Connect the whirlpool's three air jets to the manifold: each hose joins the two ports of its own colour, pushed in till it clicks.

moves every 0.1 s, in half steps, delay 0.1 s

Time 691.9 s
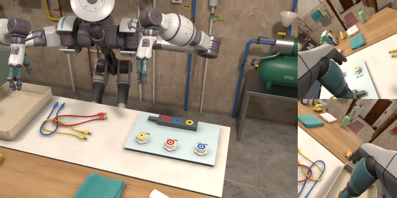C535 R347696572500600500488500401119t521486652i530630654m506630655e263689657 L493683564500600500511500599119t522514652i530370654m506370654e582686640

hold
Ri499500500m500498500
Ri497500500m500476498
Ri494500500m501446482
Ri493500499m502433454
Rm502450448
Rm502477462
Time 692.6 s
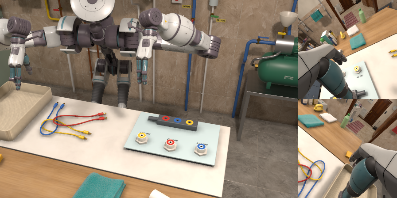C535 R347696572500600500488500401090t521486652i523627654m507566624e263689657 L493683564500600500511500599119t522514652i530370654m506370654e582686640

Rm501494484
Rm501498492
Rm500500494
Li499500500m500502500
Li497500500m500524498
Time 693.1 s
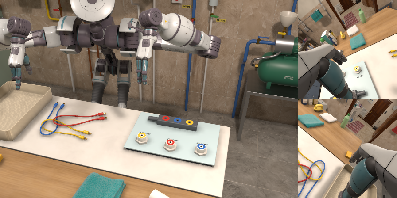C535 R347696572500600500488500401083t521486652i522625654m509554594e263689657 L493683564500600500511500599119t522514652i530370654m506370654e582686640

Li494500500m500554482
Li493500499m502567454
Lm503550448
Lm502523462
Lm501506484
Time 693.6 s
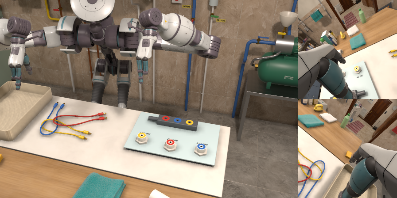C535 R347696572500600500488500401083t521486652i522625654m508555593e263689657 L493683564500600500511500599085t522514652i522374654m508443607e582686640

Lm500502492
Lm500500494
hold
R500502500 L500502500
Re499494504 Le503494505
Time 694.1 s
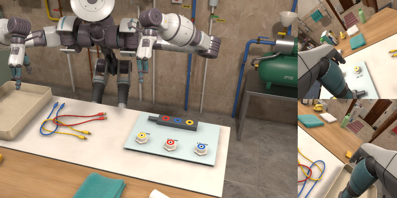C535 R347696572500600500488500401083t521486652i522625654m508555593e263689657 L493683564500600500511500599083t522514652i522374654m508445594e582686640

Re498490506 Le504488507
Re498486508 Le505484510
Re497486510 L500502500e505484512
R500502500e497484512 Le507482512
Re496480513 Le506478514
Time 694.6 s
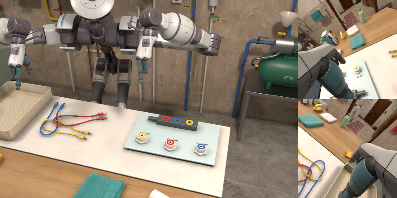C535 R347696572500600500488500401083t521486652i522625654m508555593e263687658 L493683564500600500511500599083t522514652i522374654m508445593e583684642

Re496478513 Le508474517
Re496478513 Le508476515
Re496476513 Le508472517
Re496478513 Le508472515
Re498476514 L500502500e506472516
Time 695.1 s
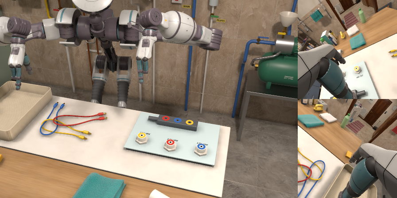C535 R347696572500600500488500401083t521486652i522625654m508555593e262681661 L493684564500600500511500599083t522514652i522374654m508445593e584678646

Re498470514 Le507468519
Re497468516 Le507466519
R500502500e497468516 Le507466519
Re497468516 Le505464518
Re498466514 Le505460518
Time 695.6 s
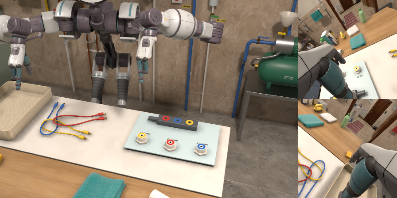C535 R347696572500600500488500401083t521486652i522625654m508555593e261674665 L493684564500600500511500599083t522514652i522374654m508445593e586670650

Re499470512 Le504466516
Re499472512 Le502470513
Re499470512 L501500498e502468515
Re500468513 Le504462514
R500500500e500466513 Le504460516
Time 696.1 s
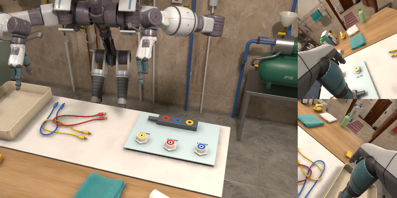C535 R347696572500600500488500401083t521486652i522625654m508555593e261666668 L493684564500600500512500599083t522514652i522374654m508445593e587661654

Re500462513 L500498500e504458516
Re500464513 Le502462513
R500500500e501470511 Le501468511
Re502476509 L500498500e502474509
R500498500e502482507 Le500478506
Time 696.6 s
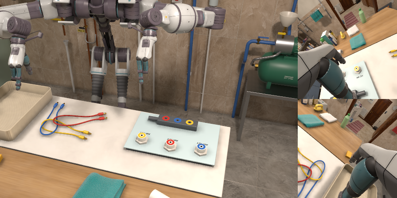C535 R347696572500600500488500401083t521486652i522625654m508555593e261657671 L493684564500600500512500599083t522514652i522374654m508445593e588651657

Re501486504
R500496500 L500496500
Re499494502 Le499492502
hold
hold
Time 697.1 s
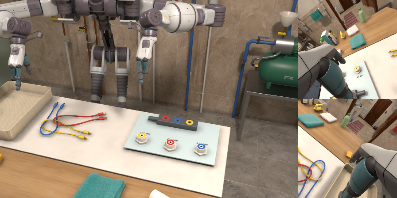C535 R347696572500600500488500401083t521486652i522625654m508555593e261654672 L493684564500600500512500599083t522514652i522374654m508445593e588648658

hold
hold
hold
B500502500
B499505499
B498508497
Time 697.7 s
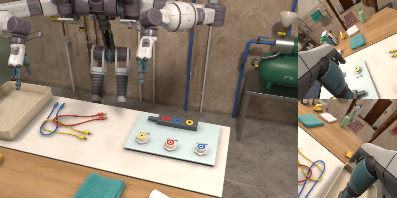C535 R347696572500600500488500401083t521486652i522625654m508555593e262654672 L493683564500600500512500599083t522514652i522374654m508445593e588648659

B498512496
B497516495
B496520494
B496524493
B496527492
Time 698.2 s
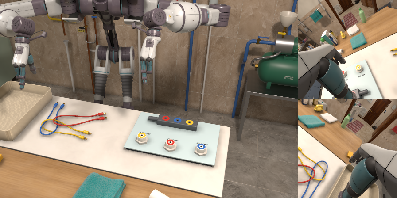C535 R352696574500600500487500401083t521486652i522625654m508555593e267654675 L498683563500600500513500599083t522514652i522374654m508445593e594647657

B495530491
B494532490
B494535490
B494537490
B493538489
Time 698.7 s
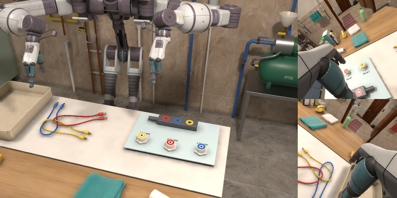C535 R363696577500600500483500401083t521486652i522625654m508555593e281654680 L509683562500600500517500599083t522514652i522374654m508445593e607647652

B493539488
B493541487
B493542488
B492542488
B492542488
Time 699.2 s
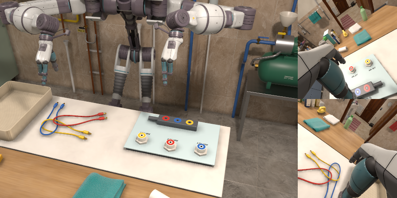C535 R378696581500600500479500402083t521486652i522625654m508555593e300654687 L522683560500600500521500598083t522514652i522374654m508445593e624647646

B493542487
B493541487
B493540488
B493538489
B494536490
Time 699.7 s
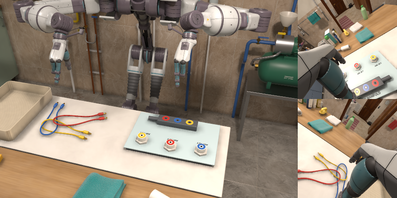C535 R393696584500600500475500403083t521486652i522625654m508555593e320654694 L536683557500600500525500597083t522514652i522374654m508445593e642647638

B494534490
B495532490
B495529491
B496526492
B496523494
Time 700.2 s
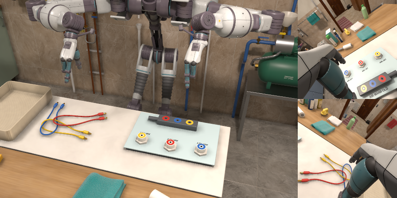C535 R404696586500600500472500404083t521486652i522625654m508555593e336654699 L547683554500600500528500596083t522514652i522374654m508445593e655647632

B496520494
B497516495
B498512496
B499508498
hold
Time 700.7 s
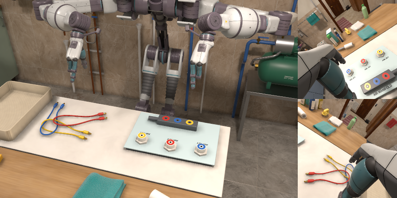C535 R411696587500600500470500405083t521486652i522625654m508555593e345654701 L553683552500600500530500595083t522514652i522374654m508445593e663647628

hold
hold
hold
hold
hold
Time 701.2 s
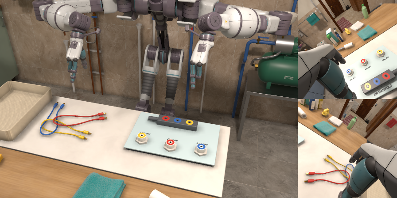C535 R411696587500600500470500405083t521486652i522625654m508555593e345654701 L553683552500600500530500595083t522514652i522374654m508445593e664647628

L487506500499508502500t500498501i499502501
L470514502499516502500t500495501i499506500
L454522501499526502500t500492501i500509500
L446526501501530504500t500489501i500510500
L439528501500534506500t500488501i500510500
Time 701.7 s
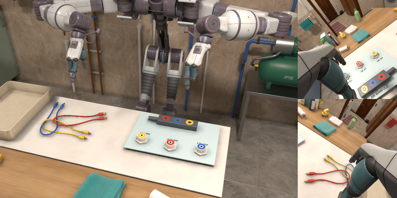C535 R411696587500600500470500405083t521486652i522625654m508555593e346654701 L546686553499600500542501591074t522509653i521383654m508445593e662648625

L437530502500536506500i500510500
L435530502500538506500t500495499i500511497
L433532501500538506500t500494499i501511491
L433530501500538506500t500491500i502510486e469510464
L432532503503538505500t500491498i503509484e466510461
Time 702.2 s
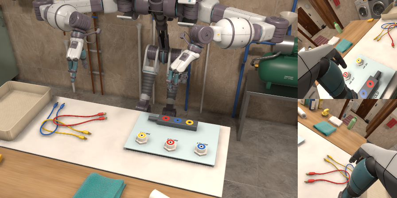C535 R411696587500600500470500405083t521486652i522625654m508555593e346654701 L530694553495600501568503573051t522494653i522401649m508445593e657652618

L433528501503538505500t500491493i502509489e464512460
L433530501503538505500t502489485i502510494e457518456
L433532501502538507500t502489482i501510499e456520458
L432534503503538505500t502491486i501505500
L432528503503538505500t500491493i500504500
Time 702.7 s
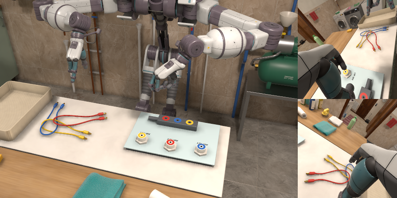C535 R411696587500600500470500405083t521486652i522625654m508555593e346654701 L513702554492600506588504546026t524477637i525416635m508445593e647656607

L432530503503538505500t500491498
L432532503505538506500t500492499
L431532501505538504500t500496500
L432530503505538504500t500498500e428526454
L432530503503538503500e427526458
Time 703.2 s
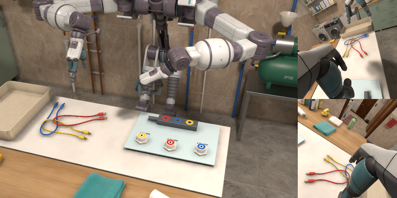C535 R411696587500600500470500405083t521486652i522625654m508555593e346654701 L496710555492599512599506515015t524467633i526418635m508445593e631663596

L432530503503538503500t501499499i501504499m500500498e421526458
L430530503503538503500t500500499i500501500m500500499
L432532503504538501500t500499499i500502499
L432530503506538502500t500499501i500498501m500500501
L432530503506538502500
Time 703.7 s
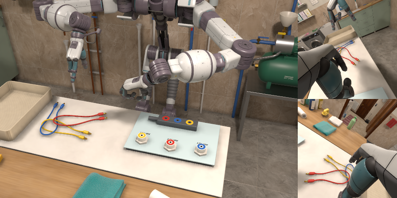C535 R411696587500600500470500405083t521486652i522625654m508555593e346654701 L479717556495598518598508481012t524466632i526420635m508446592e611670586

L432532503504536501500e398522472
L432532505504536499500e393514475
L432528505504538499500
L432530505504538499500
L430532503502538499500
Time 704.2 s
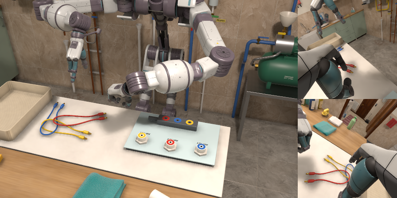C535 R411696587500600500470500405083t521486652i522625654m508555593e346654701 L462725558501597523586511451013t524465634i526418636m508445593e584676579

L432530503502538499500
L432532505504538499500e371502500
L436534504504538499500
L441538503503538497500
L447548503501536496500
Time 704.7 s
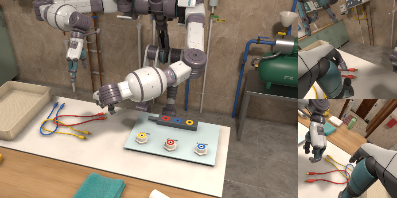C535 R411696587500600500470500405083t521486652i522625654m508555593e346654701 L446733559509596526566514426013t524465634i526418636m508445593e552679578

L453556505501534496500
L465558504501530496500
L474548503501524498500
L488530499499514498500
hold
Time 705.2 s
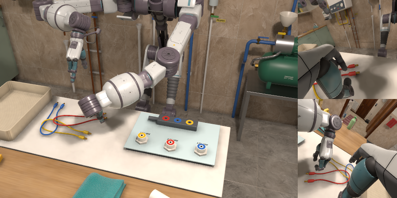C535 R411696587500600500470500405083t521486652i522625654m508555593e346654701 L437746560518595525545515412013t524465634i526418636m508445593e522681586

hold
hold
hold
L496512520500502500500
L496526536e524516495
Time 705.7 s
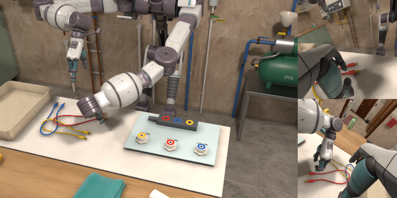C535 R411696587500600500470500405083t521486652i522625654m508555593e346654701 L437746560519595524544514411013t524465634i526418636m508445593e519681587

L497532539500502500500
L501526525499502502500
L501524519499502502500
L502524513
L502522509
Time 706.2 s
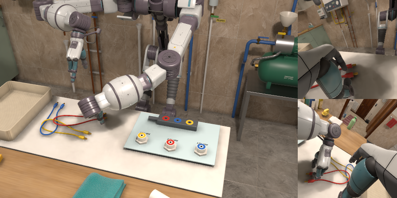C535 R411696587500600500470500405083t521486652i522625654m508555593e346654701 L436754567519596523542513410013t524465634i526418636m508445593e524685587

L503522505
L503514497
L504506487
L503502482
L505506485
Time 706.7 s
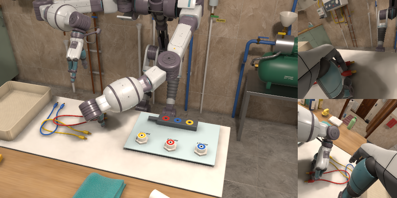C535 R411696587500600500470500405083t521486652i522625654m508555593e346654701 L437757567519596523542513410013t524465634i526418636m508445593e523687588

L503508490
L502510494
Lt499501500
L500508500t499502500i499500499
hold
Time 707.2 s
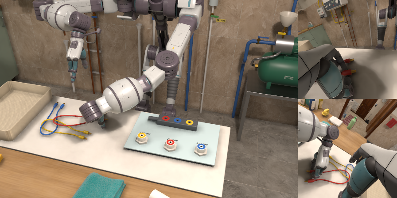C535 R411696587500600500470500405083t521486652i522625654m508555593e346654701 L437758565519596523542513410012t525464633i526418635m508445593e521687589

Lt499503501
hold
Lt499502502
Lt499498501i500499500
Lt499497501
hold
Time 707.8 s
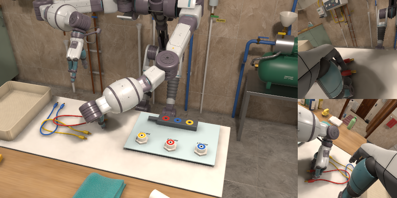C535 R411696587500600500470500405083t521486652i522625654m508555593e346654701 L437758565519596522542513410012t525464632i526418635m508445593e522687588

Lt499498501
hold
Lt499499501
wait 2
Lt499504501
Lt500499499i501505499m500500499
Lt500490496i502512496m500501496
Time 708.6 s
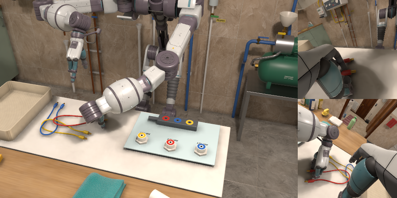C535 R411696587500600500470500405083t521486652i522625654m508555593e346654701 L437758564519596522542513410009t525461632i526417635m508445593e521687588

Lt502481492i504520491
Lt502479490i504519490m500500496
Lt502482492i503517492m501500496
L499494502t501482491m501500496
L500482500t501482491i500518491m500500496
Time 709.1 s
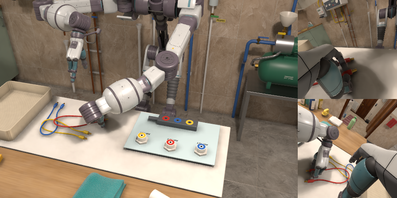C535 R411696587500600500470500405083t521486652i522625654m508555593e346654701 L437759565519596523542513410000t526454631i530425633m508446588e521687589

L500468500t501485492i501516492m500500496
L502458501t501489494i502512494m500500496e514478489
L502448501t501493496i502509496m500500496e515472486
L500440500t500494497i500507496m500500496
L500460500m500499497
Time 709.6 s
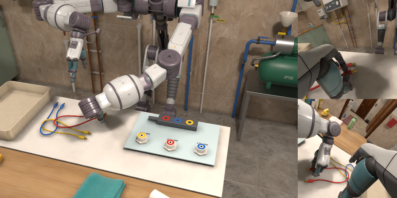C535 R411696587500600500470500405083t521486652i522625654m508555593e346654701 L437750565519596523542513410000t525454632i528425634m509446581e524683586

L500482500
L500498500t501491496i502510496m500498499
hold
hold
hold
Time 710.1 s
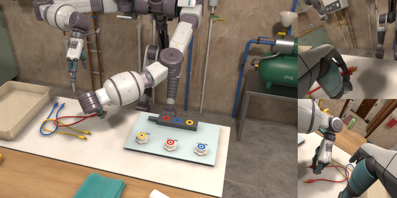C535 R411696587500600500470500405083t521486652i522625654m508555593e346654701 L437745565519596523542513410000t525454632i527425635m509444578e526681585

R519508499502494507500 L515476492497494503500
R538516499502486513500 L530452482496488507500
R559522497505480520500 L551430467493484510500t501490496i501511495
R570526496505476524500 L561428462492480512500t501488494i502513493e611472468
R576530497505474526500 L566434459490478514500t502485493i503515492e622474473
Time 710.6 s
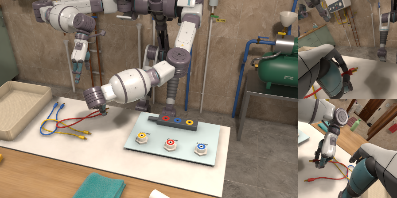C535 R416698587492600501478500403083t521486652i522625654m508555593e347655695 L442737562514597521547512413000t525454632i527425635m509444578e537679581

R576532497502472528500 L569446458489480518500t502483491i503517490e626482483
R578534498502472528500 L568462461485482523500t503481489i504519488
R578532498500472527500 L566472461482484526500t502484492i503516491
R580532498500472527500 L568486461479484527500t502488494i503512493m500500498
R580532498498472529500 L569492458478484527500t501489495i502511494m500500499e622512517
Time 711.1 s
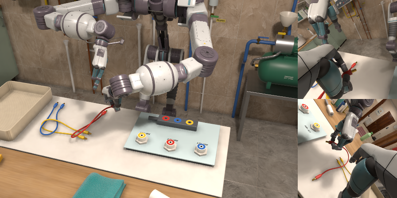C535 R435706586469595499501500400083t521486652i522625654m508555593e354657675 L458725551495599509559510420000t525454632i527426635m509444578e568676577

R580532498496472528500 L571498458478484527500t501491496i502509495e620512523
R578532498494472527500 L571498458478484527500t501490495i502511494m500500501e615514527
R577534500494472527500 L572500461478484527500t502487493i503513493e611520535
R577534500492472527500 L571500458476484524500t501491496i502509495e605520539
R575532499493472525500 L571498458476484524500e600518542
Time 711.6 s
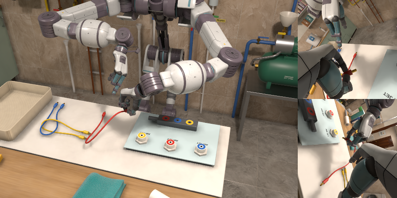C535 R454714584448585486526500403083t521486652i522625654m508555593e366660655 L474724539473595488568510427000t525454632i527426635m509444577e597679583

R571532500491474522500 L571502458474484524500t501490495i501511494m500500501e595520545
R561524499490478520500 L570500460474486524500t502488494i502513493e592518550
R548520500493482517500 L570500460472486523500t501491496i501510495e585518552
R527512500495490509500 L570500460472484523500e580518555
R510506501 L570502460473484521500t501490495i501511494e575518555
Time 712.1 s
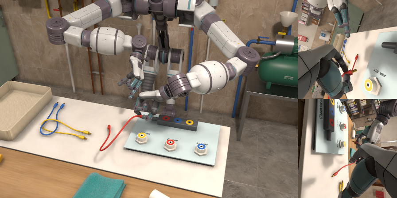C535 R470720583438572468545500411083t521486652i522625654m508555593e379663640 L491723528458583463575509435000t525454632i528426635m509444578e620683594

L570500460471484521500t502487494i503513493e570518554
Re498494499 L570502460471486521500t502485492i503515491e563520554
L568506460471486521500t502483491i503517490e556524556
L566508459471486521500t503481489i503519488e547526553
L563524464472488519500t503479488i505521487
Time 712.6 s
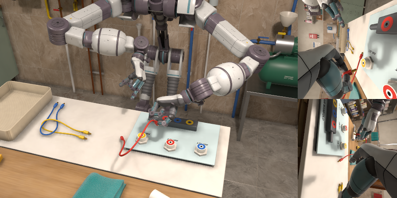C535 R471720583437571467547500412083t521486652i522625654m508555593e380662639 L508722516451563439582509443000t525454632i527426635m509444578e637688607

L558532467474490517500
L546540472478494512500
L534540477483496509500t502480489i504520488
L518526489
Lt503479488i505521487
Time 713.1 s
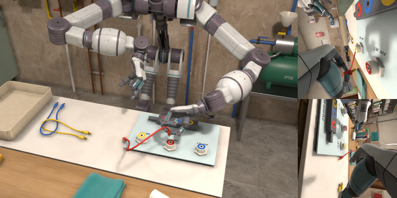C535 R471721583438571467547500412083t521486652i522625654m508555593e380662639 L521729508449543426584508447000t525454632i527426635m509444578e642699618

L500498500
hold
hold
hold
hold
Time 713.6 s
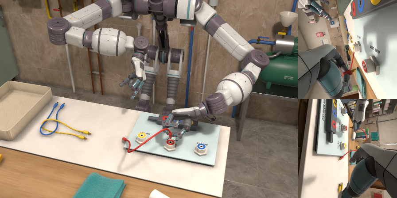C535 R471721583437571467547500412083t521486652i522625654m508555593e380662639 L522730507449541425584508447000t525454632i527426635m509444578e642700619

L500500500499500502500
hold
hold
hold
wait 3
L499510504497500497500
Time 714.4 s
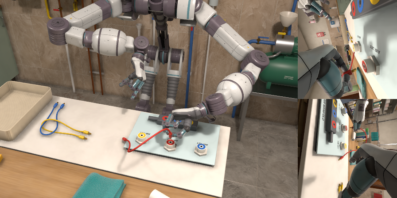C535 R471721583437571467547500412083t521486652i522625654m508555593e380662639 L522730507449541425584509447000t525454632i527426635m509444578e642701619

L498520506493502494500
L498526508494502492500e502498501
L498522506494502492500e502496501
L501520504e502498501
L501518504
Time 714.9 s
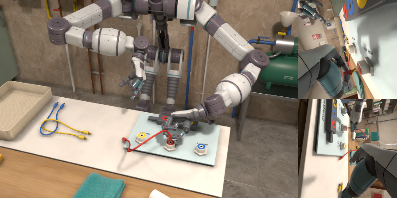C535 R471721583437571467547500412083t521486652i522625654m508555593e380662639 L522735508450540423584502446000t525454632i527426635m509444578e642701619

L501514502
L500508500
L503506503
L504504507
L507504510
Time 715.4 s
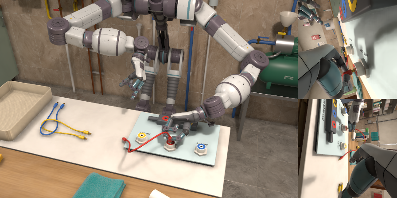C535 R471721583437571467547500412083t521486652i522625654m508555593e380662639 L522737509450540423584501446000t525454632i527426635m509444578e642702620

L507508512
hold
hold
hold
hold
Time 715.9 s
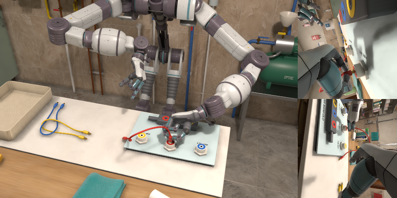C535 R471721583437571467547500412083t521486652i522625654m508555593e380662639 L523738510450540423584501446000t524454633i527426635m509444578e643702621

L503504503
hold
hold
hold
hold
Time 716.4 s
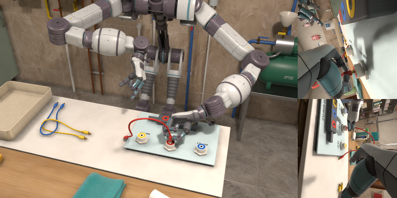C535 R471721583438571467547500412083t521486652i522625654m508555593e380662639 L523738510450540423584501446000t524454633i527426635m509444578e643702621

hold
L498506499
L492508498
hold
hold
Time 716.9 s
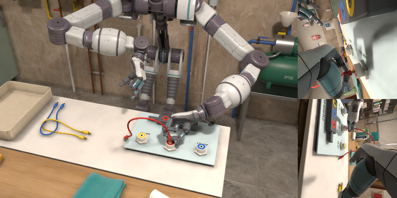C535 R471721583437571467547500412083t521486652i522625654m508555593e381662639 L522738510450540423584501446000t524454633i527426635m509444578e643702621

L505506504
L513506506
hold
L507504504
L501502502
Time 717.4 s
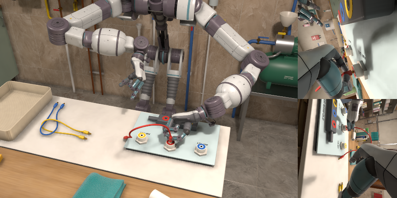C535 R471721583438571467547500411083t521486652i522625654m508555593e380662639 L523739510450540423584501446000t524454633i527425635m509444578e643703622

L498502499
L498502499
hold
hold
hold
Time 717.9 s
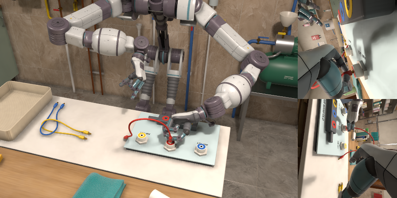C535 R471721583437571467547500412083t521486652i522625654m508555593e381662639 L523739510450540423584501446000t524454633i527426635m509444578e643703621

L502508501
L502516499
L505522497
L505526497
L507530498e498506501
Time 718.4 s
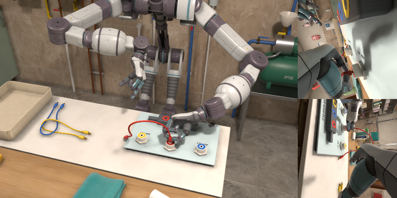C535 R471720584438571467547500411083t521486652i522625654m508555593e380662639 L523740510449540423584502446000t524453632i527425635m509444578e642704621

L507534498
L506536495
L506536493
L506536493
hold
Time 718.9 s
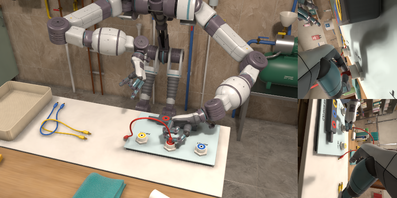C535 R471720584438571467547499411083t521486652i522625654m508555593e380662639 L523742510449540423584502446000t521453632i526424635m509444578e642705622

hold
hold
hold
hold
hold
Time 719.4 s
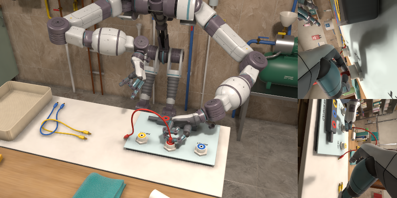C535 R471720584438571467547499412083t521486652i522625654m508555593e380662639 L523742510449540423584502446000t520453632i526424635m509444578e642705622

hold
hold
hold
hold
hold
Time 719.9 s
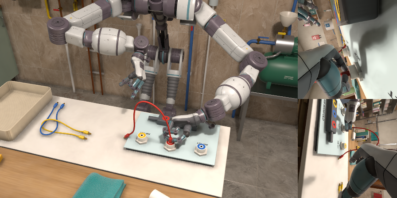C535 R471720584438571467547499412083t521486652i522625654m508555593e380662639 L523742510449540423584502446000t520453632i526424635m509444578e642705622

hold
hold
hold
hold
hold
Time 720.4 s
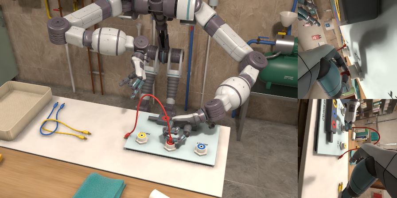C535 R471720584438571467547499412083t521486652i522625654m508555593e380662639 L523742510449540423584502446000t520453632i526424635m509444578e642705622

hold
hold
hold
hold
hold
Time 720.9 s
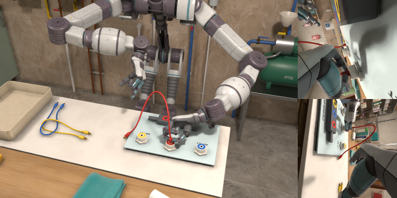C535 R471720584438571467547499412083t521486652i522625654m508555593e380662639 L523742510449540423584502446000t520453632i526424635m509444578e642705622

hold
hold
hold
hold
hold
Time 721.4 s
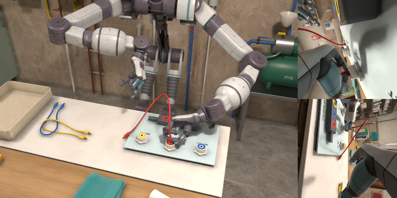C535 R471720584438571467547499412083t521486652i522625654m508555593e380662639 L523742510449540423584502446000t520453632i526424635m509444578e642705622

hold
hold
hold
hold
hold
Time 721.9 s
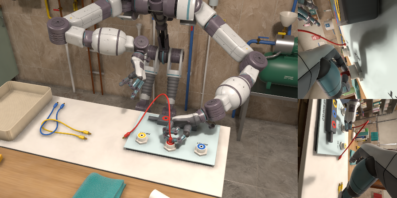C535 R471720584438571467547499412083t521486652i522625654m508555593e380662639 L523742510449540423584502446000t520453632i526424635m509444578e642705622

R480490490504500495500t500502501i499497501 L503514497t505487493i503515492
R456476487508502488500t500505501i499494500 L500502500t501497499i501504499
R432460484512504481500t500509501i499491500 L500500500t500501500i500499500
R421452485513504477500t500511501i500491499
R411446484514504475500t500512501 Lt500501500
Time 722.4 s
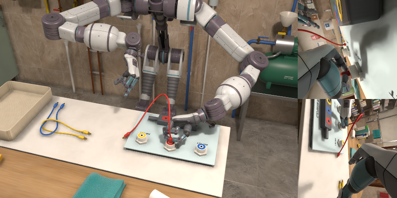C535 R462715582444578472545500411073t522492653i521616656m508555593e372659647 L524742511450541424584502446000t520453632i526423636m509444578e643704622

R407446483514504473500i500495499 L501500502t500501500i500500499
R405446483514506473500t500504498i500493500 L510488515t500504500i500497500
R407446483512506472500t500506499i500490496 L522472531t501511501i499493499m500501505e536468519
R411446484512506472500t500508500i501489491 L534454535505500497500t503510501i499494500m500502509
R416450488512504474500t500509499i502490486 L535440529510502493500i499498500m500502509
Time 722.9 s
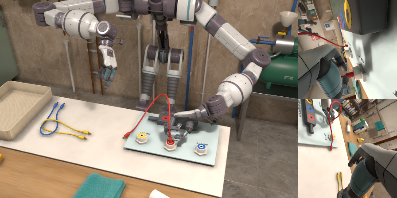C535 R440702578462591483542500409053t522505653i521603652m508555593e355650673 L526738514450540423584501446009t521460632i526418635m509445581e646701624

R426460489511504478500t501510493i503491485 L536420513516502488500i500501500m500501509
R439468488507504483500t501511486i502491490 L535406500521500485500t501501500i500502500e523416480
R465484492505502489500t502511482i502490495 L529398492523496484500e516418475
Rt501508486i501490498 L518396495523490486500m500499502e507428475
R500504500t501508492i501494499 L504404501521480492500e505442483
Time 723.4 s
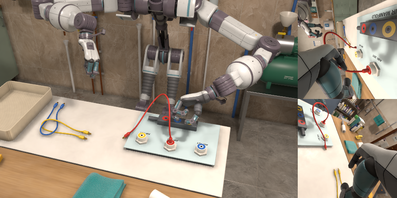C535 R426693577477597490539500408028t524522638i525587636m508555593e349647688 L535717517456557430585500447013t523465633i526418635m509446592e654682622

Rt500509498i500496500 L494408505516470496500e507448490
Rt500509499 L484414506513464498500e503454488
Ri500499500 L477416508513464500500e498460485
Rt500502500 L468422509514464502500
Rt500501500 L461436513514464502500
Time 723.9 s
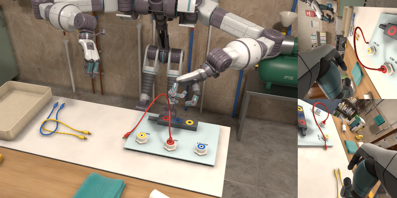C535 R426693577476597490539500408014t524534633i526582635m508555593e349647688 L533694518477567429596503472013t523465633i526418635m509445593e655670619

Rt500498500i500498500m500500499 L450448514513462504500
Rt501502498i501495498m500500497 L443456517513462504500
Rt501500500i500499500m500499500 L436470521513462504500
Rt500501500i500502500m500500501 L426480524511464505500
L417492528510464507500
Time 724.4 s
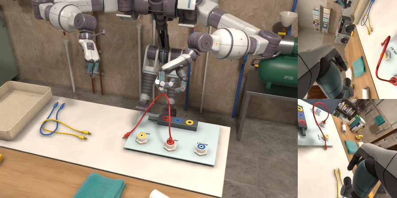C535 R426693577476597490539501408012t525534633i526579635m508554592e349647688 L520683522498575433600507504013t523465633i526418635m509445593e647667609

L412498528510462507500
L412500528510462507500
L411502528508462507500e403518438
L414508529508464509500
L419514528508464509500
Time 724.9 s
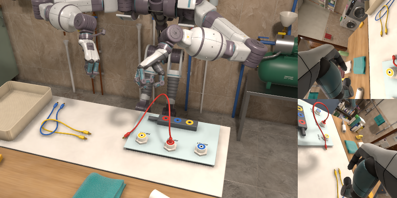C535 R426693577476597491539501408013t524534633i526582635m508555593e349647688 L499682530513580442592512537013t523465633i526418635m509445593e626673594

L428524525508464509500
L434532520507462510500
R500500500 L442544519507462510500
L449554518505464510500
L458564515505464510500e434540491
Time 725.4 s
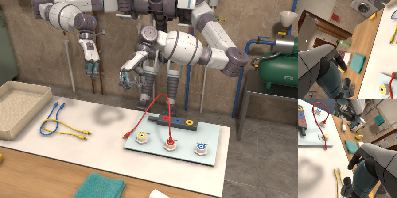C535 R426693577476597491539501408013t524534633i526582635m508555593e349647688 L483690536522586454574516565013t523465633i526418635m509445593e602680585

L468572511503464511500e442544498
L475582507503464511500e451552504
L479592508503464511500e455560512
L484594506500464513500e458560517
L486596506499464512500e461562520
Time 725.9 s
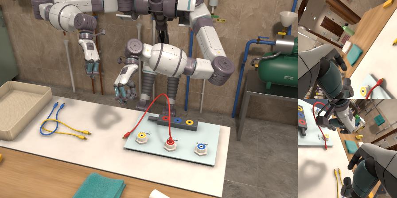C535 R426693577476597490539501408013t524534633i526582635m508555593e349647688 L476710539526590465548520585013t523465633i526418635m509445593e587692585

L486598506499464512500e458564521
L483598508499464512500e455562524
L481596507497464512500e455558526
L479590508497466510500e452554528
L479580508498472508500e457550525
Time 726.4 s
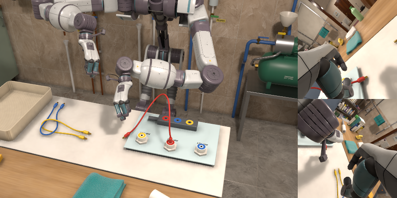C535 R426693577476597490539501408013t524534633i526582635m508555593e349647688 L472734541525593472516525596013t523465633i526418635m509445593e577708590

L481566507496478507500e465540521
L490540505497488503500
L495514503
hold
hold
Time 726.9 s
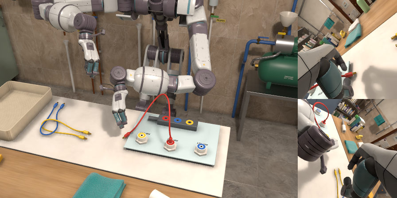C535 R426693577476597490539501408013t524534633i526582635m508555593e349647688 L468745542525593474503526596013t523465633i526418635m509445593e570716595

hold
hold
hold
R498502499
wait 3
L505506491500496492500
L509514484501492484500
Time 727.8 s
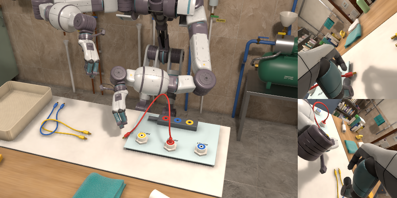C535 R425694577476597490539501408013t524534633i526582635m508555593e349647688 L469745542525593474503526596013t523465633i526418635m509445593e570716595

R500500500 L511518478500488477500
L510520480499488475500
L509518484500490477500
L510516488501494484500
L511516491500496492500
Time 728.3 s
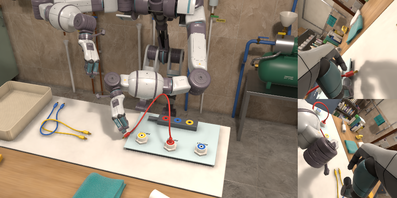C535 R425694577476597491539501408013t524534633i526582635m508555593e349647688 L472749538543587477500526597013t523465633i526418635m509445593e562714593

L515518490499498496500
L515520492
L512520493
L507514496
hold
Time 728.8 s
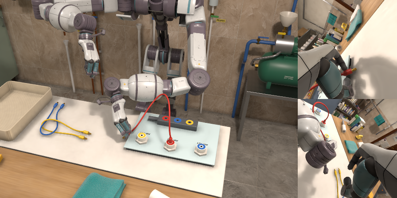C535 R426694577476597490539501408013t524534633i526582635m508555593e349647688 L475753536548585477499526597013t523465633i526418635m509445593e563715594

hold
hold
hold
hold
Lt500497501i500503501
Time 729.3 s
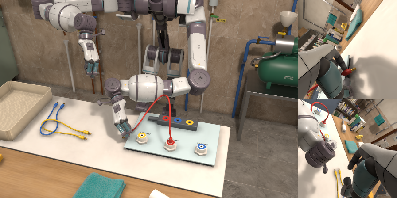C535 R425694577476597490539501408013t524534633i526582635m508555593e349647688 L475754535547585477499526596013t523465633i526419635m509445593e563715594

Lt501496501i501504501
Li501504500
Lt500497500i500505500
Li500505500
hold
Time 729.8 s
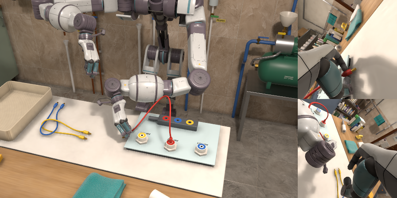C535 R425694577476597490539501408013t524534633i526582635m508555593e349647688 L475754535547585477499526596007t524461634i527423635m509445593e563715594

Lt500497500i500504501
Lt501497498i501503499
Lt502488494i502511494m500501497
Lt503480489i504518489m500501496
L501494498t503478488i504520488
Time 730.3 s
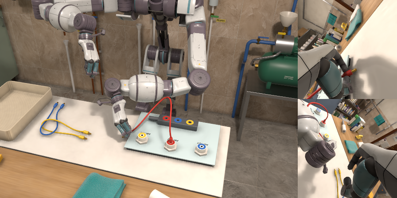C535 R425694577476597490539501408013t524534633i526582635m508555593e349647688 L475754535548585477499526596002t524459633i527427635m509445592e563715594

L500484500t503481491i504518491m500500496e502488492
L500472500t503485493i503514493m500500496e503482490
L500462500t503489496i502510496m500500496e501482490
L498452499t502490496i501509496m500500496e499482489
L499444502m500500496e500478485
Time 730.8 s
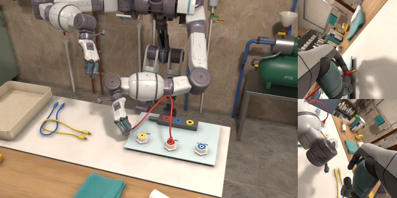C535 R425693577476597490539500408013t524534633i526582635m508555593e349647688 L476749535547585477499526596000t523458633i528429634m509446586e563712592

L500450500
L500472500i502509495m500500496
hold
hold
Lm500498499
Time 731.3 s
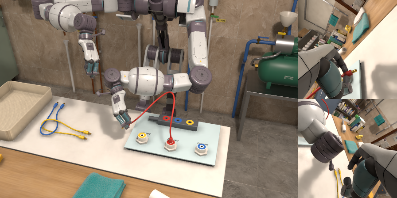C535 R425694577476597490539501408013t524534633i526582635m508555593e349647688 L476740535547585477499526597001t523458633i527428635m509446580e563709590

hold
hold
L511484505504508495500
L524468509506514487500
L538452511508520481500t503489495i502510495
L544454515508524479500m500500499
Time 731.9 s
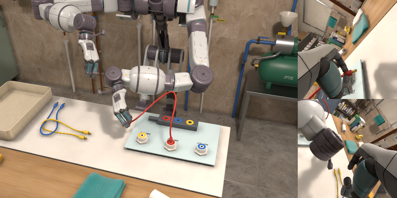C535 R425694577476597490539501408013t524534633i526582635m508555593e349647688 L478737536550583476505525597001t523458633i527428635m509444579e566707589

L547454516509526478500
L551460517507526477500t503486493i501512493e560458486
L556466521503526476500t503489495i501510495e567458491
L560472522499526477500t503486494i502512494e574462495
L564482523497526476500t503487494e579468502
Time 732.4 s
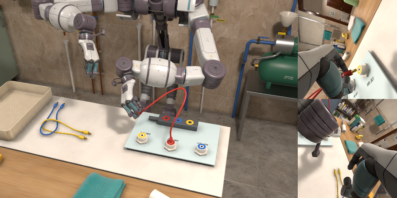C535 R425694577476597490539500408013t524534633i526582635m508555593e349647688 L490726540559574468530517594001t524458633i527429634m509444578e581697586

L567488522496526478500t503486494e583470508
L568494524494528477500t502490496i500509496e588470513
L570500525494528477500e592472519
L570504525492528479500i501509495e593472523
L568508524489526480500t503487494i502511494e590474528
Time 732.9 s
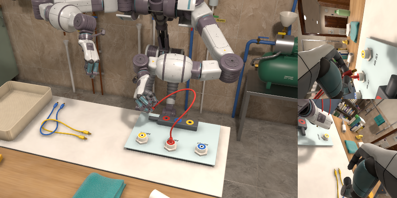C535 R425694577476597491539501408013t524534633i526582635m508555593e349647688 L507723545562559449555513582002t524458633i527428635m509444578e602690588

L564522523489522482500t503490495i502509495
L559530519489518482500
L547540516489514486500
L534540512491510489500
L519526508493504494500
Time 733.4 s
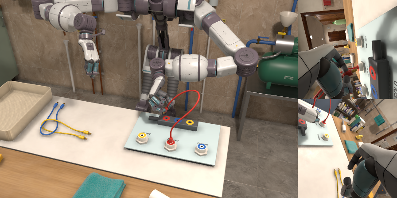C535 R426694577476597490539500408013t524534633i526582635m508555593e349647688 L522727550559544432571510569002t524458633i527429635m509444578e622686596

hold
hold
hold
hold
hold
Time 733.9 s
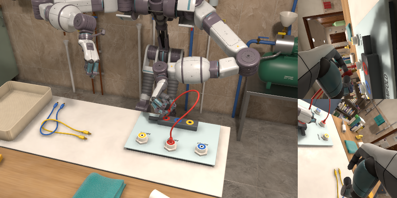C535 R425694577476597490539501408013t524534633i526582635m508555593e349647688 L525730551559541430573510568002t524458633i528429635m509444578e624687597

hold
L500510500
L499520502e498502499
L501526502
L501522502
L501520502
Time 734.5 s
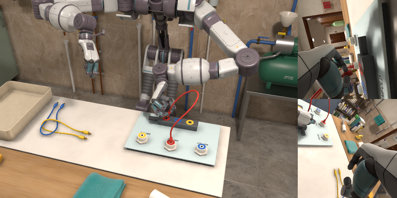C535 R425694577476597490539501408013t524534633i526582635m508555593e349647688 L525734551559541430573510568002t524458633i528429635m509444578e623688597

L499516502
L499514502
L498512501
L496510505t503488495i502512494
L493508508t504485493i502514492m500500501
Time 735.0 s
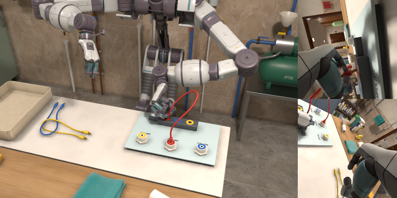C535 R426693577476597490539500408013t524534633i526582635m508555593e349647688 L525736551559541430573511568001t523458632i527428635m509444578e623690598

L491510510t505483492i503516491
L490510512t505481491i504518489
L490512512t506479490i504520488
L490514512t507479489i505521487
hold
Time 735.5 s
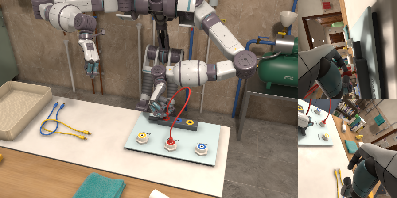C535 R425694577476597491539501408013t524534633i526582635m508555593e349647688 L523738554559541430573511568000t522457632i527428634m509444579e621691598

hold
hold
hold
hold
hold
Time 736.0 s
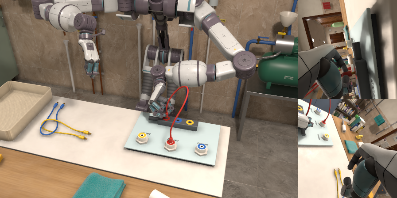C535 R426694577476597490539501408013t524534633i526582635m508555593e349647688 L522738554559541430573511568000t522457632i527429634m509444579e621692597

L500508500
L502510499
hold
hold
hold
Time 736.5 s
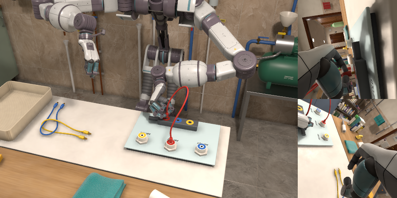C535 R426694577476597490539501408013t524534633i526582635m508555593e349647688 L523738553559541430573511568000t522457632i527429634m509444579e621692598

hold
L502508494
L503508490
L503508490
L502508494
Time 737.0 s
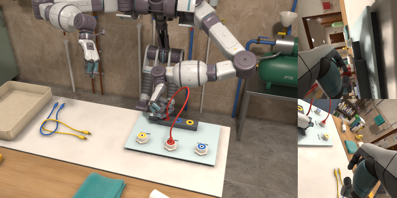C535 R425693577476597490539500408013t524534633i526582635m508555593e349647688 L523738553559541430573511568000t522457632i527429634m509444579e621692598

L501508504e497498497
L498508514
L498508514
L500508508
L501502498
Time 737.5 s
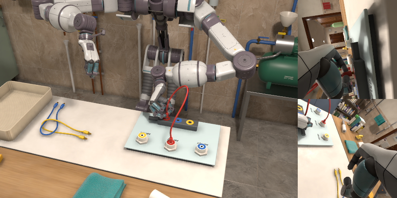C535 R425694577476597491539501408013t524534633i526582635m508555593e349647688 L523739554559541430573511568000t523457632i527429634m509444579e621692597

L502504494
hold
hold
hold
hold
hold
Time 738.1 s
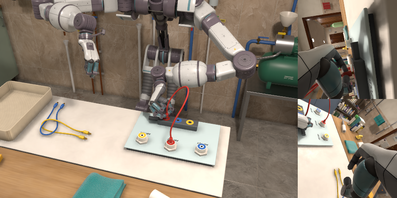C535 R425693577476597490539500408013t524534633i526582635m508555593e349647688 L523739554559541430573511567000t523457632i527429634m509444579e621692598

L504508499
L508514502
L509520505
L509526505
L511530505t504479489
L511534505
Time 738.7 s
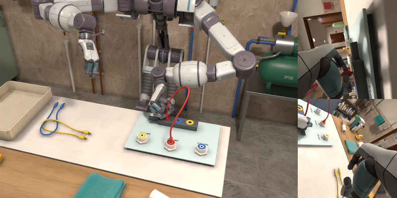C535 R425694577476597490539500408013t524534633i526582635m508555593e349647688 L523739554559541430573512568000t522456632i527428634m509444579e621692598

hold
hold
hold
hold
hold
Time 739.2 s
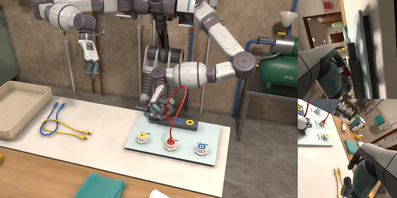C535 R425694577476597490539500408013t524534633i526582635m508555593e349647688 L523741555558541430573512568000t519454631i527426635m509444579e621693599

L506510500t506485492i504519490
L500502500t502494498i501508497
L500502500t500500499i500501500
L502500499t500500499i500499500
L505494497t500500499e501488496
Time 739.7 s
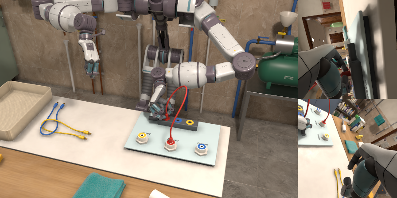C535 R426694577476597490539501408013t524534633i526582635m508555593e349647688 L523741555559541430573511568001t519456631i527425635m509444579e621694598

L506488493t500501500
L505488491t500502500i500498500
L505494491t500503500i500497500
Lt500503500i499496500
Li500499500
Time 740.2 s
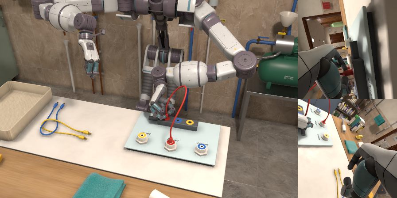C535 R426693577476597490539500408013t524534633i526582635m508555593e349647688 L524739553559541430573510568005t519459631i527422635m509444579e621692598

Lt502502501m500501505
Lt503502502m500500507
Lt504502502i500499500m500500507
Lm500500507
Lm499501508
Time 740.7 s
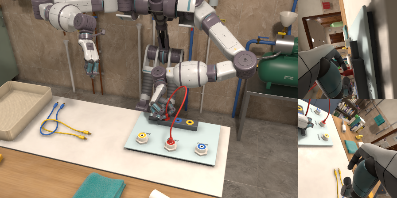C535 R425693577476597490539501408013t524534633i526582635m508555593e349647688 L523739553559541430573510568009t523462633i526421635m509444586e621691598

Lt501497500i500503500
Lt501495500i500505500
hold
Lt500497500i500505500m500499502
Lt500498500i500499500
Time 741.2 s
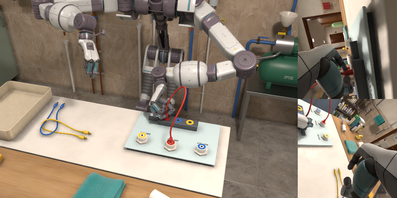C535 R425693577476597490539500408013t524534633i526582635m508555593e349647688 L523739554559540430573511567002t524458633i526425636m508446591e621691598

Lt500496497i501507497m500499501
Lt502486493i503515492m500499498
Lt503479488i505523487m501500496
Lt503478488i505522487m500500496
Lm500500496
Li504521488m500500496
Lm500500496
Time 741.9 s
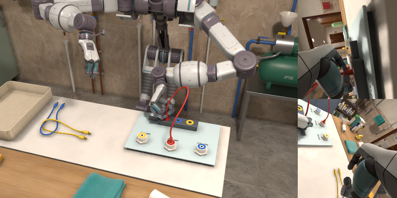C535 R425694577476597490539501408013t524534633i526582635m508555593e349647688 L523739553559540430573511568000t524456632i527428634m508446586e621691598

Lm500500496
hold
Lm500499497
L502504501
L503508503
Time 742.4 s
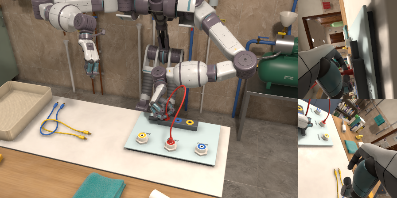C535 R425694577476597490539501408013t524534633i526582635m508555593e349647688 L524739553559541430573511568000t524456632i528428635m509445581e622691598

L505514506
L505518506
L507522506
L507526504
L507528504i504523487m500500499
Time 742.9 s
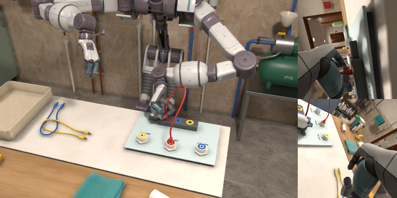C535 R425694577476597490539500408013t524534633i526582635m508555593e349647688 L524740554559541430573512568000t523454631i528427635m509445580e622692598

L505526504
hold
hold
L503512503t507481491
L502502501t506486494i504518489m500500502
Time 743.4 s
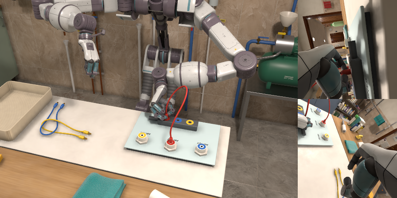C535 R425694577476597490539500408013t524534633i526582635m508555593e349647688 L524741554559541430572512568000t520453630i527426635m509444579e622693599

L500502500t504499500i501506496m500500507
Lt503510503i499494499m500503511
Lt503512504i499492500m500502511
L499500504t502512503i499492500m500500511
L487488515t500506501m500497510
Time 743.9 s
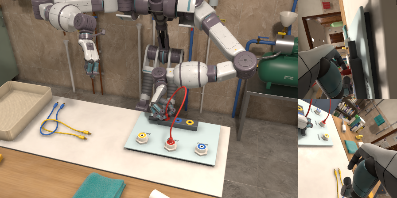C535 R426693577476597490539500408013t524534633i526582635m508555593e349647688 L524741554559541430573511568009t524463633i526420635m509448588e622693599

L473476528t500501500i500499500e472500483
L462466537506500502500e464498479
L458460542513500504500m500500498e464498479
L458450544521500506500m500501496e466496482
L457446546527502508500e468492480
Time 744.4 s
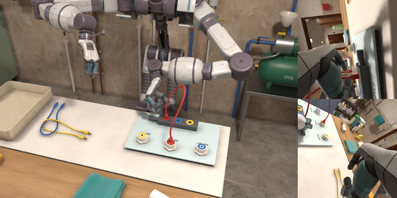C535 R425694577476597490539501408013t524534633i526582635m508555593e349647688 L516733562558546432573508568014t524466634i526418635m509445596e616693595

L461448541528502510500e470490481
L468460532525500507500e473494484
L480474517515500505500e480496490
hold
L501502502
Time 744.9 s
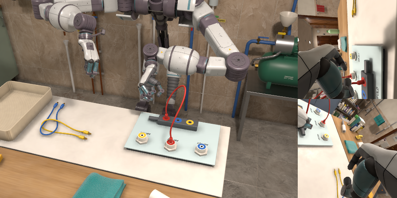C535 R425693577476597490539500408013t524534633i526582635m508555593e349647688 L508724570554561442574500568014t524466634i526418635m509446593e609691591

hold
hold
R492490521 L477504501503504505500
R484476541 L451506504507510510500
R476462562 L426506510513516514500e469510491
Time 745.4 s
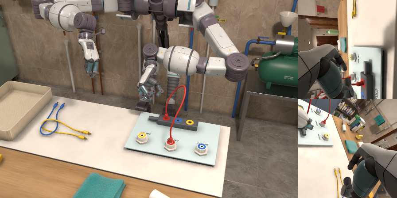C535 R425692579476597490539501408013t524534633i526582635m508555593e349647689 L506724570552563442575500566014t524466634i526418635m509446593e609691591

R472458573 L413504512516520515500e465508490
R468452580500502500500 L405506512520522518500e461510491
R468452582 L399510512521524521500e460514493
R468454580 L397510511521524521500e460514493
R469456576500500500500 L397508511522526519500e460514494
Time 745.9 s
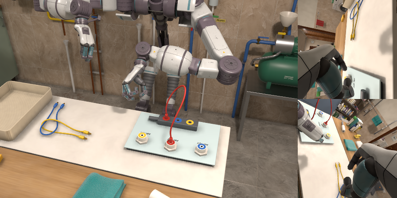C535 R418681598476597490539500408013t524534633i526582635m508555593e344644708 L482727574532577445585502552014t524466634i526418635m509446593e599694589

R474462567 L394508513524526517500e458514494
R480468555 L394512513527526516500e456514493
R487482530 L395510511527526516500e452512494
R495494511 L395510511525526516500e452510494
L395510509525526516500e447510495
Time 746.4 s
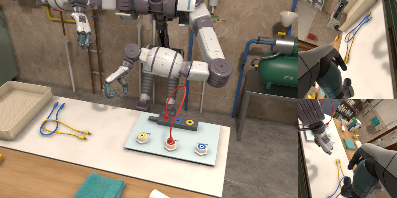C535 R413673611476596489539499408013t524534633i526582635m508555593e343643726 L455729578511590459594504534014t524466634i526418635m509446593e587697587

L395512511527526514500e443510496
R501500498 L393512510528526512500e437508496
L392508512528528512500
L392508512528528510500
L392510512529526508500
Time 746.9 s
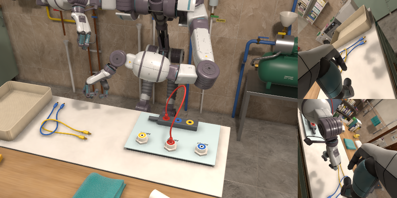C535 R413673611476597490539500408013t524534633i526582635m508555593e343642726 L428732582495598480599508513014t524466634i526418635m509446593e571698585

L393510510529526508500
L393512510529526507500
L395512511527528506500
L397516511528526504500
L410530509527526502500e395506525
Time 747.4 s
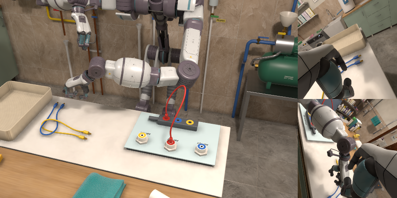C535 R413673611476596490539500408013t524534633i526582635m508555593e343642726 L401735586489599506599511493014t524466634i526418635m509446593e547699587

L425546507525524501500e401510531
L446556505518518501500
L463554504514514502500
L482534503508508500500
L495514503
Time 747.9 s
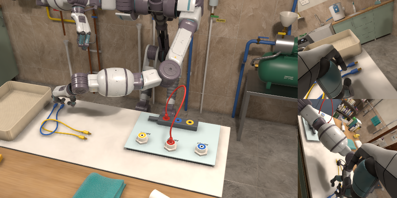C535 R413673611476597490539500408013t524534633i526582635m508555593e343642726 L386747589492596526597514478014t524466634i526418635m509446593e524702595

hold
hold
L501500498
L492504506e499494498
L480514519e490486497
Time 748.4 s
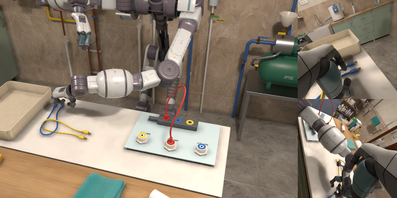C535 R413673611476597490539500408013t524534633i526582635m508555593e343642726 L386747589492596526597514478014t524466634i526418635m509446593e522703596

L473520528e486482498
L476524524e488480497
L484522518499498502500e493482494
R500500500 L490522512e497488495
L495520509e499492498
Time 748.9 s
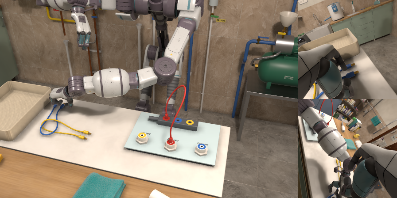C535 R413673611476597490539500408013t524534633i526582635m508555593e343642726 L380752594492596526597514478014t524466634i526418635m509446593e519699595

L498522506500500500500e496496499
L501516502e501496498
L509510498e509500496
L516504496e517502492
L520504495
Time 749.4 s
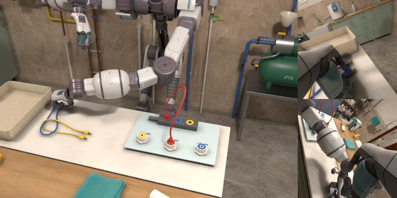C535 R412673611476597490539500408013t524534633i526582635m508555593e343642726 L381756595492596526597514478014t524466634i526418635m509446593e519698594

L515508498
L507510498
L502510499
L500508500
hold
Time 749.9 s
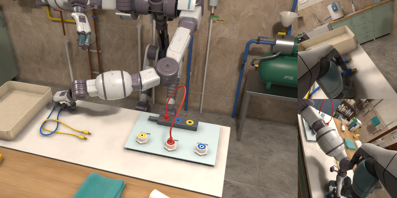C535 R413673611476597490539500408013t524534633i526582635m508555593e343642726 L383757595492596526597514478013t525465633i526418635m509446593e522699593

hold
hold
Lt500496500
hold
hold
hold
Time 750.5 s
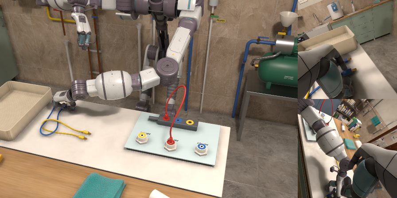C535 R413673611476597490539500408013t524534633i526582635m508555593e343642726 L383758595492596526597514478010t525462633i526418635m509446593e522699593

Lt499499501
hold
hold
Lt500499500
Lt500498500
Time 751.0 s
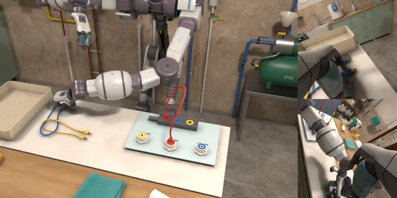C535 R413673611476597490539500408013t524534633i526582635m508555593e343642726 L383758595492596526597514478009t525461633i526418635m509446593e522699593

hold
hold
Lt500499501
Lt499499501
hold
Lt499498500
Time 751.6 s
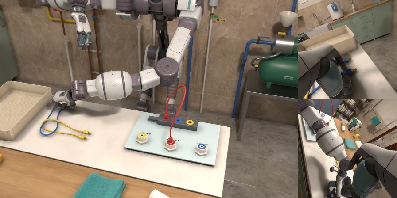C535 R413673611476597490539500408013t524534633i526582635m508555593e343642726 L383758595492596526597514478007t525459633i526418635m509446593e522699593

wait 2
Lt500499500
hold
Lt500499501
hold
Lt500499501
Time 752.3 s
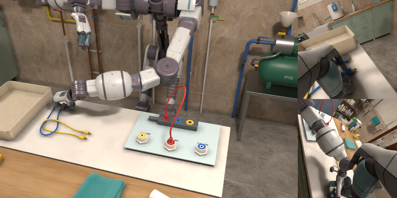C535 R413673611476597490539500408013t524534633i526582635m508555593e343642726 L383758595492596526597514478004t525456633i526418635m509446593e522699593

Lt500498500
hold
hold
hold
hold
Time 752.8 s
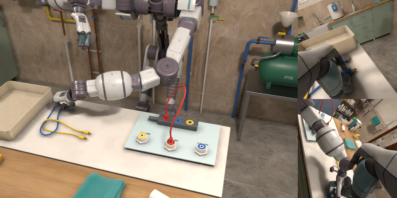C535 R413673611476597490539500408013t524534633i526582635m508555593e343642726 L383758595492596526597514478002t525454633i526418635m509446593e522699593

Lt500499501
hold
hold
Lt499499500
Lt499499500
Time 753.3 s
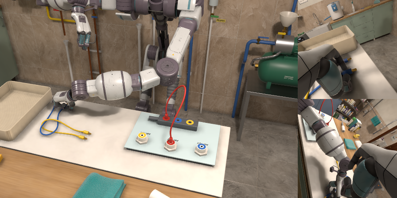C535 R413673611476597490539500408013t524534633i526582635m508555593e343642726 L383758595492596526597514478001t525453633i526418635m509446593e522699593

hold
hold
Lt500499500
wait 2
Lt500499501
hold
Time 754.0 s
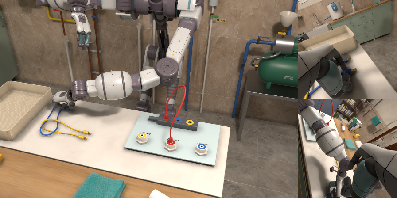C535 R413673611476597490539500408013t524534633i526582635m508555593e343642726 L383758595492596526597514478000t525451632i526418635m509446593e522699593

hold
Lt500501499i500502499
Lt501492495i502511496m500500497
Lt502484489i503519491m500501496
Lt503480488i504521490
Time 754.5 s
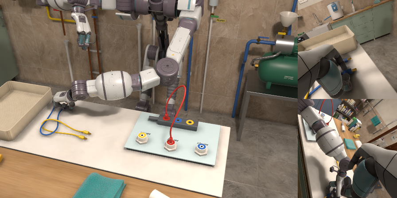C535 R413673611476597490539500408013t524534633i526582635m508555593e343642726 L383758595492596526597514478000t525451632i526420634m509446592e522699593

L500492500t503481488i504518491m500500496
L500482500t502484491i503515493m500500496
L500468500t502488493i502512495m500500496
L500460500t501492496i500508497m500500496
L500448500m500500496
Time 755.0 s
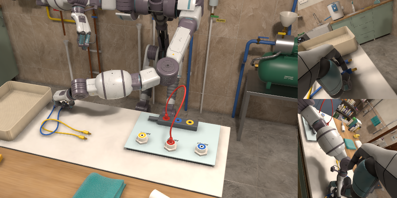C535 R413673611476597490539500408013t524534633i526582635m508555593e343642726 L383755595492596526597514478000t525450632i527421634m509446586e523698593

L500442500m500500496e505468485
L500456500
L499478502m500499497
Lt501491495
Lt501492495
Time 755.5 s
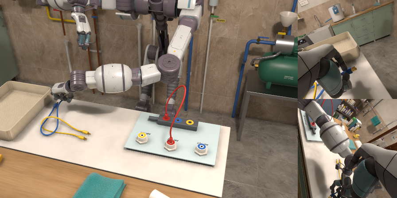C535 R413673611476597490539500408013t524534633i526582635m508555593e343642726 L384745595492596526597514478000t525450632i527421634m509446581e524692590

Lm500499499
L510498501
L539494503
L570490504498502499500
L595486503t501491495e594496471
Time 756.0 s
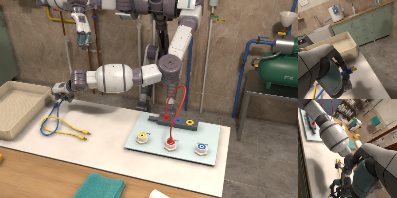C535 R412673611476597490539500408013t524534633i526582635m508555593e343642726 L386744595492596526597514478000t525450632i527421634m509444579e527693589

L605482504501504498500t502488493i502511495e602492472
L611482505501504498500t502486492i502513494e607490475
L613484506499504498500t502484491i502516493
L613482500497504497500t503482489i503518491
L614482496495504496500t503480487i504520490
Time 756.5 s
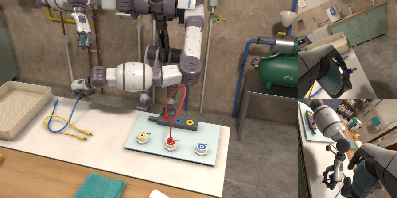C535 R413673611476597490539500408013t524534633i526582635m508555593e343642726 L412740596493597524596513476000t525450632i526421634m509444579e552691582

L614484494492504500500e610480495
L614484490487504500500t503479487i504521490e613476498
L613484485485504502500e613476504
L613484483485504502500e612478510
L611482483485504502500e612476516
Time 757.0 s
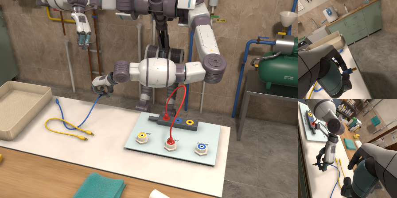C535 R413673611476597490539500408013t524534633i526582635m508555593e343643726 L440736594493599515595511472000t525450632i526422635m509444579e580687581

L611484483485504502500e610476522
L611486483485504502500e611476528
L611486483485504502500e607476533
L605486483487504502500e601476538
L596486486487504502500
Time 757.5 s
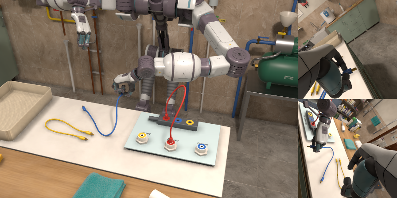C535 R413673611476597490539500408013t524534633i526582635m508555593e343643726 L468732588490599501594510468000t525450632i526422635m509444579e609681588

L581488488489502501500
L559492492492502500500
L529496494
Lt503481488i503518490
Lt503485491i503515493m500499498
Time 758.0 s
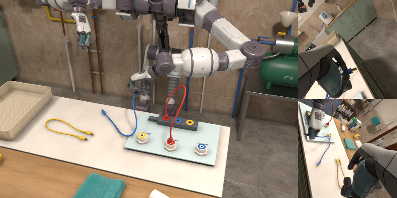C535 R413673611476597490539500408013t524534633i526582635m508555593e343642726 L486729585488599493593509465000t525450632i526422635m509444579e626677595

Lt502488494i502511495m500499497
Lt502491495i502509496m500499498
R506502495499498502500 L509498498m500500501
R518514482498494506500 L535496494
R533528466495490509500 L567492486
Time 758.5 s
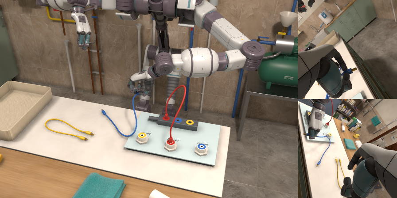C535 R413673611476596490539500408013t524534633i526582635m508555593e343642725 L486729585489599493593508465000t525450633i527422635m509443577e626677595

R548540451494486513500 L591490481500502500500e572474544
R556546444494482515500e505504420 L604488478498502499500
R560550436492478514500 L608488480493502502500t501490495i501509496
R561550435489478516500 L610486480486500504500
R563556435489478516500 L610490480482500505500
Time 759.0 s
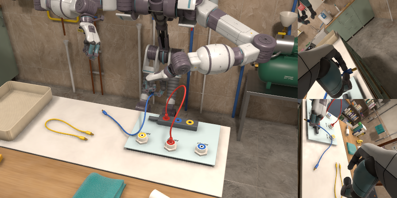C535 R424683598468593481551500414013t524534633i526582635m508555593e344643708 L507727581488599491593508464000t525450633i527422635m509444578e644671607

R565554436487478515500 L611488476477500508500
R563554435487476515500e525522416 L610490474475500507500
R563556435485476514500e528524419 L608492471474500509500
R563554435486478513500e529528421 L607496469474500509500
R563556435486478513500e533534422 L606502464476500510500
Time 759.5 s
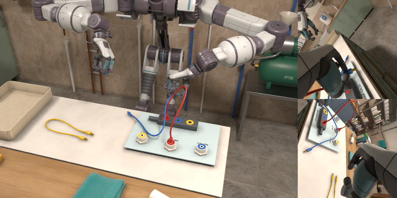C535 R439696581461585466567501425013t524534633i526582635m508555593e350649685 L535724574481594472592507462000t525450633i526421635m509444578e665662630

R561552433486478513500e533534429 L606498458474500509500t503488493i502511495
R561554435484478512500e535512431 L600500452474498509500t502490495i501509496
R558552438485478510500e536482434 L587500438472498511500t502490494
R554548443485480510500e535474437 L565502421469500512500t502490495
R544538450488482507500e534480447 L537498402469500512500
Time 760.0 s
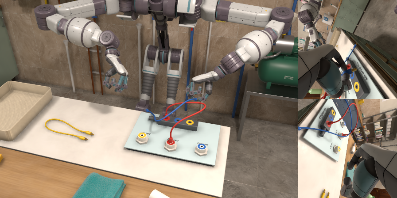C535 R454710564460576449579501439013t524534633i526582635m508555593e359653666 L560723561474584452592507461000t524450633i526421635m509444578e675652649

R534534462490486505500e526486460 L508502394472500511500
R515516477 L488498392472498511500t502490494
R504506493 L477498393472498511500t503487493i502512495
R498500501 L472498396474498511500t503485491i502514493
L472498396474498511500t503483490i503516492e465544442
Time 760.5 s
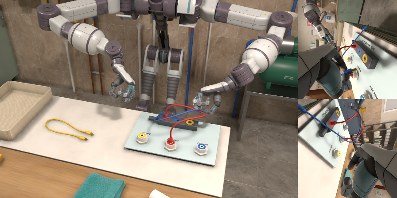C535 R462716555462571440584500446013t524534633i526582635m508555593e364649657 L562723535466567434591506460000t524450633i526421635m509444578e672657642

L473500392474498511500t503480488i504519490e462544443
L479506394474498511500t503478486i504522488e459560448
L489520403476498510500i504522488e459578461
L502536421481498509500t504478486e463588477
L514542444486498506500i494518490e470580489
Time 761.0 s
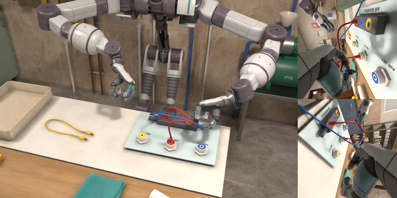C535 R462716555462571440584500447013t524534633i526582635m508555593e364649657 L556723508461548422591506459000t521449632i537424634m509444578e662672629

L519538464490498505500t509479487i494519490e479562500
L513524485e491534504
hold
L498498499498498499500t511478486i499522487
hold
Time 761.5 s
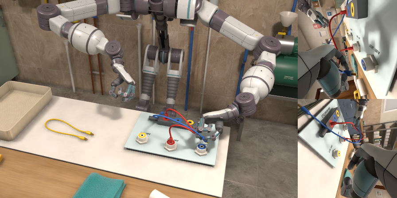C535 R462716555462571440585500447013t524534633i526582635m508555593e364650657 L559730500460541418591507458000t517448633i531423635m509444578e657684627

hold
hold
Lt509477486i505522487
Lt509476484i505524486
Lt508478486i505522488
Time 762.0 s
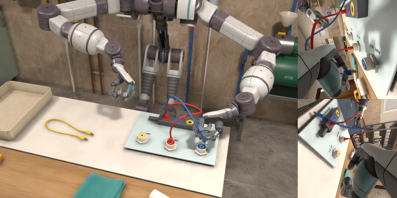C535 R462716555462571440585500447013t524534633i526582635m508555593e364650657 L559730499460540418591506459000t520449633i526422636m509444578e657684627

Lt508476484i505524486
hold
hold
hold
hold
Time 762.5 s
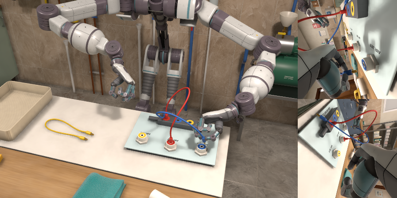C535 R462716555462571440585500447013t524534633i526582635m508555593e364650657 L559730499460541418591506459000t520450633i527422636m509444578e657684627

hold
hold
hold
hold
hold
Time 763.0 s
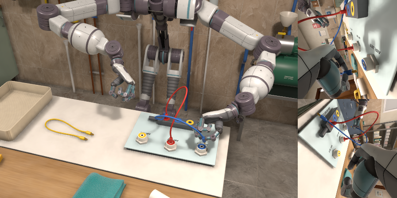C535 R462716555462571440585500447013t524534633i526582635m508555593e364650657 L559730499460541418591506459000t520450633i527422636m509444578e657684627

hold
hold
hold
hold
hold
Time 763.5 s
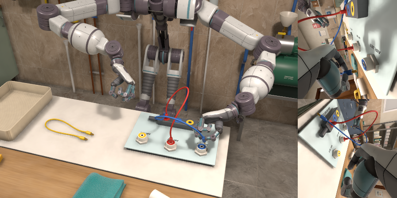C535 R462716555462571440585500447013t524534633i526582635m508555593e364650657 L559730499460541418591506459000t520450633i527422636m509444578e657684627

L498508501503498505500
L497514503507498512500
L496520505508496515500e492538512
L499518504506496516500t508477486i504522487e492542514
L498520506506496514500t508481489i503519490e491542516
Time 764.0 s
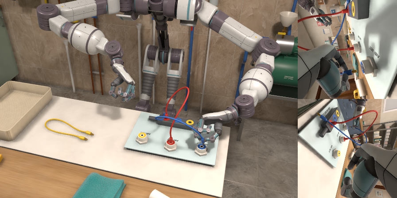C535 R462716555462571440585500447013t524534633i526582635m508555593e364650657 L558733500459541419591514461000t520449633i527422636m509444578e656688628

L498520506506496514500t508479487i504521488e492540514
L499516504t507482490i503517491m500500499e492532512
L499516502501498504500t506483490e493526508
L501510498t506483491i502516492e494520507
L501512502t506486493i503513494e494518507
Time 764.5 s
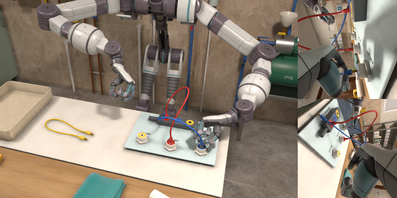C535 R462715555462571440585500447013t524534633i526582635m508555593e364649657 L558737501457540419590523464000t521450634i526422636m509444577e654697631

L503506505t506484491i503515492m500500501e497514510
L504504509t507482489i504517490e500512513
L505508512t507479487i503520489e502514513
L505510512t508477486i504522488e502514513
L505510510t509475484i504524486e502508509
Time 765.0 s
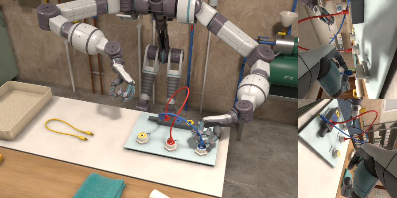C535 R461716556462571440584500447013t524534633i526582635m508555593e364649657 L559738502458540419590523464000t519450634i526422636m509444578e654700634

Li505524486e501504504
hold
hold
hold
hold
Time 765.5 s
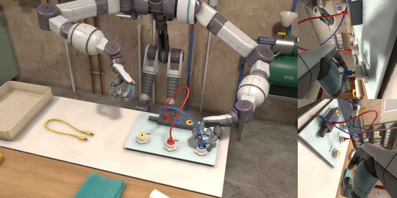C535 R462716555462571440584500447013t524534633i526582635m508555593e364650657 L559739503458540419590523464000t519449634i527422636m509444578e654702635

hold
hold
L498502501
L492504500e492510498
Le492510498
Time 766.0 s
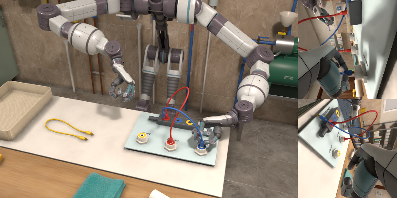C535 R462716555462571440585500447013t524534633i526582635m508555593e364649657 L559739503458540419590523464000t520450634i527422636m509444578e654702635

hold
L503502505
L510502509e505506512
L510502507
L507504506
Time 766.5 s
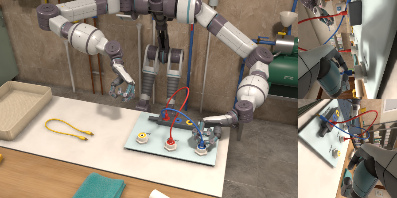C535 R461716555462571440584500446013t524534633i526582635m508555593e364649657 L559739503458540419590523464000t520450634i527422636m509444578e653704636

L499502502
L496502501e494508500
Le494510500
hold
hold
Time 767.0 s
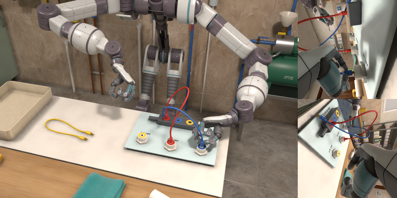C535 R462716555462571440585500447013t524534633i526582635m508555593e364649657 L559739503458540419590523464000t520450634i527422636m509444578e652706636

hold
L499504502
L500506500e494512500
L500510500e489520503
L500516500e488522505
L502520499e488522505
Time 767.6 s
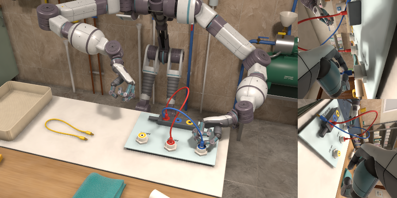C535 R462715556462571440585500447013t524534633i526582635m508555593e364650657 L559739503457540419590523464000t520449634i527422636m509444578e651708636

L502526499e486526504
L502530499e486528506
L502536499e484526506
L505540497e486522504
L503536497e489516503
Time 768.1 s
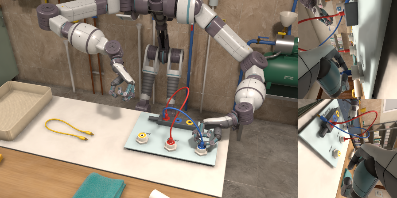C535 R461715556462571440584500447013t524534633i526582635m508555593e364650657 L559741503457539419590523464000t519449633i527422636m509444578e648713638

L503538497
hold
hold
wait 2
L501516498t506488494i502514494
L498504499t501500500i500501500
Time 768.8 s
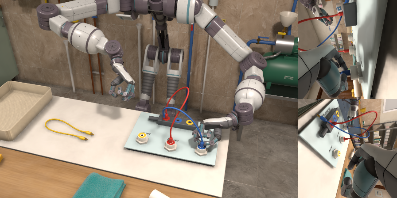C535 R461715556462571440584500447013t524534633i526582635m508555593e364650657 L559742503457539419590524464000t516448633i527421636m509444578e648714638

L499502498t500501500i500499500
L499502498
Lt500501500
Lt500501500i500499500
Lt501506500i500496500m500500501
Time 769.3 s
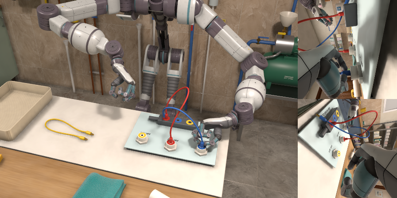C535 R462715556462571440585500447013t524534633i526582635m508555593e364649657 L559742503458540419590523464000t516449633i526419637m509444578e648713638

L502498501t504514501i499492499m500501506
L507486519t507519500m500503509
L516472538501500498500t506512500i499497499m500502509
L516454544502502492500t504504500i500502500m500501508e554440522
L514440537506504485500i500503500m500500506e557412504
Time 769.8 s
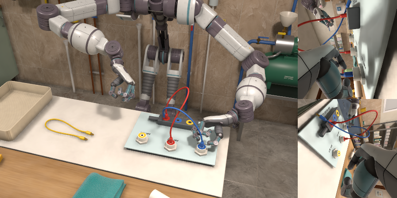C535 R462716555462571440585500447013t524534633i526582635m508555593e364649657 L561739506458540419591523464017t522467633i525412636m509446586e652711641

L506422523511504476500i500504500e554384480
L502414515515504469500e541374466
L501404511516504467500i500503500e528380462
L500402513515502469500
L500398515517498478500i500502500
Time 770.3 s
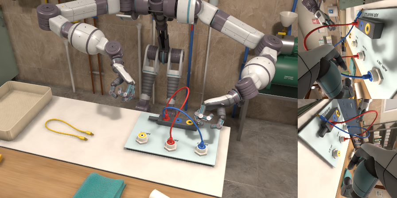C535 R462715555462571440584500446013t524534633i526582635m508555593e364649657 L563720513466555424593507463014t524466634i525417635m509446592e664684637

L499392518519494487500
L497388524519492493500
L491392531519492493500
L485404550521490494500e504460493
L482422570523490494500e510456503
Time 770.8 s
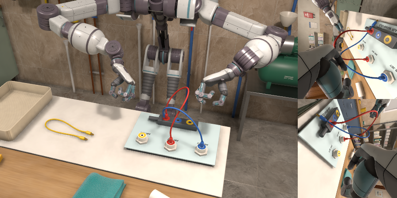C535 R462715555462571440584500447013t524534633i526582635m508555593e364649657 L563694518477569432595500468013t524465634i526418635m509446592e665670632

L478450589520490495500
L475476601520490495500
L473498607520492495500
L473510605520492497500
L476534595520492497500
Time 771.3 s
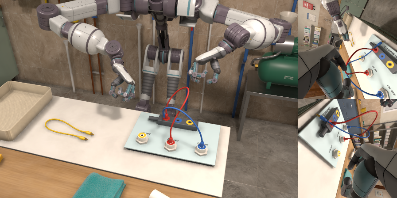C535 R462716556462571440585500447013t524534633i526582635m508555593e364649657 L558683541487581443597499477013t524465634i526418635m509446592e669660637

L478558583521490498500
L484584560521492498500
L489600538520492497500
L487610523518492497500
L483612516517492499500
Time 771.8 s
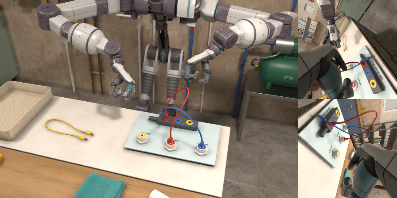C535 R462715556462571440585500447013t524534633i526582635m508555593e364649657 L553698560493590456599500485013t524465634i526418635m509446592e672657643

L476610512513494500500
L470608510509496498500e483546478
L456600508506498500500e475556470
L444592506506498500500
L425572507504498499500
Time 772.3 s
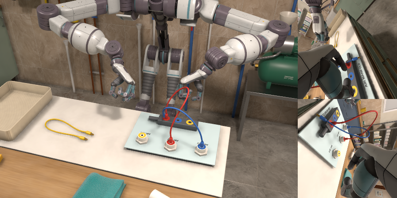C535 R462716556462571440584500447013t524534633i526582635m508555593e364649657 L547726564496594466599500490013t524465634i526418635m509446592e668668638

L414550508
L416528509
L429516508
L457506506
hold
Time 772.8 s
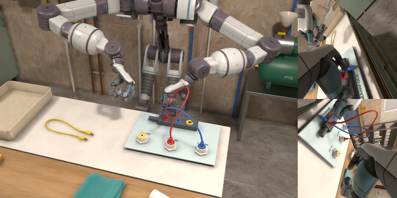C535 R462716555462571440584500446013t524534633i526582635m508555593e364649657 L528738566497595468600500490013t524465634i526418635m509446592e656686627

hold
hold
hold
L488508492493502502500
L476514483487506502500
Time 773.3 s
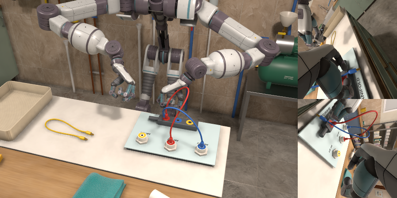C535 R462715556462571440585500447013t524534633i526582635m508555593e364649657 L526738566497594467600500490013t524465634i526418635m509446592e655688626

L474518482485508502500
L482516482487506500500
L489518486
L493520488
L495520488499500502500
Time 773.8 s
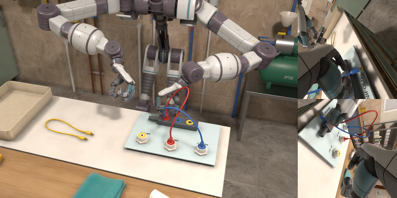C535 R462716555462571440584500447013t524534633i526582635m508555593e364649657 L521742562494591459599500486013t524465634i526418635m509446592e651692624

L495520488
hold
hold
Li500497502
Li499497502
Lt501500500i499497503
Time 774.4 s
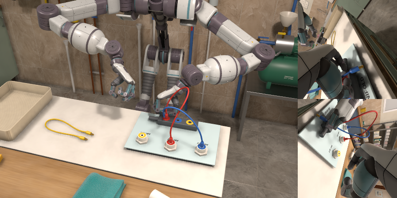C535 R462716556462571440585500447013t524534633i526582635m508555593e364650657 L520744560493591459599501486012t524465633i526420634m509446592e650694624

L501508502i499496503
L504502509
L505502518i499496503
L503508524
L502514521
L502518515
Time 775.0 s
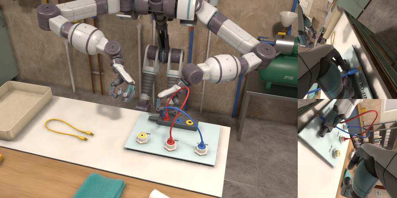C535 R462716555462571440585500447013t524534633i526582635m508555593e364650657 L520744563493591459599501486013t525465633i525417636m509446592e652693625

L503520505
L500522500i500501499
L501516498i501502499
L500508500
L500502500i500501499
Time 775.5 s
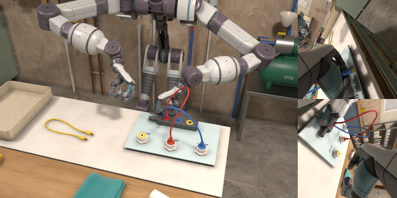C535 R462716555462571440584500447013t524534633i526582635m508555593e364649657 L520749565494591459599501486013t525465633i525417636m509446592e652695626

hold
hold
hold
Lt499498500i500503500
Lt500496500i501505500
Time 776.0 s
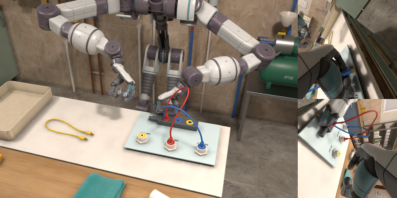C535 R462716555462571440585500447013t524534633i526582635m508555593e364649657 L520749565494591459599501486013t525465633i526418635m509446592e652695627

hold
Lt500497500i501505500
Li501505500
Li500505500
Lt500498500i500505500
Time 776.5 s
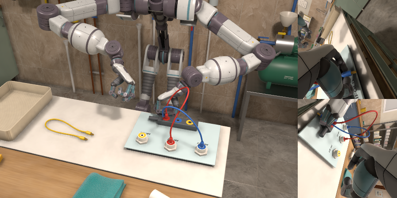C535 R462716555462571440585500447013t524534633i526582635m508555593e364649657 L520749565494591459599501486006t524461633i527424635m509446592e652695627

Lt500497500i499500500
Lt500498498i500503498
Lt501489494i502511493m500500498
Lt502481490i504520488m500501496
Lt503478489i505521487
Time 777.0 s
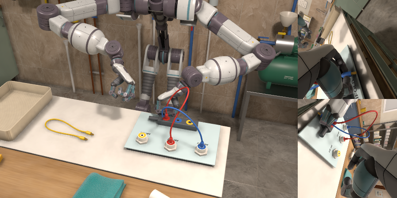C535 R462716555462571440585500447013t524534633i526582635m508555593e364649657 L520749565494591459599501486002t524459632i527428635m509446592e652695627

L500494500t503478489i504521488m500500496
L500486500m500500496
L500474500m500500496e502484492
L500464500m500500496
L501454498
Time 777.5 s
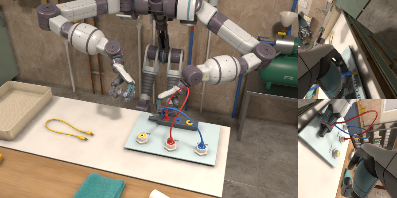C535 R462716555462571440584500447013t524534633i526582635m508555593e364650657 L520747565494591459599501486000t524458632i528429634m509447585e652694626

L500442500t504478489m500500496
L500448500
L500470500
Li504521487m500499498
L500500500
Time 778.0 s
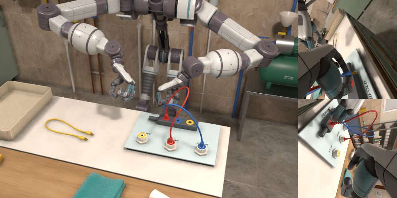C535 R462715556462571440584500447013t524534633i526582635m508555593e364650657 L520736565494591458599501486000t524458632i528429635m509447581e653689624

hold
Lm500498499
hold
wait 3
L503488497493508502500
L508476494486516504500
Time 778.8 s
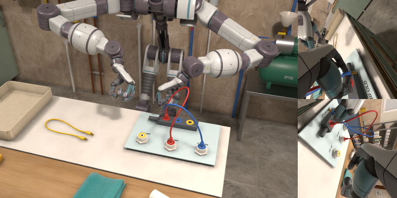C535 R462716555462571440585500447013t524534633i526582635m508555593e364650657 L520736565494591459599501486001t524458632i527429635m509444578e653689624

L514466489479522506500
L516464488476526510500
L517466486476528512500
L520472483478528512500
L523478478478528512500
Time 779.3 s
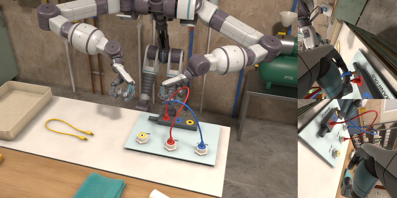C535 R462716556462571440585500447013t524534633i526582635m508555593e364650657 L523727562479582447595503468001t524458632i527429635m509444578e659683629

L527484472477528514500
L531492472477528514500
L532498470477528516500
L531506472477528516500
L527516472478528519500
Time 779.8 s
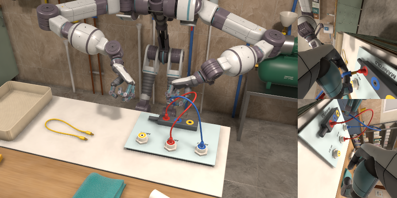C535 R462716556462571440585500447013t524534633i526582635m508555593e364650657 L529723555456567440583505445001t524458632i527429635m509444578e664679635

L521526477478526519500e497534516
L518534480480520519500
L515534486483516516500
L509532492486512511500
L504518495492506506500
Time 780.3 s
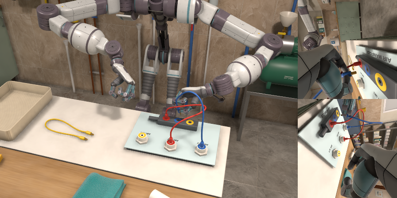C535 R462716555462571440585500447013t524534633i526582635m508555593e364649657 L533729550435548441570506429001t524458632i527429635m509444578e664687640

hold
hold
hold
hold
hold
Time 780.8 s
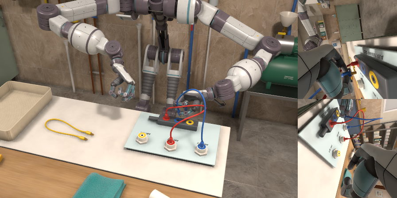C535 R462716556462571440585500447013t524534633i526582635m508555593e364649657 L534731549432544441568506427001t524458632i527429635m509444578e663691640

hold
L498510501501500504500
L497518503502500509500e492532512
L497526503503498511500e489546518
L497524503503498511500e486546519
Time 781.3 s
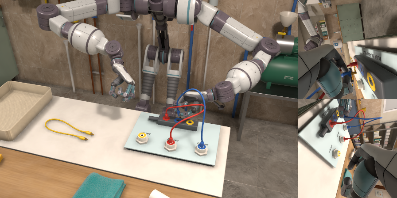C535 R462716556462571440585500447013t524534633i526582635m508555593e364649657 L533733550431542441568509427001t524458632i527429635m509444578e662693641

L497522503e487538515
L499516502501500502500e488530511
L500518500e490528507
L500518500e490526507
L500516500
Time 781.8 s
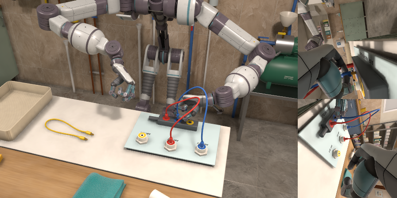C535 R462716556462571440585500447013t524534633i526582635m508555593e364649657 L533737550429540442568513427001t523458632i527429635m509444578e659703645

hold
hold
hold
hold
L500508500
L499506502
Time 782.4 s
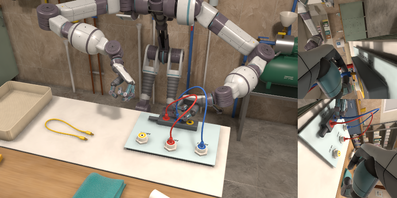C535 R462716556462571440584500447013t524534633i526582635m508555593e364650657 L533738550430540441568513428000t522457632i527429635m509444578e659704646

L498504501
L494504498
hold
hold
L498504501
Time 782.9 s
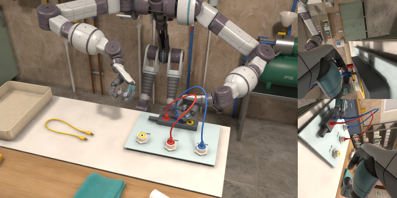C535 R462716556462571440585500447013t524534633i526582635m508555593e364649657 L532738550430541441568513428001t522458632i527429635m509444578e659704645

hold
hold
L504504501
L506504502
L508504502
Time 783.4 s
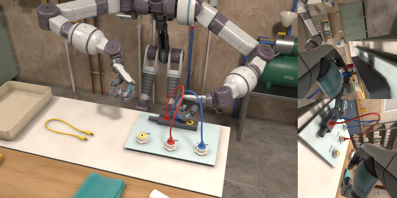C535 R462715556462571440585500447013t524534633i526582635m508555593e364649657 L532738550430540441568513428001t523458632i527429635m509444578e659704646

L510506501t506478489
L512506501
L512506501e501508511
L512506501e498516514
L512508503e496516513
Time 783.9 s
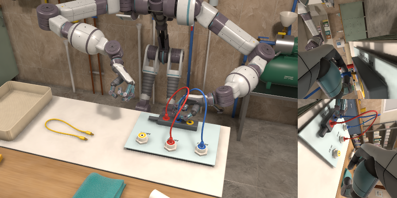C535 R461716556462571440584500447013t524534633i526582635m508555593e364649657 L534737551430540441568513428001t524457633i527429635m509444578e659704647

L510508503e499508510
L506508502
hold
hold
hold
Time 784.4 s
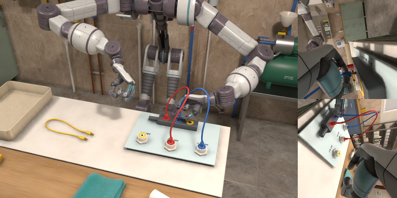C535 R462716556462571440584500447013t524534633i526582635m508555593e364649657 L535737551430540441568513428001t524457633i527429635m509444578e659706649

L496508499
L490508499
L490512499
L496516499
hold
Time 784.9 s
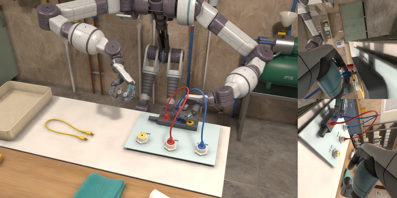C535 R462715556462571440585500447013t524534633i526582635m508555593e364649657 L534737551430540441568513428000t523457632i527429635m509444578e658707648

L500514500
Lt505479488
hold
hold
L500500500
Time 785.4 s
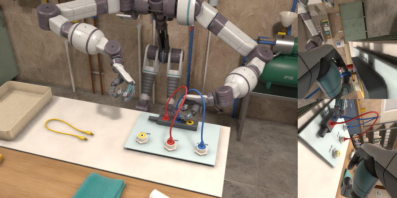C535 R462716556462571440585500447013t524534633i526582635m508555593e364649657 L534738551430541441568513428000t522457632i527429635m509444578e658707648

L500486500
L501468498
L500454500e510476493
L499466502e509480492
Le503490497
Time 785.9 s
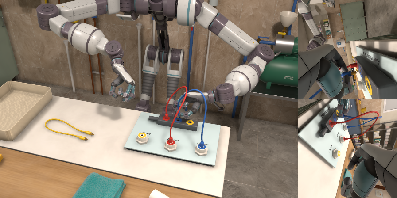C535 R462716555462571440585500447013t524534633i526582635m508555593e364649657 L534732550430541441568513428001t524458632i527429635m509444578e659705647

hold
hold
hold
hold
hold
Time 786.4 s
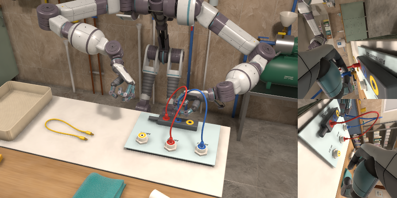C535 R462716555462571440584500447013t524534633i526582635m508555593e364649657 L534731551430540442568513428001t524458632i527429635m509444578e660703647

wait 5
L499510498498500499500
L497520497497502497500
L495528496497502497500
L495526494497500497500
L497524495
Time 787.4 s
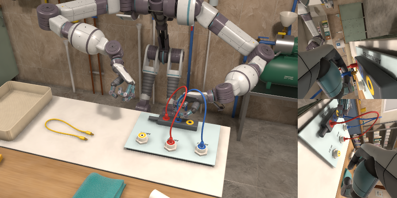C535 R462716555462571440584500447013t524534633i526582635m508555593e364649657 L533734550430540442567511427001t524458632i527429635m509444578e658705647

L501516498t502478488
L499512502
L501510502
L503512503
L507516504e505496504
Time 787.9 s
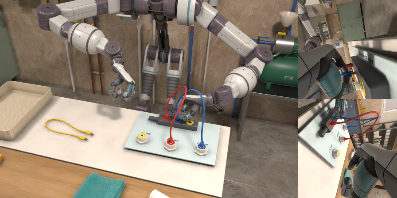C535 R462715556462571440584500447013t524534633i526582635m508555593e364649657 L533737550430540441567510427000t523457632i527429635m509444578e657707647

hold
hold
hold
hold
hold
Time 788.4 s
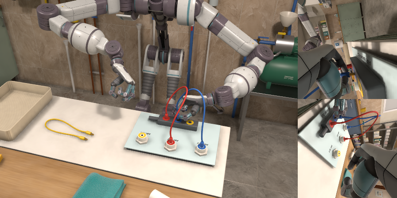C535 R462716556462571440585500447013t524534633i526582635m508555593e364649657 L534738551430540441568510427000t519456632i527429635m509444578e658707647

hold
L498506499
L494504500
L492504500t509479489
L490504497
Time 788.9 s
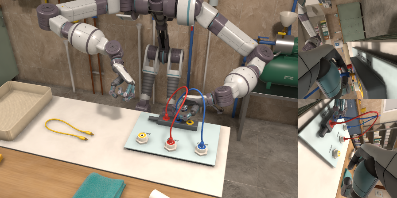C535 R462716556462571440585500447013t524534633i526582635m508555593e364649657 L533738551430540441568510427000t519456632i527429635m509444578e658707647

hold
hold
L501500498498500499500
L500500500
hold
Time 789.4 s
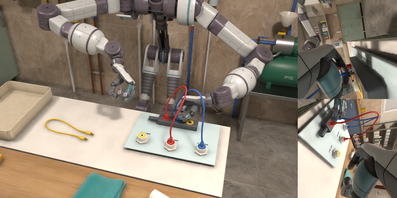C535 R462716555462571440585500447013t524534633i526582635m508555593e364649657 L532739550430540441568509427000t521457632i527429635m509444578e657707647

hold
L504500501
L510500503
L508502500
L506506502
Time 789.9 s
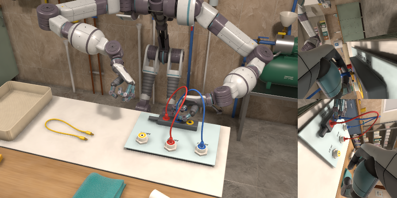C535 R462716555462571440584500447013t524534633i526582635m508555593e364649657 L533739551430540441568509427000t521457632i527429635m509444578e658707647

hold
L502506501
hold
hold
hold
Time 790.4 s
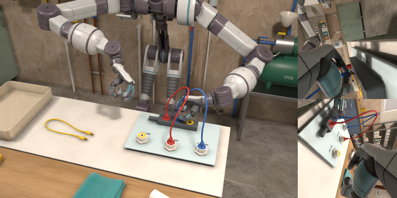C535 R462716556462571440584500447013t524534633i526582635m508555593e364649657 L533739551430540440568509427000t521457632i527429635m509444578e658707647

hold
L498506499
L492508498
hold
hold
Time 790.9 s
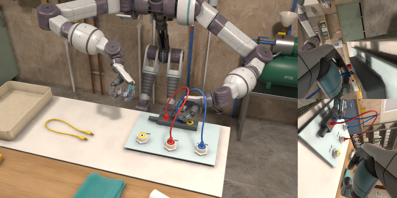C535 R462716556462571440585500447013t524534633i526582635m508555593e364649657 L532739550430540440568509427000t521457632i527429635m509444578e657708647

L508504502
L514504502
L514504502t508479488
L508506500
L500506500
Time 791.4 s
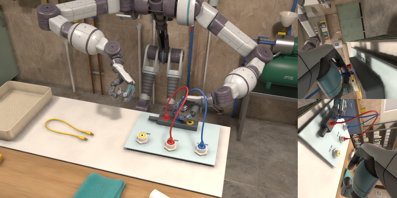C535 R461716556462571440584500446013t524534633i526582635m508555593e364649657 L533739551430540441568509427000t522457632i527429635m509444578e658707648

L496506499
hold
hold
L499506502
hold
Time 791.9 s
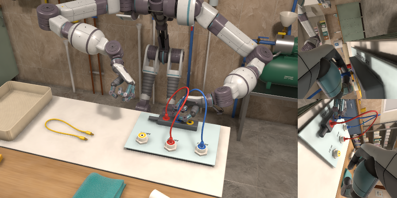C535 R462716555462571440585500447013t524534633i526582635m508555593e364649657 L533739550430540440568509427000t523457632i527429635m509444578e657708648

hold
hold
hold
L503506503
L505508506
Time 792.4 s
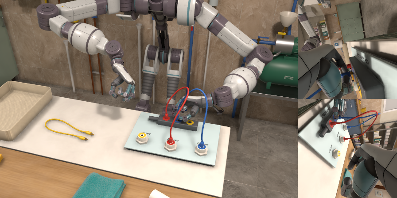C535 R462716556462571440585500447013t524534633i526582635m508555593e364649657 L533739550430540440568509427000t523457632i527429635m509444578e657708648

L503514503
L503516503
L504518501e500502500
L504524501e498504499
L504528499e497508503
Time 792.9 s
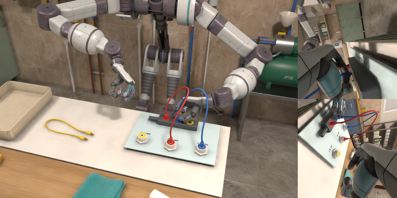C535 R462715556462571440584500447013t524534633i526582635m508555593e364649657 L533741551430540440568509427000t522457632i527429635m509444578e657708648

L504530499t505479489e494510505
L504524499e497508503
Le498506501
hold
hold
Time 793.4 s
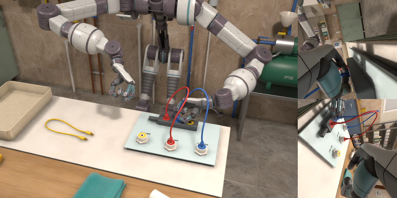C535 R462716556462571440585500447013t524534633i526582635m508555593e364650657 L534743551430540440568509427000t520457632i527429635m509444578e657709648

hold
R492504491505506497500 L501510498t503489495i502512494
R483508487510514495500 L500502500t501500500i500501500
R476510483513522491500 L500500500t500501500i500499500
R472512483515526490500
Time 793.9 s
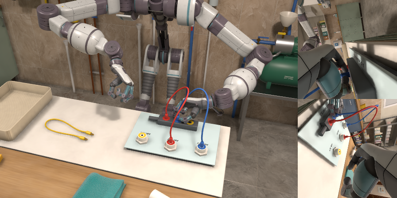C535 R459717555461574446581500441013t524534633i526582635m508555593e364649657 L534742551430541441568509427002t520458632i527428635m509444578e657709648

R467512484518530489500 Lt500500499i500500499
R463514483519532487500 L501498502t500501499i500500499
R464514481517532484500 L516486515t500505500i499496500m500500501
R464516481515532484500 L531470528t503509501i499490500m500501506
R463514483515532484500 L534448533504502493500t503507501i499491500m500500507e546426514
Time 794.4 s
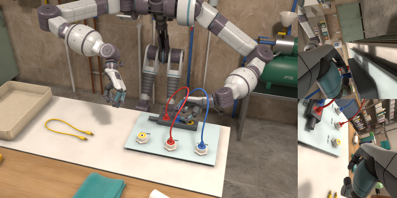C535 R450720551459586468563502422013t524534633i526582635m508555593e366650655 L536740553430540440568509427007t520461632i527425635m509444579e659707649

R463514483513532483500 L528430527506502485500t503502501i499495500m500500507e546400493
R462514480511532482500 L521406514509502476500m500500507e541380473
R461520482512532481500 L520402504511500470500t501499500m500501506e529384465
R461518482512532481500 L534410485512492472500m500501506e522396473
R461514482510532480500 L553434468512480481500t501500500
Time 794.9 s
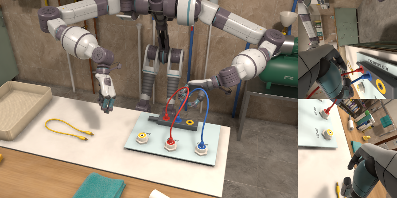C535 R441725548467594490539503408013t524534633i526582635m508555593e366652655 L543721557439556444569502427014t523465633i526418635m509445590e669683647

R463514483508532479500 L570466452509472490500
R465514484506532479500 L583486439506466495500
R463514483504532480500 L589500432506464495500
R463516483504532480500 L589500430505464497500
R461516482504532478500 L587500432505464497500
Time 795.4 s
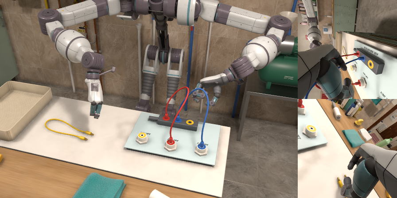C535 R433728544484599502513504401013t524534633i526582635m508555593e365656656 L563715543460564435585500448014t524466633i526418635m509446593e674664648

R461516484502534478500 L587500432505464497500
R463518485500534477500e492514514 L589502432505464497500
R467518486498532479500 L589502432505464497500
R469520487498532479500 L586500434505464497500
R470524487498532479500 L581500436505466497500
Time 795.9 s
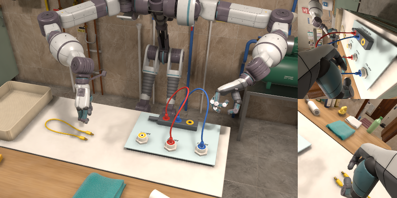C535 R424733541505600505485506401013t524534633i526582635m508555593e363660659 L586715525482568429597500476014t524466633i526418635m509446593e675655650

R467534486496530478500 L570500446504470499500
R465544485495528480500 L557502456502476499500
R467554486494524484500 L533500474501486498500
R474554488495520488500
R485540495498512493500
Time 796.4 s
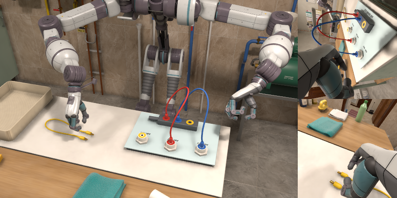C535 R417743537523597499463508408013t524534633i526582635m508555593e362668663 L600715514497571429600500496014t524466633i526418635m509446593e675658649

hold
hold
R502500501
L500502500
hold
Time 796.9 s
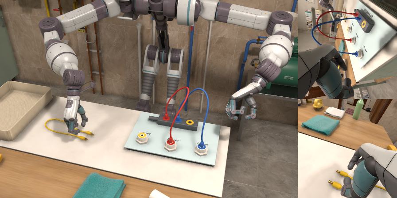C535 R416746537524597497460508409013t524534633i526582635m508555593e362671664 L600715514497570429600500496014t524466633i526418635m509446593e675657649

hold
L498502499
hold
hold
hold
hold
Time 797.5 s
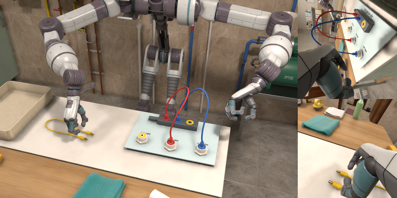C535 R416746537524597497460508409013t524534633i526582635m508555593e362671664 L600715514497570429600500496014t524466633i526418635m509446593e675658649

R497516489498502499500
R494530479
R495538480498502499500
R496528484
R500526492
R501522496
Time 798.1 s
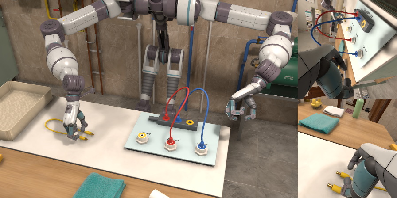C535 R415752533525597496458507409013t524534633i526582635m508555593e364674662 L600715514497570429600500496014t524466633i526418635m509446593e675658649

R502522499
R501520496
R500514492
R496506486
R492502483
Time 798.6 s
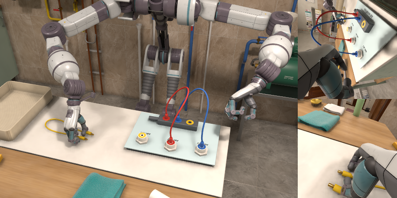C535 R415757532525597496458507409013t524534633i526582635m508555593e366677660 L600715514497570429600500496014t524466633i526418635m509446593e675658649

R492502485
R496506491
R499506496
hold
R500504500
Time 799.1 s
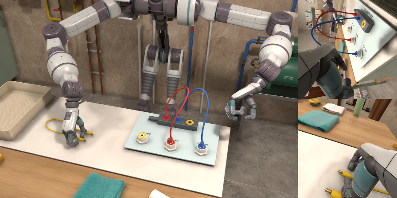C535 R414758529525597496459507409013t524534633i526582635m508555593e367677659 L600715514497570429600500496014t524466633i526418635m509446593e675658649

hold
hold
Rt500503501i500497501
Rt500505501i500496501
Rt500504500
Rt500503500i500495500
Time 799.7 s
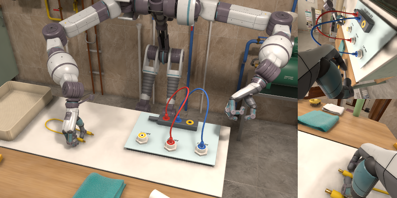C535 R414758529524597496458506409009t524537634i526579635m508555593e367677659 L600715514497570429600500496014t524466633i526418635m509446593e675658649

Ri501495500
Ri501495500
Rt500502500i501496501
Rt500498500i500496501
Rt501507496i501493496m500500498
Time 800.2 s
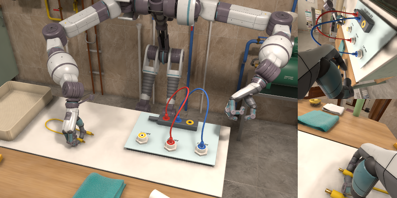C535 R414758529524597496458506409004t524539634i527573635m508555593e367677659 L600715514497570429600500496014t524466633i526418635m509446593e675658649

Rt502517491i503486491m500499496
Rt503525487i504481487
Rt503521490i503484490m500500496
R500494500t503517493i501485493m500500496
R500484500t504513495i502488495m500500496
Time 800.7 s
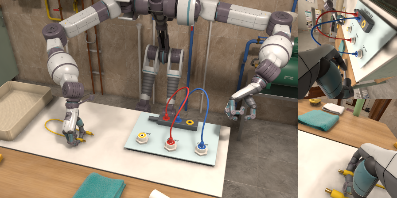C535 R414759529525597496458507409000t523542632i527571633m508554588e367678659 L600715514497570429600500496014t524466633i526418635m509446593e675658649

R500472500t503509497i501492497m500500496
R500462500i502491496m500500496
R500452500m500500496e491472502
R500440500e491466502
R500450500m500500497
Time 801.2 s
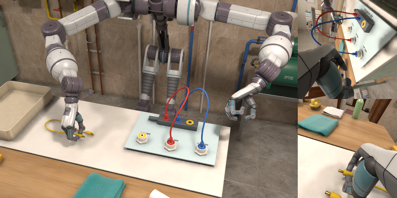C535 R414750529525597496458506409000t523542633i528571635m508554582e366674659 L600715514497570429600500496014t524466633i526418635m509446593e675658649

R500472500
Rt503510496i501491495m500501498
hold
hold
R515478498498490501500
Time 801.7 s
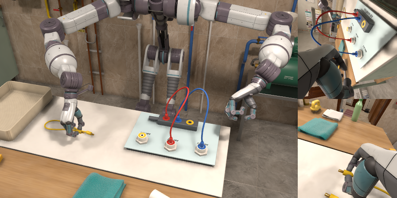C535 R414745529525597496458507409001t523542633i527571635m508555579e365671659 L600715514497570429600500496014t524466633i526418635m509446593e675658649

R532456497498478501500
R545436496496470505500t503511495i502490494m500501499
R549436496497468510500
R547440495499468518500t503510496i502491495
R543448496500472527500
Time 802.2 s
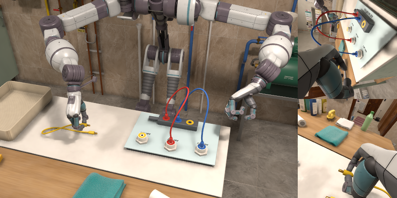C535 R423733528520598498478503403001t524542633i527571634m508556578e365666658 L600715514497570429600500496014t524466633i526418635m509446593e675658649

R543460496501476532500
R549470496501476534500
R556482495501476534500
R560490495499478533500
R564498496499478533500e541472452
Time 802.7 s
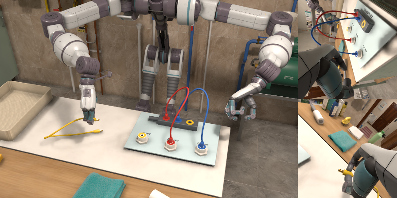C535 R434725527493600500499500400001t524542633i528571635m508556578e371658648 L600715514497570429600500496014t524466633i526418635m509446593e675658649

R566500496496478534500
R566498496494478534500
R564500496494478534500
R564498496492478533500
R566500496490478533500
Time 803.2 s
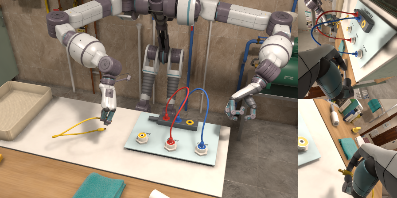C535 R449724525465593492519499402001t524542633i528571635m508556578e382652637 L600715514497570429600500496014t524466633i526418635m509446593e675658649

R566500496490478535500
R566500496488478534500
R566500496487480531500
R566502496487480531500
R566500496485478531500
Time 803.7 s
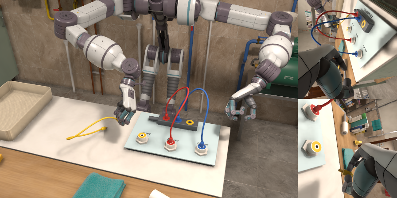C535 R464724523444579475537497407001t524542633i528571635m508556578e394649627 L600715514497570429600500496014t524466633i526418635m509446593e675658649

R565502498483478530500
R561508499481478528500
R559512497481480528500
R557524496481486528500e561506468
R557532496481492528500e592476458
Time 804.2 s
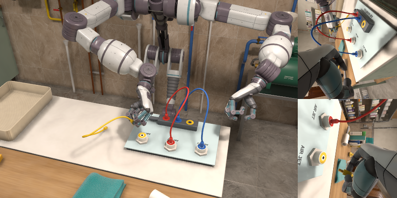C535 R479724521432557454554496416001t524542633i528571635m508556578e407648619 L600715514497570429600500496014t524466633i526418635m509446593e675658649

R551538498484496525500t503511495i501490495e609454457
R538530497486498519500e602452465
R519524499493500510500t503514494i502488493e562478481
Rt504516492i503486492
Rt504519491i504484490
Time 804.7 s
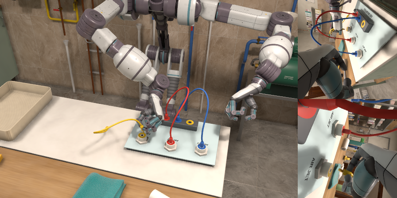C535 R489731520426540446557496418001t524542633i527571634m508556578e429642611 L601716514497571429600500496014t524466633i526418635m509446593e675658649

Rt503515493i502487493
Rt503511496i502491496m500500499 L500500500
R504500501t503510496
hold
Rt502510496m500500501
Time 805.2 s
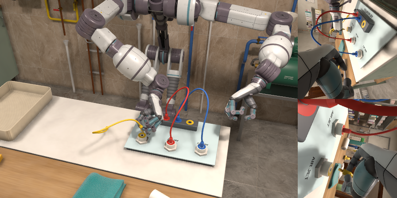C535 R489731520426540446557496418001t525542633i528571635m508556578e429641611 L600715514497570429600500496014t524466633i526418635m509446593e675658649

hold
hold
hold
R496508501503500503500
R493518502505498504500
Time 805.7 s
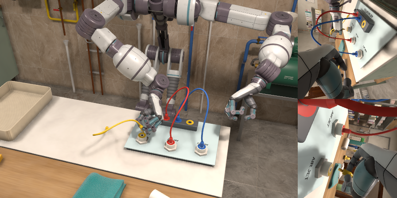C535 R489731520426541447557496418002t525541633i528571635m508556579e429641611 L600715514497570429600500496014t524466633i526418635m509446593e675658649

R491522502507498504500
R491522502507498504500
R496518501
R499516502
R502512501
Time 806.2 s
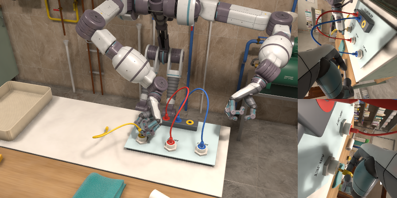C535 R487736521425541448558502419001t525541633i528571635m508556579e429643610 L600715514497570429600500496014t524466633i526418635m509446593e675658649

R502508501
R504504501
R505502504
R507502506
R508504507t502511495i501490494
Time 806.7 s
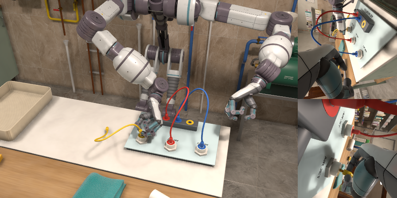C535 R488737521425541448558502419001t525542633i528571635m508556579e430644610 L600715514497570429600500496014t524466633i526418635m509446593e675658649

R508506507t503514494i502487493
R508508507t503516492i503485491
Rt504518491i504483490
Rt504520490i503481488
Rt504522488i502478485
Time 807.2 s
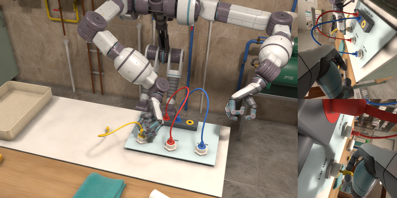C535 R489738522425541448558501418001t524543633i527571635m508556579e430644610 L600715514497570429600500496014t524466633i526418635m509446593e675658649

Ri505479486
R503506503t505523488i505477486
hold
hold
R503504503
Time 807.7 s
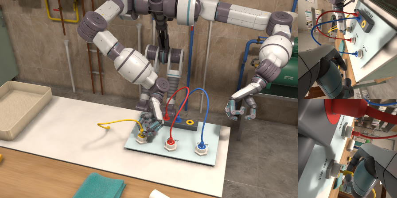C535 R489738522425541448558501418000t523543633i527571635m508556579e431644610 L600715514497570429600500496014t524466633i526418635m509446593e675658649

hold
hold
hold
hold
R498504501
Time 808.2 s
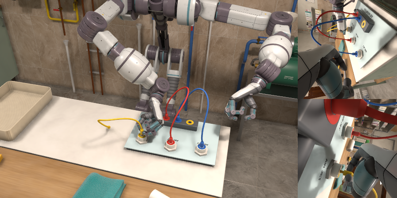C535 R489738522425541448558501418000t523543633i527571635m508556579e431644610 L600715514497570429600500496014t524466633i526418635m509446593e675658649

R494502498
R494506498
R498508501
R499508502
R499508502
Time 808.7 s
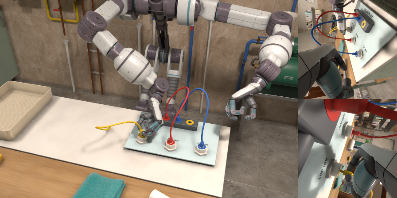C535 R488738522425541448558501419000t524543633i527571635m508556579e430644610 L600715514497570429600500496014t524466633i526418635m509446593e675658649

hold
hold
hold
hold
hold
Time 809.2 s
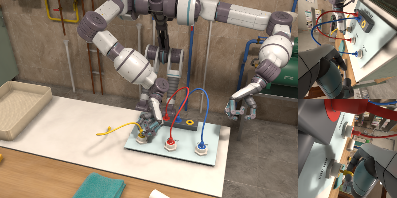C535 R488738522425541448558501418000t523543633i527571635m508556579e430644610 L600715514497570429600500496014t524466633i526418635m509446593e675658649

hold
hold
hold
R503506505
R504504507
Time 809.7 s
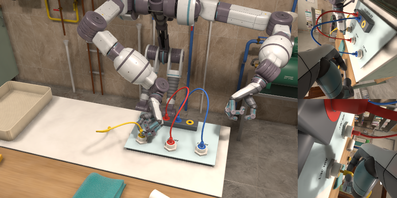C535 R488738522425541448558501418000t523543633i527571635m508556579e430644610 L600715514497570429600500496014t524466633i526418635m509446593e675658649

R504506507
R502510507
hold
hold
hold
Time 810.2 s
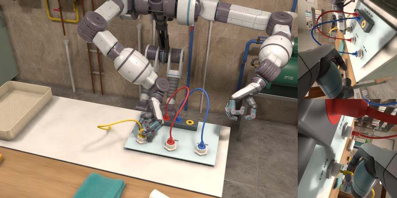C535 R489738522425541448558501418000t524543633i527571635m508556579e430644610 L600715514497570429600500496014t524466633i526418635m509446593e675658649

hold
hold
hold
hold
hold
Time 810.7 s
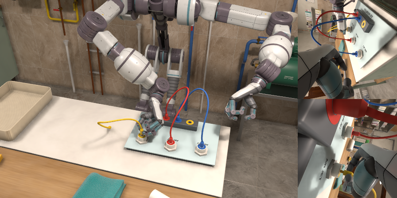C535 R489738522425541448558501418000t524543633i527571635m508556579e430645610 L600715514497570429600500496014t524466633i526418635m509446593e675658649

hold
R501510504
R498514506t506522489i505477484
R498520508
R495524509
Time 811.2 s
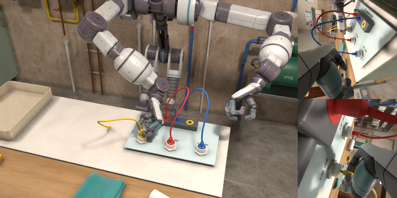C535 R489738523425541447558501418000t524543633i527571635m508556579e430645610 L600715514497570429600500496014t524466633i526418635m509446593e675658649

R495524509501498502500
R495528511e507504498
R495532511t503522487i505477485e507504498
R495534511e509506496
R493538510e507508498
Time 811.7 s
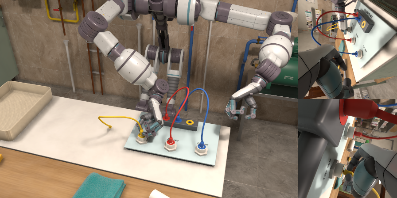C535 R489740523425540447558500419000t523545632i527573636m508556579e431645610 L600715515497570429600500496014t524466633i526418635m509446593e675658649

R493534510
hold
R491524508
hold
hold
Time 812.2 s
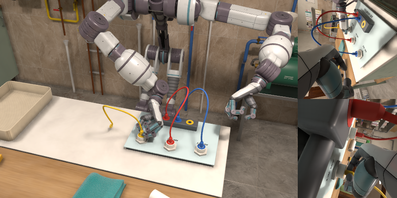C535 R488742524426540447558500419000t521546631i527574636m508556579e432645609 L600715515497570429600500496014t524466633i526418635m509446593e675658649

hold
hold
hold
hold
hold
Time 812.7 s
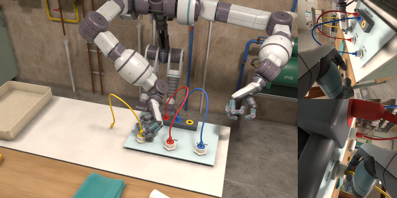C535 R488742524425540447558500419000t521546631i527574636m508556579e432645609 L600715515497570429600500496014t524466633i526418635m509446593e675658649

hold
hold
hold
hold
hold
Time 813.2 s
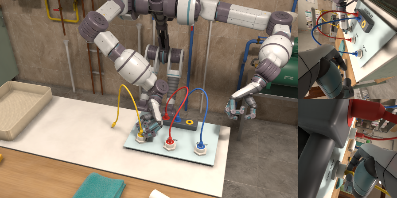C535 R488742524425540447558500419000t521545631i527574636m508556579e432645609 L600715515497570429600500496014t524466633i526418635m509446593e675658649

R496524501
hold
hold
hold
hold
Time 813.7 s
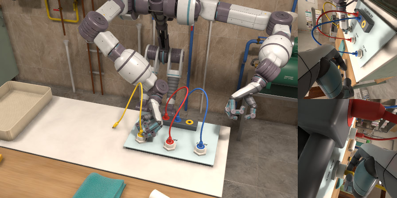C535 R488742525425540447558500419000t521545631i527573636m508556579e432645609 L600715515497570429600500496014t524466633i526418635m509446593e675658649

hold
hold
hold
hold
hold
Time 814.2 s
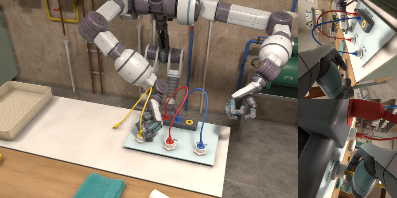C535 R488742525425540447558500419000t521545631i527573636m508556579e432645609 L600715515497570429600500496014t524466633i526418635m509446593e675658649

hold
hold
hold
hold
hold
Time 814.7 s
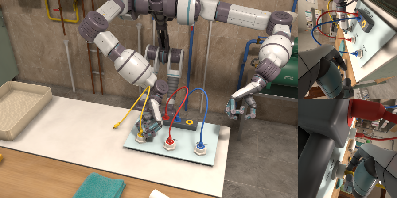C535 R488742525425540447558500419000t521545631i527573636m508556579e432645609 L600715515497570429600500496014t524466633i526418635m509446593e675658649

hold
R501512498t504513494i503484492
R505502497t501502499i501497499
R505502497t500499500i500501500
hold
Rt500500499i500501500
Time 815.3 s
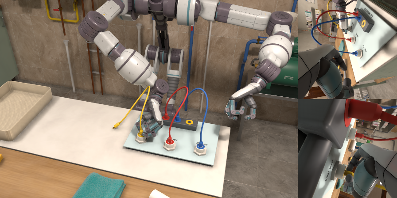C535 R488742524425541447558501419001t521543632i527574636m508556579e432644609 L600715514497570429600500496014t524466633i526418635m509446593e675658649

R504498501i500501500
R519486512t500497500i499504500
R537470521501500498500t502492500i499508499m500499506
R546452522504500495500t502491502i499507499m500500507
R542436512507502490500t503495501m500500507 L499498502500498500500
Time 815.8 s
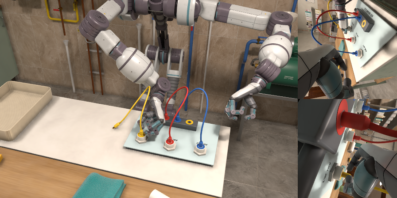C535 R492738526426541447559502419007t521540632i526578636m508556580e434642609 L600715514497570429600500496014t524466633i526418635m509446593e675658649

R538414497511502482500i500501500m500500507 L491476502502492501500
R533400487516502475500m500499506 L481448501504484499500
R520388487516502473500i500499500m500499506 L470422502508478500500
R509384496516504475500e458442523 L463410504508472500500
R496384507514510479500 L455404504508468500500e488524476
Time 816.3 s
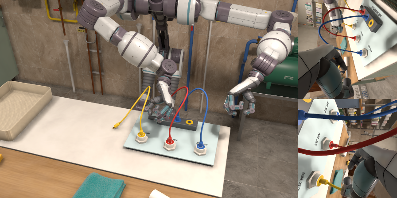C535 R502717526433557453558500418013t524535633i526582635m508555591e430628612 L597706514504572431600500505014t524466633i526418635m509446593e675656648

R480390517511512482500 L447404503510466501500
R457402525511514484500 L433416501510464503500
R437414531511516482500 L418430501510462503500
R414444537511518482500 L401452504510462503500
R398470541509516482500 L390468507510462503500
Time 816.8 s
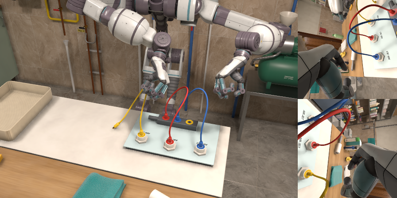C535 R495691531439571465550500413013t524535633i526582635m508554593e417614620 L584684515521578441594500534014t524466633i526418635m509446593e667670636

R390492543509514484500 L383486509509464505500
R387498544509514484500 L381494509507466504500
R389502545508514486500 L383500509507468504500
R391502543506514485500 L383502509507468504500
R391502543507514483500e409510575 L383502509507468504500
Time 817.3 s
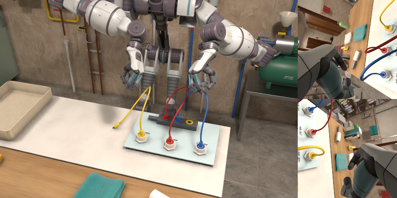C535 R469687543447582478538500408013t524535633i526582635m508554593e391613636 L556679518534583455580501561014t524466633i526418635m509446593e643685611

R390502543507516483500e412512580 L383502509507470504500
R390500543507514483500e416514586 L385502510507470504500
R391506545507514483500e420522589 L384508512507468504500
R391500543505514483500e424520595 L385504510505468506500
R391498543505514483500e430522598 L386504510505468506500
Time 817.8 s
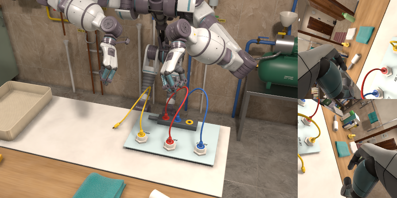C535 R442688555457590488527500404013t524535633i526582635m508554593e369617657 L528679521540587470560500580014t524466633i526418635m509446593e612689592

R391502545505514483500 L388510511505470506500
R389500545503514484500 L388510513504470507500
R389502545503514484500 L388516513504470507500e382500469
R391502543503514482500e456524602 L389518515502470507500e412458466
R394500542503512482500 L394520515500470506500e440418464
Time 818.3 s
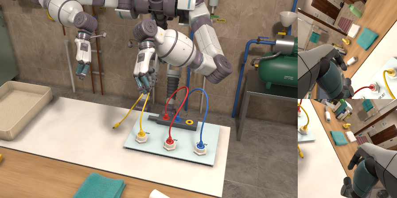C535 R415688567470595495515499401013t524535633i526582635m508554593e353625683 L499681525540590485536499593014t524466633i526418635m509446593e581689583

R401494538503512484500 L402514513500470508500e451400469
R416502536503510488500 L417520513502476509500e450422479
R433502528501508490500 L433520509502480507500e454446486
R460500515500506494500 L462512503e471470493
L485506502e490490497
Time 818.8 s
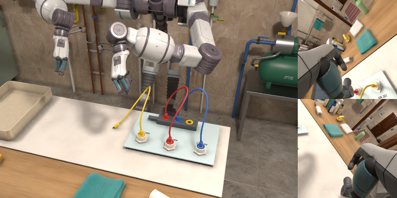C535 R393688576482598499506500400013t524535633i526582635m508554593e346630704 L476686529538592495513500599014t524466633i526418635m509446593e566670576

L500500500499500502500
L504500499
hold
hold
hold
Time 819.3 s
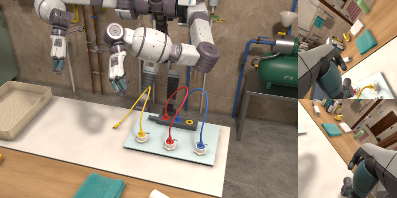C535 R391688577483599499505500400013t524535633i526582635m508554593e346631706 L474686529537593496511500599014t524466633i526418635m509446593e565669576

R498500501 L498500501
hold
R500500500 L499500502
hold
hold
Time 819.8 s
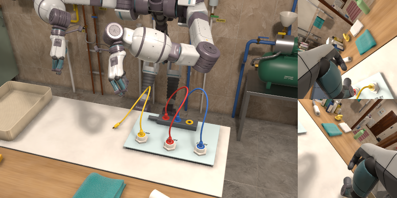C535 R391688577483599499504500400013t524535633i526582635m508554593e346631706 L474686529537593496511500599014t524466633i526418635m509446593e565669576

hold
L491522510500494500500e499484498
L481544522501488498500e491472495
L471566533499482496500e478464496
L466576538499480496500e466464496
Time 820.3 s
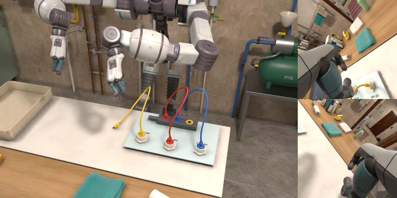C535 R391688577483599499504500400013t524535633i526582635m508554593e346631706 L472692532538592498506500600014t524466633i526418635m509446593e564666575

L463584541501478496500e457464498
L462588543502476494500e446472499
L462588545502474494500e437480502
L461590547501474496500e432490505
L462588545501476496500e431498509
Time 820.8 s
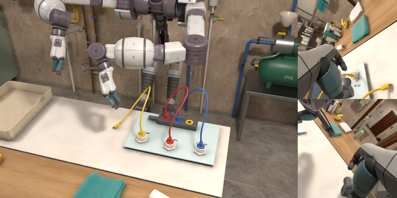C535 R391689577483599499504500400013t524535633i526582635m508554593e346631706 L463714544542590507485500599014t524466633i526418635m509446593e552659575

L464592544501478496500e430506513
L465590540501480496500e431498513
L469586535501484498500e433484514
L478576527501490498500e444478513
L485558516500494500500e459486511
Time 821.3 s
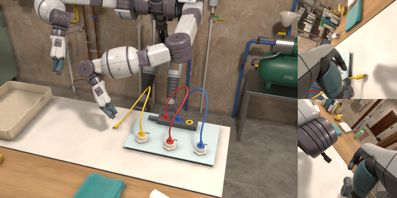C535 R390689577483599499504500400013t524535633i526582635m508554593e346631706 L455737554544589515468500595014t524466633i526418635m509446593e535658578

L493534510e482500505
Le496504501
L500500500
hold
hold
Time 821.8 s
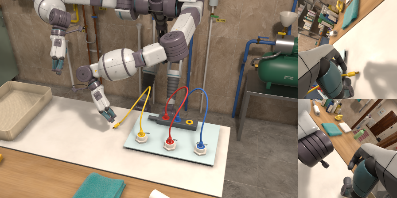C535 R391688577483599499505500400013t524535633i526582635m508554593e346630706 L453743556543589515467500594014t524466633i526418635m509446593e529656580

hold
hold
L502498499
hold
hold
hold
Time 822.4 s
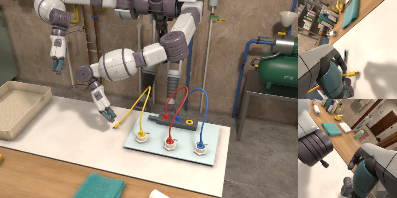C535 R391688577483599499504500400013t524535633i526582635m508554593e346631706 L453742556543589515467500594014t524466633i526418635m509446593e530656579

L510514495506504502500
L520526489512510503500
L527534485513514504500
L524530488512514503500
L519526491508510502500
L513522498506506502500
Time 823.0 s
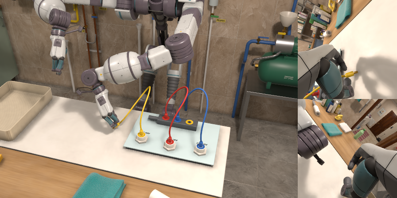C535 R391688577483599499505500400013t524535633i526582635m508554593e346631706 L458748554543588519474492596014t524466633i526418635m509446593e536659578

L513518500
L512520501e509502498
L512520501
L510518503
L506510502
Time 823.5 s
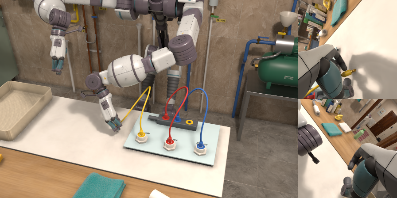C535 R390688577483599499504500400013t524535633i526582635m508554593e346631706 L461753554543588520477489597014t524466633i526418635m509446593e539660577

L501504502500502500500
hold
hold
hold
hold
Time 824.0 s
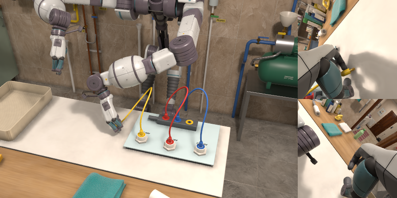C535 R390688577483599499504500400013t524535633i526582635m508554593e346631706 L462755554543588520478489597014t524466633i526418635m509446593e540661577

Lt500499500i500501500
Lt500496500i501505500
hold
Lt500496500i501505500
Li500505500
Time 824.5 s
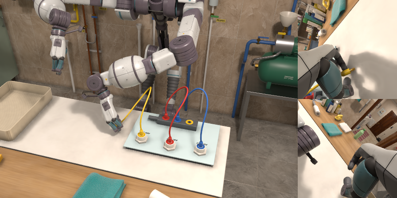C535 R391688577483599499504500400013t524535633i526582635m508554593e346631706 L462755554543588520478489597009t524463633i526421635m509446593e540661577

Li500505500
Lt500499500i500505500
Lt500497500i500502500
Lt500498499i500503499
Lt501489495i502511494m500500497
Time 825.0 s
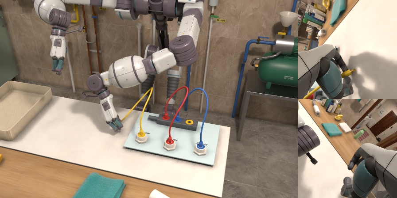C535 R391688577483599499504500400013t524535633i526582635m508554593e346631706 L462755554543588520478489597004t524461633i527427636m509446593e540661577

Lt502481489i504519488m500501496
Lt503476488i505522486
L500498500m500500496
L500490500t504479490i504521488m500500496
L500480500t504479490m500500496
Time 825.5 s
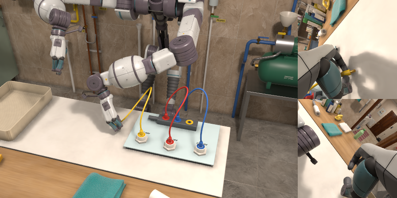C535 R391689577483599499504500400013t524535633i526582635m508554593e346631706 L462755554543588520478489597000t523457631i527429634m509446589e540661577

L500468500m500500496
L500460500
L501448498i504521487m500500496
L501442498e506464495
L500456500m500500497
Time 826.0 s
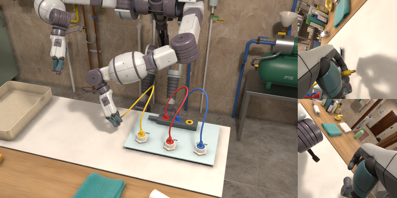C535 R391688577483599499504500400013t524535633i526582635m508554593e346631706 L462746554543588520478489597000t522457631i527429635m509446583e541657577

hold
Lm500499498
hold
hold
hold
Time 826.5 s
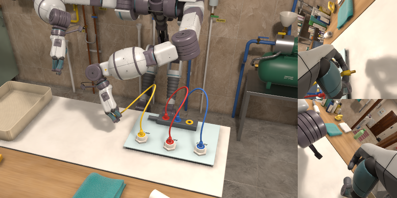C535 R391688577483599499504500400013t524535633i526582635m508554593e346631706 L462741554543588520478489597000t522457631i528429635m509445579e542653576

hold
L506494502498510499500
L512486503495520496500
L517480505493528496500
L521478508491534495500
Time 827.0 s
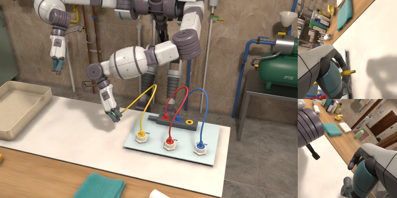C535 R390689577483599499504500400013t524535633i526582635m508554593e346631706 L463740554545588516484491598000t522457631i528429635m509445579e544652576

L522478509490536497500e541460495
L522476509490538497500e538458497
L523476507490538497500e542460498
L524480509492538498500e544466498
L524480509492536500500e552466499
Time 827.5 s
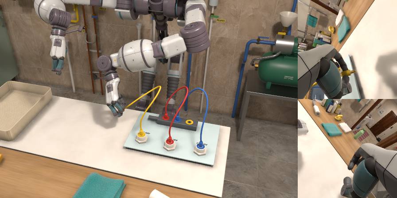C535 R391689577483599499505500400013t524535633i526582635m508554593e346631706 L468734555549587493516499599000t522457631i528429635m509445579e553642575

L524480509489536501500e552468501
L526482510489538501500e558470502
L526482510491538502500e563470504
L530486511492538500500e567474505
L532486511492538500500e569476508
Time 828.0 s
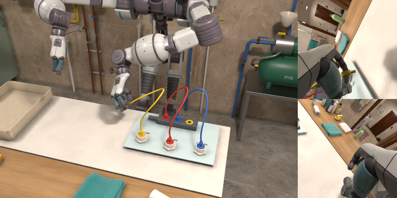C535 R391688577483599499505500400013t524535633i526582635m508554593e346631706 L474729556543585470547507588000t522457631i528429635m509445579e566634575

L534488512492538500500e570478510
L536488513492538500500e578478512
L537490515491538502500e583484516
L537492515491538502500e586488519
L539494516493538502500
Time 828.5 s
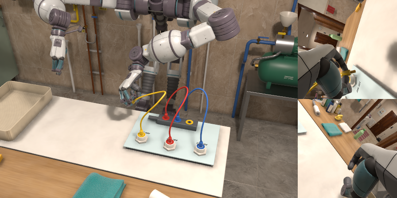C535 R390689577483599499505500400013t524535633i526582635m508554593e346631706 L482726559530582451573514567000t522457631i528429635m509445579e585629578

L539498516493538502500e607516527
L542498514493538502500e623536534
L542498514493538504500e625550543
L542498512493538504500e627552552
L544496513493538504500e622542561
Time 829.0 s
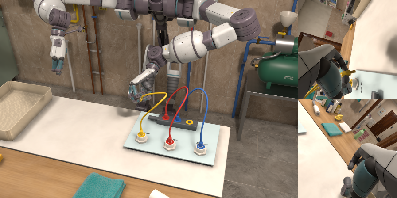C535 R390689577483599499505500400013t524535633i526582635m508554593e346631706 L491724563510578438591519538000t522457631i528429635m509445579e611633585

L552498515491538504500e627542573
L561498518489538503500e625538585
L570502518487538500500e624536595
L574500518487538500500e621536606
L579502515487538502500t506479490m500499500e610534614
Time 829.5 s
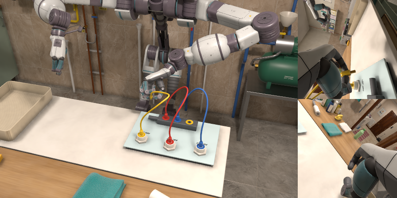C535 R390689577483599499505500400013t524535633i526582635m508554593e346631706 L503723567487572432597522504000t522457631i528429635m509445579e642643603

L580502513487536502500e598522612
L579502509486536504500e583514608
L574502503486536504500e565520598
L563506498489528503500
L552506492491518504500
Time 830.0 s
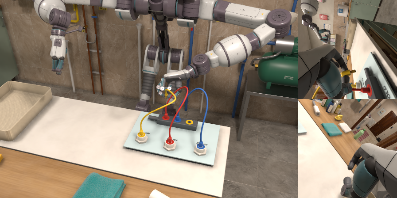C535 R391689577483599499505500400013t524535633i526582635m508554593e346631706 L521723571463563431593523471000t523457631i528429635m509444579e665649630

L544508492493514502500
L546506493493514502500
L551502490491514504500
L564504481488520507500
L579510467485528510500
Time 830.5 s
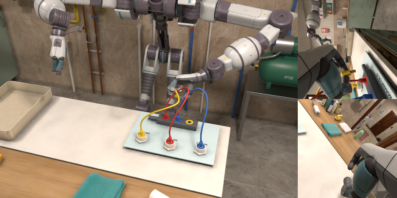C535 R390689577483599499505500400013t524535633i526582635m508554593e346631706 L533724569452557433587522456000t523457631i528429635m509444579e673654643

L575514445484530512500
L559520426486528513500e484506462
L528522412489524509500e468510432
L507522406490520505500e458512417
L491520416494514505500
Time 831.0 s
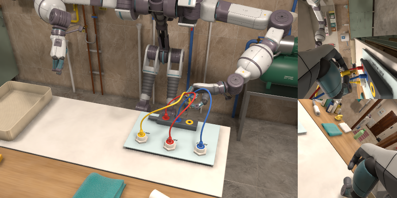C535 R391688577483599499505500400013t524535633i526582635m508554593e346631706 L547727556432543441572523435000t523457631i528429635m509444579e671655641

L489516438497508503500
L492506464
hold
hold
hold
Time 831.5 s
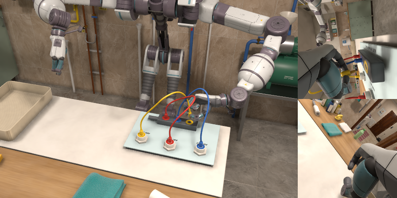C535 R391688577483599499504500400013t524535633i526582635m508554593e346631706 L545730543427540445566523429000t523457631i528429635m509444579e664658628

hold
R521484500501498504500
R548466501500494508500
R579452502499492510500
R595458503500490513500e519460449
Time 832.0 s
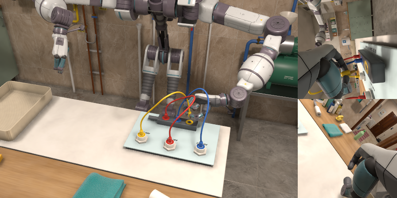C535 R394685577481598499506500400013t524535633i526582635m508554593e346629704 L545730543427540444567523429000t523457631i528429635m509444579e664658629

R608468501500490515500e525454435
R615482500498490514500e529458429
R616492501498490514500e533460424
R615502505498490514500 L500504500500502500500
R616496503498490514500 L501496498
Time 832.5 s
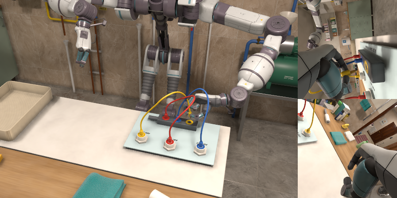C535 R420679577470595496515500401013t524535633i526582635m508554593e353620688 L545730543427540445567523429000t523457631i528429635m509444579e664658628

R618502503499490512500
R618502501499490512500e563460406
R618500503498490514500e571454406 L500500500
R616500503496490513500e577458408
R618500503496488513500e583462410
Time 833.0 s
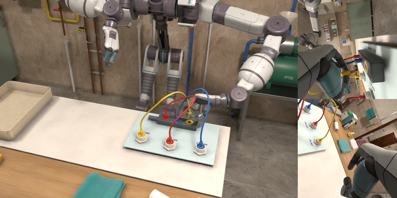C535 R449678578459591491523501403013t524535633i526582635m508554593e367610665 L545730543427540445566522428000t523457631i528429635m509444579e664658628

R618504503496490513500
R616502503496490513500
R616508503496490513500
R613520504496488513500
R605542504494488515500
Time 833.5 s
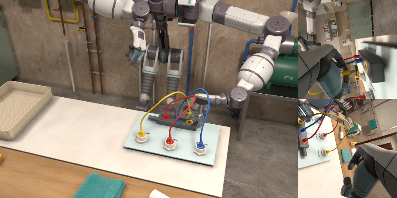C535 R479678578450585484531500405013t524535633i526582635m508554593e390602642 L545730543427540445566522428000t523457631i528429635m509444579e664658628

R593562502494488515500
R575584501494488515500e597524433
R558598500494488513500e588536440
R543606502494488513500
R535600502493490510500
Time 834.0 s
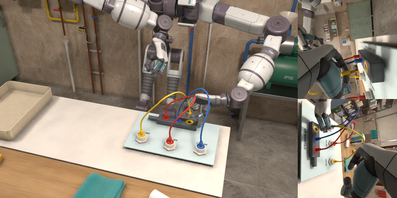C535 R500695578441577474541501409013t524535633i526582635m508554593e416606624 L545730543427540445566523428000t523457631i528429635m509444579e664658628

R527590502495490509500
R522572502496492507500
R512542501
hold
R500500500
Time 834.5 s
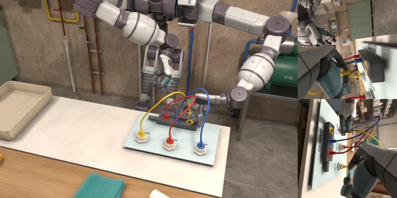C535 R507715578437571467547501412013t524535633i526582635m508554593e429616615 L545730543427540445566523428000t523457631i528429635m509444579e664658628

hold
R500500500
hold
hold
R502498499
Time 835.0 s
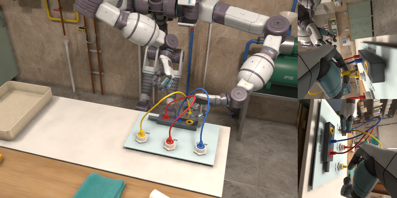C535 R507715578438571467547500412013t524535633i526582635m508554593e429616615 L545730543427540445566522428000t523457631i528429635m509444579e664658628

hold
hold
R501500498
hold
hold
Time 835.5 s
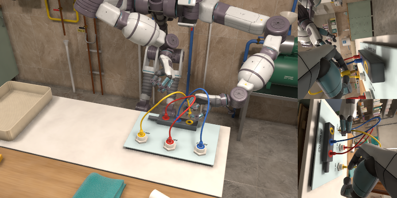C535 R507714577438571467547500412013t524535633i526582635m508554593e429616615 L545730543427540445566522428000t523457631i528429635m509444579e664658628

L501512504499500498500
L499526510495500496500
L498534514495502496500
L499534512495502494500
L500526506
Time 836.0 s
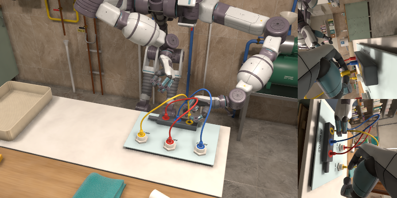C535 R507714577438571467547500412013t524535633i526582635m508554593e429616615 L545735545427539444566519427000t523457631i528429635m509444579e664659628

L501520502
L500512500500500500500
L500510500
L503506503
L507504504
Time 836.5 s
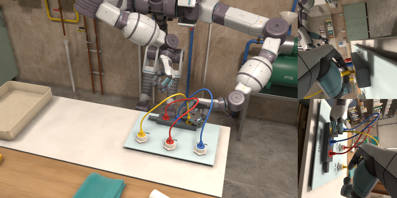C535 R507714577438571467547500412013t524535633i526582635m508554593e429616615 L545739546427540444566517427000t523457631i528429635m509444579e663660628

L509508505
L509510505
L507510504
hold
hold
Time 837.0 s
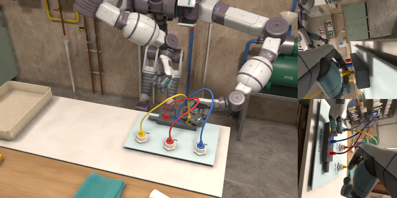C535 R507714578438571467547500412013t524535633i526582635m508554593e429616615 L546739546427540444566517427000t522456631i528429635m509444579e664660628

L500508500
L492508498
hold
Lt508480490i504522486
L508506500
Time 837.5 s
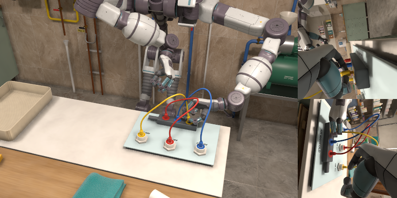C535 R508714578438571467547500412013t524535633i526582635m508554593e429616615 L545739546428540444566517427000t522456631i528429635m509444579e663660628

L516508503
L514508502
hold
L504508501
L498504499
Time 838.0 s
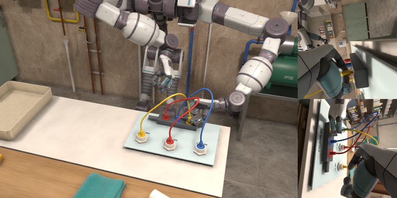C535 R507715578438571467547500412013t524535633i526582635m508554593e429616615 L546740546427540444566517427000t523456631i527429636m509444579e664660628

hold
hold
hold
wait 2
L502510501
L503516497
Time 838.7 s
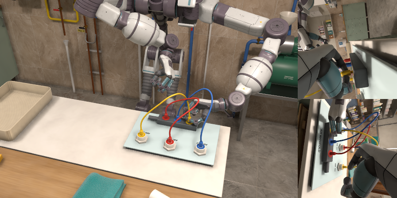C535 R507714577438571467547500412013t524535633i526582635m508554593e429616615 L546740546427540444566517427000t523456631i527429635m509444579e663661628

L505522497
L506526495
L506532495t505480491
L506534493
L506534493
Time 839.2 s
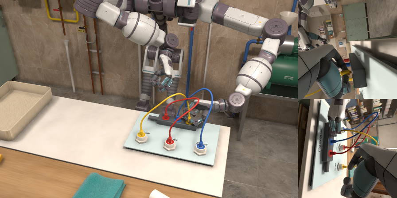C535 R507714578438571467547500412013t524535633i526582635m508554593e429616615 L546741546427540444566517427000t521454629i527428636m509444579e663661627

L506528495
hold
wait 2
L504512499t507484495
L502504501t507489498i504518489m500501502
L500502500t505500502i501505495m500500507
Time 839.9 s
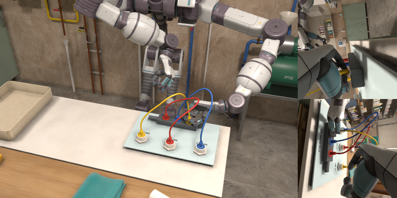C535 R507714578438571467547500412013t524535633i526582635m508554593e429616615 L546742545428541444566518427000t519453628i527427636m509444579e663662627

R501500498 L500500500t504508505i500495499m500503511
L500492500t504510505i499494499m500502511
L499482502t503510504i499494499m499500512
L495482503t501505501m499497511
L493488502t500501500i500498499
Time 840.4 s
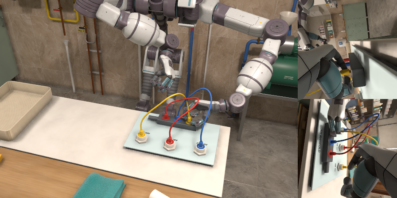C535 R508714577438571467547500412013t524535633i526582635m508554593e429616615 L547741546428540444566518427007t524462633i526421636m509448589e664661628

Li500501500m500497506
Lm500497505
Lm500497504
hold
Lm500497503
Lt500498500i500503500m500499500
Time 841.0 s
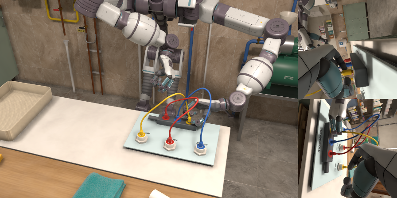C535 R508714577438571467547500412013t524535633i526582635m508554593e429616615 L547739546427540444566518427010t524463633i526420635m509446595e664661628

Lt500496500i501505500m500500499
Lt500496500i500502500
Lt500496500i500498500
Lm500499501
Lt500497500i500498500
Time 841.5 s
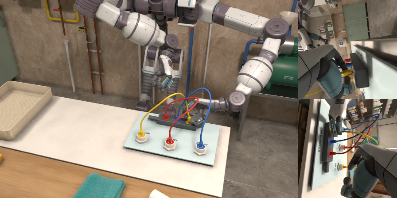C535 R507714578438571467547500412013t524535633i526582635m508554593e429616615 L546739546427540444566518427004t524459633i526422635m509447592e664661628

Lt500497500
Lt500497500
Lt500499499i500502499
Lt501492495i501510496m500500498
Lt502484491i503517492m500500496
Lt503478487i504521489
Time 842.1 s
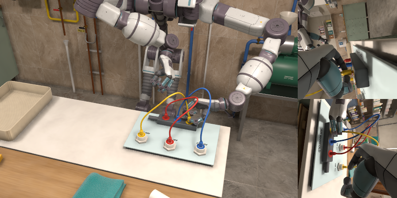C535 R507714577438571467547500412013t524535633i526582635m508554593e429616615 L546739546427540444566517427000t524456633i527424634m509446591e664661628

Lt503480489i504517491m500500496
Lt503478488i503519490m500500496
hold
Lm500500496
L500500500t503478488
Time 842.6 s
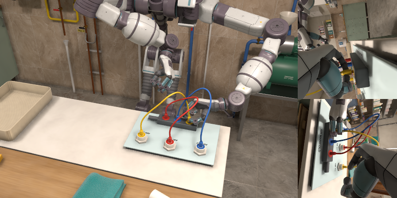C535 R507715577438571467547500412013t524535633i526582635m508554593e429616615 L546739546427540444566517427000t524455632i529427634m509445586e664661628

Li502519489m500500496
L496500499
L493500496t504478488m500500496
L492502493
L492506493
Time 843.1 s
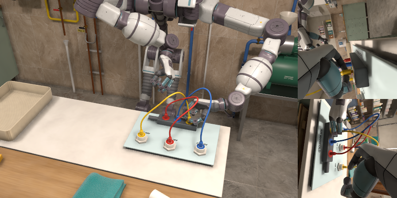C535 R508714578438571467547500412013t524535633i526582635m508554593e429616615 L545739546427540444566517427000t523454631i527427633m509444581e663661628

L493510494
L495516494
L496520493
L496526493e491504487
L496530491
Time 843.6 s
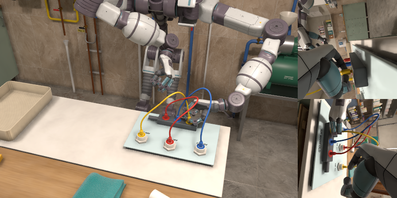C535 R507714578438571467547500412013t524535633i526582635m508554593e429616615 L545740545427540444566517427000t522453630i527426633m509444579e663661627

L498532491
L499530496t507482493m500500499
L499530498
hold
hold
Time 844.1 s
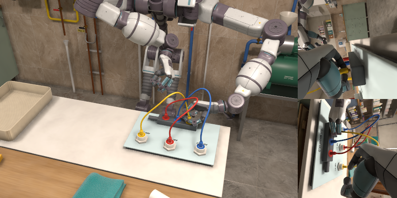C535 R507714578438571467547500412013t524535633i526582635m508554593e429616615 L545741544427540444566518427000t521450629i527429633m509443577e662661625

Lt506481491i503518490
L502526499
L498514499t505487494i502512493m500502504
L492502500t504501500i499501498m500505507
L492500500t503512503i499492501m500502510
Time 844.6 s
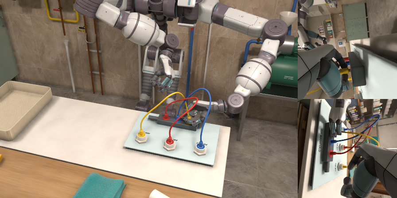C535 R507715578438571467547500412013t524535633i526582635m508554593e429617615 L545741544428541444566517427000t521449630i528431634m509443578e662661625

L494498500t502513503i498490501m500501514
L495484503t502513503i498490501m500499514
L493468504t500506501i498493501m500499512
L490468505t500501500i499498501m499497512
L494482505i500501500
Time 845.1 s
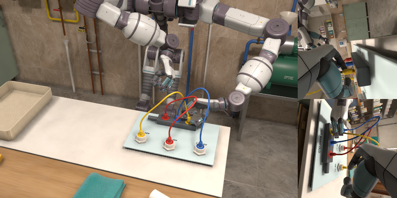C535 R508714577438571467547500412013t524535633i526582635m508554593e429616615 L545737545427539444566518427011t524464634i526418635m509447592e663660628

L496496505
hold
L496502501i500501500
Li500501500
hold
Lt500498500i500503500m500499498
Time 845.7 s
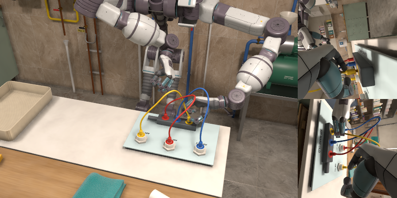C535 R507714577438571467547500412013t524535633i526582635m508554593e429616615 L545736546427540444566517427010t524463633i526420635m508446597e664660629

Lt500496500i501505500m500500497
Li501505500
Lt500497500i501505500
Lt500498500i500505500
Lt500497500i500505500
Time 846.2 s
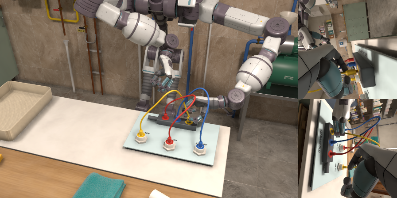C535 R507714578438571467547500412013t524535633i526582635m508554593e429616615 L545736546427540444566517427003t524459633i527426636m508446593e664660628

Lt500497500i500505500
Lt500496500i501505500
Lt500501500i501506500
Lt501492496i502508495m500500499
Lt502483491i503517490m501500496
Lt504474485i505523483
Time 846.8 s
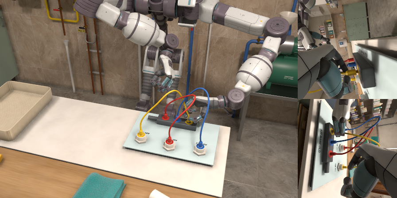C535 R507714578438571467547500412013t524535633i526582635m508554593e429616615 L544736546427540444566517427000t524457634i528432637m508446592e664660628

Lt504477487i504522485m500500496
Lm500500496
Lm500500496
Lm500500496
Lm500500496
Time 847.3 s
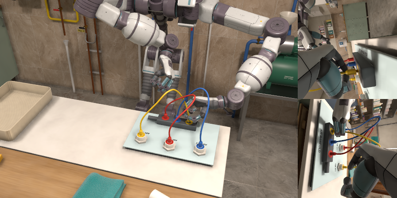C535 R507715577438571467547500412013t524535633i526582635m508554593e429616615 L544736546427540444566517427000t523453631i528434634m509446586e664660628

Lm500500496
Lm500500496
Li504521487
Lm500499497
hold
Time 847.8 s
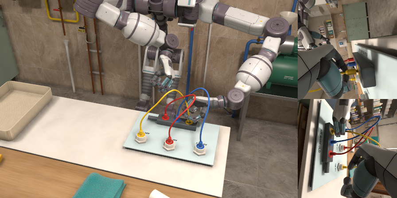C535 R507714578438571467547500412013t524535633i526582635m508554593e429616615 L544736546427540444566517427000t523453631i528434634m509445580e664660628

hold
L498504501
L498506501
L501510498
L503514497
L505518497
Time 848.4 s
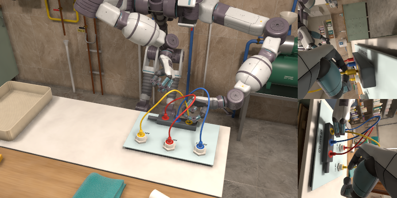C535 R507714578438571467547500412013t524535633i526582635m508554593e429616615 L544736546427540444566517427000t523453631i528434634m509444579e664660628

L506524495
L506528493
L508532494t505480490
L512532495t506481490i504519488
L509526498t506479488i504520486
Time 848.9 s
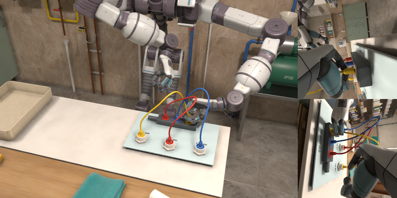C535 R507715578438571467547500412013t524535633i526582635m508554593e429616615 L544739545428540444566517427000t522449631i528437634m509444578e662661626

L509526498
L509526498i505521485
Lt507478487
hold
hold
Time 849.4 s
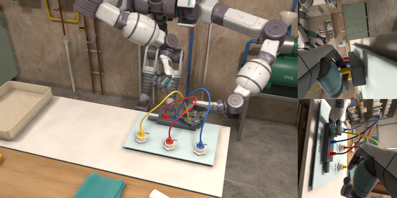C535 R507714578438571467547500412013t524535633i526582635m508554593e429616615 L544741544428540444566517427000t521448632i528437635m509444578e662662625

L502508501t507480487i505520485m500501501
L496500501t505491493i502509492m500502505
L496500501t503507499i499492498m500502510
Lt502515502i498483501m500501510
Lt502515502i496483501m500500509
L498500501i497487501m500499511
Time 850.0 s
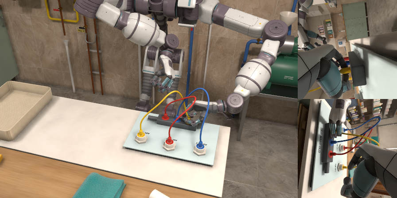C535 R508715577438571467547500412013t524535633i526582635m508554593e429616615 L544741544428540444566517427000t523453632i528430634m509446583e662662626

L498498506i499495500m499498513
L503492511i499500500m499497512e506490508
L504486516i500502500m499496511e511486514
L502482515e511486514
L501488511
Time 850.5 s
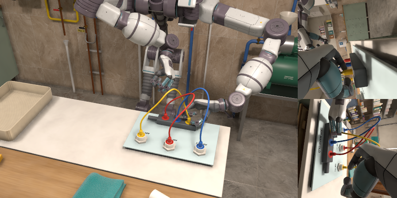C535 R507714577438571467547500412013t524535633i526582635m508554593e429616615 L546739546427540444566518427011t524464633i526419635m508446596e664660628

Lm500498504
hold
Lm500499501
Lm500500499
L507496506t500504500i499496500m500500498
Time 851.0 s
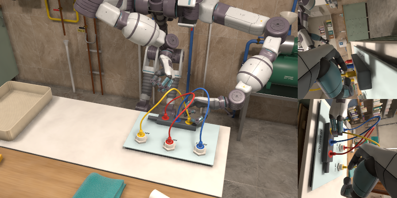C535 R507714577438571467547500412013t524535633i526582635m508554593e429616615 L546738547427540444566518427012t524464633i526420635m508444601e664659629

L521490521t500505500i499495500m500500497
L535480531m500501497
L543472538499500496500m500501497
L548462541499502489500m500501497
L554454545501502482500m500501497
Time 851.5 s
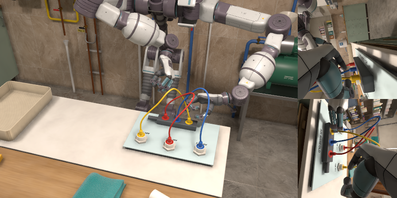C535 R507714577438571467547500412013t524535633i526582635m508554593e429616615 L552734553428541444566517427019t524469633i525415636m508444597e669657637

L555446547500502477500
L555442547501502475500m500501498
L552446544500502477500
L548454537502502480500
L533468524502502486500
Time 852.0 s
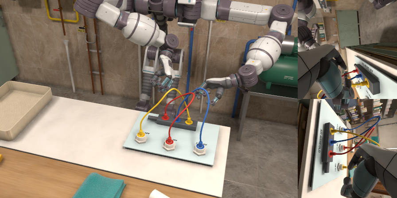C535 R507714578438571467547500412013t524535633i526582635m508554593e429616615 L566722564436553444567504426018t524469633i525415636m508445593e678651657

L516486511
L501498502501500498500
hold
hold
hold
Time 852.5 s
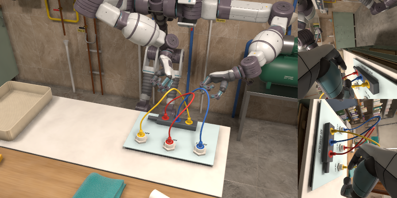C535 R507715577438571467547500412013t524535633i526582635m508554593e429616615 L570718567439557445567500426018t524469633i525415636m508446593e680650663

hold
hold
hold
hold
hold
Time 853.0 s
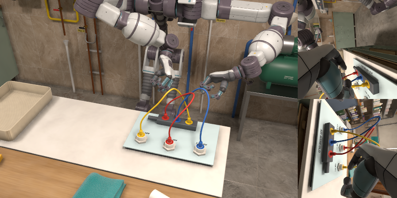C535 R507714577438571467547500412013t524535633i526582635m508554593e429616615 L570718567439557445567500426018t524469633i525415636m508446593e680650663

hold
hold
hold
hold
hold
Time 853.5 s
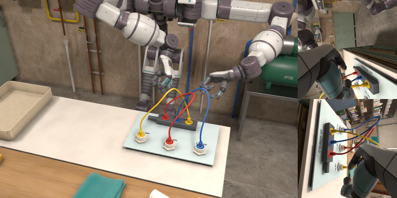C535 R507714578438571467547500412013t524535633i526582635m508554593e429616615 L570718567439557445567500426018t524469633i525415636m508446593e680650663

done
